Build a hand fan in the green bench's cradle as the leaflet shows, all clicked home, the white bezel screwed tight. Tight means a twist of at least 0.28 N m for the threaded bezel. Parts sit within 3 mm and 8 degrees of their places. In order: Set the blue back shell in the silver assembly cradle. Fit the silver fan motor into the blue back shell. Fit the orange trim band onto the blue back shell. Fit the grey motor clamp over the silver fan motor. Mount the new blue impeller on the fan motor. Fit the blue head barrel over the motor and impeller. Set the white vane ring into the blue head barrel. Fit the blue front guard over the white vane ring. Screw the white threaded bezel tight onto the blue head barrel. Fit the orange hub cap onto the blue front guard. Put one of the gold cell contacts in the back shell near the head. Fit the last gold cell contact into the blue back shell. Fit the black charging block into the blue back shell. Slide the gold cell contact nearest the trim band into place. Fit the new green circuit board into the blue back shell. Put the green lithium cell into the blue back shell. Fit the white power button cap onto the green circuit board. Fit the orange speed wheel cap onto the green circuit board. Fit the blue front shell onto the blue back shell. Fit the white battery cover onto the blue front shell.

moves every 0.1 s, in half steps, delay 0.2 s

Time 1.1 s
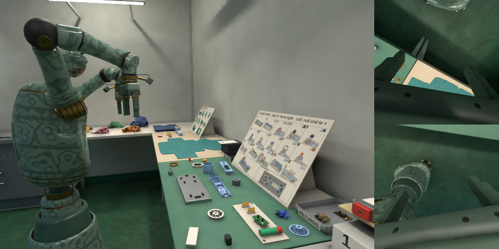C508 R442523467499600500552501415110e392453417 L408527548500600500447501585110e367466608

hold
R498494500 L498494500
R498484499e496482501 L498482499e490472492
R498468499e496464499 L498468499e482450486
R495454497e496452499 L495454497e480440484
R496446499e494450501 L496446499e480442486
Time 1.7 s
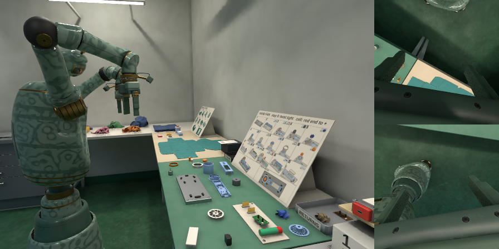C508 R442520467499600500552501415110e392451417 L408524548500600500447501585110e366464607

R500446500e496450501 L500446500e483446488
R500450502e498452500 L500452502e487450489
R500454500e500454498 L500456500e489452490
R500452500e498452499 L500452500e489452490
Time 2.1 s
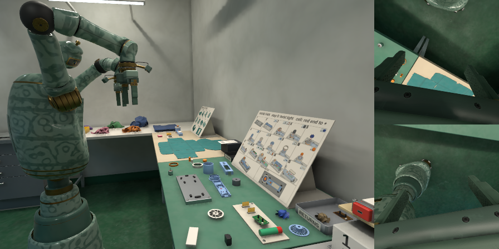C508 R441508467499600500552500415110e391438417 L407512548500600500447501585110e362449604

R500456500e500454500 L500454500e490454492
R500458502e500456500 L500458500e492456492
R500462502e501460498 L500462500e494460493
R500462500e501460498 L500464502e495462495
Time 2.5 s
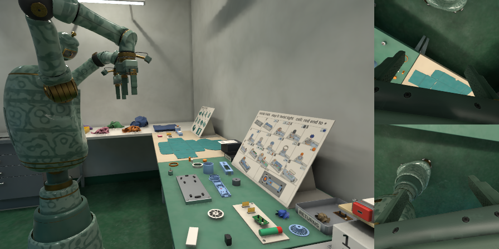C508 R441500467499600500552501415110e391431417 L407504548500600499447501585110e360441602

R500466500e505460497 L500468502e495462495
R500478502e508468498 L500478500e499470496
L500492500
hold
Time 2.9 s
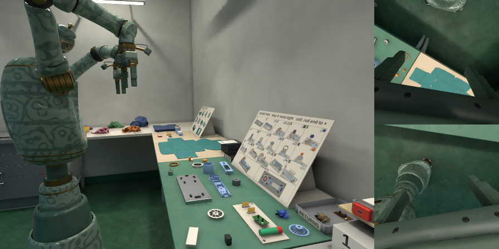C508 R442493467499600500552500415110e392422417 L408497548500600500447501585110e359433601

hold
hold
hold
hold
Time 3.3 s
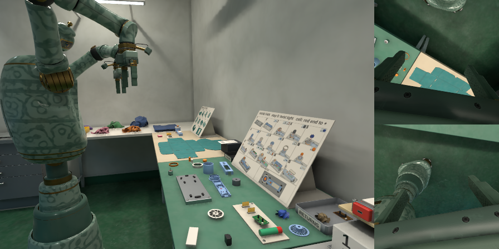C508 R442492467499600500552501415110e393420417 L408496548500600500447501585110e359431601

B502497498
B506492496
B509488493
B512484491
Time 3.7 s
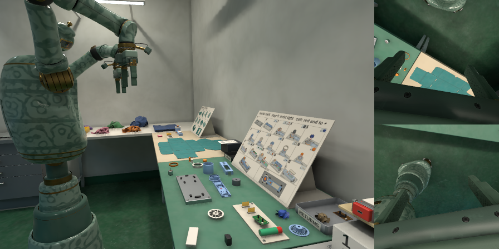C508 R442492467499600500552500414110e393420417 L408496548501600499447501585110e360431600

B515479488
B518475486
B520471484
B522468482
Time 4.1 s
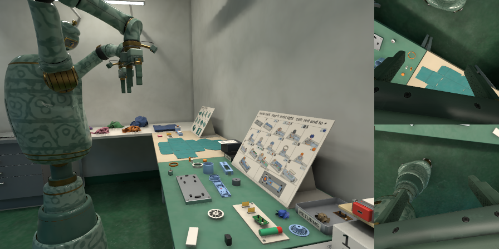C508 R451492458499600500549500413110e400420410 L420496541501600499450501587110e374431595

B525464481
B527462479
B529459477
B530457476
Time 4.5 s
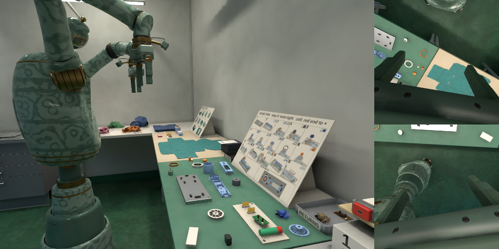C508 R462492446499600500545500410110e408420402 L436496530500600499455501589110e389431588

B531455476
B531455476
B532454475
B532453474
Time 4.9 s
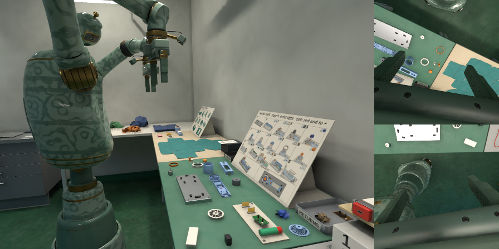C508 R478492428499600500538501408110e420420388 L457496513500600499461501592110e414431575

B532453474
B531456476
B530457476
B529458477
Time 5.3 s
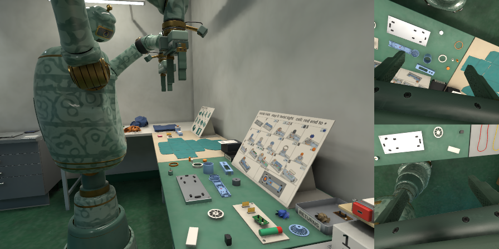C508 R495493404499600500530501405110e435420367 L482496491500600500469500595110e446431554

B528460478
B526463480
B524466481
B522470483
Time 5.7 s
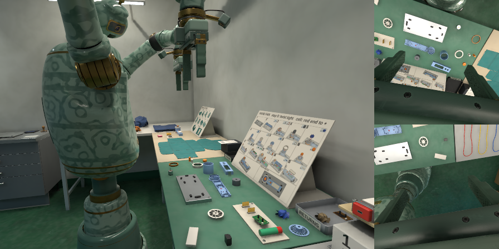C508 R506492388499600500525501403110e443420356 L497496475500600499474501597110e463431542

B519474485
B516477488
B513481490
B510486492
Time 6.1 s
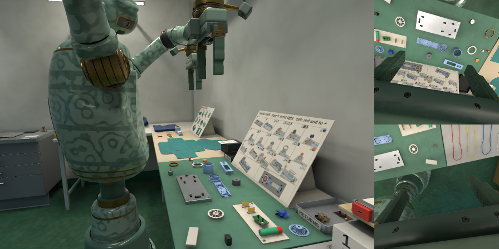C508 R514492374499600500520501402110e449420344 L509496461500600499479501598110e479431528

B507491495
B504495497
hold
hold
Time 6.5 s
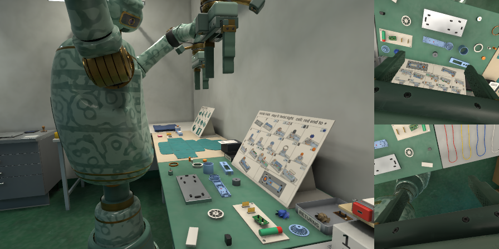C508 R517492367499600501518501402110e453420338 L514496455500600500481500598110e487431522

L498502500500500500460
L503518503500506500460
L508538506502514500460
L513566509502526500500
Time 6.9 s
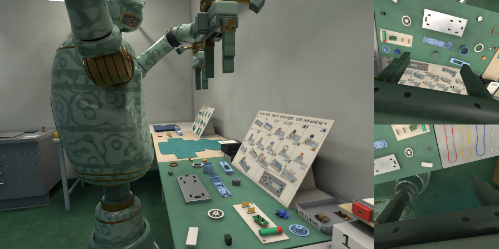C508 R517492367499600500518501402110e453420338 L514498455500600499483501598070e488432521

L515588513500536500500
L518600514498546500500
L520602516500552500500
L518604514500556500500
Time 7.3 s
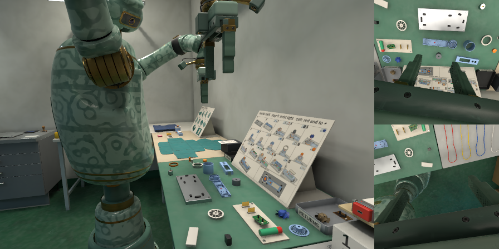C508 R517492367499600500518501402110e453420338 L517512457500600500503500600052e493440523

L518600514500556500500
L518598514500558500500
L518598514500560498500
L518598514500558498500
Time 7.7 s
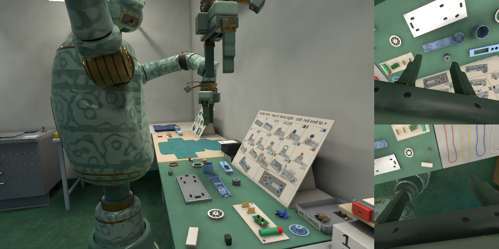C508 R517492367499600500518501402110e453420338 L522534460499600500542500591052e501459526

L520598514500558498500
L520600514500558500500
L520600514500558500500
L520602514500556498500
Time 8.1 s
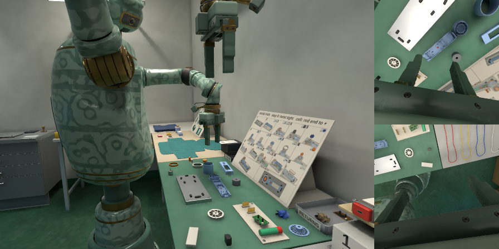C508 R517492367499600500518501402110e453420338 L526555463500600500576500565052e503478528

L520602516500552498500
L518598516500544498500
L517590512500538498500
L513566509500526498500
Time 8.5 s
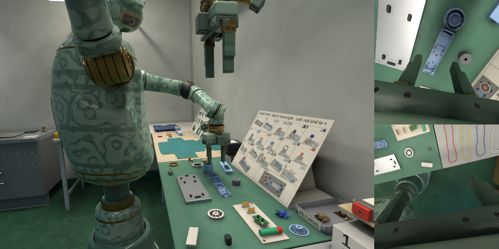C508 R517492367499600500518500402110e453420338 L530579466500600500596500527052e501500527

L510542506500516498500
L507518504
L502506501
L500498500500500500500
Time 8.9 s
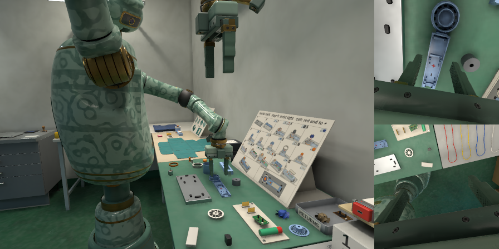C508 R517492367499600500518500402110e453420338 L532590467500600500599500513052e499507525

hold
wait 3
L497512505500498500500
L496524509
L496540509500498500500
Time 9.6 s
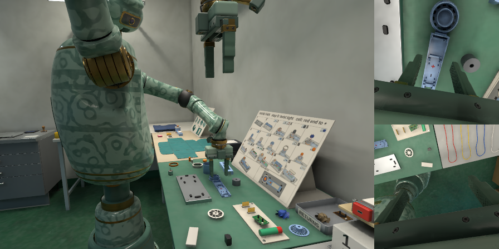C508 R517492367499600500518501402110e453420338 L533590467500600500599500513052e499507525

L499546504
L498540500
L500526498
L498512499
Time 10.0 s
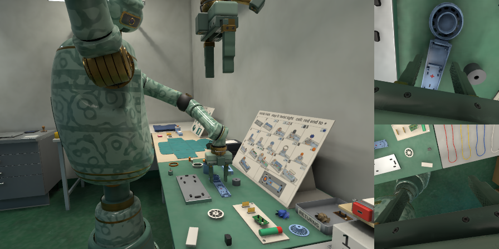C508 R517492367499600500518500402110e453420338 L532598469500600500599500514052e497512524

hold
hold
hold
L500498500500500500473
hold
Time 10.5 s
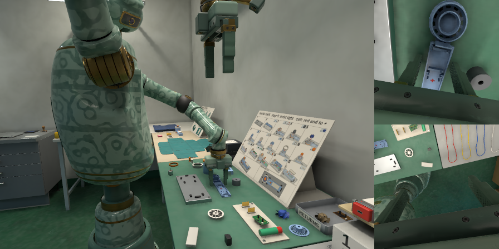C508 R517492367499600500518501402110e453420338 L532601469500600500599500514052e497514523

L500500500
hold
L500500500
hold
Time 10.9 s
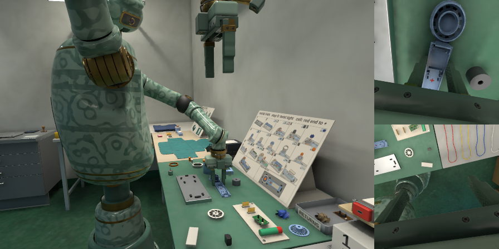C508 R517492367499600500518500402110e453420338 L532601469500600500599500514034e497514523

hold
L498482500
L492462500
L468448496500498500500
L442446490500496500500
L418460483500494500500
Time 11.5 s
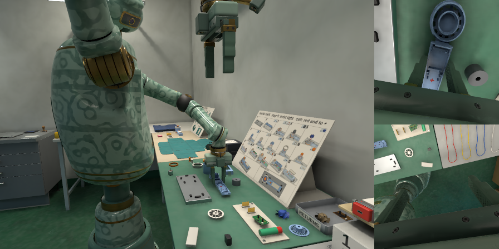C508 R517492367499600500518501402110e453420338 L531597469500600500599500514034e497512524

L405480480500494502500
L405496482500496502500
L414504484500496502500
L435510487
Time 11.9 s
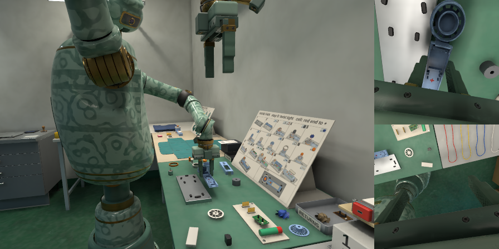C508 R517492367499600500518501402110e453420338 L516589466501600500598499518034e498507530

L459512492
L483508496
hold
hold
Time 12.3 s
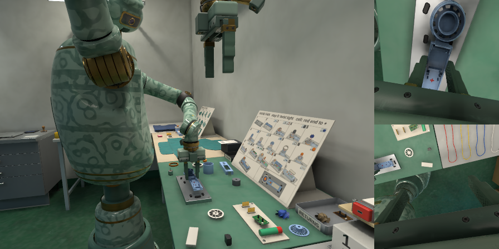C508 R517492367499600500518501402110e453420338 L502591463500600500598500520034e497509530

hold
L499506504500498500500
L500514508
L499518506500498500500
L500516502
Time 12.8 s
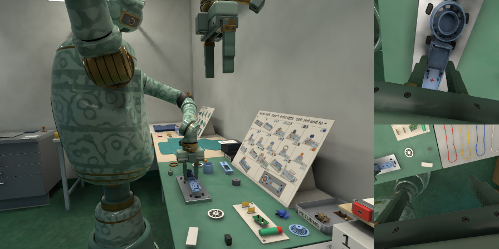C508 R517492367499600500518501402110e453420338 L502592463500600500598500520034e497510530

hold
L498502500
hold
hold
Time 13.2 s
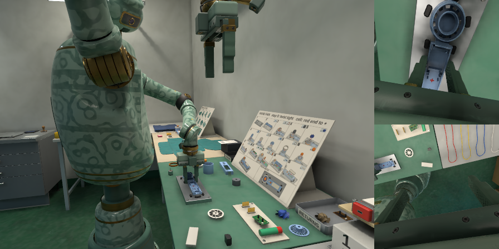C508 R517492367499600500518501402110e453420338 L502595464500600500598500521034e496512530

L500500500
L500504500
L500506500
L500508500
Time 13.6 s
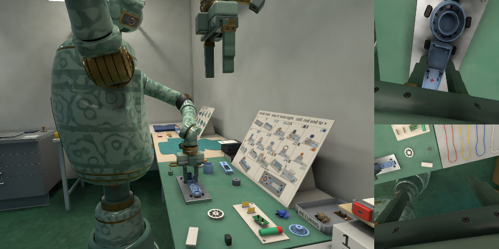C508 R517492367499600500518501402110e453420338 L502595464500600500598500521034e496512530

L500508500
L500510500
L500508500
hold
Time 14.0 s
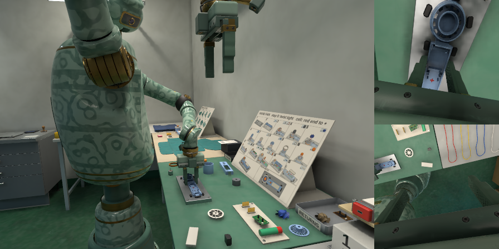C508 R517492367499600500518501402110e453420338 L502597464500600500598500521034e495513529

L498506500
hold
hold
L498502500
L498500500500500500512
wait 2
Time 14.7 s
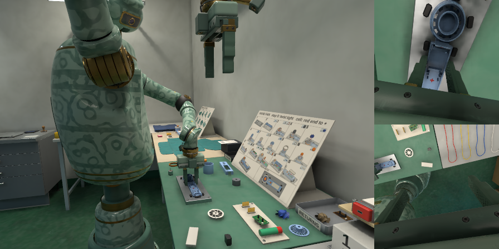C508 R517492367499600500518501402110e453420338 L502597464500600500598500521037e495513529

hold
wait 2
L499480502500498500500
L497460511500494500500
L494450541500480500500
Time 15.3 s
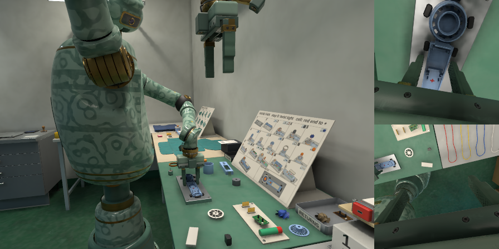C508 R517492367499600500518501402110e453420338 L501596464500600500598500521046e495513530

L488452575500464500492
L483464599500452500500
L479478606500444500500
L472488604500440500500
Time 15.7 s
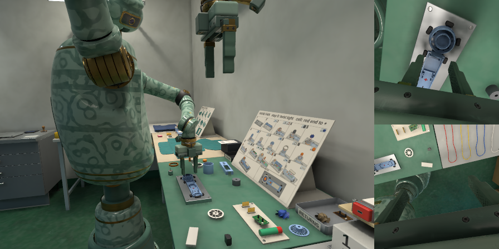C508 R517492367499600500518501402110e453420338 L500587475500600500592500539038e494507539

L462492598500440502500
L443498588500438502500
L427506573500440500500
L413512556500446500500
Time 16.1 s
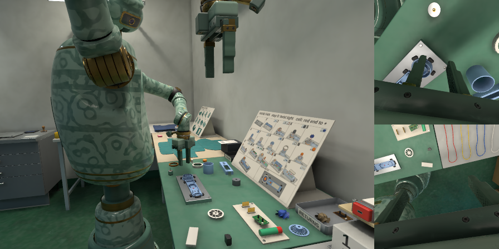C508 R517492367499600501518501402110e453420338 L494584496500600499568500574038e482502559

L416514537500456502500
L447512509502470501500
L483506488502482500500
L501502485500492500500
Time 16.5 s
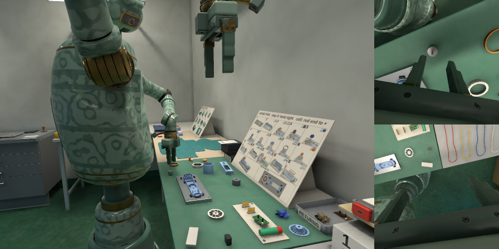C508 R517492367499600500518501402110e453420338 L477587507500600499536501593038e466503572

hold
hold
hold
L502512500
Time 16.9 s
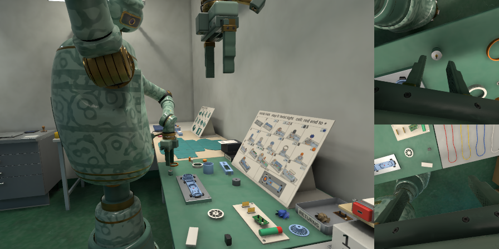C508 R517492367499600500518501402110e453420338 L476588504500600500531500595038e466505571

L502526500
L500538500
L500542500e505520486
L500536498
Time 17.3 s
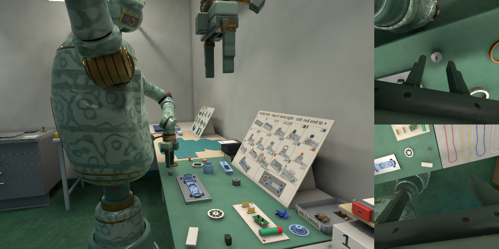C508 R517492367499600500518501402110e453420338 L477593504500600500531500595038e466508570

L500524500
L498512500
hold
hold
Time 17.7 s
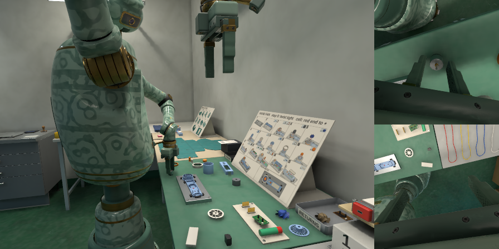C508 R517492367499600500518501402110e453420338 L477598504500600500531500595038e467510568

L500498500500500500474
hold
L500500500
hold
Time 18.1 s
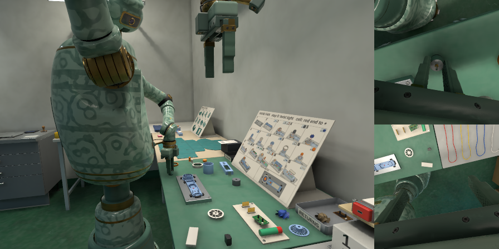C508 R517492367499600500518500402110e453420338 L477598504500600500532500595022e467511568

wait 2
L501480498500498500500
L506458490500492500500
L520446466502480500500
L537448439502468500500
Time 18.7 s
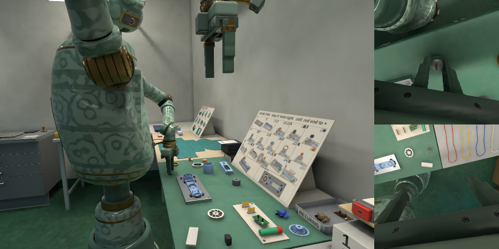C508 R517492367499600500518500402110e453420338 L477597504500600499531501595022e467510568

L552464417500458500500
L558482410500454500500
L563496414500456500500
L563502431500462500500
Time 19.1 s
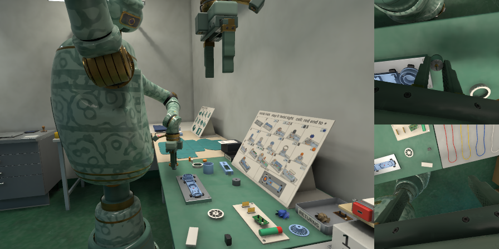C508 R517492367499600500518500402110e453420338 L484587493500600500510500600022e477509561

L551506465498474499500
L537508499498484499500
L519506512
hold
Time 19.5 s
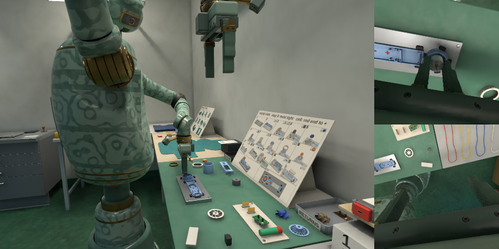C508 R517492367499600500518500402110e453420338 L497587479500600500482500598022e487511547

hold
hold
hold
L498506500
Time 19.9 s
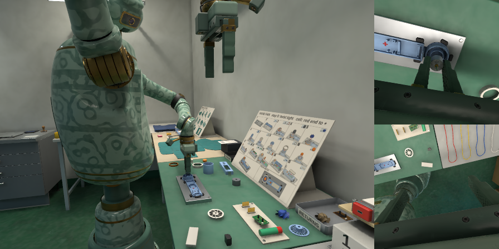C508 R517492367499600500518500402110e453420338 L499588480500600500480500598022e487511548

L498510500
L498508499
hold
hold
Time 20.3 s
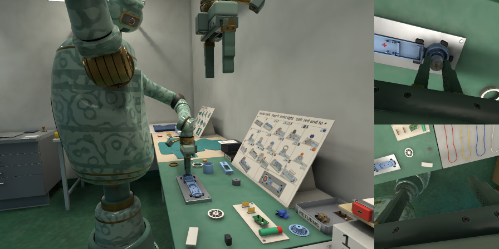C508 R517492367499600500518500402110e453420338 L498589480500600500480500598022e487512548

hold
L500500502
L500502502
L498504500
L498506500
L500508500
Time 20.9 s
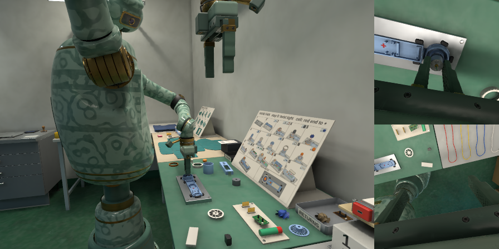C508 R517492367499600500518501402110e453420338 L498590480500600500480500598022e487512548

L500510500
L498510500
L498510500
L500510500
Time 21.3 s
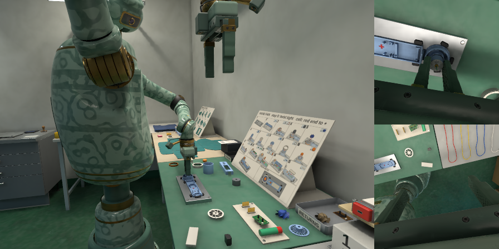C508 R517492367499600500518501402110e453420338 L498592480500600500480500598022e486513547

L500510500
L500508500
hold
hold
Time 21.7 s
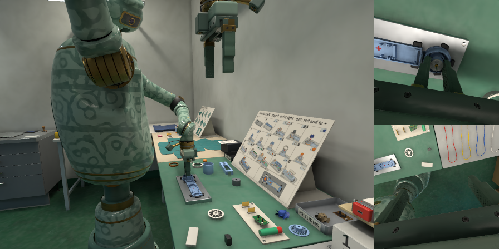C508 R517492367499600500518500402110e453420338 L498593480500600500480500598022e486515547

L500502500
L500500502500500500510
hold
hold
hold
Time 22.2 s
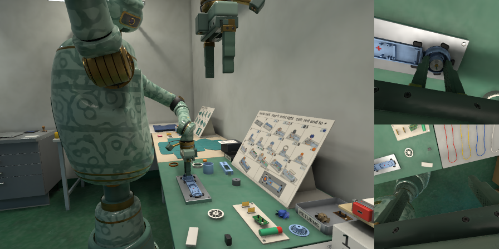C508 R517492367499600500518501402110e453420338 L498594480500600500480500598032e486515547

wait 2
L498480500
L497460505502498500500e512470507
L483448525502494500500
L462448546500490500500
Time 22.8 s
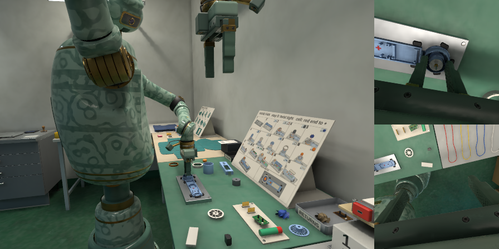C508 R517492367499600500518501402110e453420338 L498592480500600500480500598032e486514548

L445466569500484500500
L438486583500478502536
L440498593500474502500
L450500597500472500500
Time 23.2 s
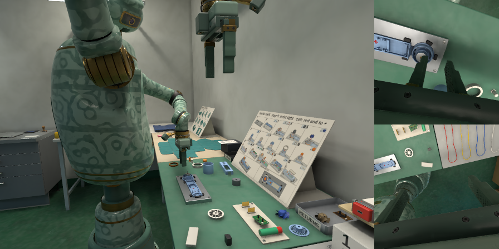C508 R517492367499600500518501402110e453420338 L492583489501600500473500596032e482506557

L462502604500472500500
L473504608500472502500
L484508609500472502500
L491516607502474500500
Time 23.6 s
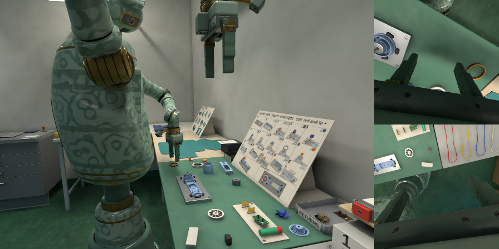C508 R517492367499600501518501402110e453420338 L481582510501600500455501589068e462502574

L494532594502478500500
L496546575500480502500
L499546548500486500500
L498538519502492500500
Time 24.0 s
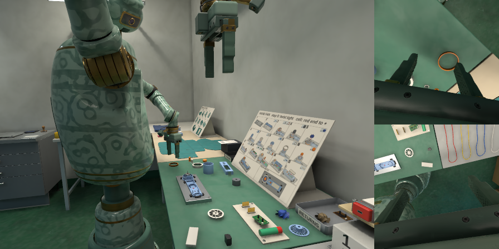C508 R517492367499600500518501402110e453420338 L479586531500600500439500579068e442496583

L499522502
hold
hold
hold
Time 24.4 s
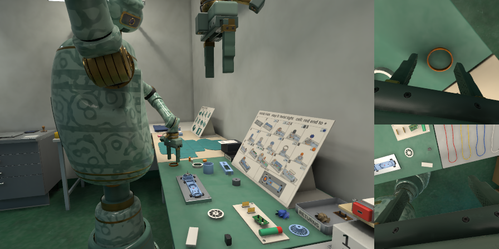C508 R517492367499600500518501402110e453420338 L479594538500600500433499575068e441498582

L499512511
L496526517
L495532514
L498528507
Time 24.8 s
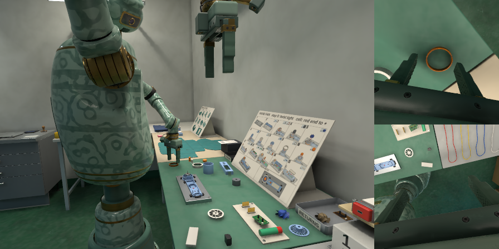C508 R517492367499600500518501402110e453420338 L479596539500600501433499575068e441498582

L500516502
hold
L500500500
L498500500498500500474e504494501
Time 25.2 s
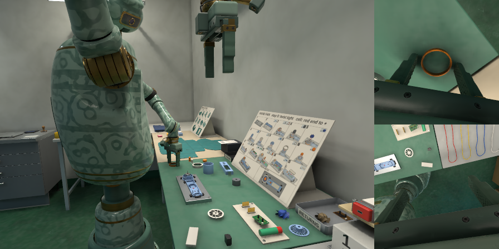C508 R517492367499600500518500402110e453420338 L478601540500600501433499575068e442500582

hold
hold
hold
hold
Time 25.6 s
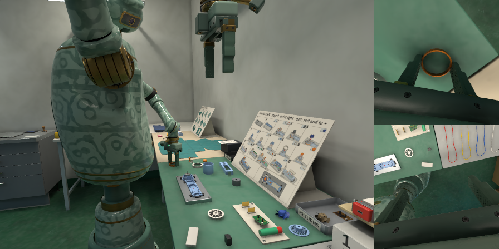C508 R517492367499600500518500402110e453420338 L478601540500600500433500575053e442499582

hold
L500478500500504500500
L501456496500510500500
L508432475500528500500
L516424455500548500500
L523438435500558500500
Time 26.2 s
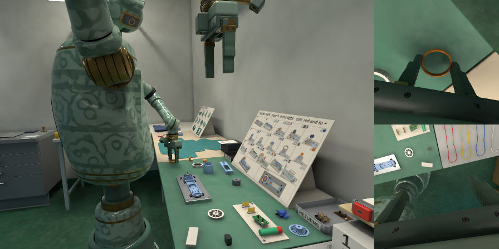C508 R517492367499600500518500402110e453420338 L479593538500600500441500581053e440496583

L528462421500562500500
L527482419500562502500
L527492419500562500500e588516466
L527496419500562500500
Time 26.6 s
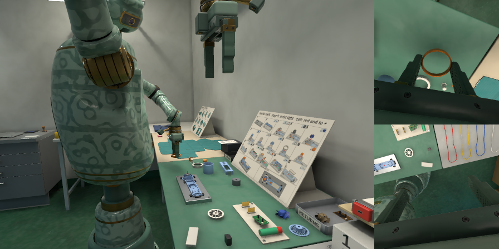C508 R517492367499600500518500402110e453420338 L483584526500600500475500597053e448496581

L528496421500562500500
L528496421498562500500
L527496419498562500500
L528498415500560498500
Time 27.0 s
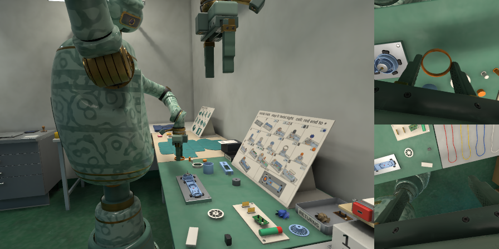C508 R517492367499600500518500402110e453420338 L490583507500600500526500597053e470500570

L529500410500560498500
L531506410500556500500
L530514414498548500500
L519524442498528500500
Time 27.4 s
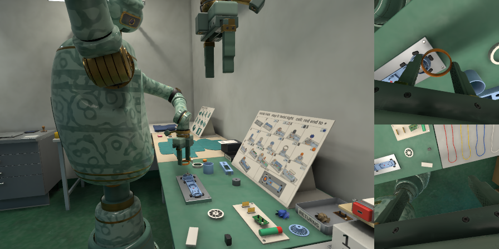C508 R517492367499600500518500402110e453420338 L495583490500600501561499579053e482503559

L506530474500512498500
L501522496
L498508500
hold
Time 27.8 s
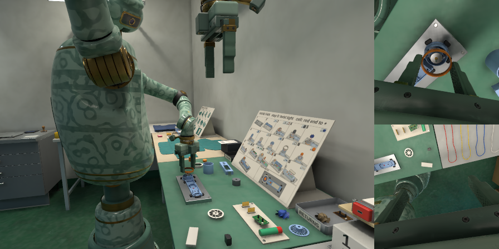C508 R517492367499600500518500402110e453420338 L499588480500600501575499567053e490507547

hold
L499504502
L497508503
L497508503498500500500
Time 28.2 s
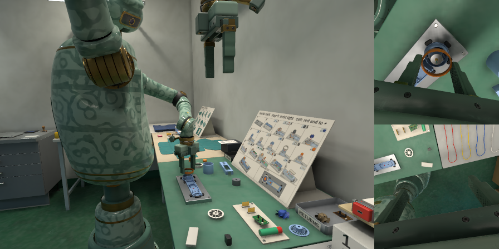C508 R517492367499600500518501402110e453420338 L499589480501600500574499567053e489508547

hold
hold
hold
L500502500
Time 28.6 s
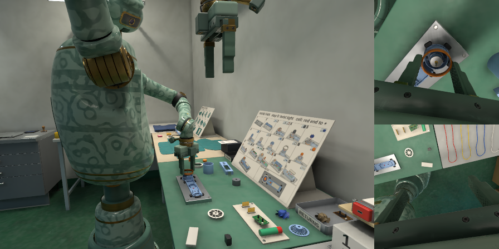C508 R517492367499600500518501402110e453420338 L498590480500600500574500567053e489509547

L500506500
L500510500
L498510500
L498510500
L500510500
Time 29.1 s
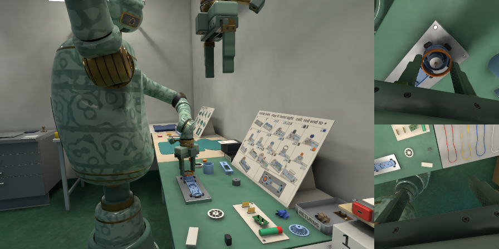C508 R517492367499600500518501402110e453420338 L498592481500600500574500567053e488510547

L500510500
L500510500
L500510500
L500510500
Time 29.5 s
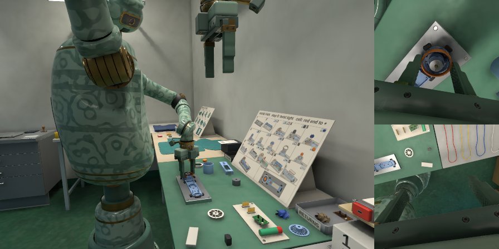C508 R517492367499600500518501402110e453420338 L498594481500600500574500567053e488512547

L498510500
L498510500
L500508500
hold
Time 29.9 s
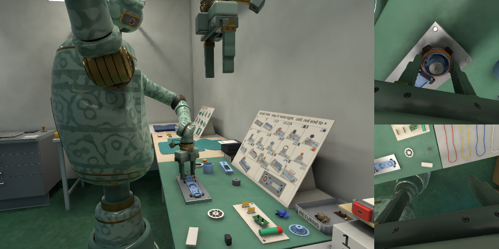C508 R517492367499600500518501402110e453420338 L498596481500600500574500567053e487513546

hold
hold
L500502500
L500500500500500500510
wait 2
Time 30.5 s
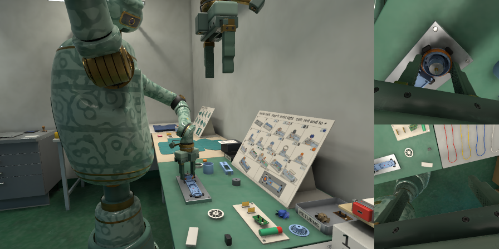C508 R517492367499600500518501402110e453420338 L498596481501600500574500567053e487513546

hold
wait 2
L500480500
L500458500
L496432501500502500500
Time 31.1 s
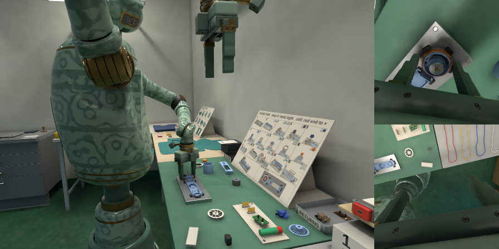C508 R517492367499600500518501402110e453420338 L498596481501600500574500567062e487513546

L494414501500504502500
L502410500500510502500
L519424493500518502487
L552460485500522502500
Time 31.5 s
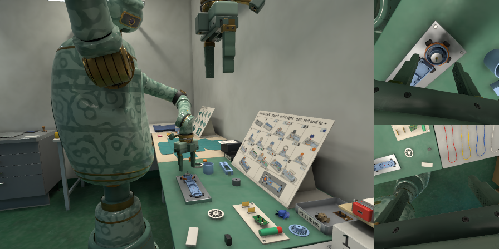C508 R517492367499600500518500402110e453420338 L498583481501600500575500566063e490505549

L584496481500522502500
L600518480500524500500
L602524481500526500500
L600528480500526500500
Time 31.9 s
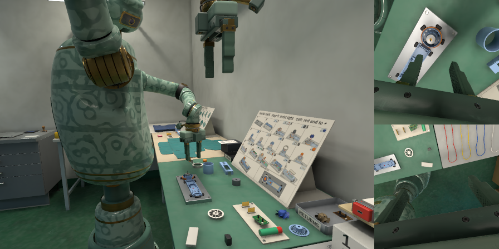C508 R517492367499600500518500402110e453420338 L508574478500600500584500555050e494498546

L600528480500524498500
L600528480500524498500
L600528480500524498500
L594532481500520498500
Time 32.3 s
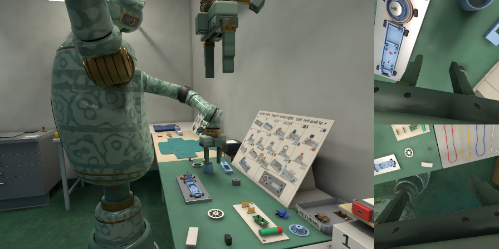C508 R517492367499600500518500402110e453420338 L529580474499600500592501538050e498502534

L583534484499516496500
L555532490501512496500
L530530495
L512518499
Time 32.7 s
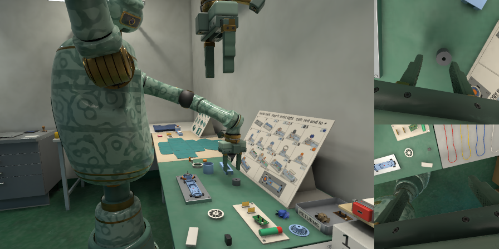C508 R517492367499600500518500402110e453420338 L549586470498600500597502524050e500508517

L502508501500500498500
hold
hold
L496516501
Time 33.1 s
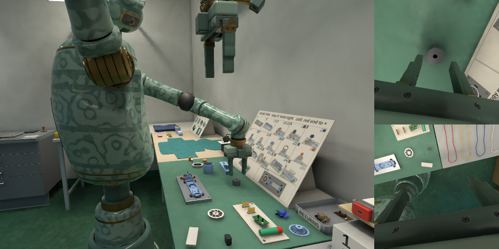C508 R517492367499600500518500402110e453420338 L553590469499600500598501521050e500511511

L492534502500502498500
L494538501
L496532501
L500518500
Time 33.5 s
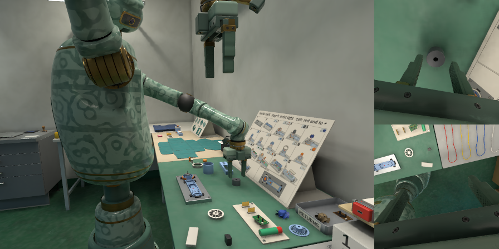C508 R517492367499600500518501402110e453420338 L552595469500600500598500520050e498514510

hold
L500500500
L498500500500500500474
hold
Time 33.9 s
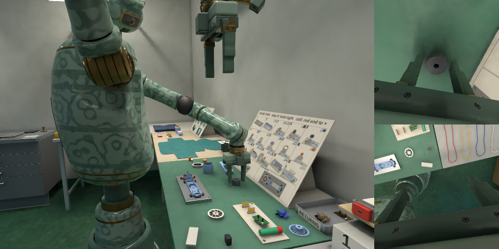C508 R517492367499600500518501402110e453420338 L552598469500600500598500520050e498515508

L500498500
hold
hold
hold
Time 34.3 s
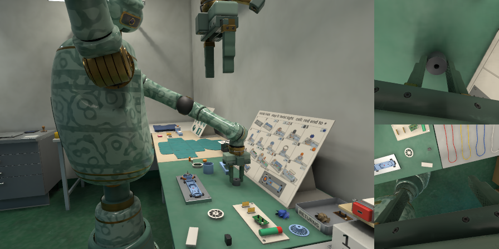C508 R517492367499600500518501402110e453420338 L552598469500600500598500520035e498515508

L498480500
L494456501
L479432507e512460557
L457420511e510450576
L428434516
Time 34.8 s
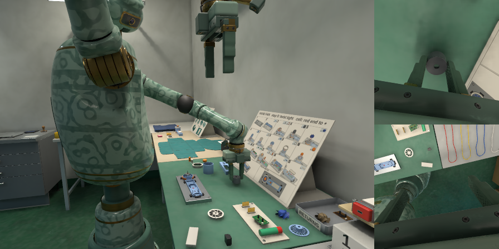C508 R517492367499600500518501402110e453420338 L552594469501600500598500520035e499513512

L404458520
L390480523
L386494522
L388500521
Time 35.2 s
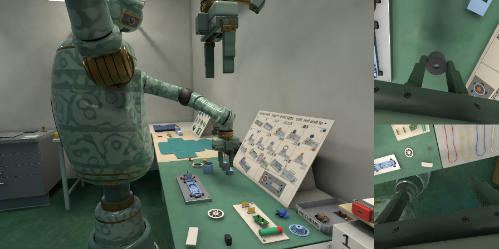C508 R517492367499600500518501402110e453420338 L535580473501600500598499520035e498504534

L388502521
L392504522
L402506520
L427510514
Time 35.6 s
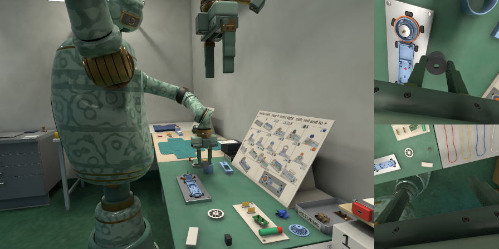C508 R517492367499600500518501402110e453420338 L515580477501600500598499520035e494503543

L454512507
L478510503
hold
hold
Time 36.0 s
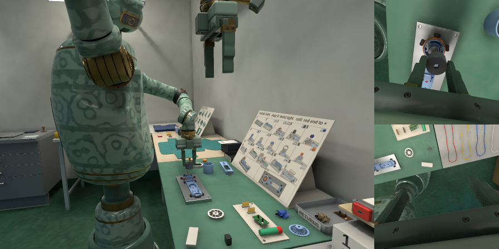C508 R517492367499600500518501402110e453420338 L500582480500600500598500520035e490505548

L498500500500498500500
hold
hold
L499514502
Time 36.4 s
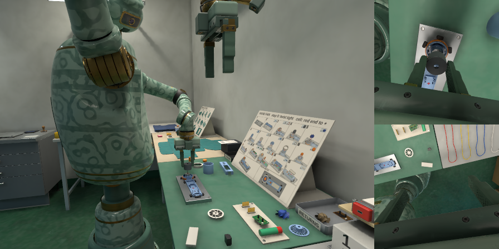C508 R517492367499600500518501402110e453420338 L499582480500600500598500521035e490505548

L499530504
L499534502
L498530500
L500518500
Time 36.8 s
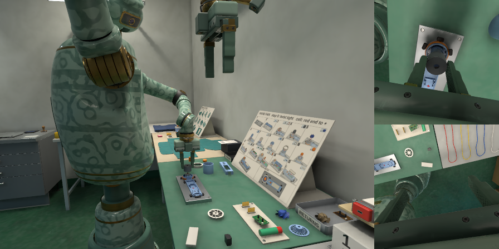C508 R517492367499600500518501402110e453420338 L498585480500600500598500521035e489507548

hold
hold
hold
hold
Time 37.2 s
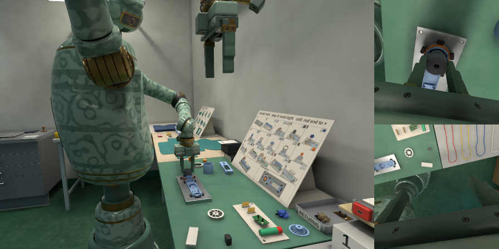C508 R517492367499600500518500402110e453420338 L498590481500600500598500521035e488510547

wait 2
L500502502
L500506502
L500508500
L498510499
L498510499
L500510500
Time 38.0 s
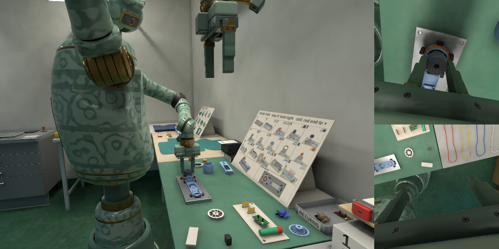C508 R517492367499600500518500402110e453420338 L499591481500600500598500521035e488511547

L500510500
L500510500
L498508500
L500512500
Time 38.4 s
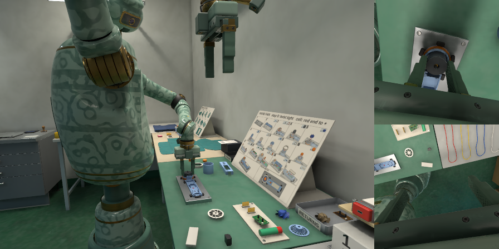C508 R517492367499600500518501402110e453420338 L498593481500600500598500521035e487512547

L500516500
hold
L500500500
hold
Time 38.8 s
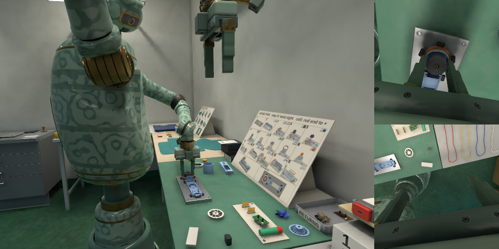C508 R516492367499600500518500402110e453420338 L498594481500600500598500521035e487512547

hold
hold
hold
hold
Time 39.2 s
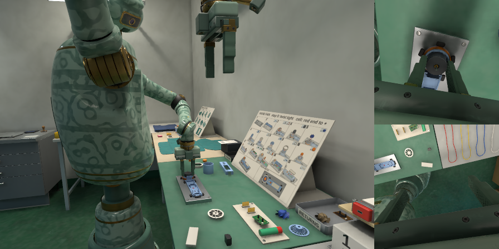C508 R517492367499600500518501402110e453420338 L499594481500600500598500521035e487512547

L500500500500500500510
L500500500500500500509
hold
hold
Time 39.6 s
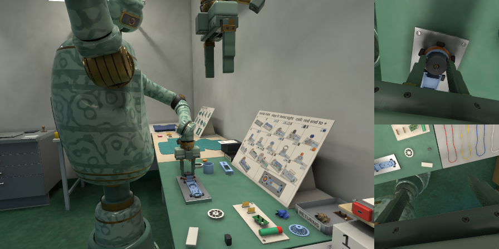C508 R517492367499600500518500402110e453420338 L499594481500600500598500521045e487512547

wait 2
R500516490500500500460e505518480 L498482500
R499538478500498500460e510542456 L499460504
R499564461500498500466e512570433 L500440518500494500500
R498584451498496499500e510578434 L499428537500488500500
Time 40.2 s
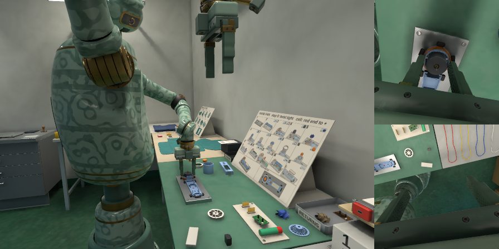C508 R517493366499600500518500402090e453422336 L498592481500600500598500521044e487512547

R497594447e505574445 L494430561500482500500
R497596447498496500500e500562457 L491438580500476502500
R497596445500496500500 L491444591500470502500
R497596445500494498500 L493448590502468501500
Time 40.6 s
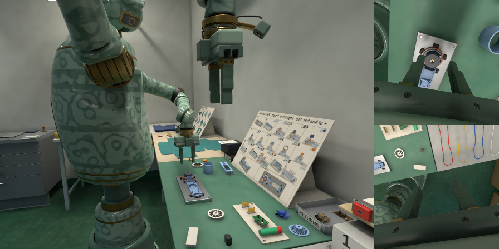C508 R516510357499600500520500402056e455437323 L498579488501600500596500528044e485502556

R496596443498494499500 L493450590502466500500
R496598443498494500500 L492450593500466500500
R497596445498496500500 L492450593500466502500
R498596443498496499500 L492450593500468502500
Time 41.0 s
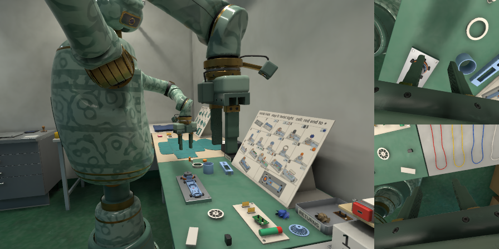C508 R516531346499600501525501403056e455448317 L497567507501600500587499549044e471491571

R498596443498494499500 L492452586500472502500
R501594444500494498500 L492456578502478501500
R520578448500494498500 L494468559502484501500
R543550456498492499500 L497480540502490501500
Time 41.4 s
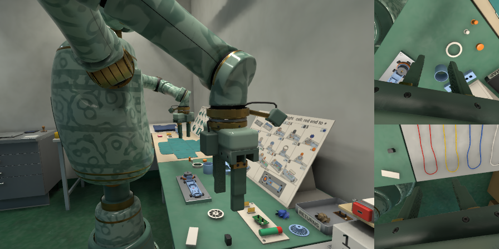C508 R515551335499600500529501404056e458457314 L495557525501600499574500567044e452484581

R560496485498492500500 L501490520
R567444512498494500500 L500496508500498500500
R566416527500494498500
R563410532500494498500
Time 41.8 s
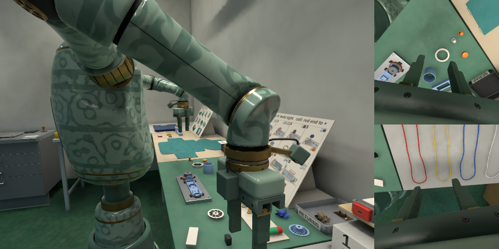C508 R522562327499600501534501406056e463468312 L495552534500600500568500573044e444482584

R563412532500494500500
R563414532500492500500
R563414532500492500500e561584520
R561414530500494500500
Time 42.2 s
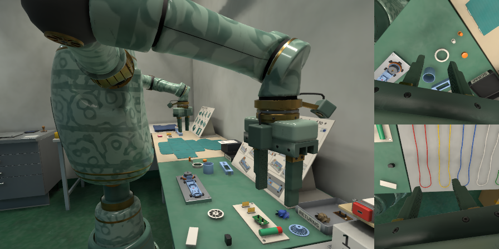C508 R536544334499600500538500408056e469476313 L494551535500600500568500573044e444482584

R561412532500494500500
R562414534500492500500
R564412536500490498500e583474545
R564414536498492499500e573446544
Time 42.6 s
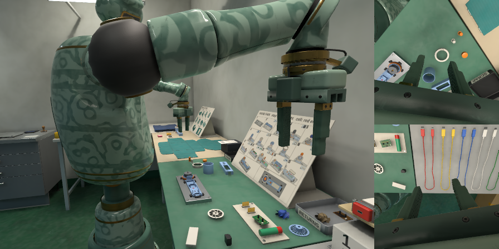C508 R550526340499600501543501410056e484490318 L495552535500600500568500573044e444482584

R565416540500494498500e570434549
R565428548500492500500e565434556
R560468561500492500500e557456556
R551514572500494498500e545490549
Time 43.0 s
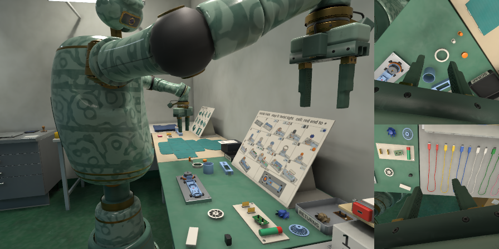C508 R564508348500600500548500412056e500481328 L494552535500600500568500573044e444482584

R532558570500494498500 L500500500
R515584562500492498500
R505598554502492500500
R501600553502494500500
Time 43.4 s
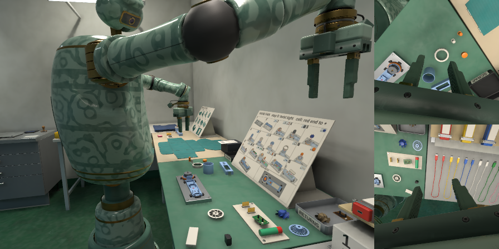C508 R574509362499600499553500415056e510477339 L495552535500600500568500574044e444481584

R500598551500494500500
R500598551500494500500
R501598553502494500500e506562525
R500598551501494498500e505564528
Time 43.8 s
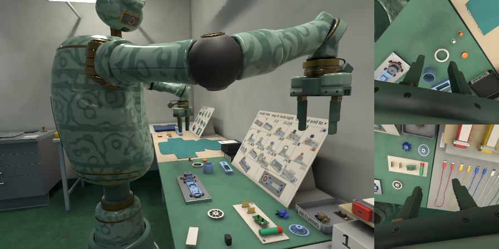C508 R575529373499600499557500418056e512489342 L495552535500600500568500573044e444481584

R498600552500494498500
R500598551500494500500
R501598553
R501598553500496500500
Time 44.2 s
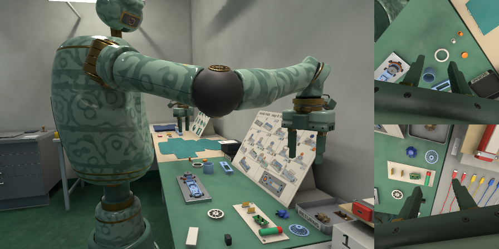C508 R575553386500600500561500421056e514504350 L495552535500600500568500573044e444482584

R500598551500494498500
R500598551501494498500
R499594548
R500588543500498498500
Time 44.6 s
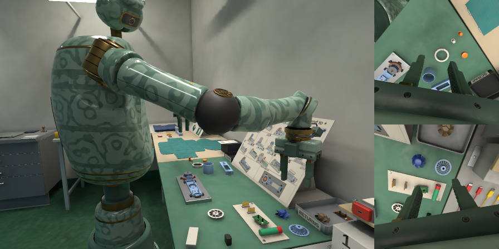C508 R576571395499600500564500423056e514512358 L495552535500600500568500573044e444482584

R499566529500498498500
R500544516
R499522506500498500500
hold
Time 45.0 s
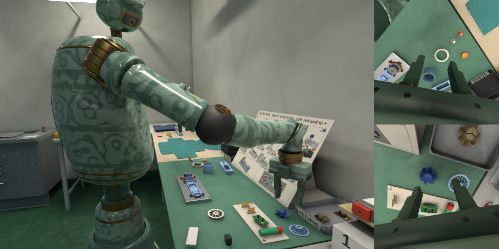C508 R576589404500600500566500425056e515519369 L495552535500600500568500573044e444482584

hold
hold
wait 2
R495510505
R491520513
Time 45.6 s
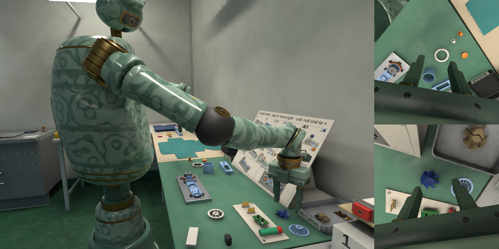C508 R576592405500600500567500425056e515520370 L495552535500600500568500573044e444482584

R489534515
R491542513
R494538508
R496526501
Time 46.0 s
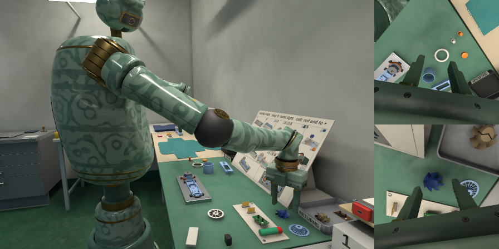C508 R574596407500600500567500425056e514522372 L495552535500600500568500573044e444482584

R500512498
hold
R500498500
R500498500500502498474
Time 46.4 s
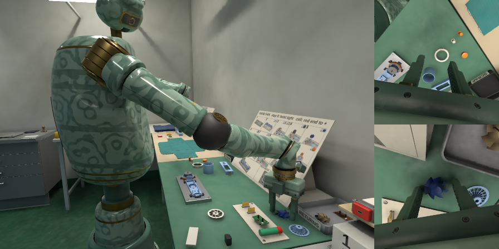C508 R574602408500600500567500425056e513524376 L495552535500600500568500573044e444482584

hold
R498500500500500500500
hold
hold
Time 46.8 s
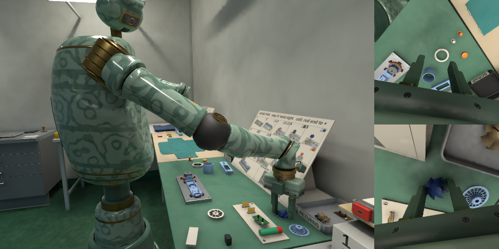C508 R574602408500600500566499425041e513524375 L495552535500600500568500573044e444482584

hold
R498480500500498500500
R495458503500494500500
R478438520500482500500
R460432539500472500500
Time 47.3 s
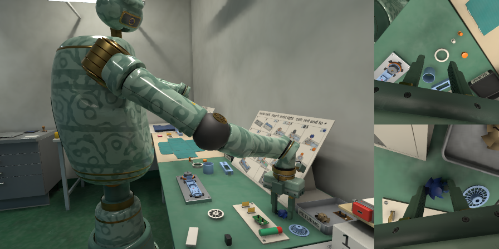C508 R573601408500600500567500425040e513524374 L495552535500600500568500573044e444482584

R440446556500462500500
R426470568500458502500
R420488575500454502500
R418496578499452502500
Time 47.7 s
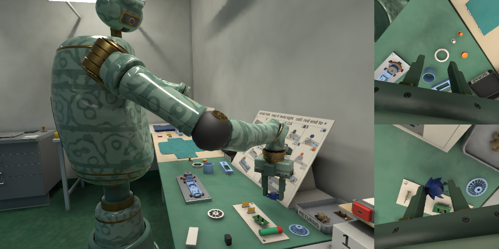C508 R564588417501600500582499442040e512523367 L495552535500600500568500574044e444482584

R416498578499448502500
R416496578500446502500
R420496575500446500500
R420498575500446500500
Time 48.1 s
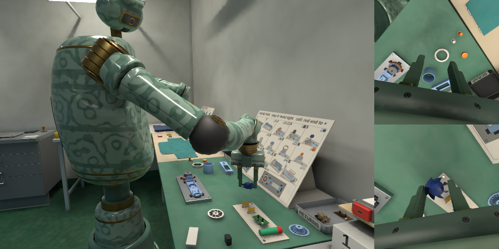C508 R549587431501600500595499470040e511525370 L495552535500600500568500573044e444482584

R420498575500448502500
R418496578500448502500
R420496575500448500500
R420498575500450500500
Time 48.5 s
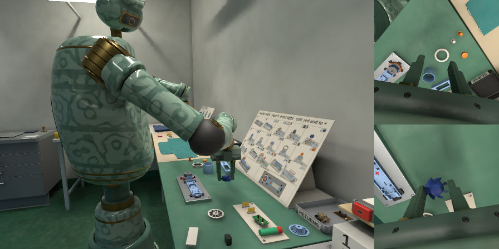C508 R532586447500600500600500509040e511528378 L495552535500600500568500573044e444482584

R418498576500454500500
R420496575500456500500
R423496572500462500500
R429496565500468500500
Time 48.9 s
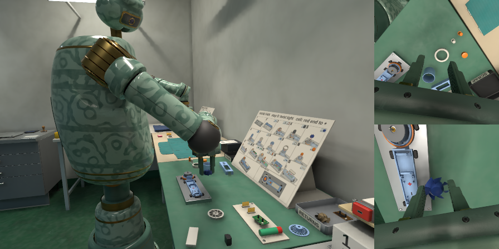C508 R515586464500600500590500544040e510530391 L495552535500600500568500573044e444482584

R446498550500478500500
R465498533500486502500
R481498515
hold
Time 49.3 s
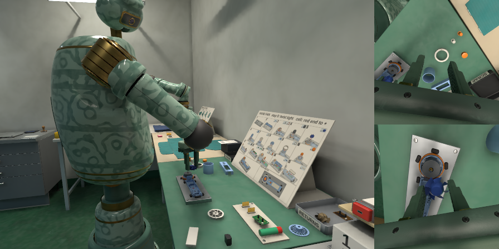C508 R501585477501600500577500564040e507531405 L495552535500600500568500573044e444482584

hold
hold
R493502506
R486506510
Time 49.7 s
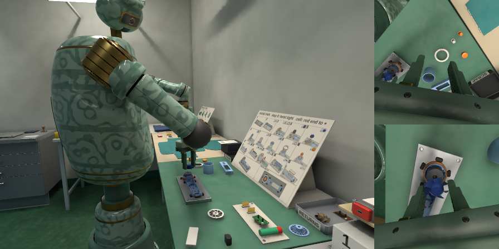C508 R498585479500600500575500566040e506531407 L495552535500600500568500573044e444482584

R487512507
R495514503
R500510500
hold
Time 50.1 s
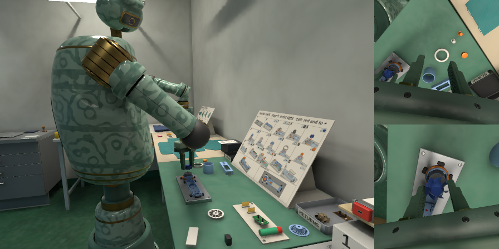C508 R496587481500600500575500566040e504532409 L495552535500600500568500573044e444482584

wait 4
R500500500
R500502502
R500506502
R500508500
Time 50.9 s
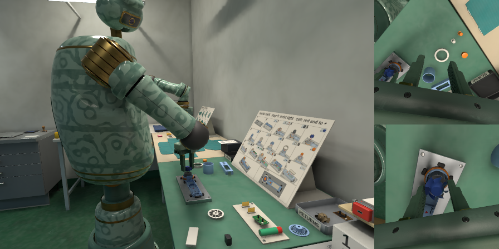C508 R497588481500600500575500566040e504532408 L495552535500600500568500573044e444482584

R498508499
R500510498
R500510498
R500510500
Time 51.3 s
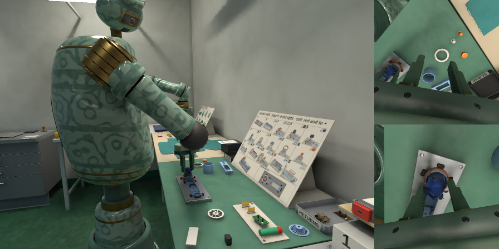C508 R497589481500600500575500566040e504533409 L495552535500600500568500573044e444482584

R500510500
R500514500
R500518498
R500522498
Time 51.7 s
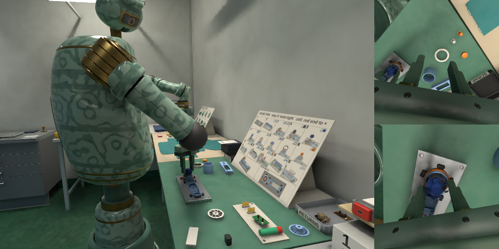C508 R497590481500600500575500566040e503533409 L494552535500600500568500573044e444482584

hold
R500500500
R500498500500500500500
hold
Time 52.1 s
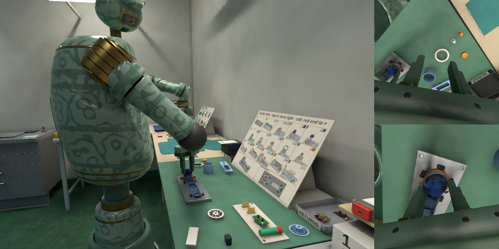C508 R497591481500600500575500566041e503534409 L494552535500600500568500573044e444482584

hold
hold
hold
R498500500500500500510
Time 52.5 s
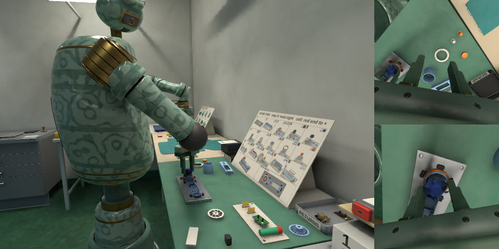C508 R497591481500600500575500566040e503534409 L495552535500600500568500573044e444482584

R498500499500500500509
hold
R500498500
R500498500
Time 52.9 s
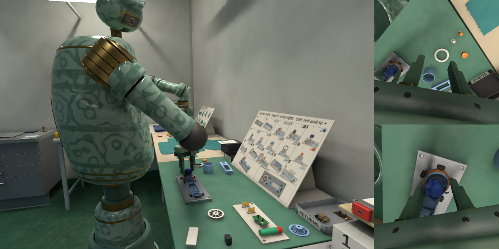C508 R496591481500600500575500566049e503534409 L495552535500600500568500573044e444482584

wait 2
R500478500 L512512489500492500524
R501458494500502500500 L525528477500482500500
R505450462500512500500 L544546462500466500500
R510454423500524500500 L556558451500452500500
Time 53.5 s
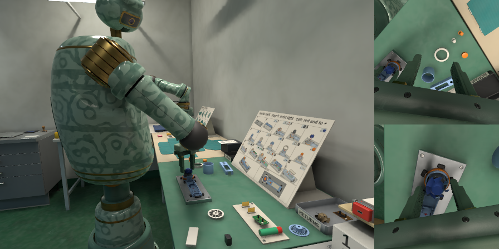C508 R496586480500600500575500566049e505532408 L497555533500600500563500578068e448483583

R512464398500534500500 L560562444500444500500
R512476390500542500500 L559560446501440498500
R512484388498546500500e510488390 L557560449501438498500
R513486386498550500500e501486386 L557562449500438498500
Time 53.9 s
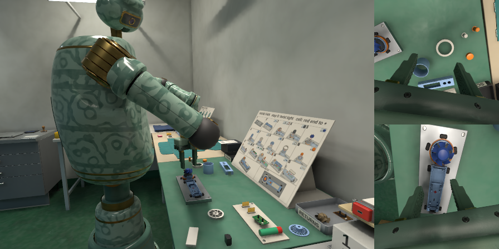C508 R498579465500600501586499551049e510529396 L508566523499600500535500594068e462487577

R515488385498554500500e495480386 L559562448500444498500
R514486383498556500500e487474382 L558558451500450498500
R513486384498556500500 L544544460500464498500
R511486384499556502500 L529530474500478498500
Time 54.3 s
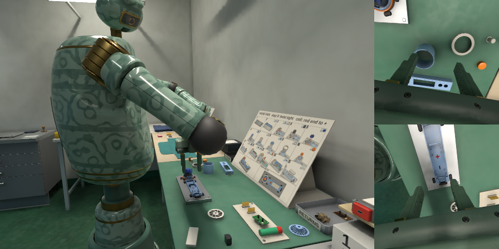C508 R501576441501600501599499516049e511526372 L520579513499600500493500600068e477494566

R511486386500556502500 L514514488
R513486384500554500500
R513486384498550500500 L500498498500500498500
R512488388498546500500 L500498500
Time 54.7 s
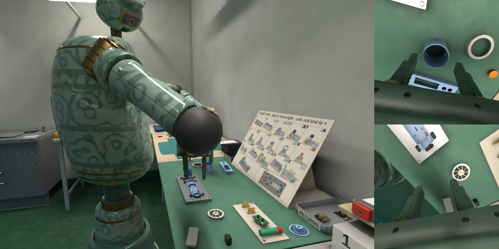C508 R504573417500600501597500475049e504518347 L525584508499600500479500598068e484499558

R513486392498542500500
R511488401498536500500
R508490424500524500500
R504492450500514500500
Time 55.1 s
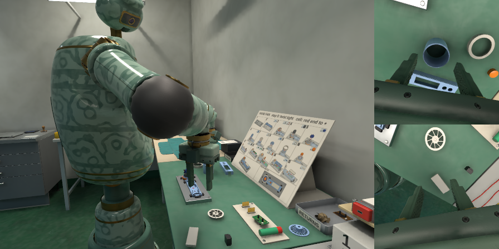C508 R506570394500600500584500446049e490505326 L525584508500600500479500598068e484499558

R502496475
hold
hold
hold
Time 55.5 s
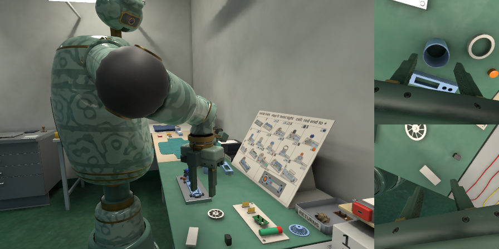C508 R507569385500600500578500438049e482496319 L525584508500600500479500598068e484499558

L498510499
L497522497
L497536497
L498542499
L498536500
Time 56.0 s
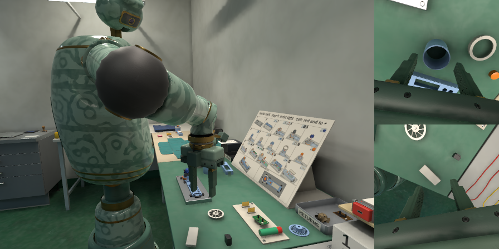C508 R507569385500600500579500438049e482497319 L525587508500600500479500598068e484500558

L498524500
hold
hold
hold
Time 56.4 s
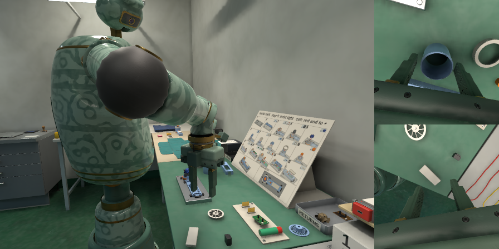C508 R507569385500600500579500438049e482497319 L525594508500600500479500598068e484505556

L500500500500500500474
hold
hold
hold
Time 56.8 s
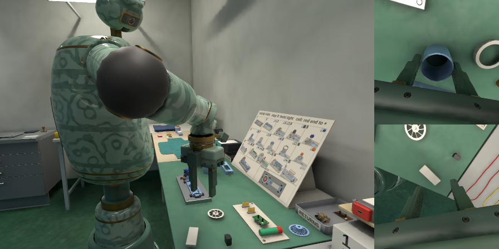C508 R507569385500600500579500438049e482497319 L525594507500600500479500598053e484505556

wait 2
L500480500
L498458499
L489434490
L478420477
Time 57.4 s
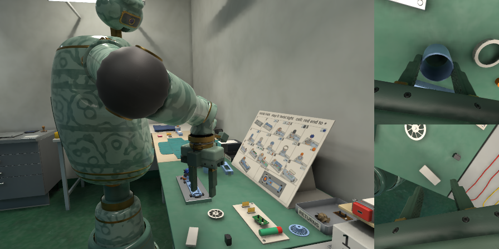C508 R507569385500600500579500438049e482497319 L525592507500600500479500598052e484504556

L458428457
L442446440
L431470428
L428490425500500500500
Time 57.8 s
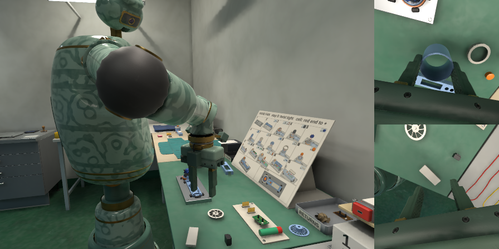C508 R507569385500600500579500438049e482497319 L519577501500600500479500598052e484496559

L428500427
L434504434
L451508452
L470510470
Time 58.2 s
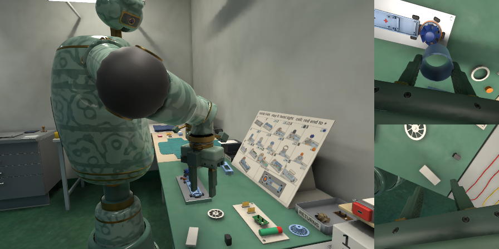C508 R507569385500600500579500438049e482497319 L504575486501600500479500598052e489496553

L486508487
hold
hold
hold
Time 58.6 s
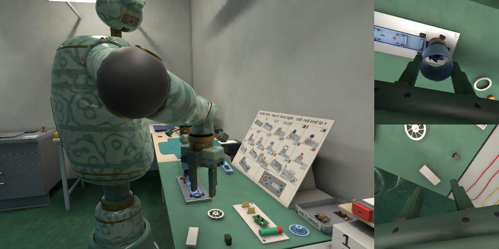C508 R507569385500600500579500438049e482497319 L499577480500600500479500598052e492499548

L500514500
L500530500
L498534500
L498528500
L500516500
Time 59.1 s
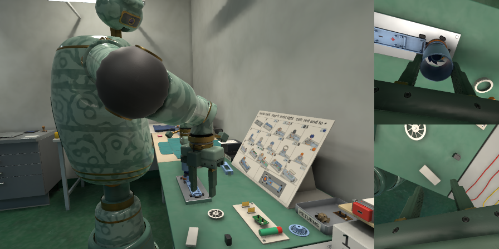C508 R507569385500600500579500438049e482497319 L499580480500600500479500598052e491501548

hold
L500500500
hold
hold
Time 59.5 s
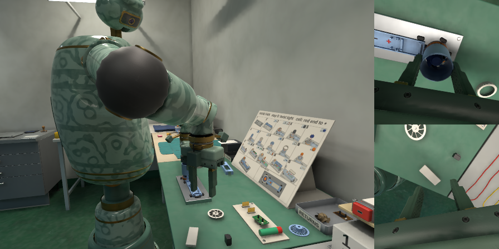C508 R507569385500600500579500438049e482497319 L499584480500600500479500598052e491504547

L500500502
L502502501
L500504502
L500506500
L500510500
L500510500
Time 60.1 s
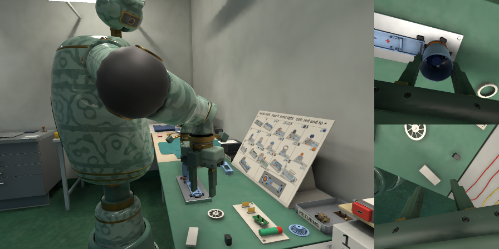C508 R507569385500600500579500438049e482497319 L499585481500600500479500598052e490504547

L498510500
L498508500
L498508500
L500508500
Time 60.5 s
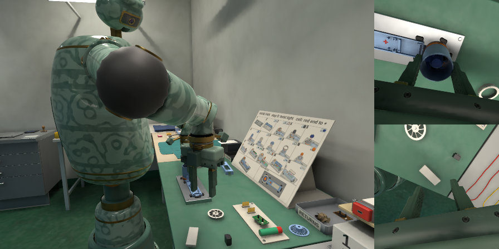C508 R507569385500600500579500438049e482497319 L499587481500600500479500598052e490505547

L500512500
R500500500500502500500 L500516500
L500520500
L500522502
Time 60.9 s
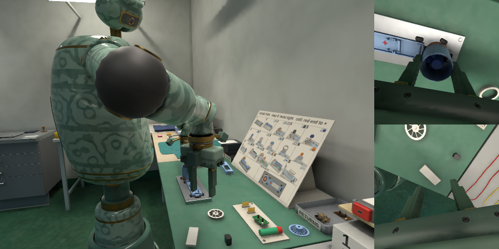C508 R507569385500600500578500438049e482497319 L499588480500600500479500598052e490506547

L500500500
hold
hold
hold
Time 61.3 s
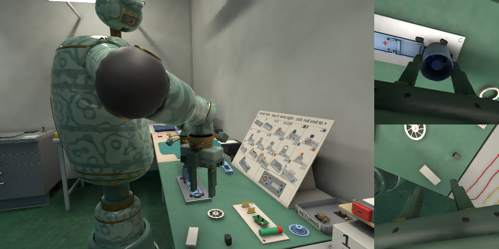C508 R507569385500600500578500437049e482497319 L499588480500600500479500598052e490506547

hold
hold
L500500502502500500510
hold
hold
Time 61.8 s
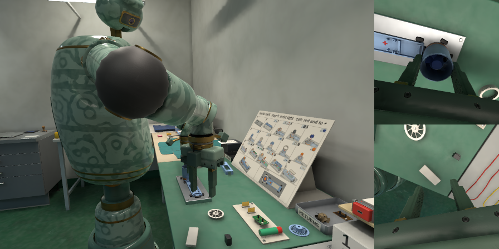C508 R507569385500600500578500437049e482497319 L499588480500600500479500598052e490506547

hold
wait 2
R505510513500496500469 L500478500
R511524528500492500500 L499456506
R522540546500484500500 L497438532
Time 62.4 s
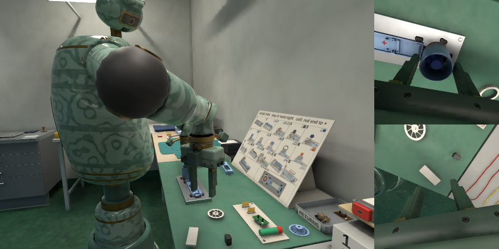C508 R507569385500600500578500438049e483498320 L499588481500600501479499598062e490505547

R527550561500476500500 L496430561
R530558571500470500500 L494432584
R532560572500470500500 L491440597
R529558567500472500500 L488448604
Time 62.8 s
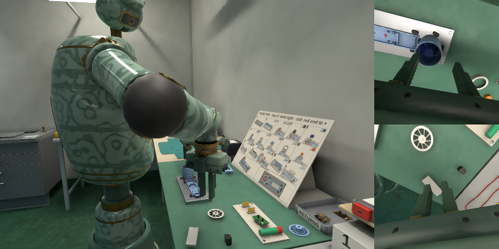C508 R511577393499600500584501446018e489506326 L499576487501600500479500598062e488497554

R525554558500476498500 L489450606
R518542539501484498500 L490452603
R510530522501490498500 L490452603
R504516509 L489454599500500502500
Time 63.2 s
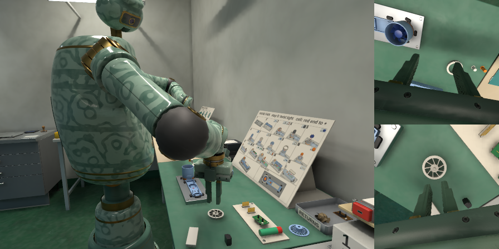C508 R517589407499600500593501465018e497519340 L497564508501600500479500598062e472487572

L489456591
R500500500500500500500 L493466572
L497478548
L500490525
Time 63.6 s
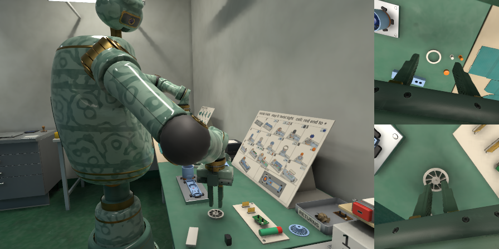C508 R519594411500600500595500469018e498521343 L495555528501600500479501598062e450481582

hold
hold
hold
R498514500
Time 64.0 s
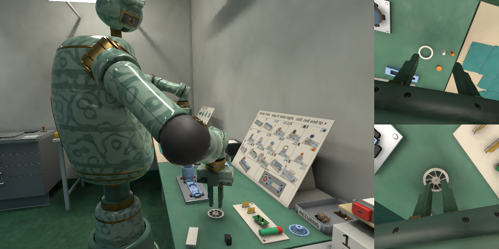C508 R519594410500600500595500469018e498521343 L495552535500600500479500598062e444480584

R499528502
R497532503
R498526500
R500514500 L498498500
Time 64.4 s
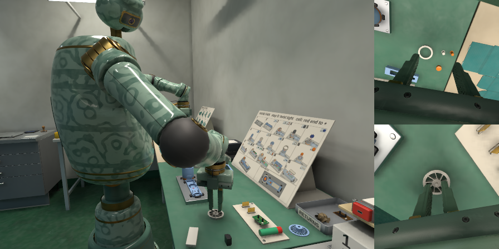C508 R519597411500600500595500469018e498523344 L495552535500600500479500598062e444480584

R500504500
hold
R500498500500500500482
hold
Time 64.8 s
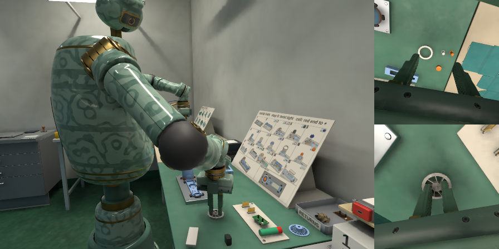C508 R519600411500600500595500469018e497524345 L495552535500600500479500598062e444480584

R500500500
hold
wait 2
R498480500
R498454500500504500500
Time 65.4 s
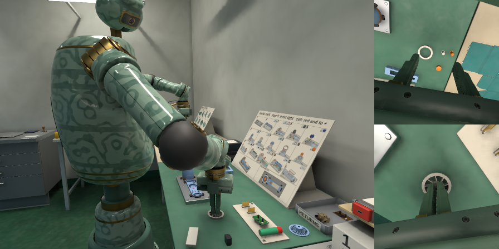C508 R519600411500600500595500469005e497524345 L495552535500600500479500598062e444480584

R494426510500508500500
R487410522500512500500
R470418545500516500500
R455436569500518500500 L500500500
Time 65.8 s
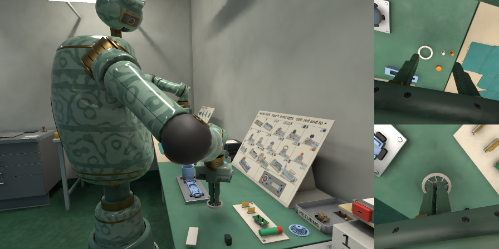C508 R518589412500600500594500465005e498521343 L495552535500600500479500598062e444480584

R445464586500520502500
R443484594500522502500
R448496599500522500500
R454500604500522500500
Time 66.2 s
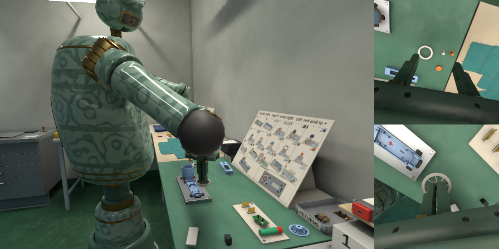C508 R508578427500600500588500452005e506520352 L495552535500600500479500598062e444480584

R460502607500522502500
R469502609502522501500e509518613
R478502611502522500500e499516612
R484502611502520500500e492510609
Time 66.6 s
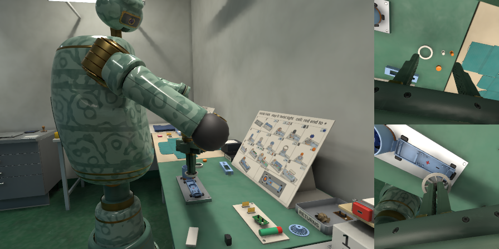C508 R500578449500600499579500439005e513524375 L495552535500600500479500598062e444480584

R489502606502518500500e488504602
R491502597502516500500e483502591
R494502576502510500500
R498502550502506500500
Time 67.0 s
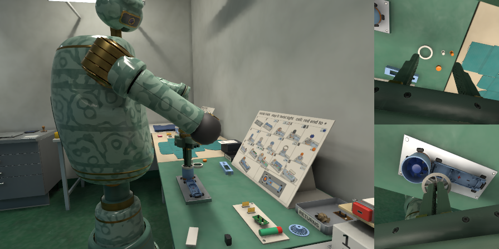C508 R497579471500600499570499428005e512526398 L495552535500600500479500598062e444480584

R499500523
hold
hold
hold
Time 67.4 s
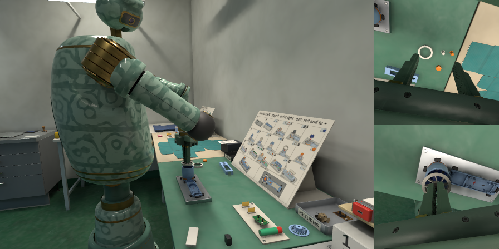C508 R496579481500600499567499425005e509526410 L495552535500600500479500598062e444480584

R504506499
R506512499
hold
R501502498
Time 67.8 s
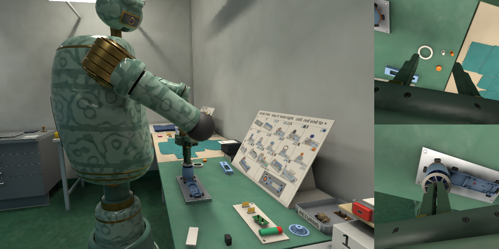C508 R497580481500600500567500426005e509526409 L495552535500600500479500598062e444480584

hold
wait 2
R500500500
R500502500502500501500
R500506500
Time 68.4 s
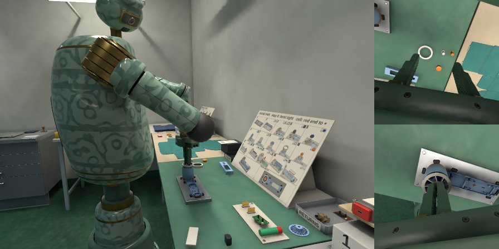C508 R497581480500600500567500425005e509527409 L495552535500600500479500598062e444480584

R500508498500500500500
R500510498
R500510500
R500510500
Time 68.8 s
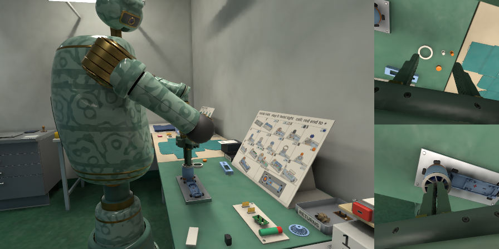C508 R497582480500600501567501426005e508527408 L495552535500600500479500598062e444480584

R500508500
R500506498
hold
hold
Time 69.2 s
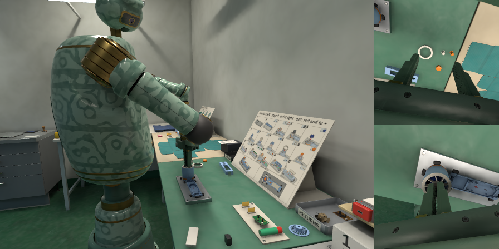C508 R497583480500600500567500425005e508528408 L494552535500600500479500598062e444480584

R500504498
R498500500500500500510
R498500500500500500508
hold
hold
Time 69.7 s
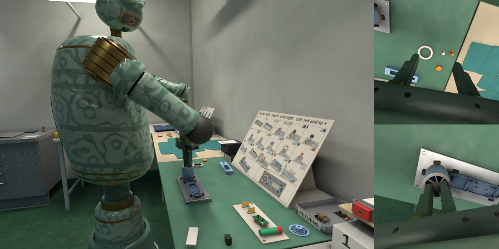C508 R497583480500600500567500425015e508528408 L495552535500600500479500598062e444480584

hold
hold
R503482495
R511466487500504500500
R534466463501512498500
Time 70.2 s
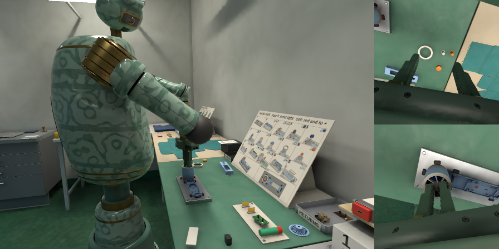C508 R497582480500600500567500426013e508527408 L495552535500600500479500598062e444480584

R556476437501522498520e526488432
R569488421501528498500e521494417
R573496418501532498500
R575500418501536496500
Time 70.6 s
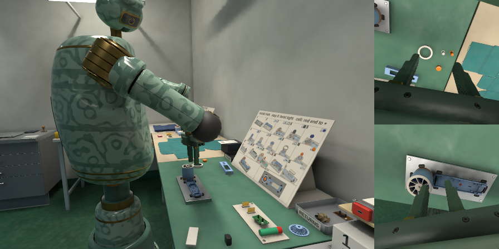C508 R505577471501600501558501418033e513525400 L495552535500600500479500598062e444480584

R573502420501538496500
R575502418501540496500
R575500418501542494500
R575500418501544494500
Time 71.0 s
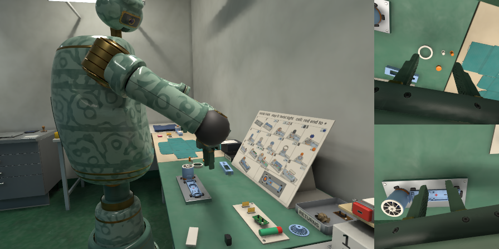C508 R521577454504600502535500406033e515523382 L495552535500600500479500598062e444480584

R574500416501544494500e489492437
R574500416501544494500
R573502418501544494500
R573500418499544494500
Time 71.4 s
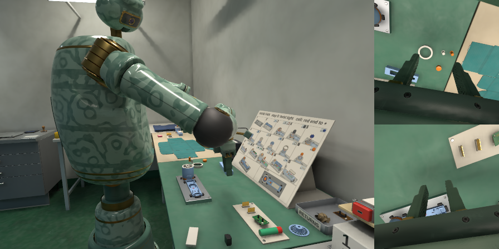C508 R537577436509600501503500400033e513520368 L495552535500600500479500598062e444480584

R572500416499544494500
R572500416498544492500
R570502417499544494500
R572500416497542495500
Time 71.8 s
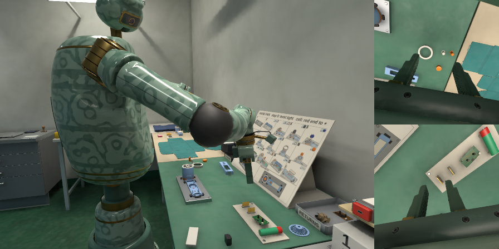C508 R552578419512599496471500404033e511517358 L495552535500600500479500598062e444480584

R571502419497538495500
R571512419497536495500
R564528425497534495500
R550550442497530497500
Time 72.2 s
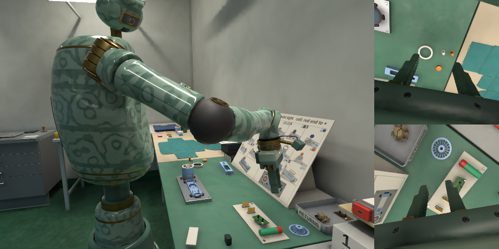C508 R568579401514599490444500417033e511515354 L495552535500600500479500598062e444480584

R534568461497526497500
R516562482497518497500
R503544495499510496500
R498522500
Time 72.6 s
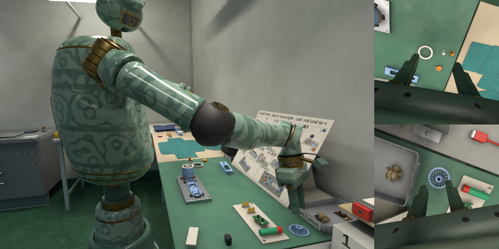C508 R578591390513598485426499432033e512518360 L495552535500600500479500598062e444480584

hold
R499500502500500500500
hold
hold
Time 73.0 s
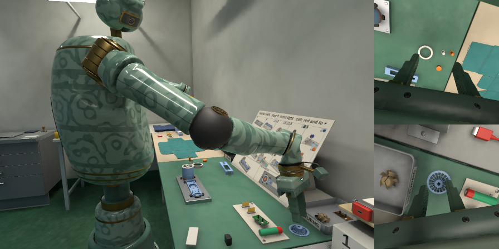C508 R578594389514598485425500433033e511519361 L495552535500600500479500598062e444480584

R500500500
hold
R498508499
R495524497
R495534495
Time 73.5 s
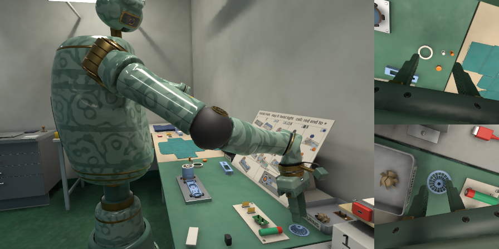C508 R578594390514598485425500434033e512519361 L495552535500600500479500598062e444480584

R497534497
R498522499
R498510500
hold
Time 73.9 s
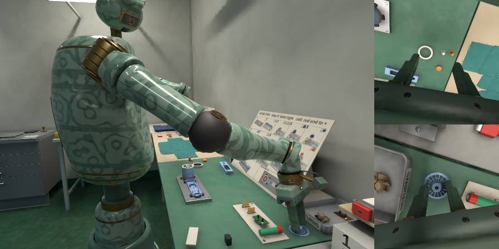C508 R577601389513598485425500433033e511522363 L495552535500600500479500598062e444480584

hold
R500500500500500500476
hold
R500498500
hold
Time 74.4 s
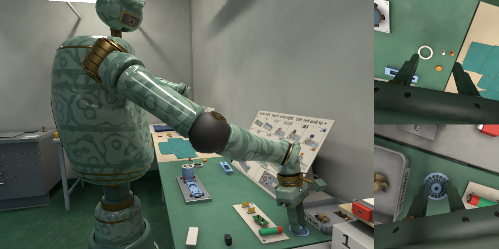C508 R577602389514598485425500433031e511522364 L495552535500600500479500598062e444480584

hold
hold
R500478500500498500500
R498454500500494500500
R495424503500486500500
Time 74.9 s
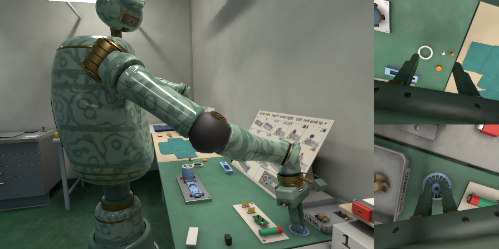C508 R577601389514598485425500433017e511522364 L495552535500600500479500598062e444480584

R486404510500478500500
R467406527500472500500
R443424545500468502500e494470460
R424454560499464502500
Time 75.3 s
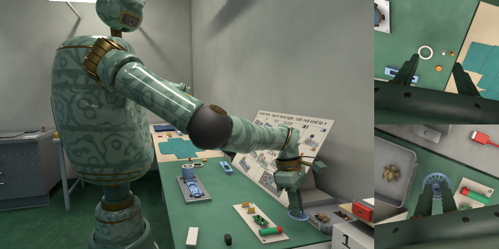C508 R576587390516598486432501427017e510517356 L495552535500600500479500598062e444480584

R413478567499462502500
R408496570498460500500
R408500570500458500500
R409500572500456502500
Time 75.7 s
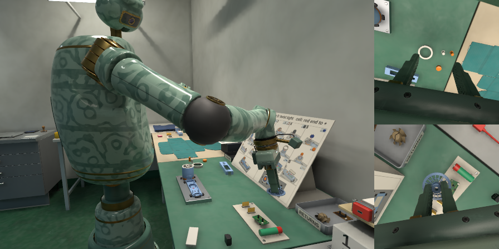C508 R561576402518598490453500412017e508514349 L495552535500600500479500598062e444480584

R407502572500456502500
R407502574500456500500
R409502574500454500500
R412502577499454502500
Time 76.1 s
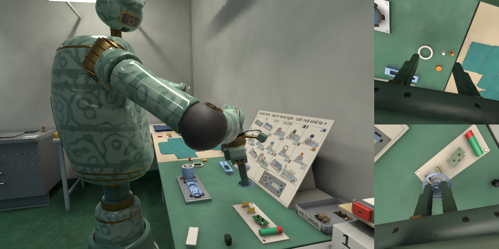C508 R540576418521598497486500401017e507518351 L495552535500600500479500598062e444480584

R415502583499456502500
R423502589500458500500
R428502592500458500500
R435502596500458502500
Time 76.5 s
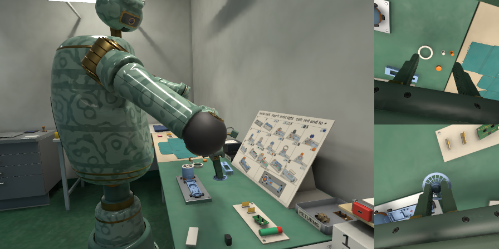C508 R521577435520598503519500402017e509524363 L495552535500600500479500598062e444480584

R440502601500460502500
R445502604500464500500
R448502606502466500500
R453502600502470501500
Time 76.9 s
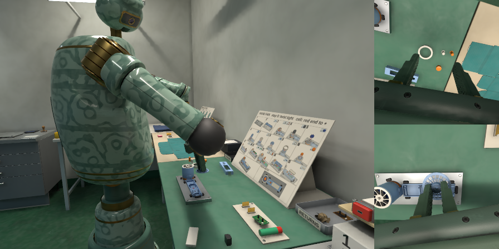C508 R510577453518598508543500410017e511527377 L495552535500600500479500598062e444480584

R456502591502474501500
R468502570502482500500
R478502545500488500500
R489500521
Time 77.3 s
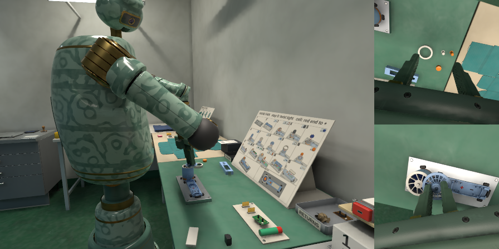C508 R500578474516598513563500422017e510529397 L495552535500600500479500598062e444480584

hold
hold
hold
R500506500
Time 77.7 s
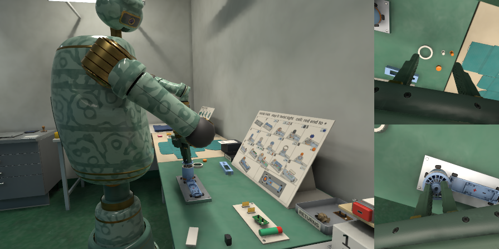C508 R497578480515598513567500426017e508530403 L495552535500600500479500598062e444480584

R499512502
hold
R500502500
hold
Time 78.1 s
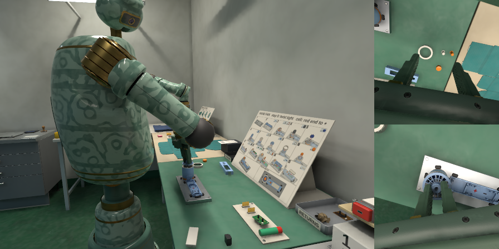C508 R497580481515598513567500425017e508530403 L495552535500600500479500598062e444480584

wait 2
R500500498
R500502498
R500504498
R500506498
R500508500
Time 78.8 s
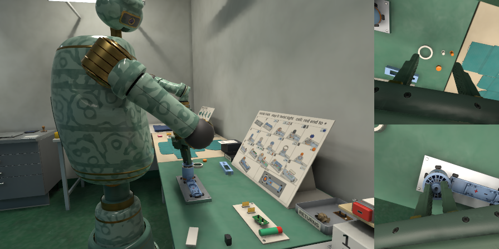C508 R497580480515598514567500425017e507530403 L495552535500600500479500598062e444480584

R500510500
R498508500
R500508498
R500506498
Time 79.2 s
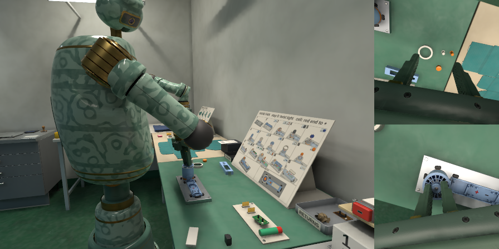C508 R497582480515598514567500425017e507531403 L495552535500600500479500598062e444480584

hold
hold
R500502498
R500500498500500500510
hold
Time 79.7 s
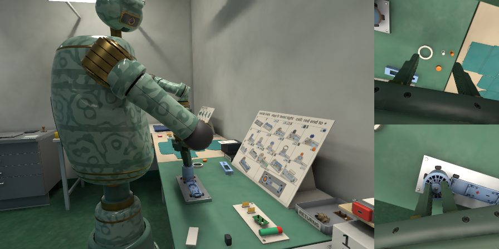C508 R497582480515598514567500425017e507531403 L495552535500600500479500598062e444480584

hold
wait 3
R500480498 L506514499500500500512
R501460489 L514530497
R512450458498506500500e523482468 L525552494
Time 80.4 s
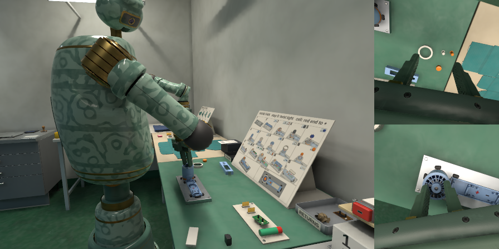C508 R497582480515598514567500425027e507531402 L495552535500600500479500598062e444480584

R522452422497512503500 L535570491
R527460401497518505500 L538582488
R528468394497520505500 L540584488
R527474392495520505500 L541586490
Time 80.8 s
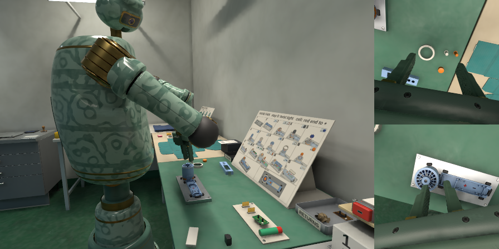C508 R499573472515598512563500423027e511528396 L500562534500600500479500598074e452484582

R529476390493522506500e508468399 L539586492
R529476390494524508500e497466398 L535578491500502498500
R526476389494524508500e490462393 L529570493
R527474390496524507500e482458395 L519552495
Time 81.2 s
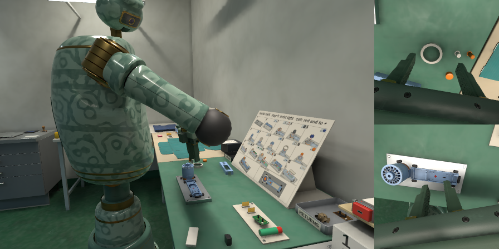C508 R505567450513599508552501414027e515521375 L508581532499600500479500598074e462493576

R526474389496524509500e474456393 L510536498
R527474390496524509500e464454396 L506518499
R527476390496524507500
R527476390496522507500 L500498500
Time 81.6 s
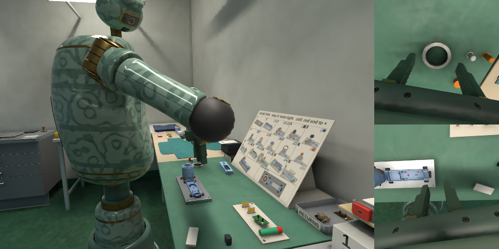C508 R511562427508600504536501407027e511513352 L513592531500600500480500598074e468499572

R525476393498520507500
R526474395498518507500
R522478406497516505500
R517482428499510504500
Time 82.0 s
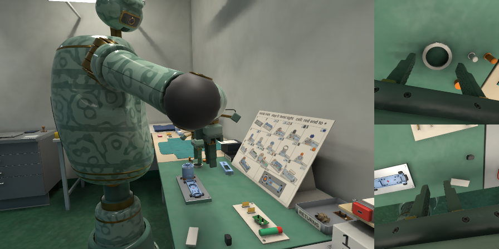C508 R516557404503600501520501402027e500502332 L513593531500600500480500598074e468499572

R511488454499506502500
R506494476
hold
R500500500500500500500
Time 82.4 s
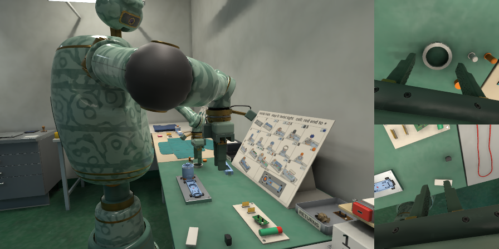C508 R520553388500600500512500401027e490494323 L513593530500600500480500598074e468499572

hold
hold
L498516500
L496534501
L496538501
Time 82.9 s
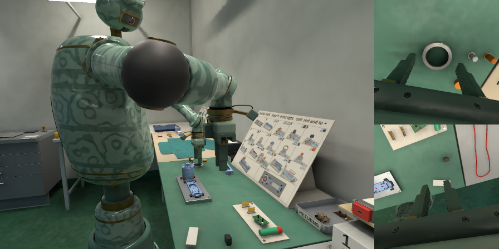C508 R520553388500600500512500401027e489494322 L513593531500600500480500598074e468499572

L498532500
L500518500
hold
hold
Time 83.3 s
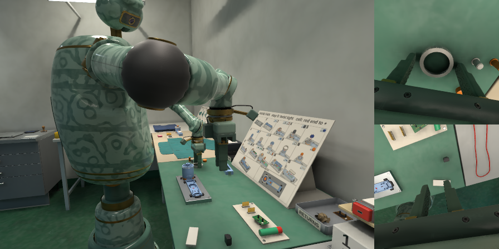C508 R520553388500600500512500401027e489494322 L512600531500600500480500598074e468503570

L500498500500500500474
hold
hold
hold
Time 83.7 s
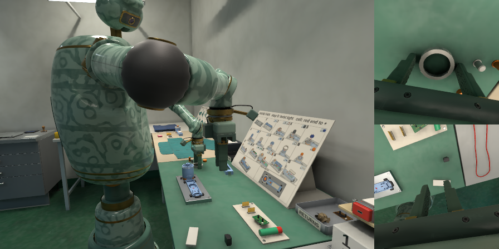C508 R520553388500600500512500401027e489494322 L513601531500600500480500598060e469504569

hold
L498500500
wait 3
L500480500
L500460500
L500432498e494458518
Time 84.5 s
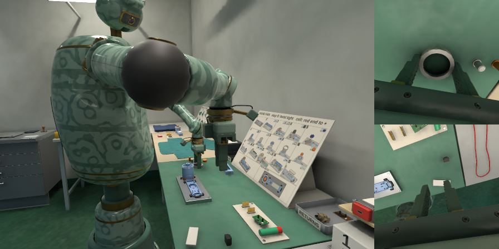C508 R520553388500600500512500401027e489494322 L512601531500600500480500598058e469504569

L496412491
L493408471
L486416450
L480442427
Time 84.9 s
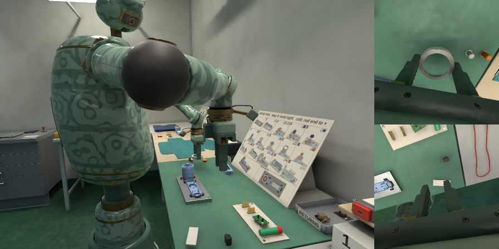C508 R520553388500600500512500401027e489494322 L512585529501600500480500598058e467496573

L476466409
L473486399
L473494398
L470498396
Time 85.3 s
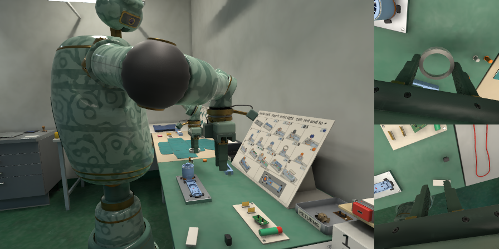C508 R520553388500600500512500401027e489494322 L508575513500600500480500598058e472492571

L471500398
L472504404
L477506415
L483510438
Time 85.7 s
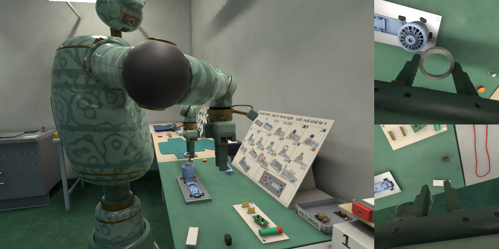C508 R520553388500600500512500401027e489494322 L502575492500600500480500598058e485494559

L489512464
L496508483
hold
hold
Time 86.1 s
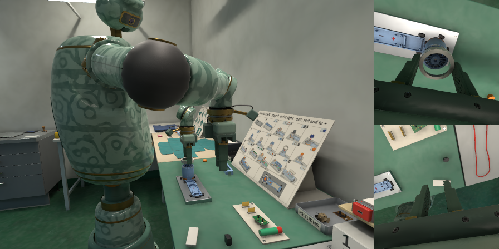C508 R520553388500600500512500401027e489494322 L499577480500600500480500598058e492498548

hold
L500506502
L502514501
L500516502
L500512500
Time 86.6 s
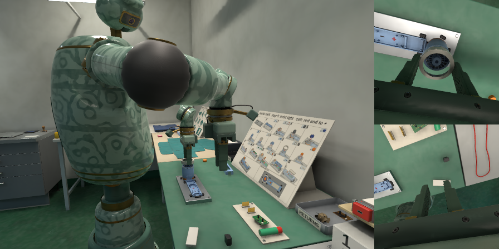C508 R520553388500600500512500401027e489494322 L499578480500600500480500598058e492498548

L500506500
hold
hold
hold
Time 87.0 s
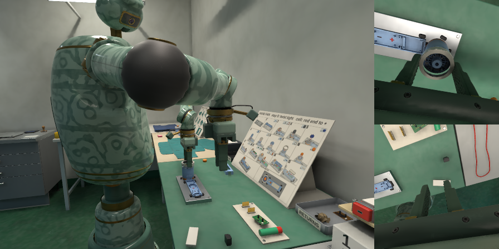C508 R520553388500600500512500401027e489494322 L499580480500600500480500598058e492500547

L498500500
L498502500
L498504500
L500506500
L500508500
L498508500
L498508500
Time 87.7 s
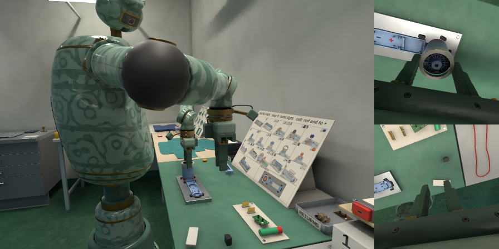C508 R520553388500600500512500401027e489494322 L499581480500600500480500598058e492501547

L500508500
hold
hold
hold
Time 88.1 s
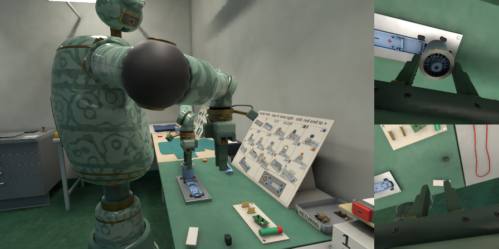C508 R520553388500600500512500401027e489494322 L499583480500600500480500598058e491502547

L500506500500516500500
L500506500500544500500
L500508500500572500500
L500508500500594500500
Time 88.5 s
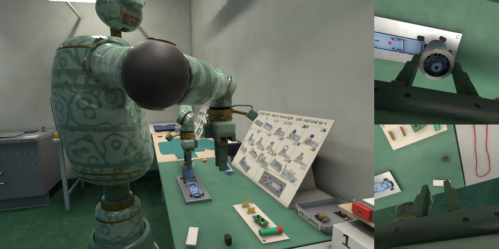C508 R520553388500600500512500401027e489494322 L499583480500600500488500599058e491502547

L500508500500606500500
L500508500500610500500
L500508500500612500500
L500508500500612500500
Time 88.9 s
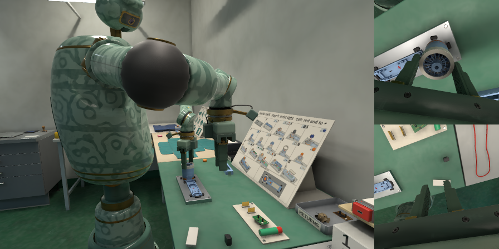C508 R520553388500600500512500401027e489494322 L499583480500600500553500585058e492501547

L500506500500612500500
L500508500500610500500
L500508500500610502500
L500508502500610502500
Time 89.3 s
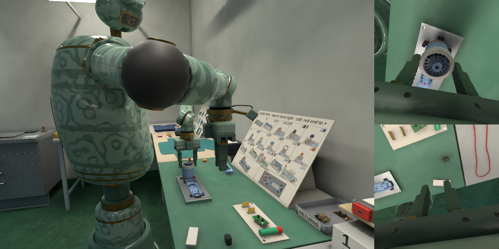C508 R520553388500600500512500401027e489494322 L499583480500600500598500520058e492500546

L500508502498610500500
L500508500500610500500
L500508500500610500500
L500508502500610502500
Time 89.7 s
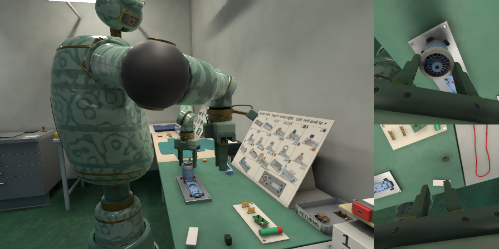C508 R520553388500600500512500401027e489494322 L499583480500600500583500444058e493499546

L500508502500610502500
L500508502500610500500
L500508502500610500500
L500508502500612500500
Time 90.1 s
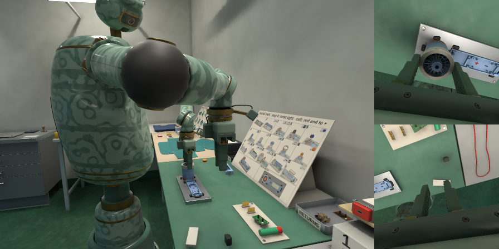C508 R520553388500600500512500401027e489494322 L499583480500600499508499400058e493498546

L500508502500612500500
L500508500502612500500
L500508500502612500500
L500508502500612502500
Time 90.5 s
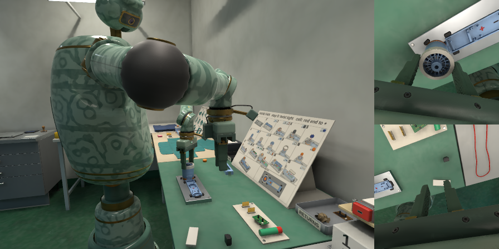C508 R520553388500600500512500401027e489494322 L499583480500600499442500419058e494497545

L500508502500604502500
L500508500500594500500
L500508500500568500500
L500508500500534500500
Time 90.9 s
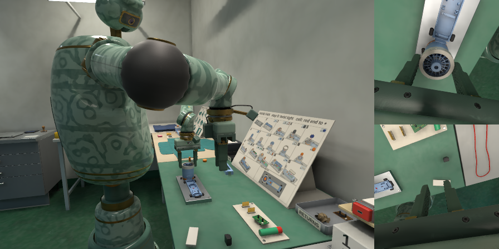C508 R520553388500600500512500401027e489494322 L499583480500600500401500483058e495496544

hold
hold
L500504502
L500500502500500500511
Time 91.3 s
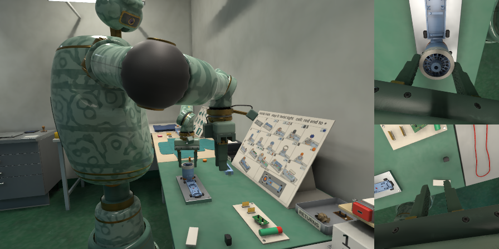C508 R520553388500600500512500401027e489494322 L499583480500600500400500505058e495495544

hold
hold
L498498500
L498498500500494500500
L500498500500458500500
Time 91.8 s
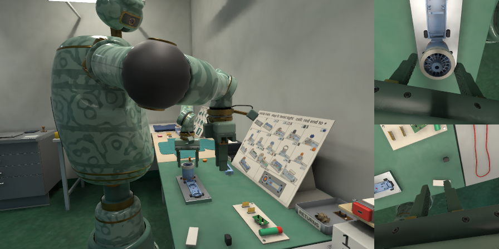C508 R520553388500600500512500401027e489494322 L499583480500600500400500505069e495495544

L500500500500416500500
L498500500500396500500
L498500499500394500500
L500498498500394500500
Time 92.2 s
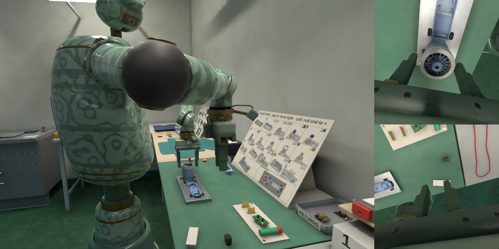C508 R520553388500600500512500401027e489494322 L499583480500600500403500476069e495495544

L500500500502392500500
L500500500502392500500
L500500500500392498500
L500498500500394498500
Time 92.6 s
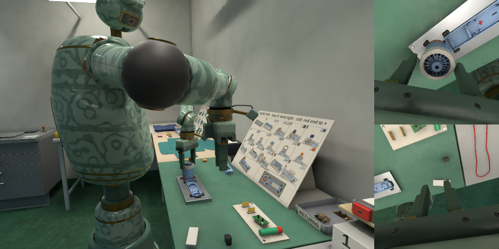C508 R520553388500600500512500401027e489494322 L499583480499600500448500415069e494496545

L498500500500394500500
L498500500502394500500
L500500500502392500500
L500500498500394500500
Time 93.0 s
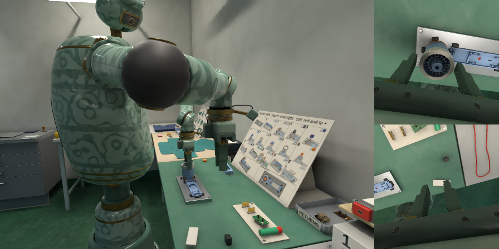C508 R520553388500600500512500401027e489494322 L499583480500600500533500406069e494497545

L498500500500394500500
L498498500500394500500
L500498500500392500500
L500500500500394500500
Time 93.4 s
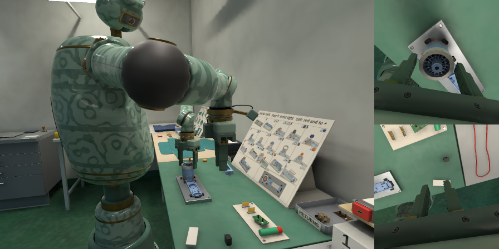C508 R520553388500600500512500401027e489494322 L499583480500600500585500447069e494498546

L500500500502394500500
L498500500502394500500
L498500500500394500500
L498500500500392500500
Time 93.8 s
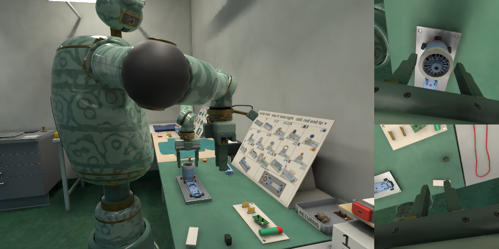C508 R520553388500600500512500401027e489494322 L499583480500600500595500532069e493499546

L500500500500400500500
L500498500500436500500
L500498500500476500479
hold
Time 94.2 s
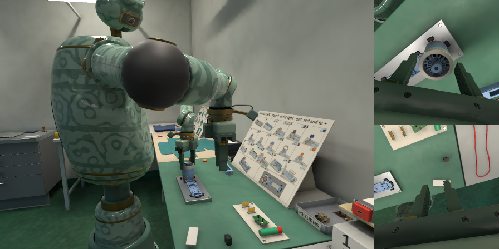C508 R520553388500600500512500401027e489494322 L499583480499600500555500584069e493500546

hold
hold
hold
hold
L500502500500516498500
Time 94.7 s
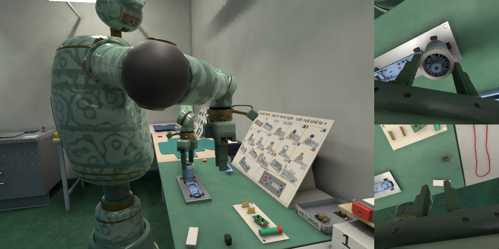C508 R520553388500600500512500401027e489494322 L499583480499600500546500589058e493500546

L500506500500544498500
L500510500500574500500
L500510500500598500500
L500510500500610500500
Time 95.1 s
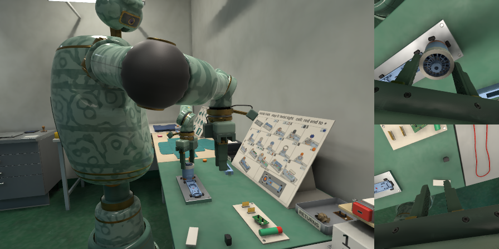C508 R520553388500600500512500401027e489494322 L499583480500600500563500578058e493500546

L500508500500614500500
L500508500500612500500
L500508500500614500500
L500508500500614502500
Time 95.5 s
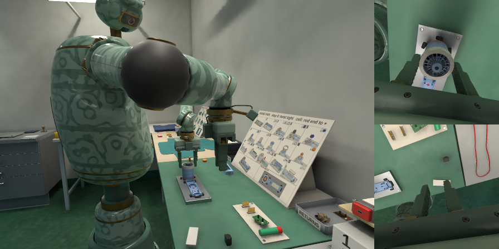C508 R520553388500600500512500401027e489494322 L499583480500600500599500510058e493499546

L500508500500614502500
L498508500500614502500
L498508500500614500500
L498508500500616502500
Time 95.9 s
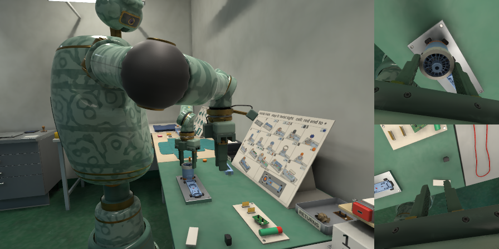C508 R520553388500600500512500401027e489494322 L499583480500600500568500427058e494497545

L500508502500614502500
L500510502500614502500
L500510502500614500500
L500508502500614500500
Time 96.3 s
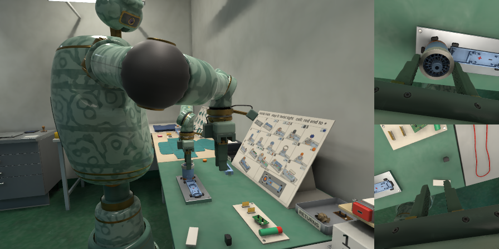C508 R520553388500600500512500401027e489494322 L499583480500600499492499400058e494496545

L500508502500616500500
L500508502502614500500
L500510502502614500500
L500510502500608500500
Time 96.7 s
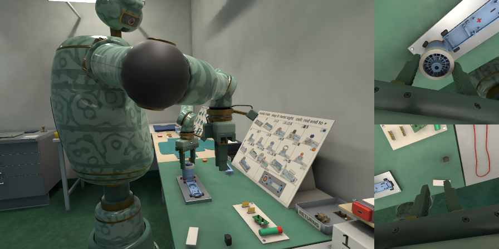C508 R520553388500600500512500401027e489494322 L499583480500600499428499431058e495495544

L500508502500598500500
L500508502500570500500
L500508502500536500500
hold
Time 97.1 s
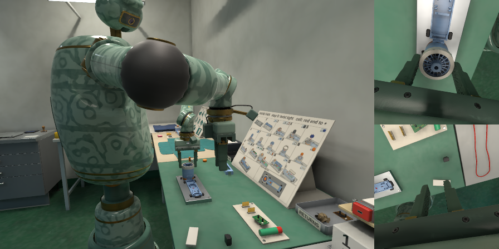C508 R520553388500600500512500401027e489494322 L499583480500600500400500496058e496494544

hold
L500504502
L498502500502500500510
hold
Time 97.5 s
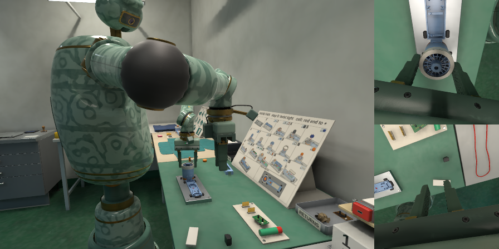C508 R520553388500600500512500401027e489494322 L499583480500600499400500506058e496494543

L498500500
hold
L500498500500494500500
L500500500500458500500
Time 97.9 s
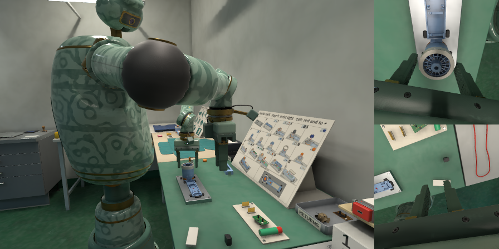C508 R520553388500600500512500401027e489494322 L499584480500600500400500506068e496494543

L500500500500420498500
L500500500500400498500
L500498500500398498500
L500500500500396500500
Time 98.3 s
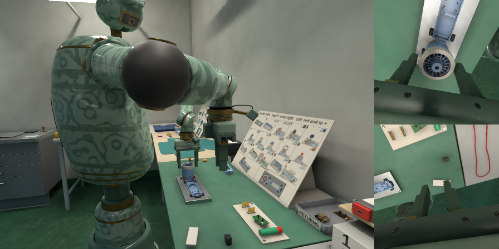C508 R520553388500600500512500401027e489494322 L499584480500600500405500468068e496494543

L498500499500398500500
L498500500500398500500
L498500500501396498500
L500500500501396498500
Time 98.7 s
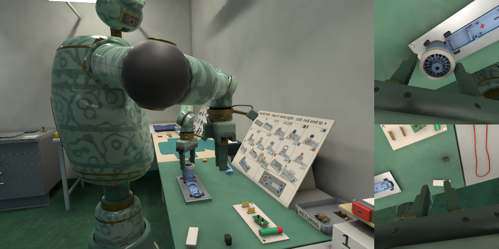C508 R520553388500600500512500401027e489494322 L499584480500600500462500408068e495495544

L500500500500396500500
L500500500500396500500
L500498500500396500500
L498498500500398498500
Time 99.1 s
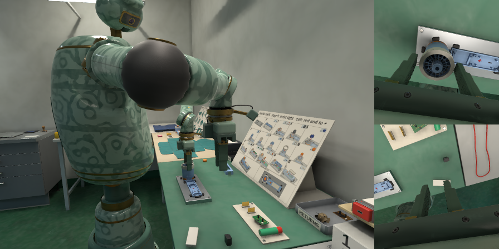C508 R520553388500600500512500401027e489494322 L499584480500600501527500404068e495496544

L498500500500396498500
L498500500500398500500
L500500500500398500500
L500500500500396500500
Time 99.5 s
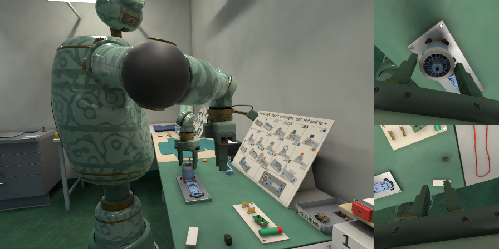C508 R520553388500600500512500401027e489494322 L499584480501600500586500448068e494497545

L500500498500396500500
L500498500500396500500
L498498500501396498500
L498500500501396498500
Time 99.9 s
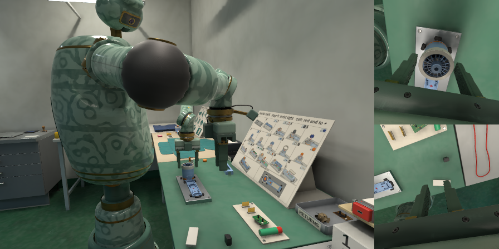C508 R520553388500600500512500401027e489494322 L499584480500600500598500521068e494498545

L500500498500404500500
L500500500498440500500
L498500500500478500479
hold
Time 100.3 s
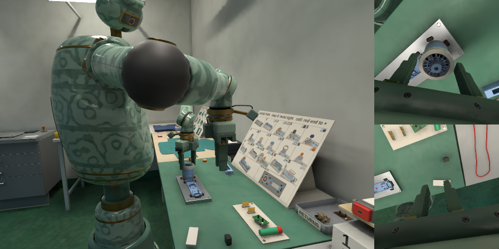C508 R520553388500600500512500401027e489494322 L499584480500600501561499579068e493499545

L500498500500500500500
L500500500
hold
hold
L500502500500516500500
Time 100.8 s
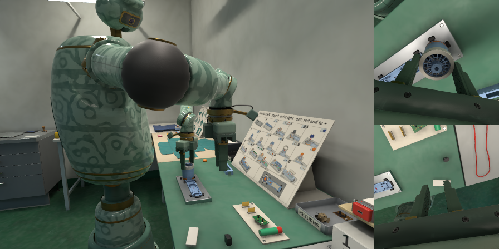C508 R520553388500600500512500401027e489494322 L499584480500600501557500582059e493499545

L500504500500542500500
L500506500500568500500
L500508500500590500500
L500508500500604502500
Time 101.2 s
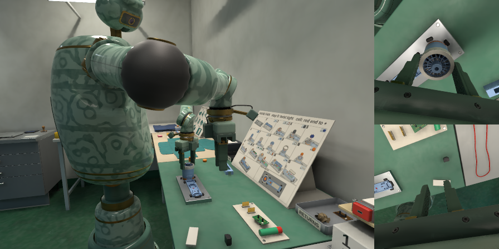C508 R520553388500600500512500401027e489494322 L499584480500600501572499569059e493499545

L500508500500606502500
L498508500500606502500
L498510500500606502500
L498508500500608502500
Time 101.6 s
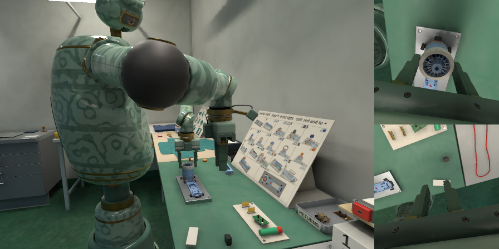C508 R520553388500600500512500401027e489494322 L499584480501600501600499504059e494498545

L498508500501606504500
L498508500501606504500
L498508500500606502500
L498508500500606502500
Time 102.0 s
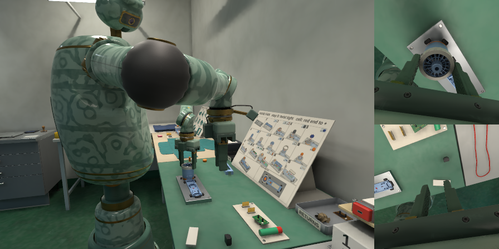C508 R520553388500600500512500401027e489494322 L499584480501600500574500433059e494497545

L498508500502608501500
L499508502502602501500
L499508502502590501500
L499508502502572501500
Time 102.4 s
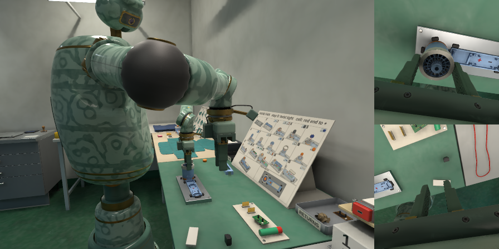C508 R520553388500600500512500401027e489494322 L499584480501600500506500400059e495496544

L499508502502556501500
L499508502502542501500
L499510502502532501500
L499510502502524500500
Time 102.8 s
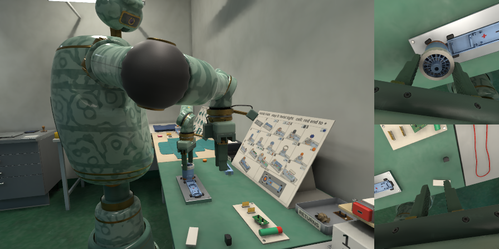C508 R520553388500600500512500401027e489494322 L499584480500600500459500409059e495495544

L499508502502520500500
L500508502500518500500
L500508502500518502500
L500510502502518500500
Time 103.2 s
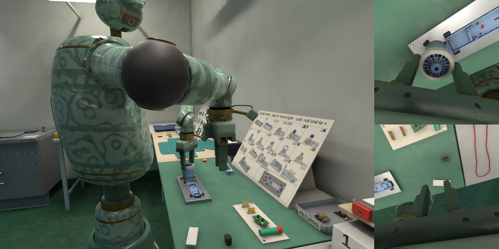C508 R520553388500600500512500401027e489494322 L499584480500600500444500417059e496494543

L499508502502518500500
L499508502500518500500
L499508502500518500500
L499510502502516500500
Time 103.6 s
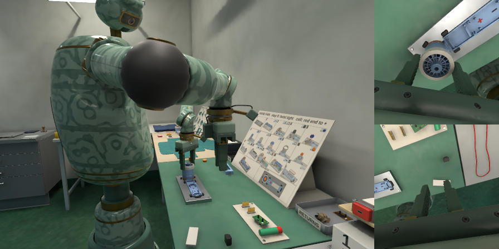C508 R520553388500600500512500401027e489494322 L499584480500600500435500424059e496494543

L500508502502512500500
L500500500500500500500
hold
hold
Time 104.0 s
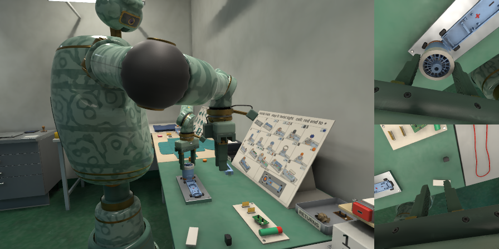C508 R520553388500600500512500401027e489494322 L499584480500600500429500430059e496494543

hold
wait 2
L500502500500506500500
L500504500500514500500
L500506500500516500500
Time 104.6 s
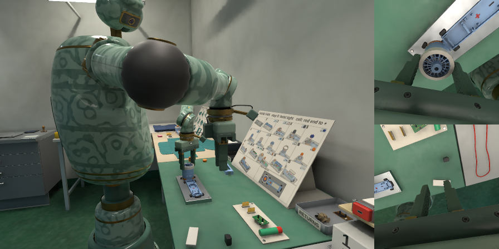C508 R520553388500600500512500401027e489494322 L499584480500600500429500429059e496494543

hold
hold
hold
L500504500
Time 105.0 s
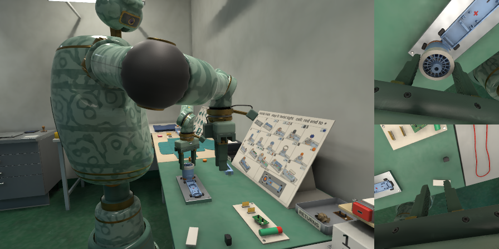C508 R520553388500600500512500401027e489494322 L499584480500600500425500434059e496494543

L500500500500504500510
hold
L498500500
hold
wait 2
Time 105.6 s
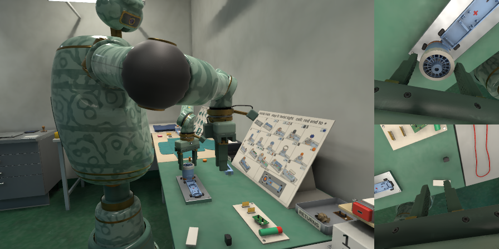C508 R520553388500600500512500401027e489494322 L499584480500600500424500435069e496494543

L500478500
L501458506
L512450534500492500500
L525456566500482500500
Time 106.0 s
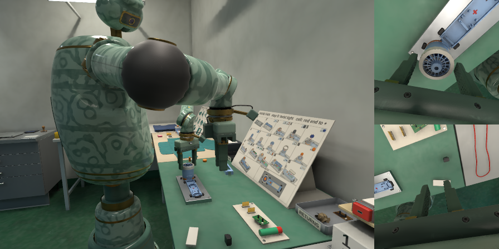C508 R520553388500600500512500401027e489494322 L499583480500600500424500435069e496493543

L537474590500472500500
L540490603500464500469
L541500607500458500500
L543502607500454500500
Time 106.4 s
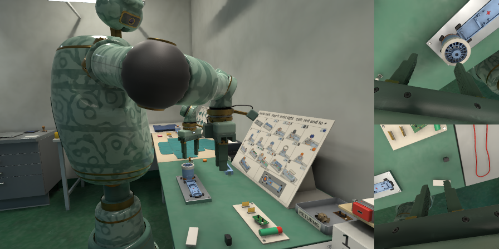C508 R520553388500600500512500401027e489494322 L504574492500600500432500427069e490485554

L543502607502452500500
L543502607502450500500
L541502607502450500500
L540506605500452500500
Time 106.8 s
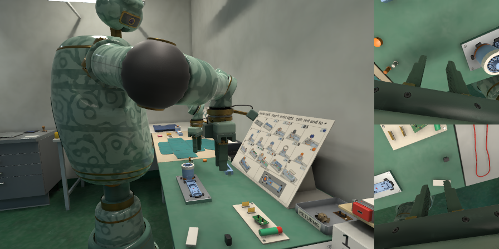C508 R520553388500600500512500401027e489494322 L513574514500600499459500409038e478483567

L540518603500454500500
L538536596502456500500
L528560571502464500500e508528492
L519576545502470500500
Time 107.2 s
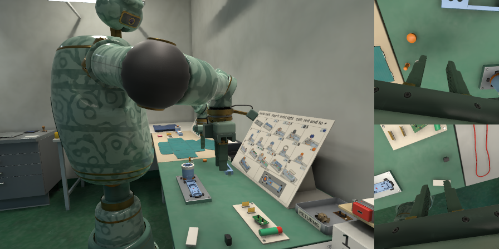C508 R520553388500600500512500401027e489494322 L522576537500600499494499400038e471484573

L509568520501478498500
L503548505501486498500
L500526500
hold
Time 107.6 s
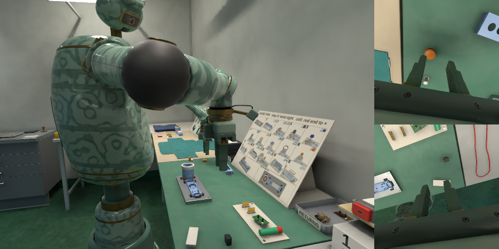C508 R521553388500600500512500401027e489494322 L526590548500600500517500401038e473491570

hold
hold
L492512508500500500500
L484526518499498502500
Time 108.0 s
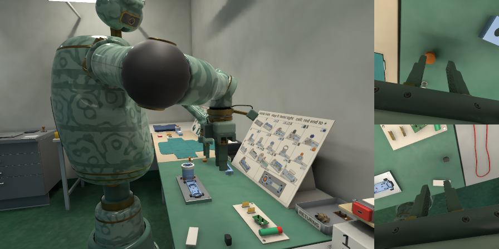C508 R520553388500600500512500401027e489494322 L526593548500600500519500402038e474493569

L487534515
L496532507500500500500
L498518500
hold
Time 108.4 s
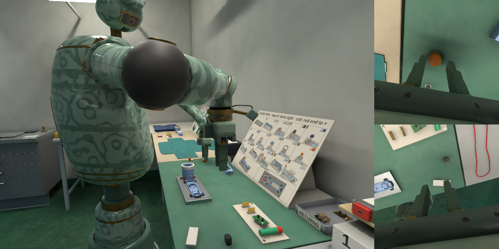C508 R520553388500600500512500401027e489494322 L524597551499600499520500402038e473496569

L498500500
hold
L500500500
L500498500500500500474
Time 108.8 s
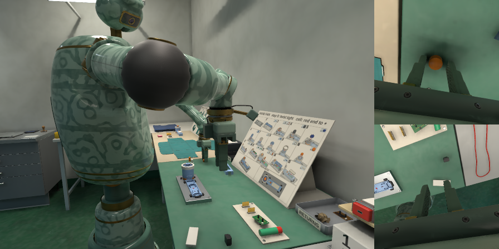C508 R520553388500600500512500401027e489494322 L524600551500600500520500402038e473497569

hold
hold
hold
hold
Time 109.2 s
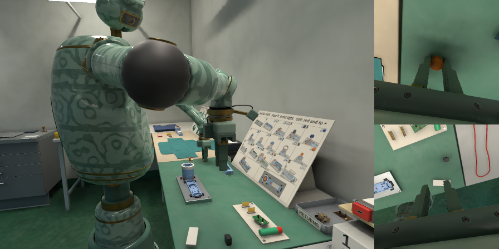C508 R520553388500600500512500401027e489494322 L524600551500600500520500402023e473497569

hold
L498480499
L495456495
L480430486e478450526
L459420475e468444530
L435428462e453452534
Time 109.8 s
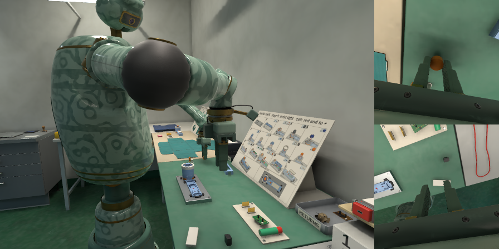C508 R520553388500600500512500401027e489494322 L524594550500600500520500402023e472495570

L418448452e444478532
L406466445e443496528
L405474441e455500519
L411478433e476496510
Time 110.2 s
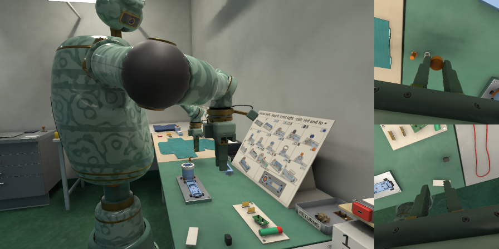C508 R520553388500600500512500401027e489494322 L509580542501600500520500402023e462486577

L419480423
L441484410
L461488398
L488494392
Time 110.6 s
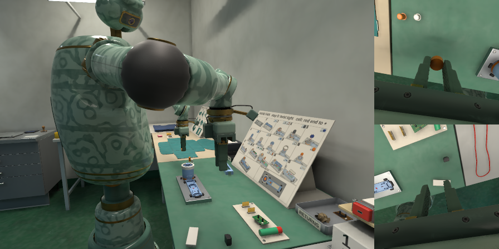C508 R520553388500600500512500401027e489494322 L491576525500600500520500402023e459486579

L510496388500500500500
L526500389
L533500393
L535500399
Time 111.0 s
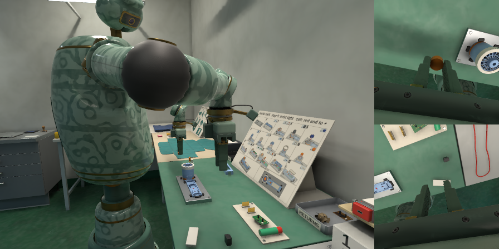C508 R520553388500600500512500401027e489494322 L490575505500600501520501402023e474488570

L532500406
L524500428
L515500453
L509500477
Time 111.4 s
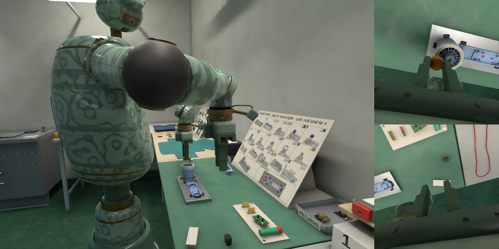C508 R520553388500600500512500401027e489494322 L497575484499600501520501402023e492491551

hold
hold
hold
L500506502
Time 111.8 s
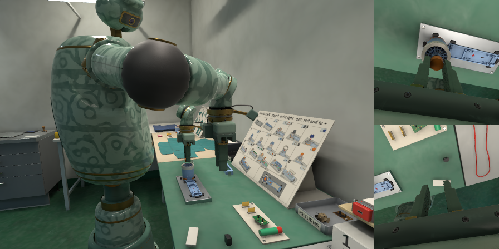C508 R520553388500600500512500401027e489494322 L499575480500600500520500402023e495491545

L500510502
L500508502
hold
hold
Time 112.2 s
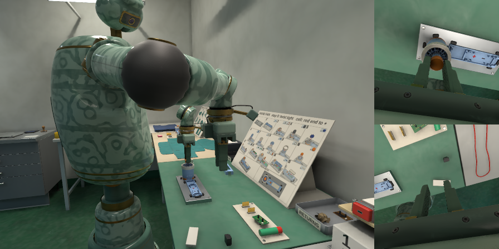C508 R520553388500600500512500401027e489494322 L499577480499600500520500402023e495492546

L498500500
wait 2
L500500500
L500504500
L500508500
L500510500
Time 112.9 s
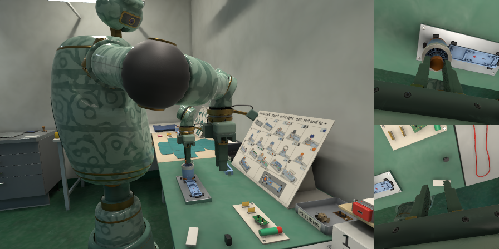C508 R520553388500600500512500401027e489494322 L499577480500600500520500402023e495493546

L500508500
L498508500
L498508500
L500510500
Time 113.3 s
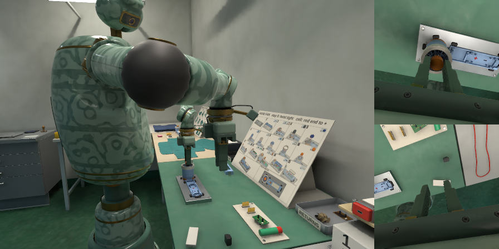C508 R520553388500600500512500401027e489494322 L499579480499600500520500402023e495494545

L500510498
L500512498
L500514500
hold
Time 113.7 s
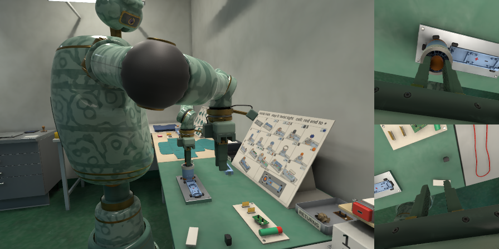C508 R520553388500600500512500401027e489494322 L499580480500600500520501402023e495495545

L500500500
hold
hold
hold
hold
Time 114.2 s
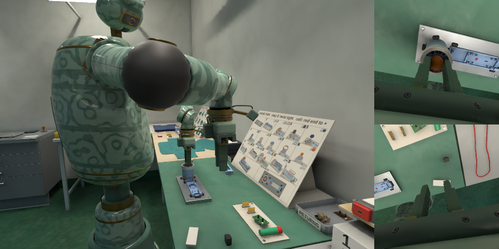C508 R520553388500600500512500401027e489494322 L499580480499600500520500402023e495495545

hold
L500500500500500500510
L500500500500500500509
hold
hold
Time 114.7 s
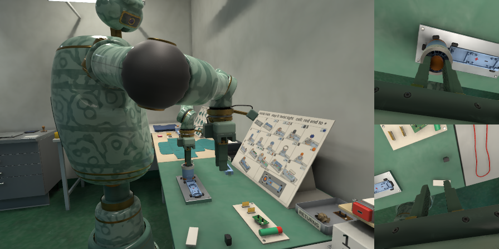C508 R520553388500600500512500401027e489494322 L499580480499600500520500402023e495495545

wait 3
R509512510500490500512 L499480502
R518526522500476500500 L499462511498498500500
R527540535500462500500 L497450540498488499500
R533546541500450500500 L493446572500480500500
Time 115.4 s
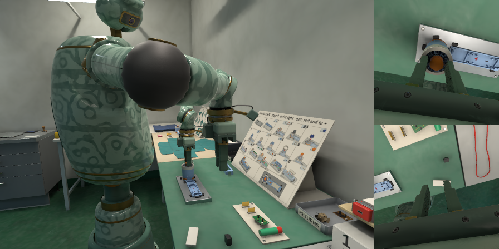C508 R521554388500600500514500401031e490495323 L499579480499600500520500402032e495494545

R533546543500444500500 L491448591500472500500
R530544540500442498500 L491456597500466502500
R528542536500442498500 L490460601500464502500
R527538535500442498500 L490460601502464501500
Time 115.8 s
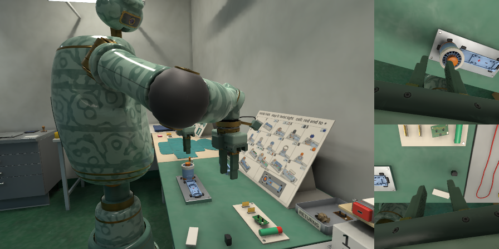C508 R528563396499600500546501411039e497503331 L498568493500600499533499406032e486485559

R527538535500442498500 L490462601502462500500
R529538534500442498500 L490462601502464500500
R527538535500442500500 L489464597500468502500
R527540535500442500500 L491466589500474502500
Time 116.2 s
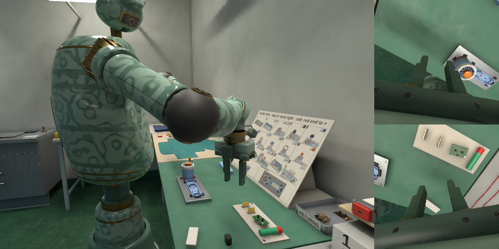C508 R534573405500600500582500443039e503512341 L496559517501600499559499420032e461477578

R529542536500442498500 L494474567502482501500
R532542537500442498500 L497482546502490501500
R532546539500444500500 L499492523
R532546539500448500500 L500498508
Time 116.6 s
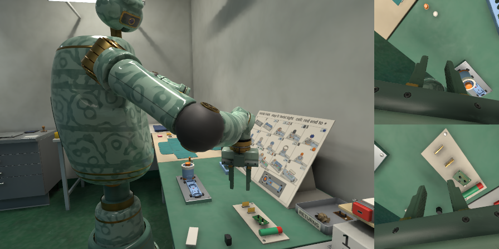C508 R540580411500600500597500476039e505517348 L495553532501600499571499430032e448476583

R527538533500460498500 L499500502500498500500
R520526524501474498500
R509512512501488498500
R503504503
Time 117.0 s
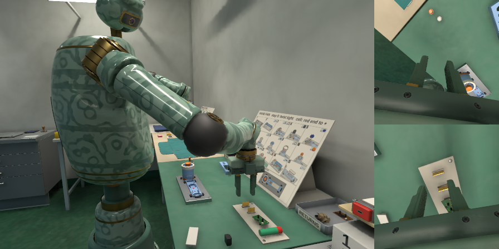C508 R546590419499600499599501513039e508523359 L495552535500600499573499431032e445476584

hold
hold
R497514503500498500500
R496530507
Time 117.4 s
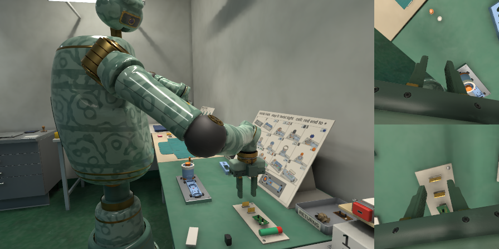C508 R548592421500600500598500519039e508524361 L495552535500600499573499431032e445476584

R495534505500498500500
R499528502
R498516500
hold
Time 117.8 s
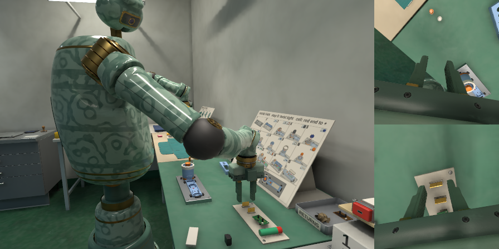C508 R547596422500600500598500520039e508526363 L495552535500600499573499431032e445476584

hold
hold
R500500498500500500474
hold
hold
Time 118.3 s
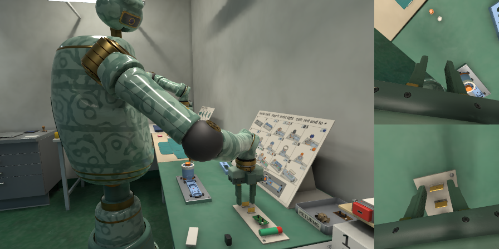C508 R547599422500600500598500520039e507527363 L495552535500600499573499431032e445476584

hold
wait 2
R499480502
R492460508
R467448527
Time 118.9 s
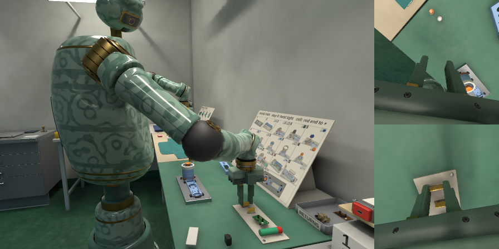C508 R547599422500600500598500520024e507527363 L495552535500600499573499431032e445476584

R442450547
R425466562
R418484568
R412496571
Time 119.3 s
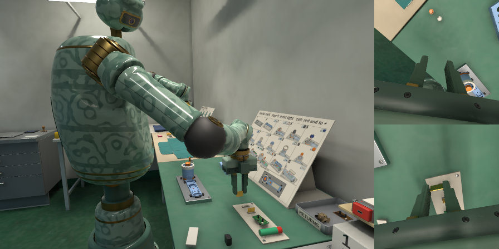C508 R541589427500600500598499520024e509524362 L495552535500600499573499431032e445476584

R410500571
R412502571e493526555
R414502571
R418502568
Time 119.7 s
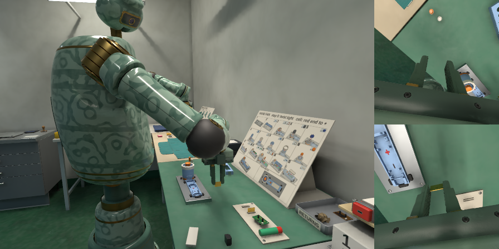C508 R520587443500600500598500520024e509529373 L495552535500600499573499431032e445476584

R425506562
R445510544
R465512527
R484508512
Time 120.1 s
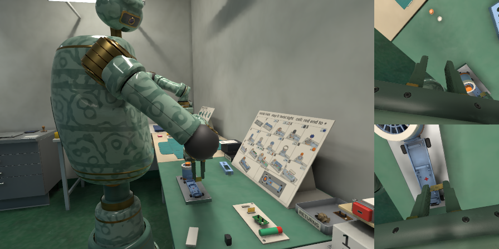C508 R506588456500600500598500520024e508532383 L495552535500600499573499431032e445476584

hold
hold
hold
R498498499478500495500
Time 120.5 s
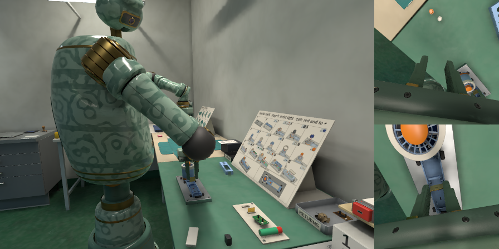C508 R501590459500600500598500520024e506534387 L495552535500600499573499431032e445476584

R497496497454500491500
R500494498444500489500
R500492498444500489500
R498492499450500490500
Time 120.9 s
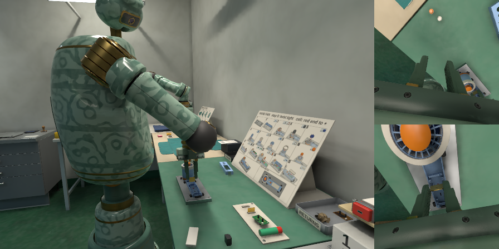C508 R501590459504598480598500520024e508531395 L494552535500600499573499431032e445476584

R498492500461500491500
R498494500476500494500
hold
hold
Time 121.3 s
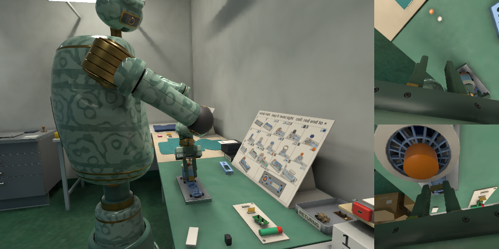C508 R501589458510585449598500520024e509522417 L494552535500600499573499431032e445476584

hold
hold
hold
R498504499
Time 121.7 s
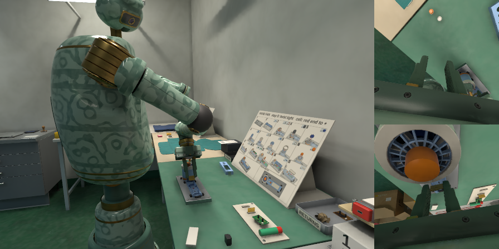C508 R501588458511584448598500520024e509521419 L495552535500600499573499431032e445476584

R500506498
R500508498e493512498
R500508500e491514498
R498508500
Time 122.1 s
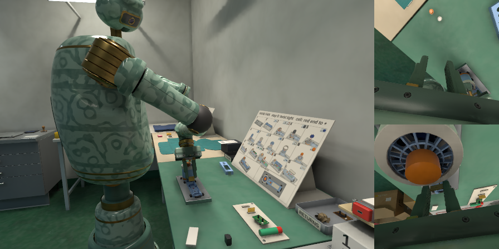C508 R501589458511584448598500520024e508521419 L494552535500600499573499431032e445476584

R498508500
R500508498
R500508498
hold
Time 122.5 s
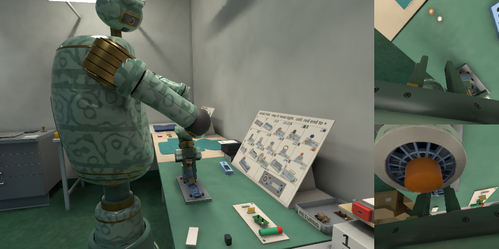C508 R501591458511584448598500520024e507524419 L495552535500600499573499431032e445476584

R500502500
hold
hold
hold
hold
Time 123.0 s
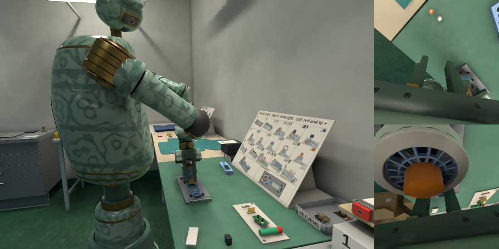C508 R501592458511585448598500520024e506525418 L494552535500600499573499431032e445476584

R498500500
R498502500498500500500
hold
R500502498
hold
R500504498
hold
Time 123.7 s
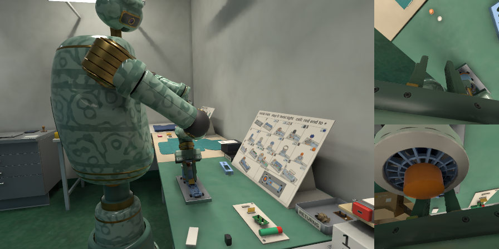C508 R501592458511585448598500520024e506525418 L494552535500600499573499431032e445476584

R500502498
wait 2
R500500498
R500500498498500499510
R500500500498500499509
hold
R500500498498500500500
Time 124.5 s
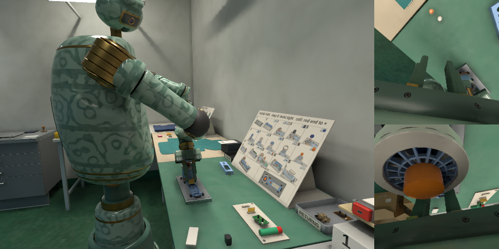C508 R501592458511585448598500520034e506525418 L494552535500600499573499431032e445476584

hold
hold
R505484495500500500500
R515472484504500501500
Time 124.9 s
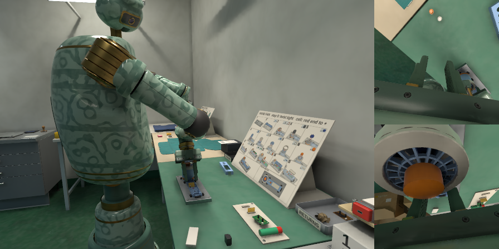C508 R501592458511585448598500520033e506525418 L494552535500600499573499431032e445476584

R538472462509500502500
R559482440515500502506
R571492429519502503500e524512381
R574500424524502504500
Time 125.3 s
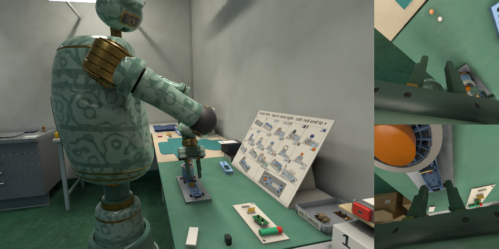C508 R506588453510587452598500520037e511522413 L494552535500600499573499431032e445476584

R574504424524500504500
R573504427526500504500
R573504427526500506500
R573504427526500506500
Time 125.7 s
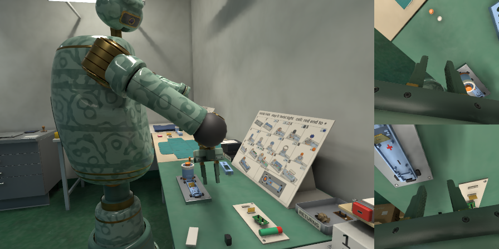C508 R521588438506595468598500520039e514525387 L494552535500600499573499431032e445476584

R573504427526502504500
R571504427526502504500
R568504432523500503500
R561506438519500502500
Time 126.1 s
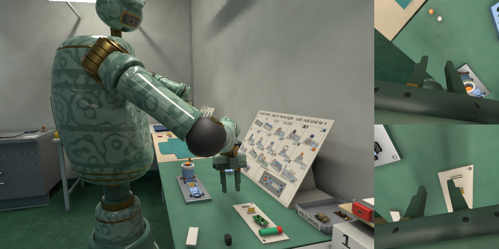C508 R537589423502599487598500518039e509525365 L495552535500600499573499431032e445476584

R544512454513500501500
R526514473506500501500
R511508487
R503502497502500500500
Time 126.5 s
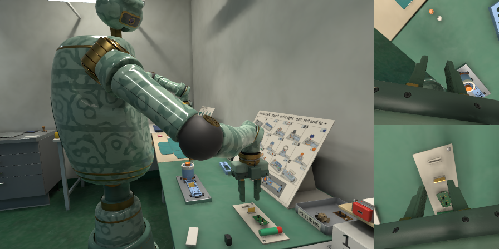C508 R548591411500600499598500518039e506523355 L495552535500600499573499432032e445476584

R500500500
hold
R498502500
R499514504500498500500
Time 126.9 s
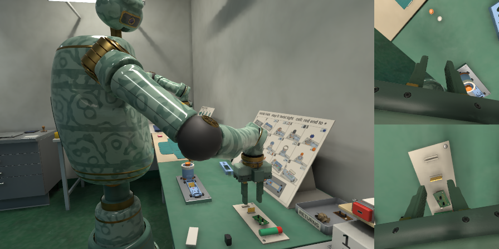C508 R549592410500600500598500519039e505523354 L495552535500600499573499431032e445476584

R500528508500496500500
R499532506
R499528502
R498516500
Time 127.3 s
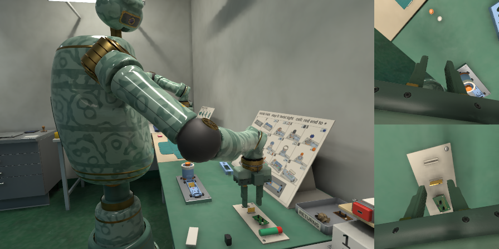C508 R549596412500600500598500520039e505525356 L495552535500600499573499431032e445476584

hold
hold
R500500500500500500474
hold
hold
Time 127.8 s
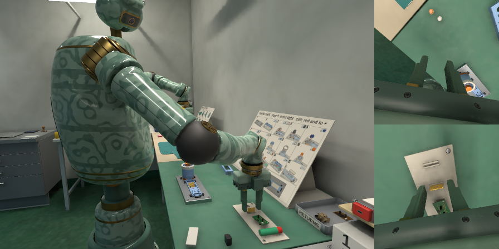C508 R549599412500600500598500520039e504526357 L495552535500600499573499431032e445476584

R498498500
hold
hold
hold
R498482500
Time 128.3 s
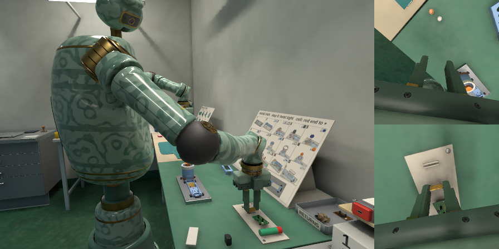C508 R549599412500600500598500520024e504526357 L495552535500600499573499431032e445476584

R491464506
R470450520
R447450536
R428466549
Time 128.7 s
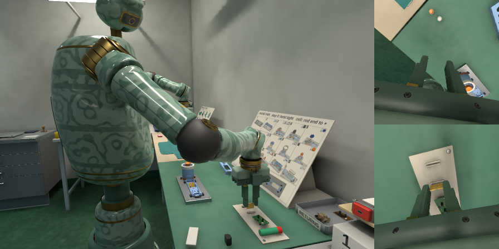C508 R547594413500600500598500520024e505525356 L495552535500600499573499431032e445476584

R417484555
R413496558
R412500561
R412502561e496528536
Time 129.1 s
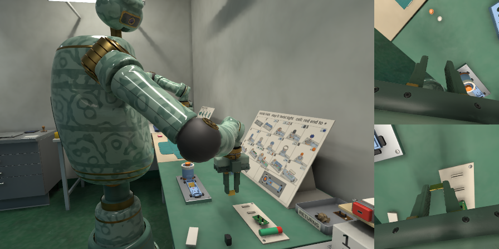C508 R532587423500600500598500520024e505524355 L495552535500600499573499431032e445476584

R414500560e496530542
R421502555e496526544
R428506549e494522543
R447512536500500500500e492520533
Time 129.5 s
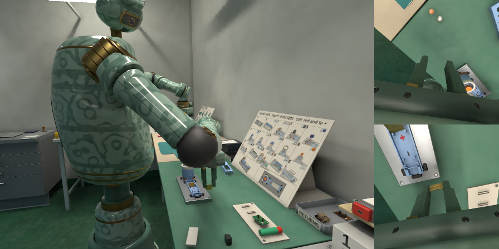C508 R514588436500600500598500520024e504530362 L494552535500600499573499431032e445477584

R466514523
R486510510
hold
hold
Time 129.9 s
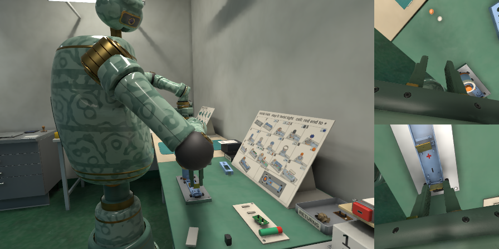C508 R504590442500600500598500520024e503534369 L494552535500600499573499431032e445476584

R500498498
R500500498
R498506500
R498512500
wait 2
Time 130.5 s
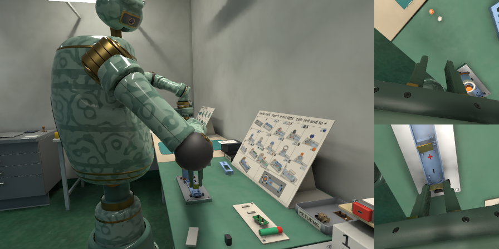C508 R504591442500600500598500520024e502535370 L495552535500600499573499431032e445476584

hold
R500502498
R500506498500502500500
R500510500
R498510500
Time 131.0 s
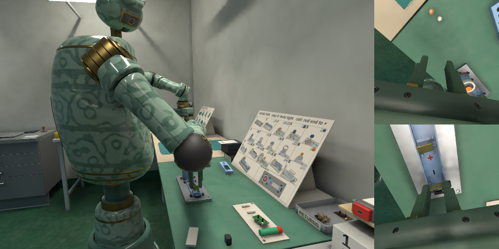C508 R504592442500600500598500520024e502535370 L495552535500600499573499431032e445476584

R498508500
R500510500
R500510500
R500510500
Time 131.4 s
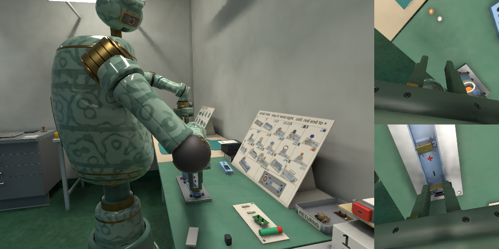C508 R504594442500600500598500519024e501536370 L495552535500600499573499431032e445476584

R500506500
hold
hold
R500504498
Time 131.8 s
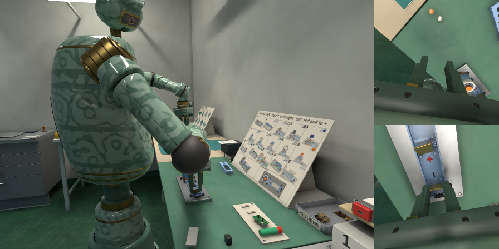C508 R504595442500600500598500519024e501536370 L494552535500600499573499431032e445476584

R500500498500500500510
R500500498500500500509
R500498500
hold
hold
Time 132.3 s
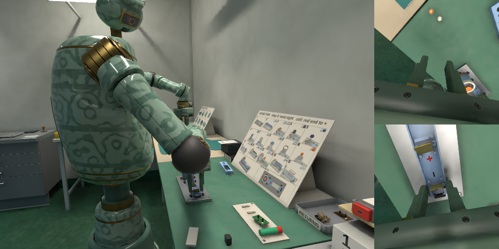C508 R504595442500600500598500520033e501536370 L495552535500600499573499431032e445476584

hold
R500484498
R501468489500496498500
R510466458500480498500
R520476429500464500500
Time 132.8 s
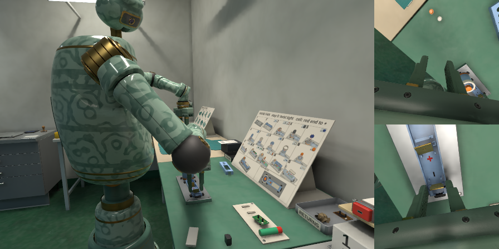C508 R504593442500600500598500520033e502535369 L495552535500600499573499431032e445476584

R526488413498452500500
R524498414498446500500
R523504418498444500500
R521504425498444500500
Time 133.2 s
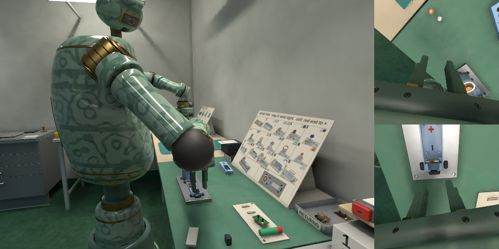C508 R507589430501600500591499541033e501530358 L495552535500600499573499431032e445476584

R521504425498444500500
R519504427498444500500
R521504427500444500500
R521504427500444500500
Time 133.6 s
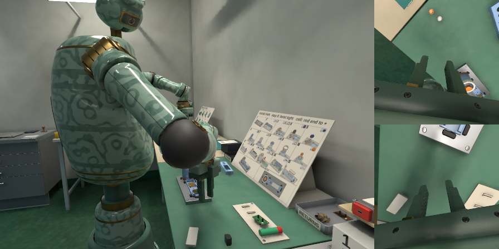C508 R512590413500600500567500574033e497523343 L494552535500600499573499431032e445476584

R522504421498444500500
R521504419498444500500
R522504421500448500500
R521504425500456500500
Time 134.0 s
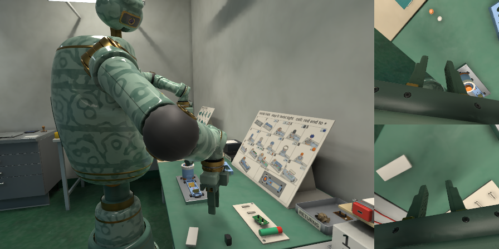C508 R517591398500600500532500595033e492515333 L494552535500600499573499431032e445476584

R516502440500468500500
R511502460500480500500
R505500480
R502500491498498500500
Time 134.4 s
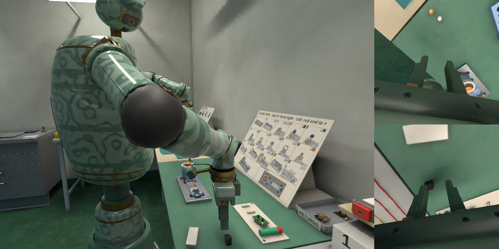C508 R521592382500600500501500600033e486508325 L494552535500600499573499431032e445476584

hold
hold
R501516498500484500500
R504532493500472500500
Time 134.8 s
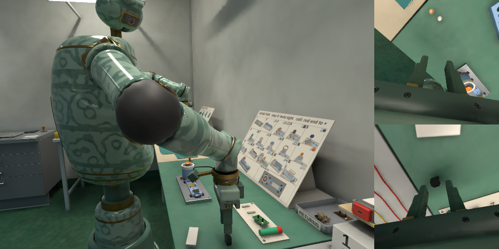C508 R522592379500600500497500600033e486507324 L494552535500600499573499431032e445476584

R504538493500478500500
R501532498500490500500
R500518500
hold
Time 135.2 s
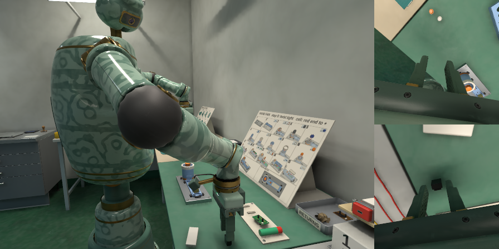C508 R522597378500600500483500599033e486509325 L495552535500600499573499431032e445476584

hold
R500500500500500500476
R500500500
hold
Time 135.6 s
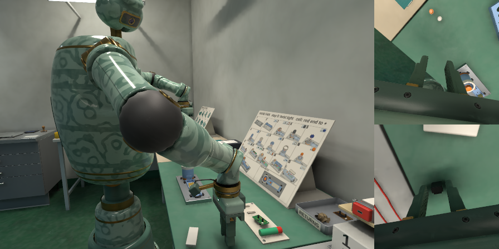C508 R522600378500600500482500598033e486510326 L494552535500600499573499431032e445476584

hold
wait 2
R499480502500504500500
R498460509502510500500
R497444530502526500500
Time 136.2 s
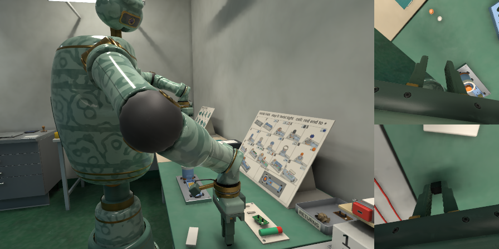C508 R522599378500600500482500598019e486510326 L494552535500600499573499431032e445476584

R495440557500544500500
R494454576500554500500
R494476584500558500500
R492492584500558500500
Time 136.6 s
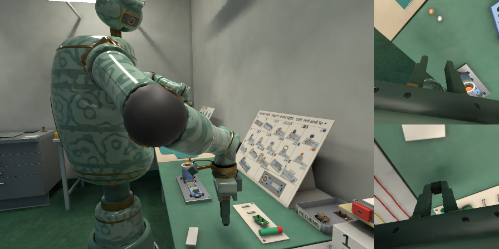C508 R522588387501600500506500600019e488508326 L494552535500600499573499431032e445476584

R491498580500560500500
R486500578502560500500
R482502577502560500500
R477502576502558500500
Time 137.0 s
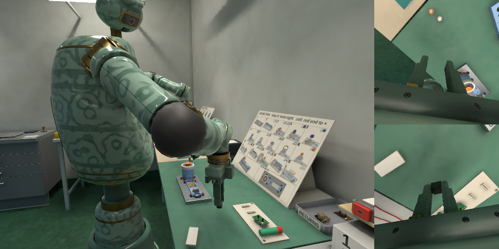C508 R520586404500600500547500588019e495515336 L495552535500600499573499431032e445476584

R475502574500558500500
R469504576500560500500
R464506579502560500500
R458506578502554500500e508538568
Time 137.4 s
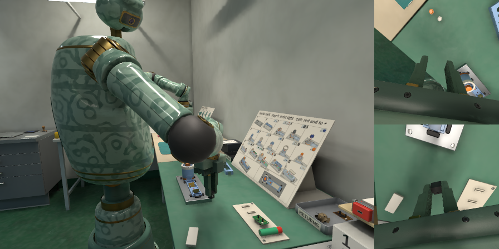C508 R515587420500600500579500561019e501522347 L495552535500600499573499431032e445476584

R457504575502548500500
R463504559502536500500
R474504537500522500500
R488502517500512502500
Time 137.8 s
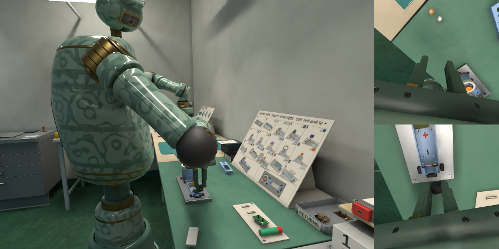C508 R507588436501600500596499527019e504530362 L494552535500600499573499431032e445476584

hold
hold
hold
R498506500
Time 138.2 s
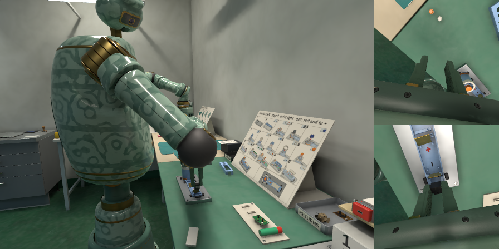C508 R505588439500600500598500520019e504531367 L495552535500600499573499431032e445476584

R497514503
R499516502
R500514500500502500500
hold
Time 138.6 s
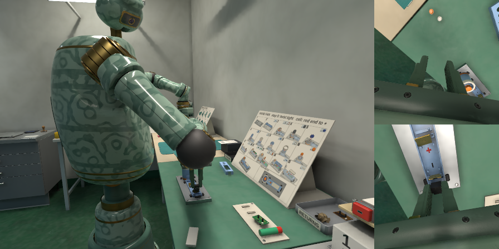C508 R504590440500600500598500520019e504532367 L495552535500600499573499431032e445476584

hold
hold
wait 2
R498500499500498500500
R498502499
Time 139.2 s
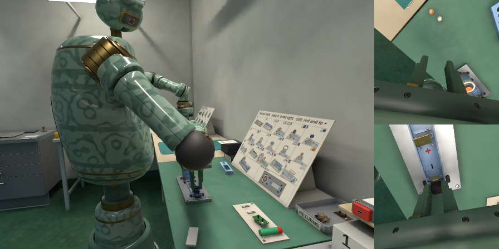C508 R505592439500600500598500519019e503533367 L495552535500600499573499431032e445476584

R500504498
R500508500
R500508500
R500508500
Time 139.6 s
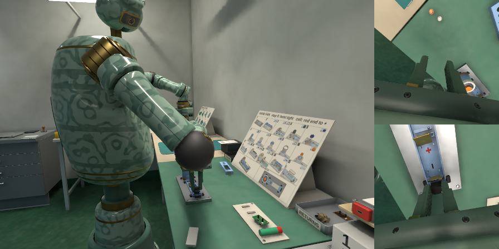C508 R505592439500600500598500520019e503533367 L494552535500600499573499431032e445476584

R500508500
R500508500
R500510500
R500508500
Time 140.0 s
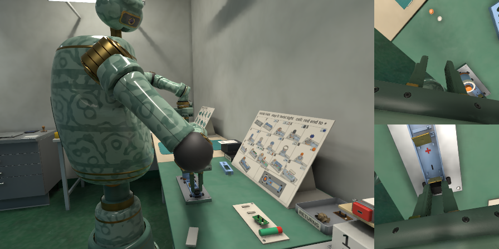C508 R504594439500600500598500520019e502534367 L494552535500600499573499431032e445476584

hold
hold
hold
R500502500
R500500500500500500510
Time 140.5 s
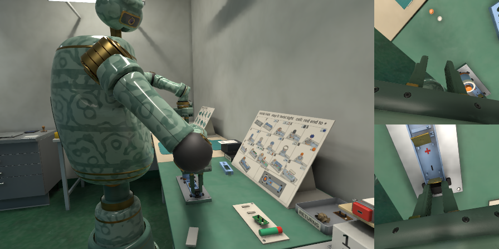C508 R505595439500600500598500520019e502534367 L494552535500600499573499431032e445476584

R500500500500500500509
hold
hold
hold
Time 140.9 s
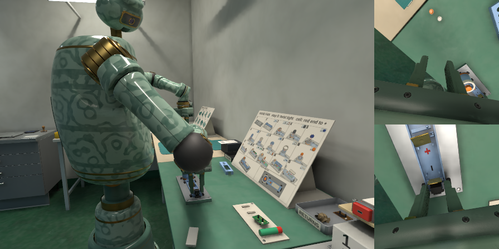C508 R505595439500600500598500520028e502534367 L494552535500600499573499431032e445476584

hold
R498482500
R497468503500502500500
R495470512500520500500
R493480522500538500496
R494488524500550500500
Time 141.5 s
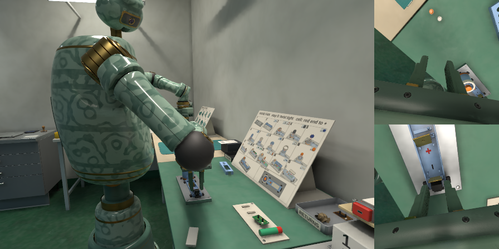C508 R504592440500600500598500519028e503533367 L495552535500600499573499431032e445476584

R492494525500554500500
R493498522502556500500e493512522
R493500520502556500500e493514520
R492502518500556500500e494512518
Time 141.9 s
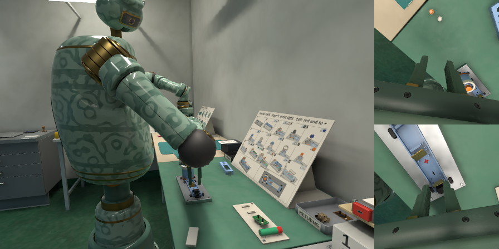C508 R503589445500600500598500481024e504534373 L495552535500600499573499431032e445476584

R492502518500554500500
R494500518500556500500
R493500520502556500500
R493502520502556500500
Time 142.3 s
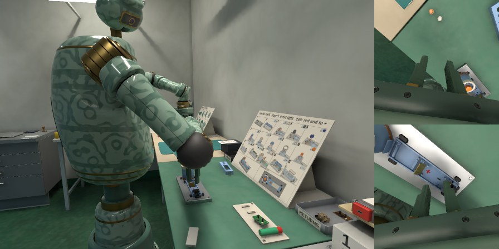C508 R502589449500600500583500444024e503536377 L495552535500600499573499431032e445476584

R493502520500554500500
R493502520500556500500
R493502520500554500500e489512521
R493504522502550500500
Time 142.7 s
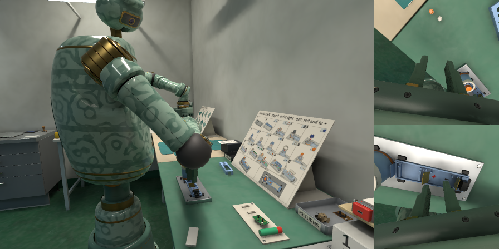C508 R500590453500600500553500415024e502537382 L494552535500600499573499431032e445476584

R493504522502544500500
R495502514500526500500
hold
hold
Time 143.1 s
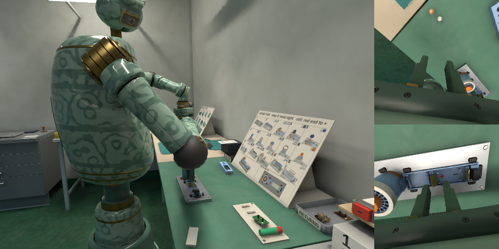C508 R499590458500600500524500403024e501539385 L494552535500600499573499431032e445476584

hold
hold
R500512498
R501522496
R501524496
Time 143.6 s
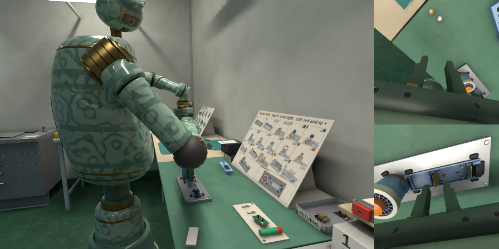C508 R499591458500600500520500402024e500540386 L495552535500600499573499431032e445476584

R500518498500500500494
R500510498
R501502496
hold
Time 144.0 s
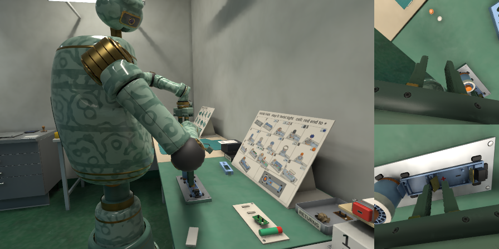C508 R499595458500600500520500402018e499541385 L495552535500600499573499431032e445476584

R501498496502500500495
hold
hold
R500500498
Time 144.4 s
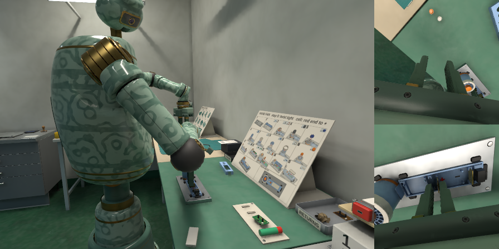C508 R499595457500600500520500402013e499541384 L495552535500600499573499431032e445476584

R500500498498500500487
hold
hold
hold
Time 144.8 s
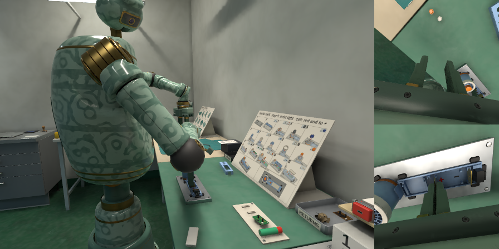C508 R499595457500600500520500402002e499541384 L494552535500600499573499431032e445476584

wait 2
R500492500
R500484500
R499482504
R500486508
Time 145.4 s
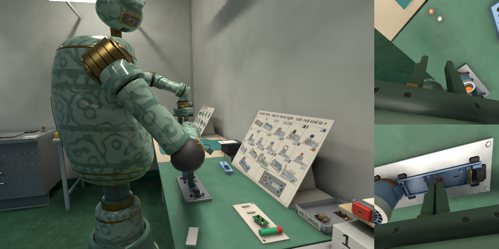C508 R499595457500600500520500402002e499541384 L495552535500600499573499431032e445476584

R500492510
R501500512
R500502508501500498500
hold
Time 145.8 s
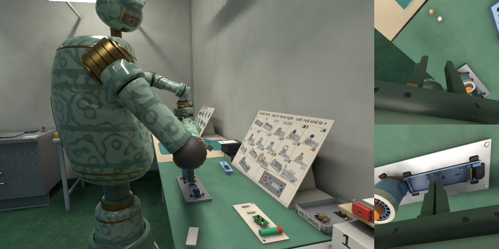C508 R500592458500600500520500402002e500540386 L495552535500600499573499431032e445476584

hold
hold
R500500500
R500504500
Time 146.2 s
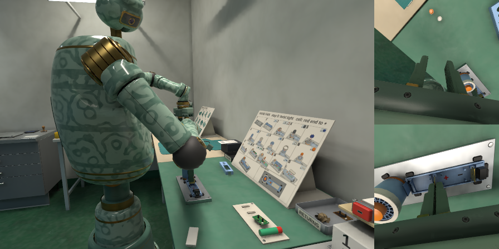C508 R500592459501600500520500402002e500540386 L494552535500600499573499431032e445476584

R498508499
R498510499
R500512498
R500512500
R500510500
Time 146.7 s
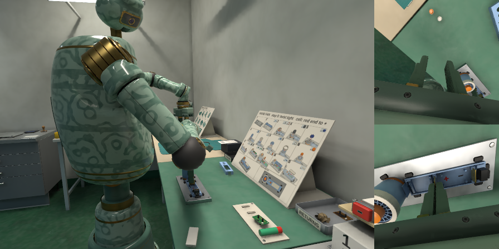C508 R500594459501600500520500402002e499540386 L495552535500600499573499431032e445476584

R498504500500500502500
R500500500500500500500
hold
hold
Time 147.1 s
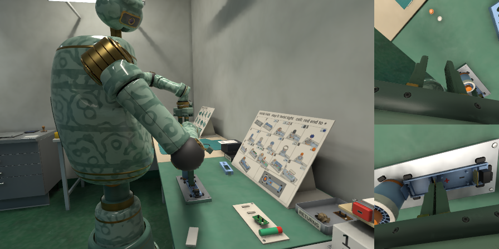C508 R500595459501600500520500402002e499541386 L494552535500600499573499431032e445476584

hold
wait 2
R498500500500500500510
hold
hold
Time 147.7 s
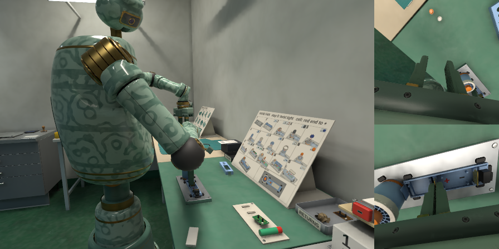C508 R500595459501600500520500402006e499541386 L494552535500600499573499431032e445476584

R500498498
hold
hold
R500480502
R509464504500498502500
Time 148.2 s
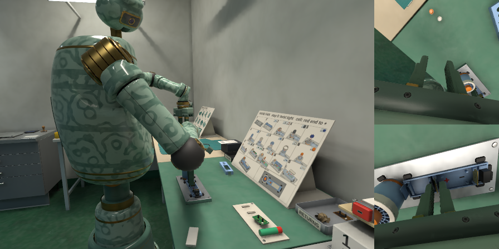C508 R500595459501600500520500402012e499541386 L495552535500600499573499431032e445476584

R540462513500484502500
R573472519500470500507
R590484507500458500500
R592496479500452500500
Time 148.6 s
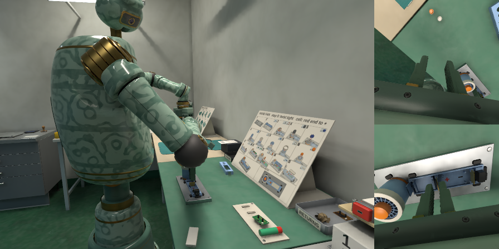C508 R503590460500600500525500403012e502538387 L494552535500600499573499431032e445476584

R584502446500448500500
R570502423500444500500
R556502410500442500500
R547502408500440500500
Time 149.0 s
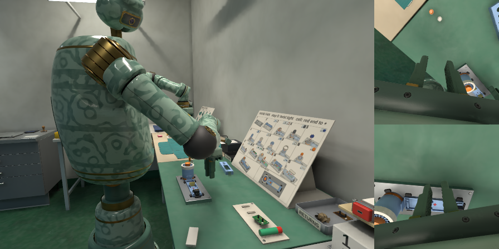C508 R522588457500600500555500417019e507533385 L495552535500600499573499431032e445476584

R543504407500440500500
R543504407500440500500
R543504405500440500500
R544502405500442500500e483486438
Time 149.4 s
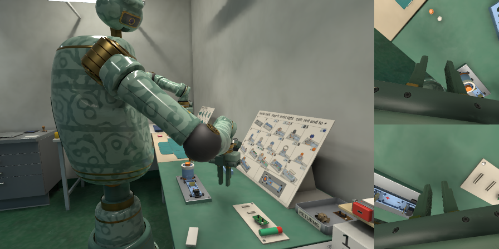C508 R534589435499600501588501452019e507528366 L495552535500600499573499431032e445476584

R544504401498444500500
R544504403498448499500
R541502407500454498500
R539502416500462500500
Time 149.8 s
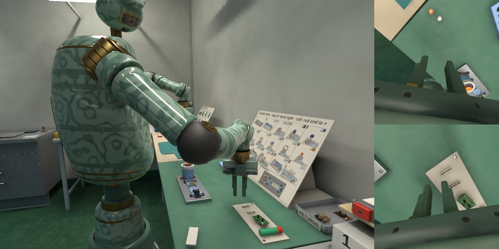C508 R542590417499600500599501487019e504526356 L495552535500600499573499431032e445476584

R529502435500472500500
R519500458500482500500
R509500479
hold
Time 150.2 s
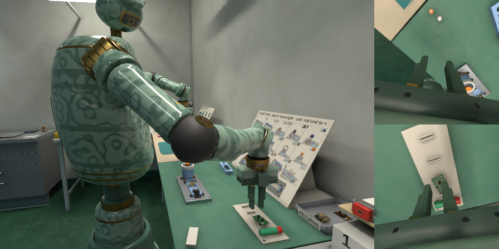C508 R550591400499600500599501515019e502522348 L495552535500600499573499431032e445476584

hold
hold
R500508500500490498500
R500518502500480498500
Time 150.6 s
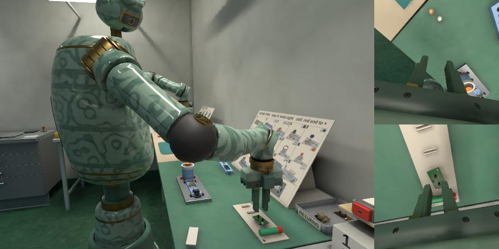C508 R551591397499600500598501518019e501522347 L495552535500600499573499431032e445476584

R500528502500474500500
R502530500500474500500
R500526500500484500500
R498518500500494500500
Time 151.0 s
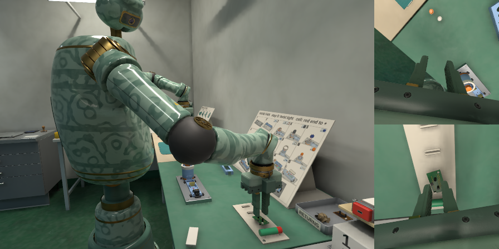C508 R552595398499600500595501532019e501523348 L495552535500600499573499431032e445476584

hold
R500502500
R500500500500500500481
hold
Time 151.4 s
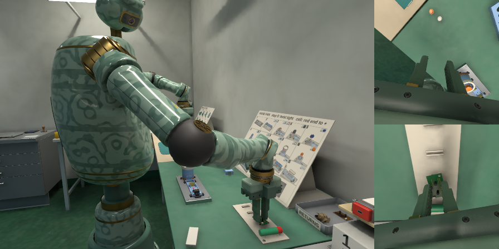C508 R552598398499600500593501537019e501525350 L494552535500600499573499431032e445476584

R500500500
hold
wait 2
R497482503
R490462511500502498500
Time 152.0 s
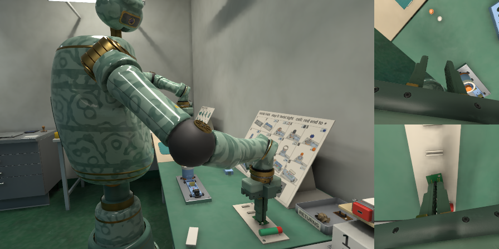C508 R552598398499600500593501537004e501525350 L494552535500600499573499431032e445476584

R471452534500504498500
R451456559500504500500
R437470577500506502500
R431486587500506502500
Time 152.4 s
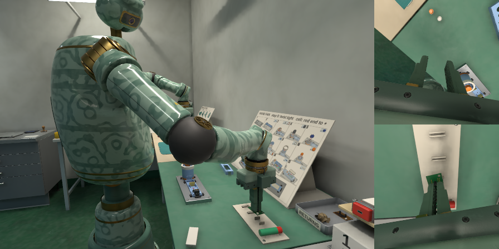C508 R548591402501600500594500535004e501523348 L495552535500600499573499431032e445476584

R427498588500506500500
R429500588500508500500
R429500588500508502500
R427500588500506502500
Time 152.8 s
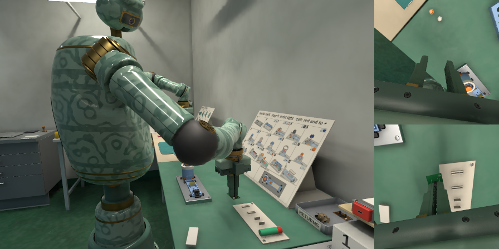C508 R531588422500600500595500530004e503527356 L495552535500600499573499431032e445476584

R428500586500506500500
R427500588500508500500e501530572
R429500589500508500500e498528577
R431502587500506500500e495524580
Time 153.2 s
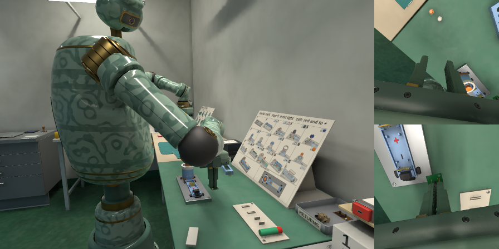C508 R516588441500600500597500525004e505532370 L495552535500600499573499431032e445476584

R437502586500504500500
R443504578502504501500
R458504562502504501500
R476506543
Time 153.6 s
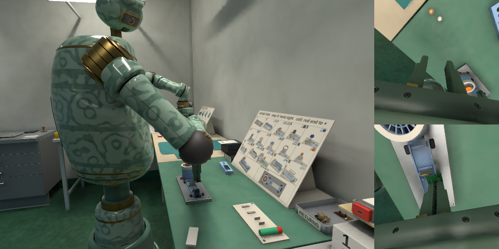C508 R504589457500600499598500522004e504535383 L495552535500600499573499431032e445476584

R489502521
hold
hold
hold
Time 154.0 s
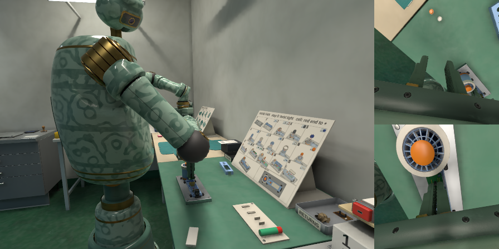C508 R500590465500600500598500520004e503537392 L495552535500600499573499431032e445476584

R499506504
R498512509
R498514507
R499514502
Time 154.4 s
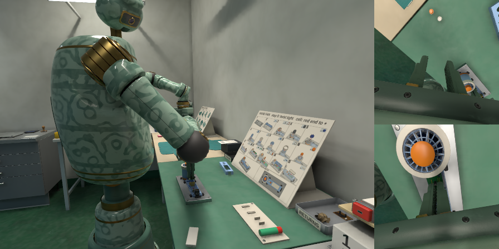C508 R499591466499600500598501520004e502538393 L495552535500600499573499431032e445476584

hold
R500502498
hold
R500500500
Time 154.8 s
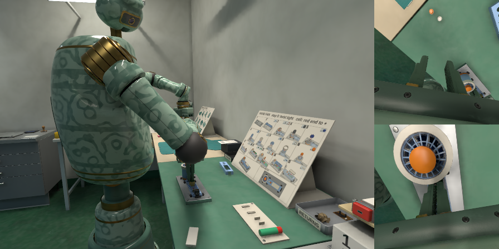C508 R499593466500600500598500520004e501538393 L495552535500600499573499431032e445476584

hold
R500504500500500498500
R500508500
R500510500
R500510500
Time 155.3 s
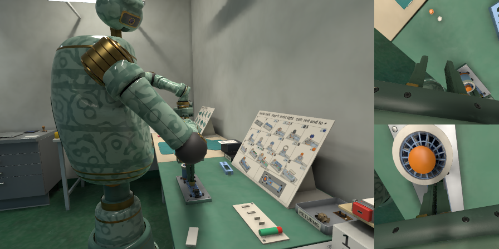C508 R499594466500600500598500520004e501538393 L495552535500600499573499431032e445476584

R500510500
R500508500
R500506498
hold
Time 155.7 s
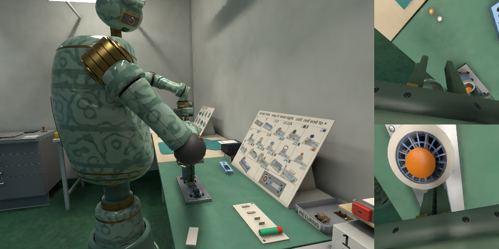C508 R500595466500600500598500520004e500539393 L494552535500600499573499431032e445476584

hold
R500504500
R500500500500502500510
R500500500500502500509
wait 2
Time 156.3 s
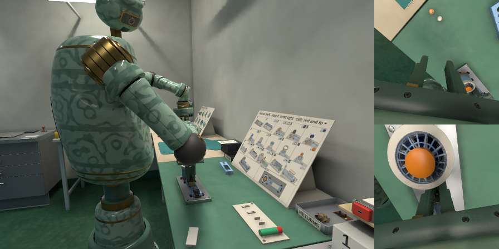C508 R500595466500600500598500520014e500539394 L494552535500600499573499431032e445476584

hold
hold
R501482496
R507466488500504500500
R529464460500518500500
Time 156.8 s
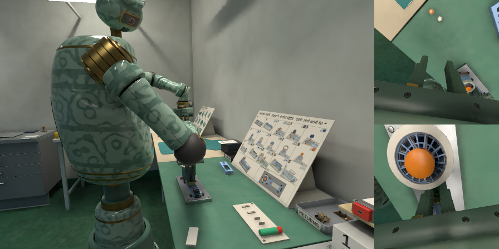C508 R500595466500600500598500520013e500539394 L495552535500600499573499431032e445476584

R548476428500532500519e514488431
R560490409500542500500e506490414
R561498407500548500500
R562502409500552500500
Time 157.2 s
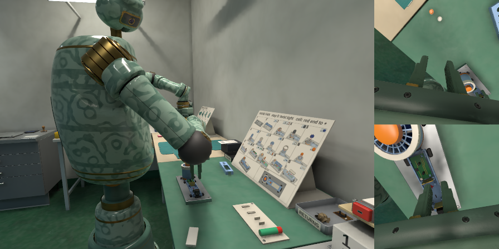C508 R508589453500600500600500499032e504536381 L495552535500600499573499431032e445476584

R562504409500556500500
R561504407500560500500
R561502407500560500500
R560502411500560500500
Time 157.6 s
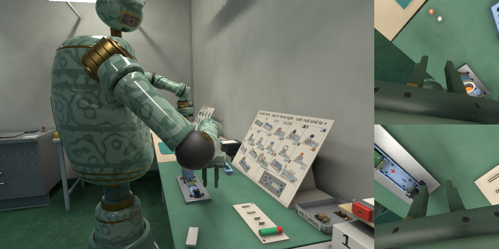C508 R520590436500600500594500465032e503533368 L494552535500600499573499431032e445476584

R560502411500560500500
R559502411500558500500
R561502407500558500500
R562504409500556500500
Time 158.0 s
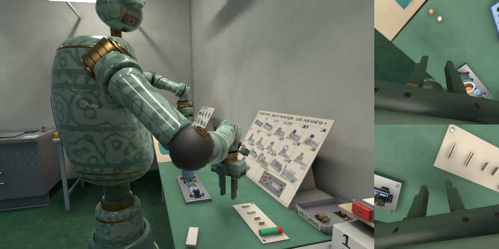C508 R533590417500600500569500428032e501528354 L495552535500600499573499431032e445476584

R562504409500552498500
R557502414500544498500e490488476
R551500422500538500500
R539500439500528500500
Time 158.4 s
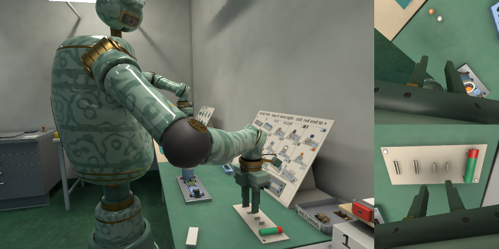C508 R546591398500600500536500407032e498524346 L495552535500600499573499431032e445476584

R527500460500516498500
R514500482500506498500
hold
hold
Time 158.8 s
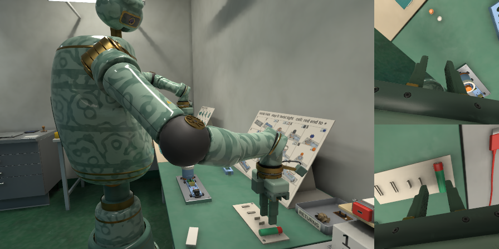C508 R554592386500600500519500402032e498522343 L495552535500600499573499431032e445476584

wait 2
R501518494500502500500
R503536489500504500500
R504540493
R501534498
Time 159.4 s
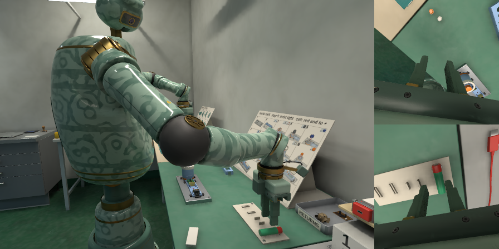C508 R554594385500600500518500402032e497523344 L494552535500600499573499431032e445476584

R500518500
R498506500
hold
hold
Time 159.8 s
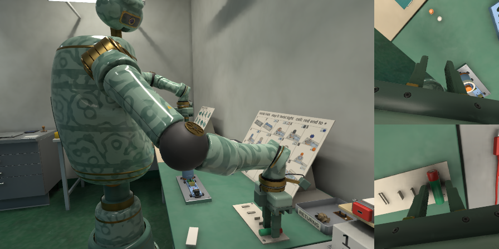C508 R554600385500600500517500402032e497525345 L495552535500600499573499431032e445476584

hold
R500498500500500500476
hold
hold
hold
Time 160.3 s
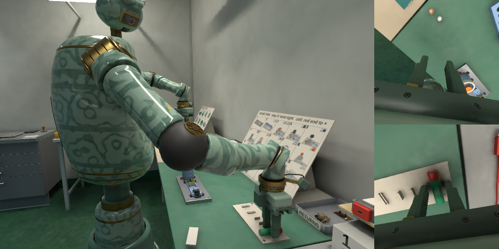C508 R554600385500600500518500402024e497525345 L495552535500600499573499431032e445476584

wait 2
R498482500500498500500
R493462506500494500500
R480446526500482500500
R462442546500466500500
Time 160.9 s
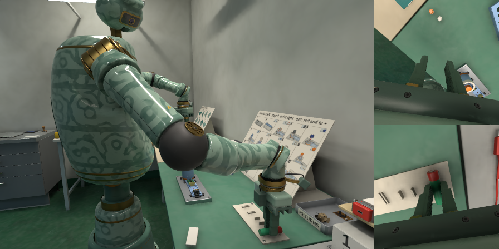C508 R554599385500600500518500402016e497524345 L495552535500600499573499431032e445476584

R446458567500454500500
R439478577499448502500
R436494582499444502500
R437498579500442502500
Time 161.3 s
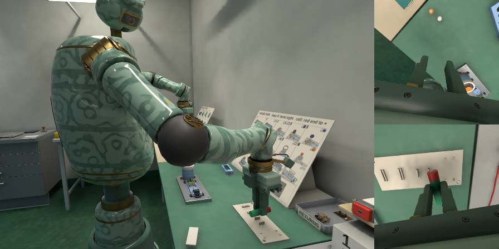C508 R547588394501600500539500408016e497522342 L495552535500600499573499431032e445476584

R437500579500442500500
R441498576500442500500
R442498574500442500500
R442498574500442502500
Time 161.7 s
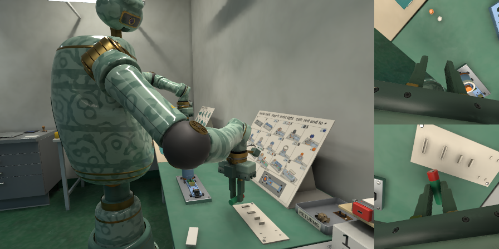C508 R534588410500600500573500431016e499525348 L495552535500600499573499431032e445476584

R440500574498444500500
R437500577498444500500
R437498579500444500500e507526562
R436498584500444502500e505526569
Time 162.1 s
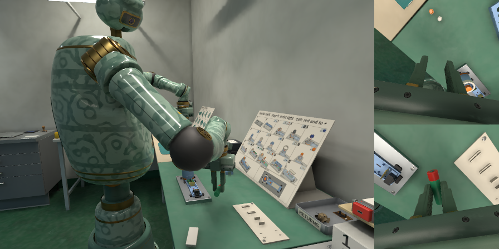C508 R522587426500600500595500468016e501530357 L495552535500600499573499431032e445476584

R437502577500452502500
R443504572500460500500
R459508551502474500500
R475512531502484500500
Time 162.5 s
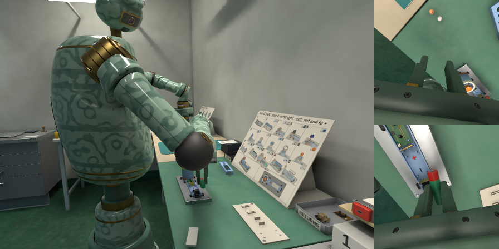C508 R509587443500600500600500506016e503535371 L495552535500600499573499431032e445476584

R487510514
R497502503500498500500
hold
hold
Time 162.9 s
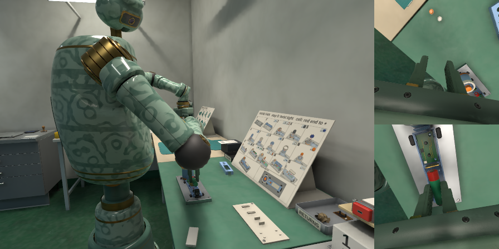C508 R502589451500600500598500520016e502537378 L495552535500600499573499431032e445476584

R500506498
R498510499
R498508499
hold
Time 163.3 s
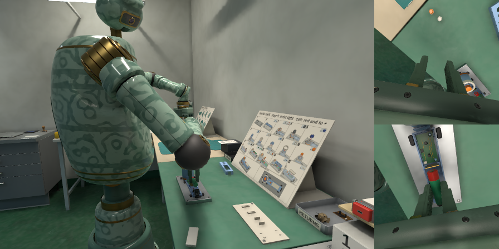C508 R502590451500600500598500520016e502537378 L495552535500600499573499431032e445476584

hold
R500498498500498500500
hold
hold
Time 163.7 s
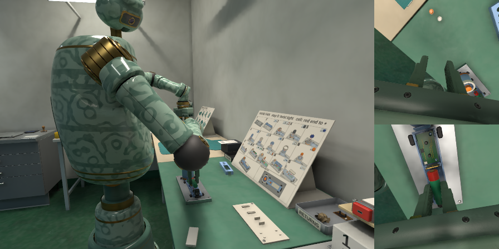C508 R502591451500600500598500521016e501538378 L495552535500600499573499431032e445476584

hold
R500500500
R500502500
R500506500
R500508500
R500508500
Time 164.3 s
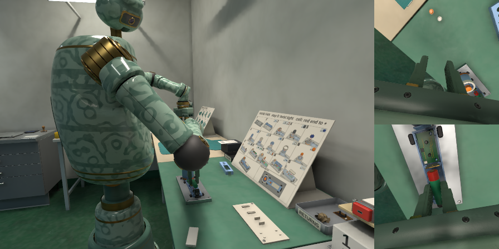C508 R502591450500600500598500521016e501538378 L495552535500600499573499431032e445476584

R498508500
R498508500
R500508500
R500510500
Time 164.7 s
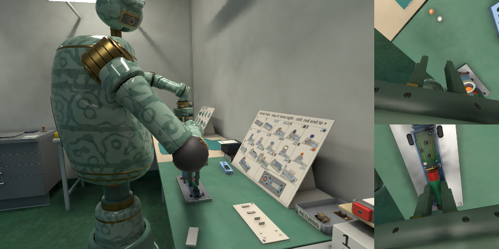C508 R502593451500600500598500521016e500538378 L495552535500600499573499431032e445476584

R500510500
R498508499
R498508499
R500510500
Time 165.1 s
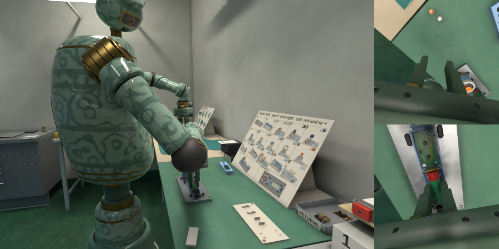C508 R502596451500600500598500521016e499539378 L495552535500600499573499431032e445476584

R500510500
R500512500
R500514500
R500500500
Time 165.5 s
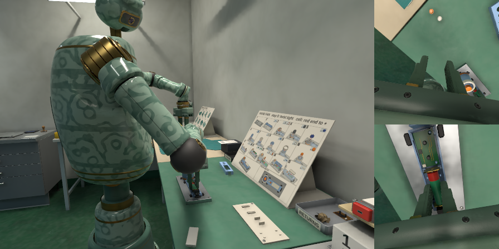C508 R502596451500600500598500521016e499539378 L494552535500600499573499431032e445476584

hold
hold
hold
hold
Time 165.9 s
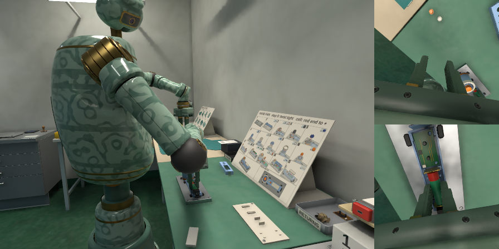C508 R502596451500600500598500521016e499539378 L495552535500600499573499431032e445476584

hold
hold
R500500498
R500498498500500500510
R500498498500500500509
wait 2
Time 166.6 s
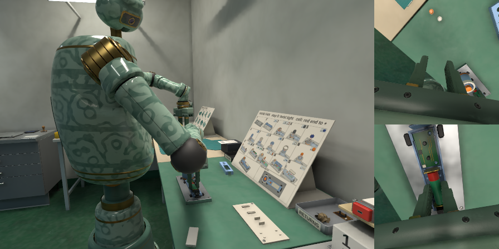C508 R502596451500600500598500521026e499539378 L495552535500600499573499431032e445476584

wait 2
R500478498 L503518505500500500494
R501456489500502500500 L511540510500502500500
R510440465500508500500 L519568518500504500500
R519432436500516500500 L526588522500506500500
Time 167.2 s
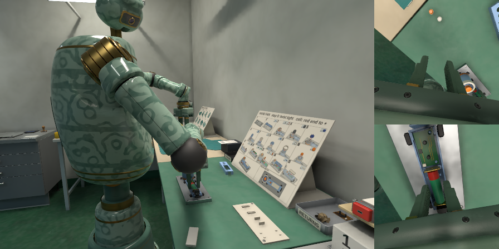C508 R502593450500600500598500521025e501538377 L495554535500600499573499431026e446478583

R526434413500522500500 L530598523500508500500
R528440403500526500500 L530600523500508500500
R527442401498530500500 L529596524501508498500
R527444401499532502500e490444408 L526588522501506498500e537534483
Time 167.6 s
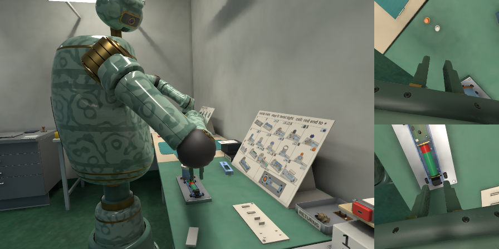C508 R506581439501600501599499511025e504531366 L500570539499600499570500429026e452483582

R528444403500532502500e479442408 L521566518500504498500e529524485
R527446401500532500500e472438412 L513542511500502498500
R527444401498530500500 L505520505
R527444401498528500500
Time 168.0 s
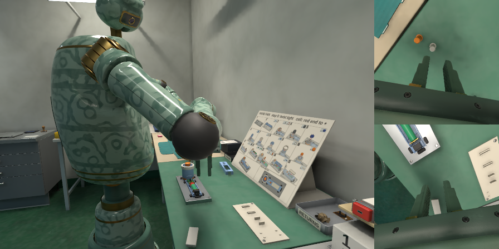C508 R511570418500600501599500489025e502519346 L506589544499600499567500426026e459490578

R526446405498526500500
R524450412500522500500
R517462434500514500500
R512476456498510500500 L500500500
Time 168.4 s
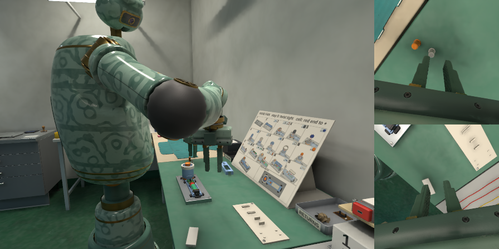C508 R517558398500600500595500469025e494505329 L506591545500600499567500425026e460491577

R507488478
hold
R500500498500500500500
hold
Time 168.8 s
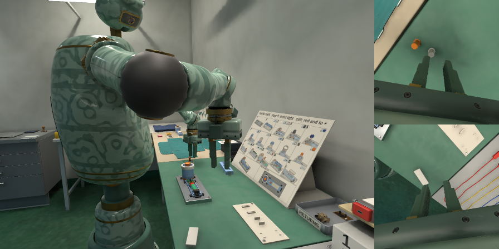C508 R520552388500600500592500461025e488497323 L506591545500600499567500426026e460491577

hold
L495514512
L490530519502502500500
L491536515
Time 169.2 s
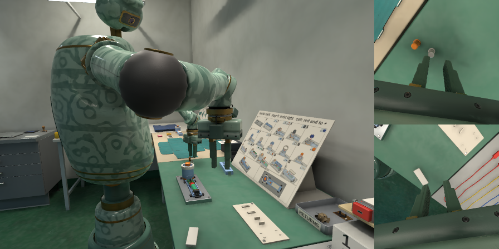C508 R520552387500600500592500461025e488497322 L506591545500600499567500426026e460491577

L497532505
R500498500 L500518500
L500506500
L498500500
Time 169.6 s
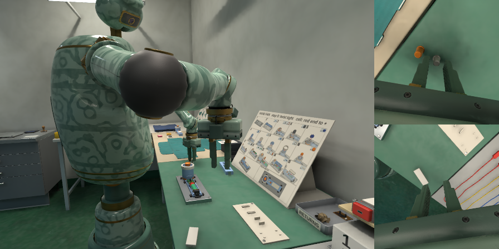C508 R520552388500600500592500461025e488497322 L505598547500600500566500425026e461495577

L498500500500500500474
hold
hold
hold
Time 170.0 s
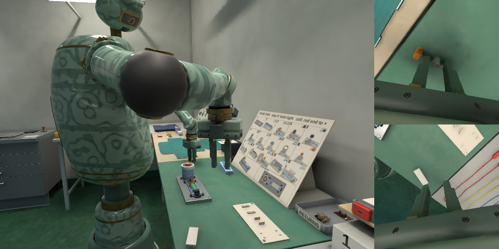C508 R520552388500600500592500461025e488497322 L505599547500600500566500425011e461495576

hold
hold
L500480500500502498500
L500458502500506498500
L500430508500514500500
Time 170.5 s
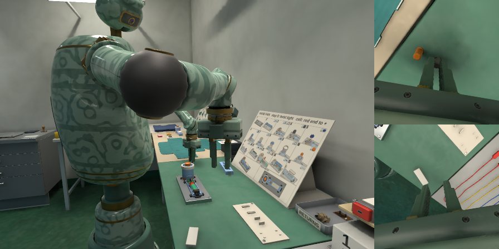C508 R520552388500600500592500461025e488497322 L505599547500600500566500425011e461495576

L499410515499524502500
L498400527499532502500
L498400535500536502500
L502402526500538502500
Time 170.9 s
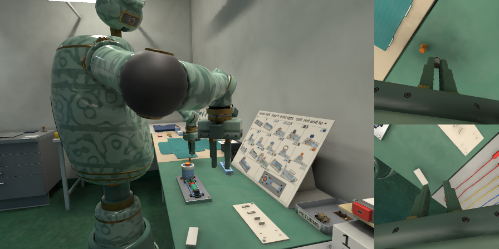C508 R520552388500600500592500461025e488497322 L505585549501600500558499419011e455489580

L505412505500542502500
L511442460500544500500e516476496
L513474419500546500500
L514496398500548502500
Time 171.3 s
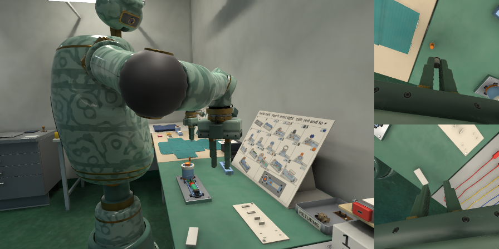C508 R520552388500600500592500461025e488497322 L506565554501600500534500406011e446481583

L513508394500548502500
L513512394498548500500
L513510392498550499500
L513510392498552499500
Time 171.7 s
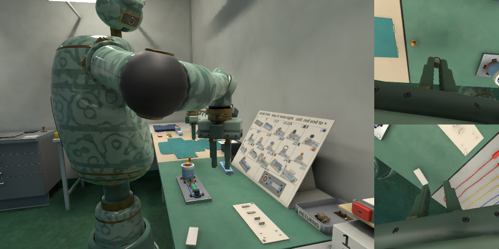C508 R520552388500600500592500461025e488497322 L509563532500600501496501400011e464480577

L513512394498550499500
L513512392498550500500e581508435
L513512394500550500500
L513510396500550498500
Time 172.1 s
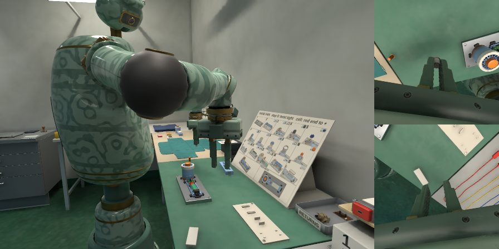C508 R520552388500600500592500461025e488497323 L511566509500600500459500409011e481483565

L513510392500550498500
L513510394498546499500
L511512392498546500500
L501512395500544500500
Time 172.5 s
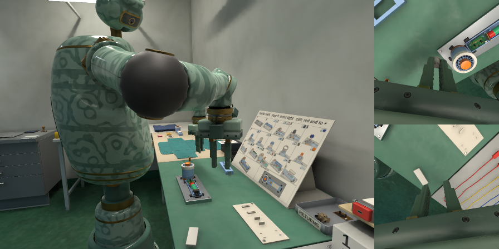C508 R520552388500600500592500461025e488497323 L514568489500600500432500426011e492485552

L488512402500542498500
L457516441498540499500
L431526486498536499500
L435548512498532500500
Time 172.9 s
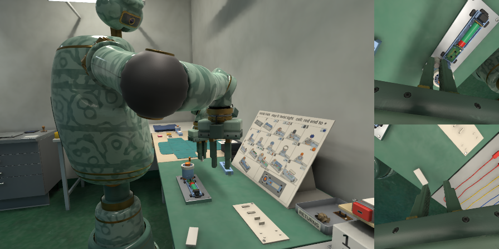C508 R520552387500600500592500461025e488497323 L514571467500600500412500452011e501490533

L458568514500528502500
L481564507500520502500
L494544501500512500500
L498522500
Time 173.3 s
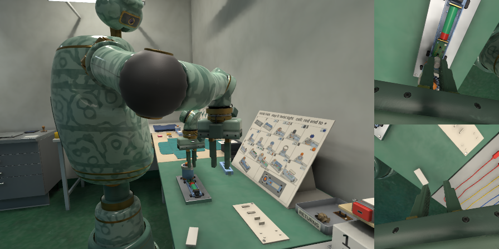C508 R520552388500600500592500461025e488497322 L502583466500600500403500476011e499500533

hold
hold
hold
hold
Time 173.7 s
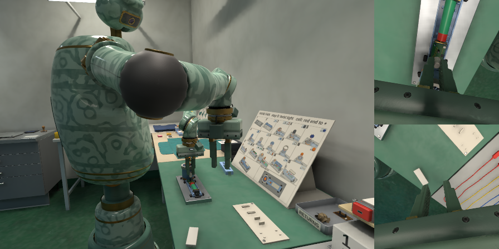C508 R520552388500600500592500461025e488497322 L501587466500600500402500480011e498503532

hold
L498502507
L495506512
L496510509
L499510504
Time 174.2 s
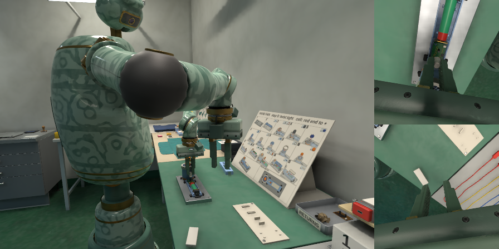C508 R520552387500600500592500461025e488497322 L501587467500600500402500480011e498503533

L498506500
L498502500
hold
L500500500
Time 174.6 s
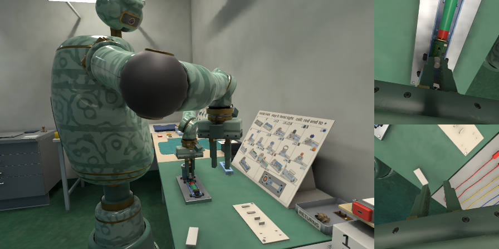C508 R520552387500600500592500461025e488497322 L501589468500600500402500480011e497504534

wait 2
L498500500500500498500
L498504500
L498508500
L500510500
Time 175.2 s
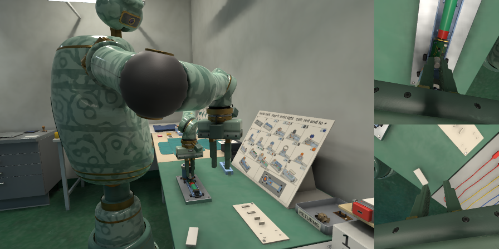C508 R520552387500600500592500461025e488497322 L501589468501600500402500480011e497504534

L500508500
L500508500
L498508500
L498508500
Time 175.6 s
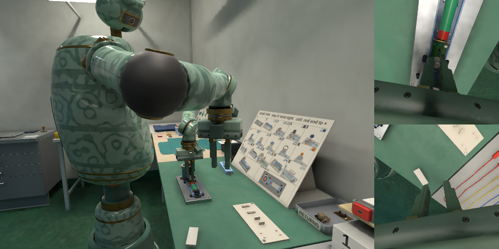C508 R520552387500600500592500461025e488497322 L501591468501600500402501480011e497505533

L500508500
L500506500
hold
hold
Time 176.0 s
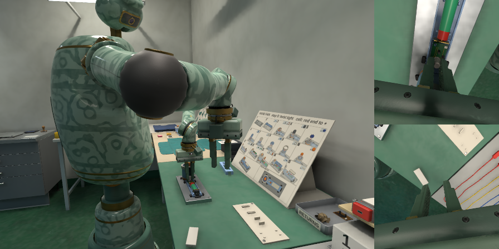C508 R520552388500600500592500461025e488497322 L501592468500600500402500480011e497506533

R500500500 L500502500
L500500500500500500510
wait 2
L498498500
hold
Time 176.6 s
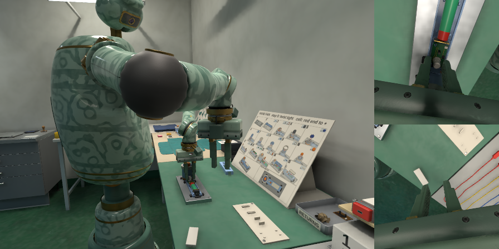C508 R520552387500600500592500461025e488497322 L501592468500600500402500480021e497506533

hold
hold
L500480500
L498456499500498500500
L493428489500484500500
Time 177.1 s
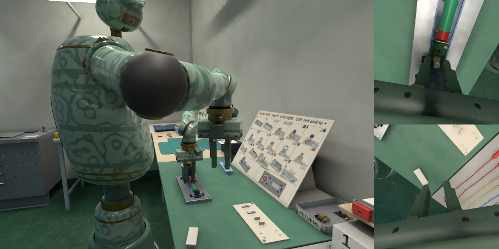C508 R520552387500600500592500461025e488497322 L501592468500600500402500480021e497506533

L487414481500470500505
L487428474500462500500
L496454483500456502500
L522470523500450502500
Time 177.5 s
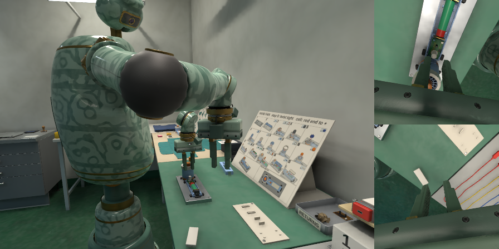C508 R520552388500600500592500461025e488497322 L499577465501600499406501466026e500495532

L549476566500448500500
L561480590500444500500
L564480591500442500500
L561482588500442500500
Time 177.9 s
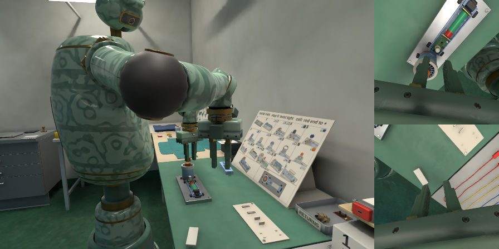C508 R520552387500600500592500461025e488497322 L504571470500600500421500439026e499490538

L560482586502440500500
L560482586502438500500
L560482584500440500500
L560482584500440500500
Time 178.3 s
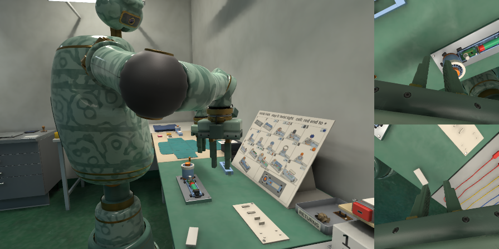C508 R520552387500600500592500461025e488497322 L517567489500600499455500411026e492485552

L557482583502440500500
L552484586502440500500
L545490590500440500500
L525500595500440500500e474490527
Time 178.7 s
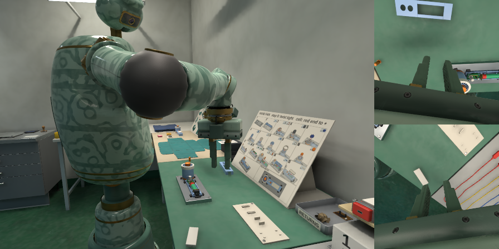C508 R520552388500600500592500461025e488497322 L530564507500600500498500400026e487482559

L502514598502438500500
L469530590502440500500
L441542576500440500500
L423548562500442500500
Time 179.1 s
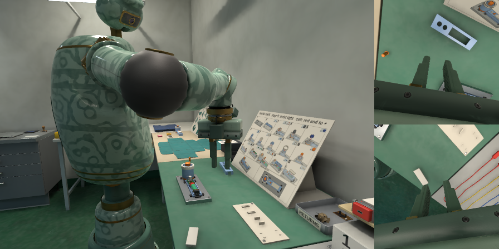C508 R520552388500600500592500461025e488497322 L536564527500600500541500409026e481480565

L416550554502444500500
L413554548502448500500
L414554546500452500500
L420554544500458500500
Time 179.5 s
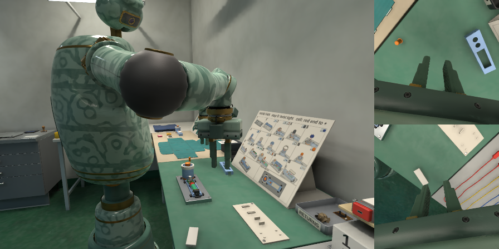C508 R520552388500600500592500461025e488497322 L521574541500600500576499435026e468484574

L430554540500464502500
L451546527500474500500
L472534513500484500500e490508502
L489518505
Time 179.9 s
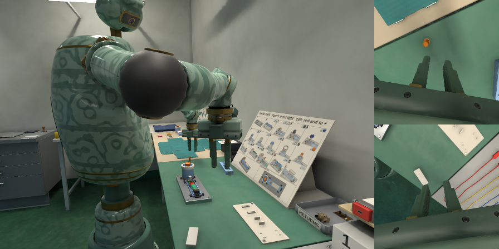C508 R520552388500600500592500461025e488497322 L505585550500600500592500462026e455488580

L499504502
L498500500500500500500
hold
L500500500
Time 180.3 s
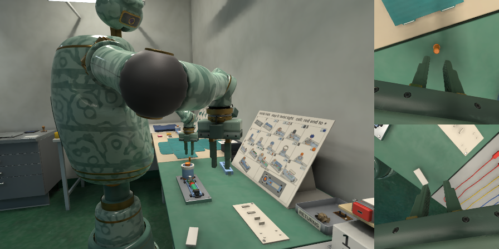C508 R520552388500600500592500461025e488497322 L502590552500600500595500468026e453489581

L502506508
L502514516
L500526516
L501534514
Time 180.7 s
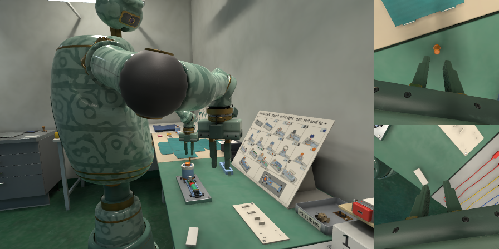C508 R520552388500600500592500461025e488497322 L501591553500600500595500469026e453489581

L502530508
L500522502
hold
hold
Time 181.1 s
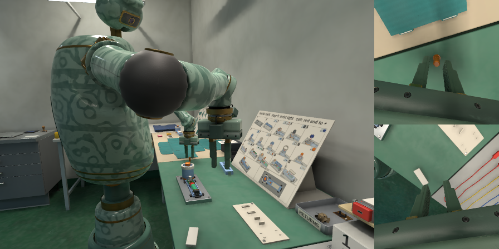C508 R520552388500600500592500461025e488497322 L502597556500600500595500468026e455492579

hold
hold
L500500500500500500474
hold
hold
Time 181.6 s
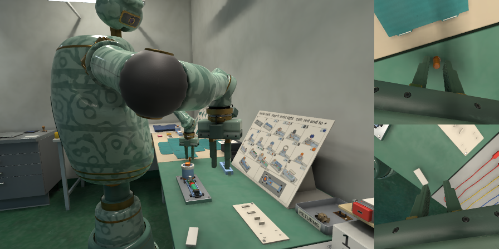C508 R520552388500600500592500461025e488497322 L502598556500600500595500468026e456493579

hold
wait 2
L500480500500504500500
L500458500500510500500
L499430496500524500500
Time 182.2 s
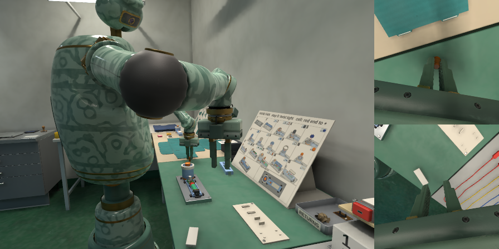C508 R520552388500600500592500461025e488497322 L502598556500600500595500468011e456493579

L500410490500542502500
L500406473500552502500
L501418452499558502500e497468503
L500444434499560502500e521476495
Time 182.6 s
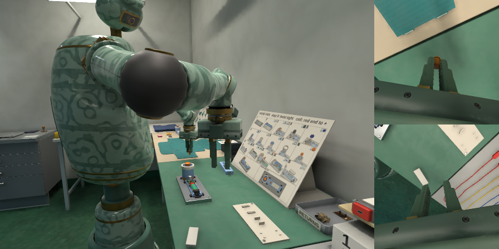C508 R520552388500600500592500461025e488497322 L502585555501600500588500452011e450487582

L501466419500560500500
L500484416500560500500
L500494418498558500500
L498500418498558500500
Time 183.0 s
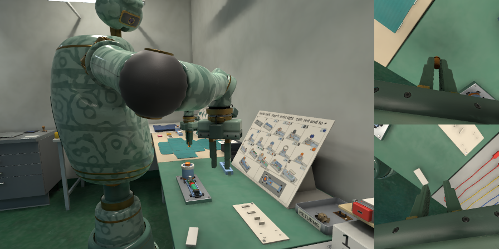C508 R520552388500600500592500461025e488497322 L502572542500600500560500420011e453482581

L501500419500558500500
L501498419500560500500
L499498422498560500500
L499500422498558500500
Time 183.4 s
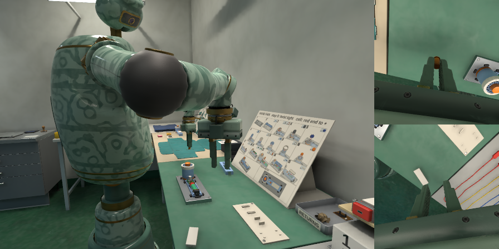C508 R520552388500600500592500461025e488497323 L502571523500600501516501401011e468483574

L500500424498558500500
L502500423498558500500
L501498421500558500500e559504446
L499498420500558498500e557504441
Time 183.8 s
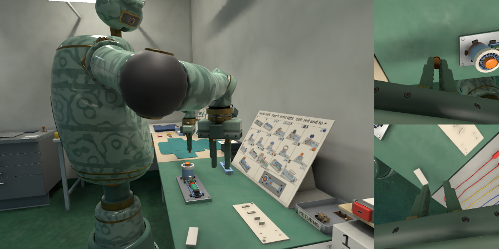C508 R520552388500600500592500461025e488497323 L502571506499600500472500404011e480485565

L500498418498558499500e554506435
L500500416498558500500
L499502414498558500500
L500506407498558500500
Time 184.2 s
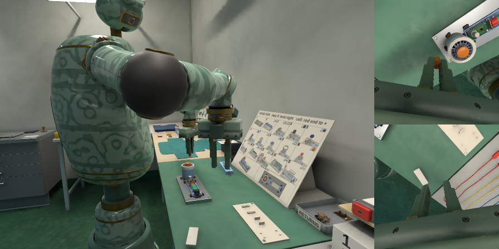C508 R520552387500600500592500461025e488497323 L502571491500600500438500421011e489486555

L499516405500558500500
L498538418500554500500
L499556438498546499500
L500554467498534499500
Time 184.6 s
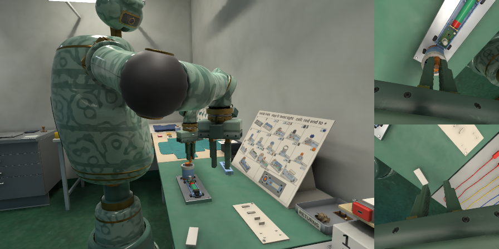C508 R520552387500600500592500461025e488497323 L502574470500600501409500459011e500492533

L499542488498520499500
L500522500498508500500
L500508502500502500500
hold
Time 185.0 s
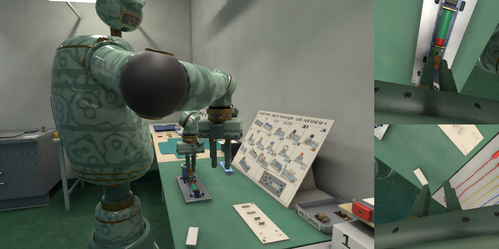C508 R520552388500600500592500461025e488497323 L502584463500600500402500479011e500499529

L498500500
hold
L498508500
L498514499
L498518499
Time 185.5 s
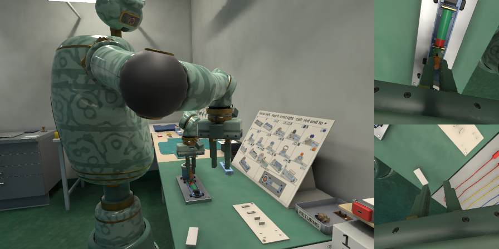C508 R520552387500600500592500461025e488497322 L502585463500600500402500479011e500500528

L498514500
L498508500
L500502500
L500500500
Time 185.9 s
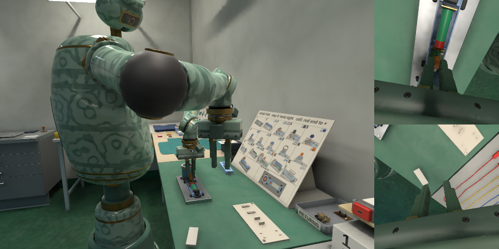C508 R520552387500600500592500461025e488497322 L502588463500600500402500479011e500502528

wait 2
L500500500
L500502502
L500504500
L500506500
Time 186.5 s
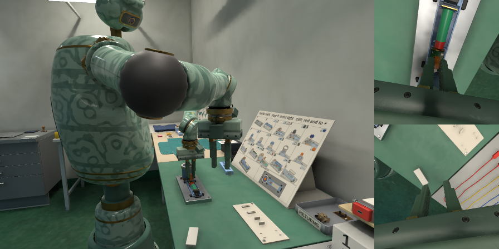C508 R520552387500600500592500461025e488497322 L502589463500600500402500479011e500502528

L500508500
L500508500
L500508500
L498508500
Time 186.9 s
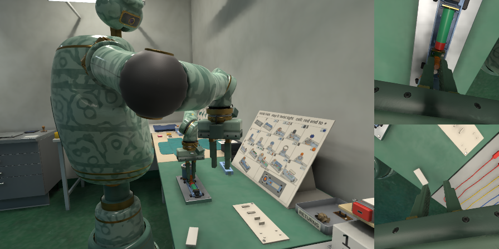C508 R520552387500600500592500461025e488497322 L502590463500600500402500479011e499503528

L498508500
L500508500
hold
hold
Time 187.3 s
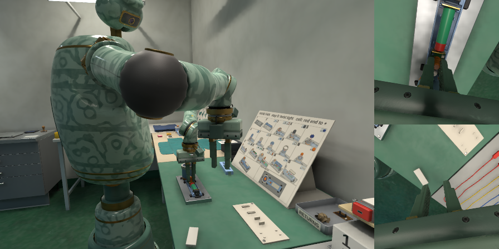C508 R520552388500600500592500461025e488497322 L502592463500600500402500479011e499504527

hold
L500502500
L498500500500500500510
hold
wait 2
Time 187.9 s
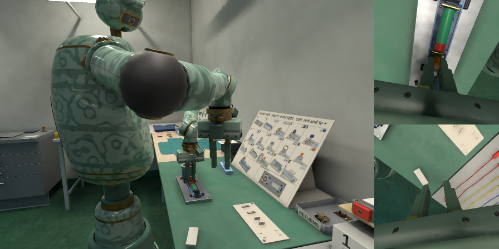C508 R520552388500600500592500461025e488497322 L502592463500600500402500479012e499504527

hold
hold
L500480500
L503462505500496500500
L518460522500478498500
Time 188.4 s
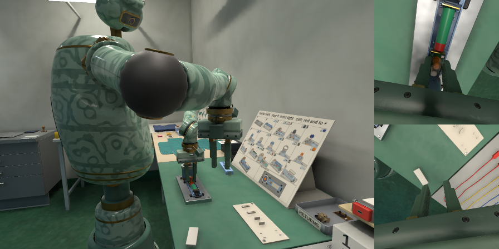C508 R520552387500600500592500461025e488497322 L502592463500600500402500479021e499505527

L534472539500456500531
L542486545500444500500
L540496544500440500500
L534502539500440500500
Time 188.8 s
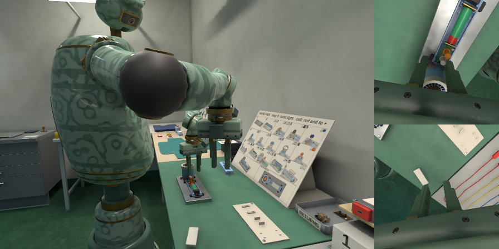C508 R520552387500600500592500461025e488497322 L507584469500600500409500459047e499499532

L534502539500440500500
L532504537500440500500
L531504536502440500500
L529504534502440500500
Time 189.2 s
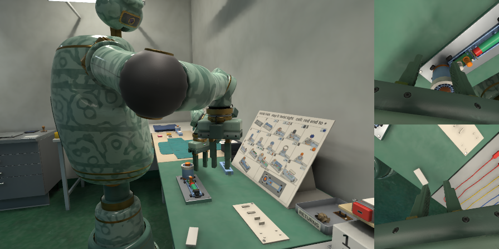C508 R520552387500600500592500461025e488497322 L514585477500600500435500424052e497497539

L530504532500440500500
L529504532500440500500
L529504532500440500500
L529502532501440498500
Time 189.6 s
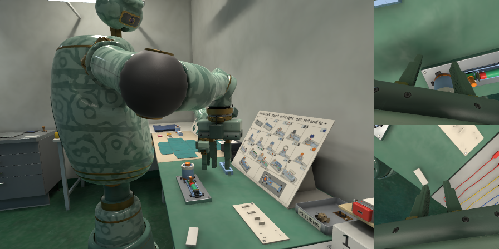C508 R520552387500600500592500461025e488497322 L521586484499600500474500403052e496497542

L528502530501440498500
L528502530500440500500
L529504532500440500500
L527504533500442500500
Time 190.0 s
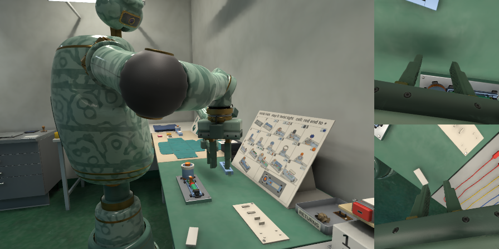C508 R520552387500600500592500461025e488497322 L528586492500600500524500403052e494497545

L527502533500442500500e499492504
L529502532500440500500
L530504532501440498500
L529504534502440500500
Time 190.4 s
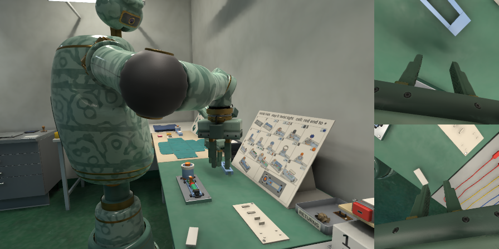C508 R520552388500600500592500461025e488497322 L534587498500600499563500423052e494496546

L531504536500440500500
L534504537500440500500
L534506539502440500500
L537506540501442498500
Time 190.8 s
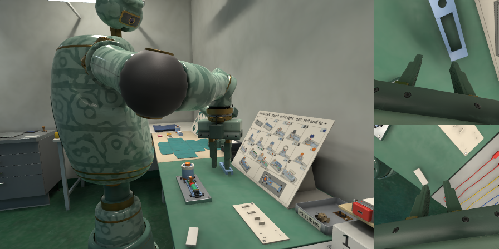C508 R520552388500600500592500461025e488497322 L541588506500600500591500458052e493497546

L539508542500442498500
L531512536500452500500
L523514527502466500500e507508486
L512510514502482500500e507502488
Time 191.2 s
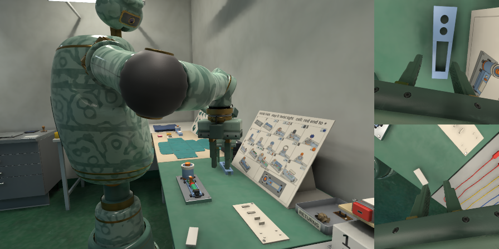C508 R520552388500600500592500461025e488497322 L548590513500600499600500494052e494498545

L505502505
L500498500
hold
hold
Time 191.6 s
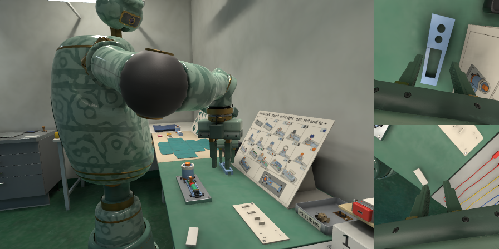C508 R520552387500600500592500461025e488497322 L550592516500600500600500505052e495499543

hold
L495518503500498498500
L491534506
L493540506500498500500
L498532500
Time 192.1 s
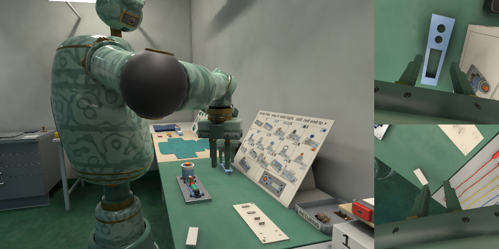C508 R520552387500600500592500461025e488497322 L550593516500600500600500506052e494500543

L500520498
hold
hold
L500498500500500500474
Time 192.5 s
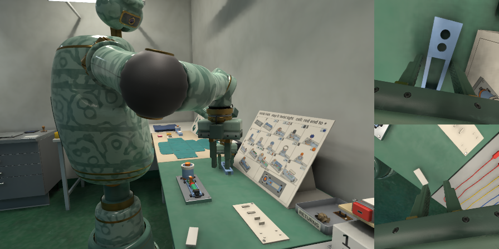C508 R520552387500600500592500461025e488497322 L549600517500600500600500507052e494505541

hold
hold
hold
hold
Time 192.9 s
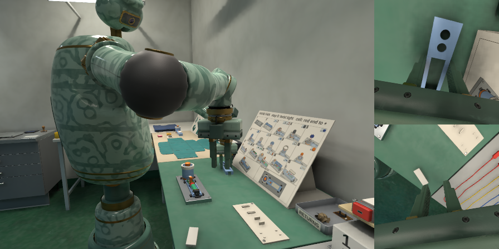C508 R520552387500600500592500461025e488497322 L549600517500600500600500507037e494505540

hold
L500480500
L500458500
L498428499500498500500
L494410493e498434533
L484404475500496500500e500428527
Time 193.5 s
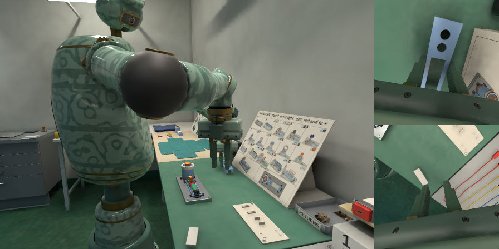C508 R520552388500600500592500461025e488497322 L549596517500600500600500507037e494502542

L470416454e502436516
L459440432500496502500e506452501
L451468417499496502500e511468487
L446486408499496502500
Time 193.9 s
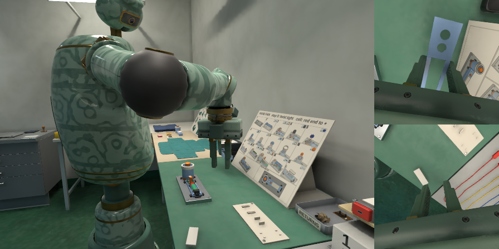C508 R520552388500600500592500461025e488497322 L545576510501600500600499509037e494486548

L444496405500496502500
L444498407500496500500
L444500407498494500500
L444500407
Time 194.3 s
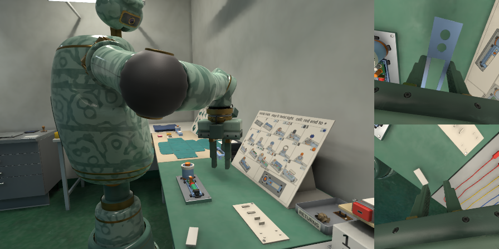C508 R520552387500600500592500461025e488497322 L534573491501600501599499512037e498483541

L444500407500496500500
L445498409500496500500
L441498410500496500500
L432498416498496500500
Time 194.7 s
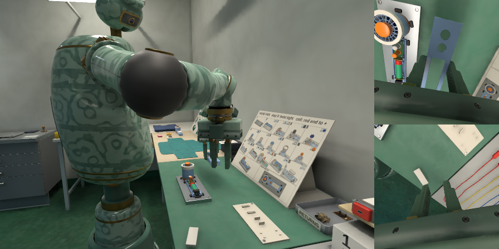C508 R520552388500600500592500461025e488497323 L524573473501600500599499515037e502482532

L429504429498496500500
L439530453
L457558478500498500500
L477558491
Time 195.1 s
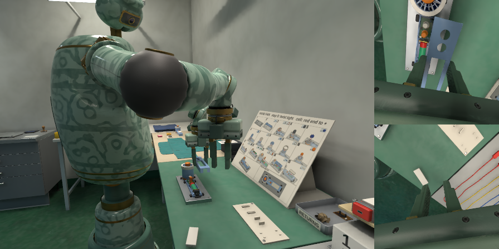C508 R520552387500600500592500461025e488497323 L510574456501600500598499519037e505482518

L491542498500498500500
L498522500
hold
hold
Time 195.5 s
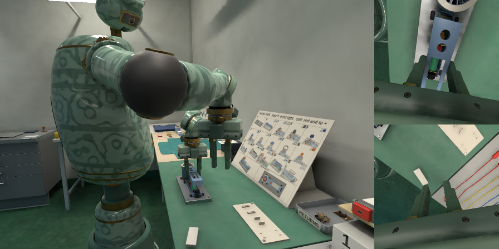C508 R520552388500600500592500461025e488497322 L504585453500600500598500520037e505491513

hold
hold
L497506505e500500500
L496514509e499506504
L497518511e499510504
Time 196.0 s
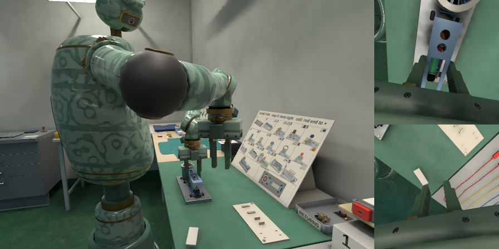C508 R520552387500600500592500461025e488497322 L504586453500600500598500520037e505491513

L498516509
L499510504500502500500
L499502502
hold
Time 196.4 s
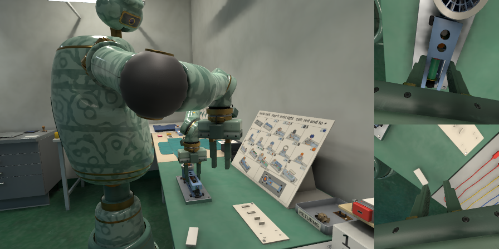C508 R520552388500600500592500461025e488497322 L503589455500600500598500520037e505493514

hold
hold
L498500500501498489500
L496500501505498478500
L494500499506500474500
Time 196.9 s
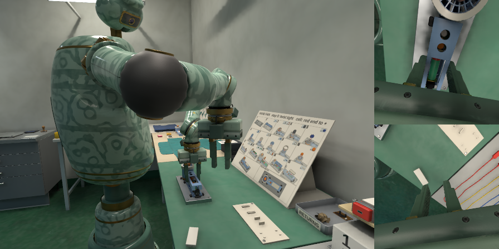C508 R520552387500600500592500461025e488497322 L504589455501600500598499520037e505493514

L496502499505502472500
L496502499504500476500e498514482
L498504499502500485500e495524497
hold
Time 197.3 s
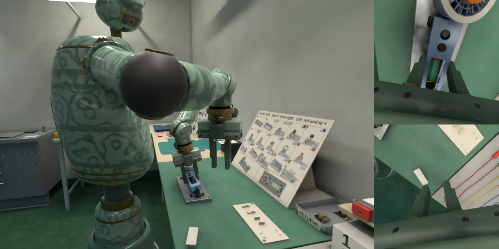C508 R520552387500600500592500461025e488497322 L502590455521598504596478519037e505493509

L504502501
L507502502499500504500
L505504503498500517500
L502504501495500528500
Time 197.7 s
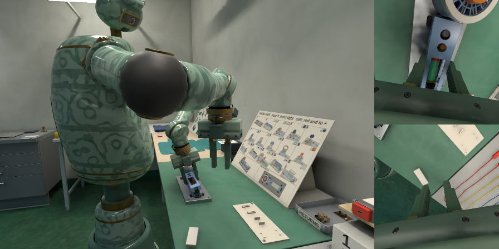C508 R520552387500600500592500461025e488497322 L503590455524597505595476519037e504495509

L500504500493500531500
L498508499493500529500
L498508499496500517500
L498510500
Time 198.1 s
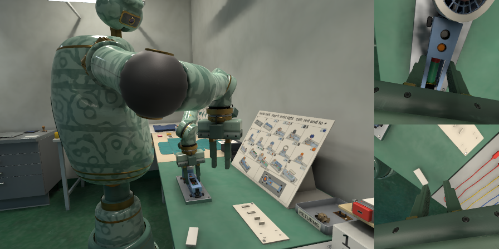C508 R520552388500600500592500461025e488497322 L503592455505600501598495520037e504496513

L499510502
L500510500
L500510500
L500512500
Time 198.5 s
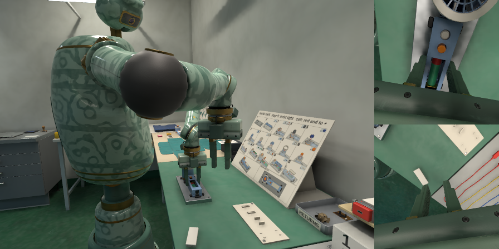C508 R520552387500600500592500461025e488497322 L503594455500600500598500520037e503498515

L498516500
L498520500
L500500500
hold
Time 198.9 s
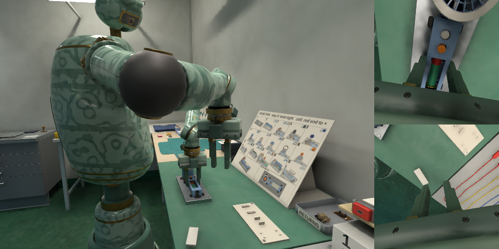C508 R520552388500600500592500461025e488497322 L503594455500600500598500520037e503499514

hold
hold
hold
hold
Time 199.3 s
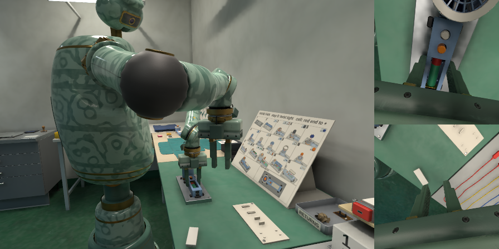C508 R520552388500600500592500461025e488497322 L504594455500600500598500520037e503498514

L498498500500500500510
L498498500500500500509
hold
hold
hold
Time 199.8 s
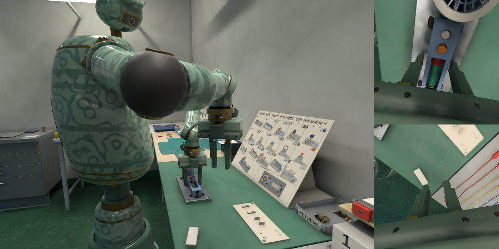C508 R520552387500600500592500461025e488497322 L503594455500600500598500520046e503498514

hold
R491514498500498500517 L498482500
R481532497500496500500 L497460505500498500500
R468554494500492500500 L497438521500488500500
R459572492500488500500 L494428543500474500500
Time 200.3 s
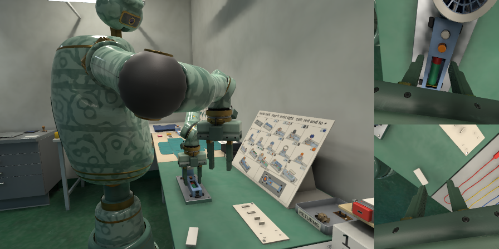C508 R518556387500600500593500463042e487498322 L503590456500600500598500520046e504495516

R452582491500486500500 L492432568500464500500
R451586492500484500500 L490446585500458502500
R451586494500484500500 L488456596500454502500
R453586493500484500500 L488462600500450502500
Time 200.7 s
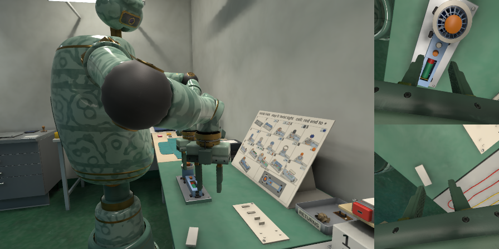C508 R509572385500600500596500472042e481502320 L502576468500600500591500542046e503483529

R457582492500486498500 L488464600500446502500
R463574493500488498500 L486464600502444501500
R476554496500492500500 L487464598502444500500e433474597
R487538497500496500500 L488464600500442500500e416488603
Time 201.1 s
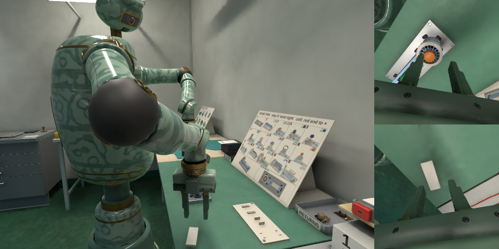C508 R501588384500600500598500481042e478506320 L500570486500600499572501569046e496476545

R496518499 L488466600500444502500e403506600
L486466602502444501500e396506589
L488464602502448501500e390506579
L487466598502452501500e392502564
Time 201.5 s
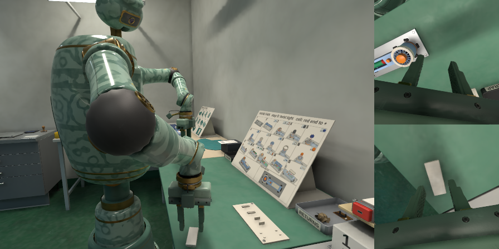C508 R498595384500600500599500484042e476510321 L498562507500600499539501592046e480473565

L488466594502458501500
L490472585502466501500
L493478565500476500500e429512522
L495486545500486500500e448516515
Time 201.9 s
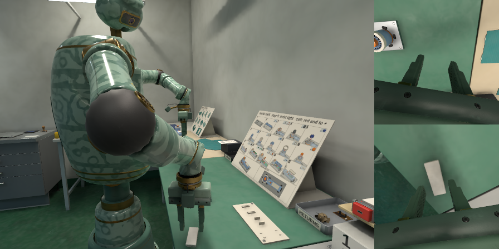C508 R498595384500600500599500484042e476510321 L495554527500600499507501600046e457474580

L496492524502492501500
hold
hold
hold
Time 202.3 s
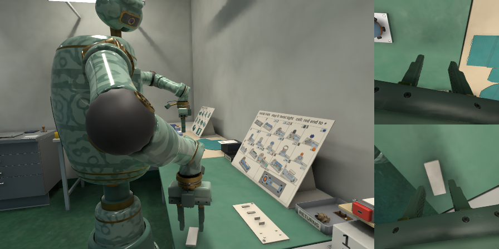C508 R498595384500600500599500484042e476510321 L494552535500600500497500600046e445475583

R499514506500498500500
R502528508
R501532506500498500500
R500526502
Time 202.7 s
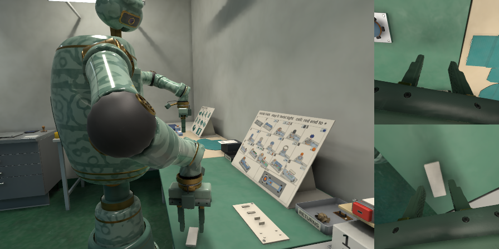C508 R498597384500600500599500485042e477510322 L494552535500600500497500600046e446475583

R498516500 L500500500
hold
hold
R500498500500500500473
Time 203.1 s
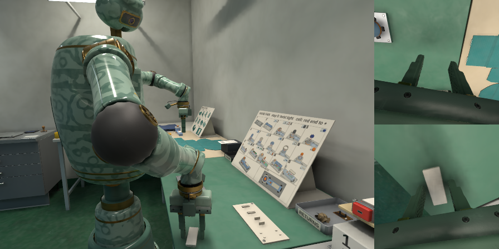C508 R499601385500600500599500485042e477514324 L494552535500600500497500600046e446475583

hold
hold
hold
hold
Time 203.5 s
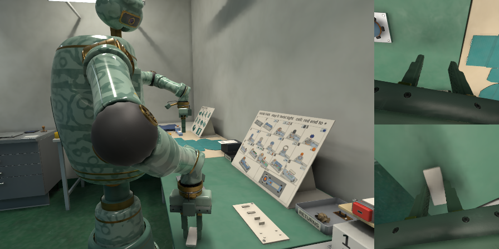C508 R499601385500600500599500485027e477514324 L494552535500600500497500600046e446475583

hold
R500482502
R499460506500498500500
R501442529500494500500
R502438557500490500500
R504454583498486500500
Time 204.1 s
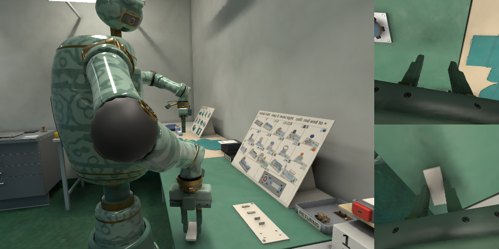C508 R499594387500600500599500487027e478512323 L494552535500600500497500600046e446475583

R506474599498484500500
R505490606500484500500
R504496608500482500500
R504498608500482500500
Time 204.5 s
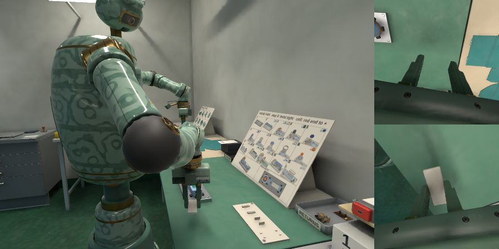C508 R500588404500600499600500497027e485520331 L494552535500600500497500600046e446475583

R504500608500482502500
R504500608502482501500
R503498606502484500500
R502498600502486500500
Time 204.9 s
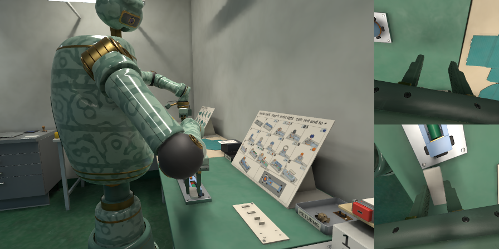C508 R501588426499600499600501510027e495532352 L494552535500600500497500600046e446475583

R504498590502490500500
R503498569502492500500
R501498545
R501498520500498500500
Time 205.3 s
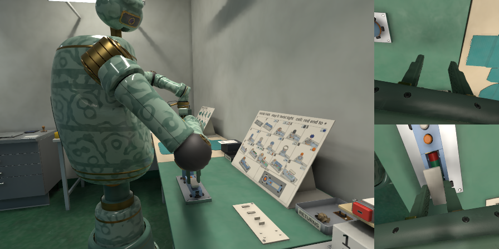C508 R502588447500600500598500519027e502536372 L494552535500600500497500600046e446475583

R499500506
hold
hold
R500504498
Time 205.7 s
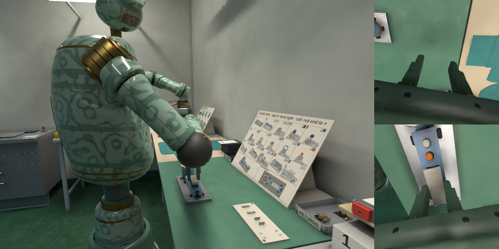C508 R502588451500600500598500521027e503536379 L494552535500600500497500600046e446475583

R500510500
R500512500
R500510500
hold
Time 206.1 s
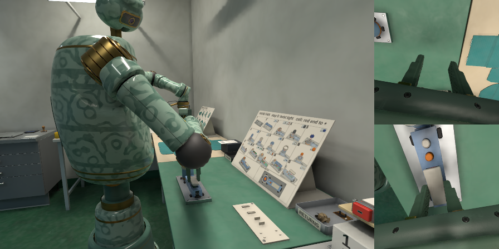C508 R502589451500600500598500521027e503536378 L494552535500600500497500600046e446475583

hold
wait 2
R500502498
R500504498
R500506500
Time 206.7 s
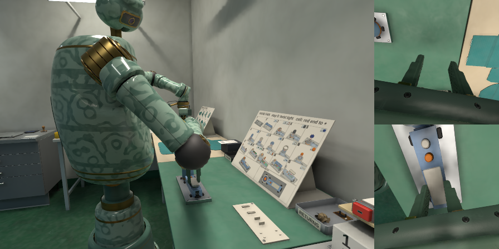C508 R502590451500600500598500521027e502537378 L494552535500600500497500600046e446475583

R500508500
R500510500
R500512498
R500516498
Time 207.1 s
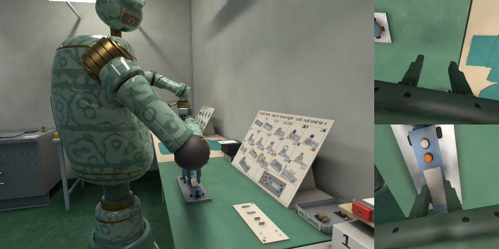C508 R502591451500600500598500521027e501537378 L494552535500600500497500600046e446475583

R500500500
hold
hold
hold
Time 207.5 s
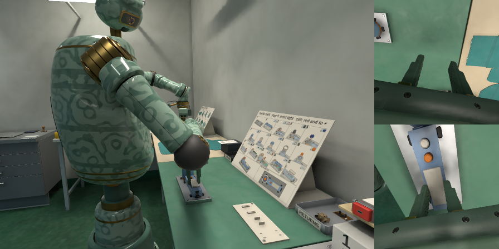C508 R503591451500600500598500521027e501537378 L494552535500600500497500600046e446475583

hold
hold
R500498498500500500510
R500498498500500500509
hold
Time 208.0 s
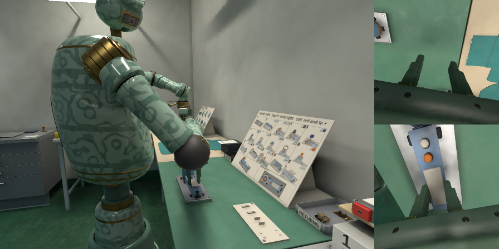C508 R503591451500600500598500521027e502537378 L494552535500600500497500600046e446475583

hold
hold
R498500500
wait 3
R500480492500504500500
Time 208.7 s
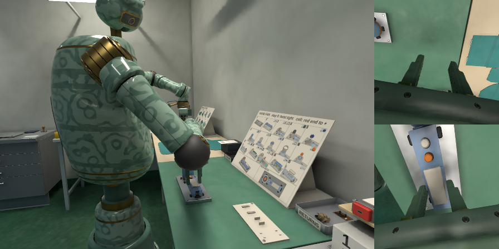C508 R502591451500600500598500521036e502537378 L494552535500600500497500600046e446475583

R501462479500510500500
R504456448500528500500
R508458416500546500500
R509464401500556500500
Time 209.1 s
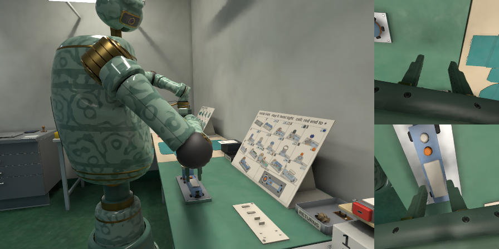C508 R503585446500600500599500511036e504534373 L494552535500600500497500600046e446475583

R509472401500562500500
R508478405500564500500e475470407
R507478410500564500500e468468413
R507478412500562500500
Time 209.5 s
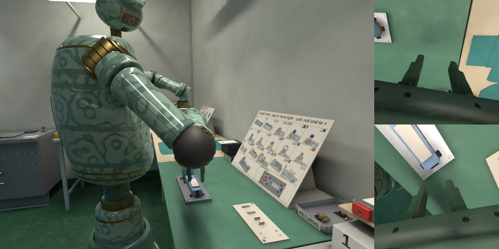C508 R504579428500600500597500474036e502529358 L494552535500600500497500600046e446475583

R507478412500562500500
R507480410500562500500
R508478405500562500500
R508476405500556500500
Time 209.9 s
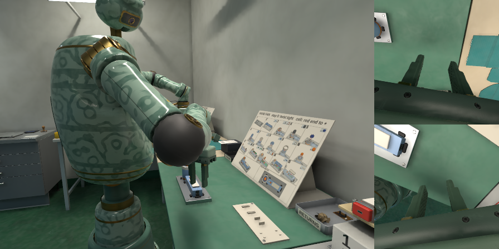C508 R506574407500600500571500429036e493517335 L494552535500600500497500600046e446475583

R508476407500552500500
R505482427500538500500
R504488450500522500500
R502494475498510500500
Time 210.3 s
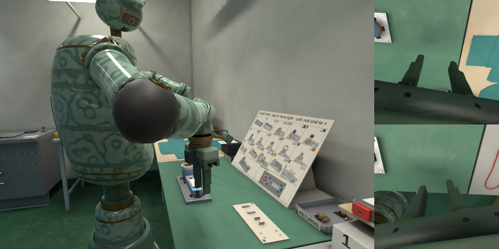C508 R507570390501600500543500410036e485506324 L494552535500600500497500600046e446475583

hold
hold
hold
hold
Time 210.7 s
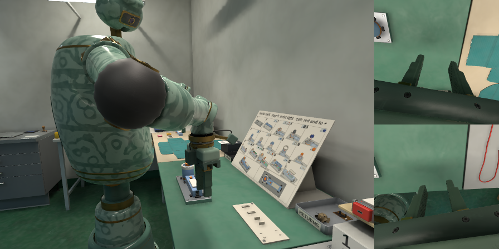C508 R508569386500600500537500407036e481500320 L494552535500600500497500600046e446475583

hold
hold
hold
hold
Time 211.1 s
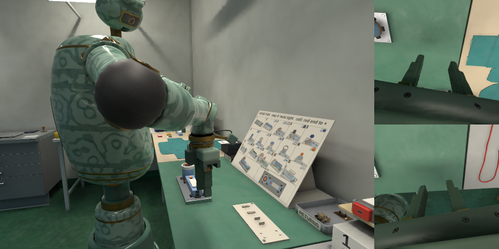C508 R508569386500600500537499407036e481500320 L494552535500600500497500600046e446475583

hold
hold
hold
hold
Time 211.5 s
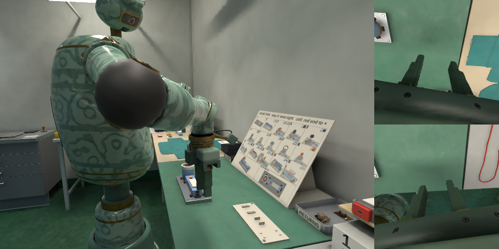C508 R508569386500600500537499407036e481500320 L494552535500600500497500600046e446475583

done
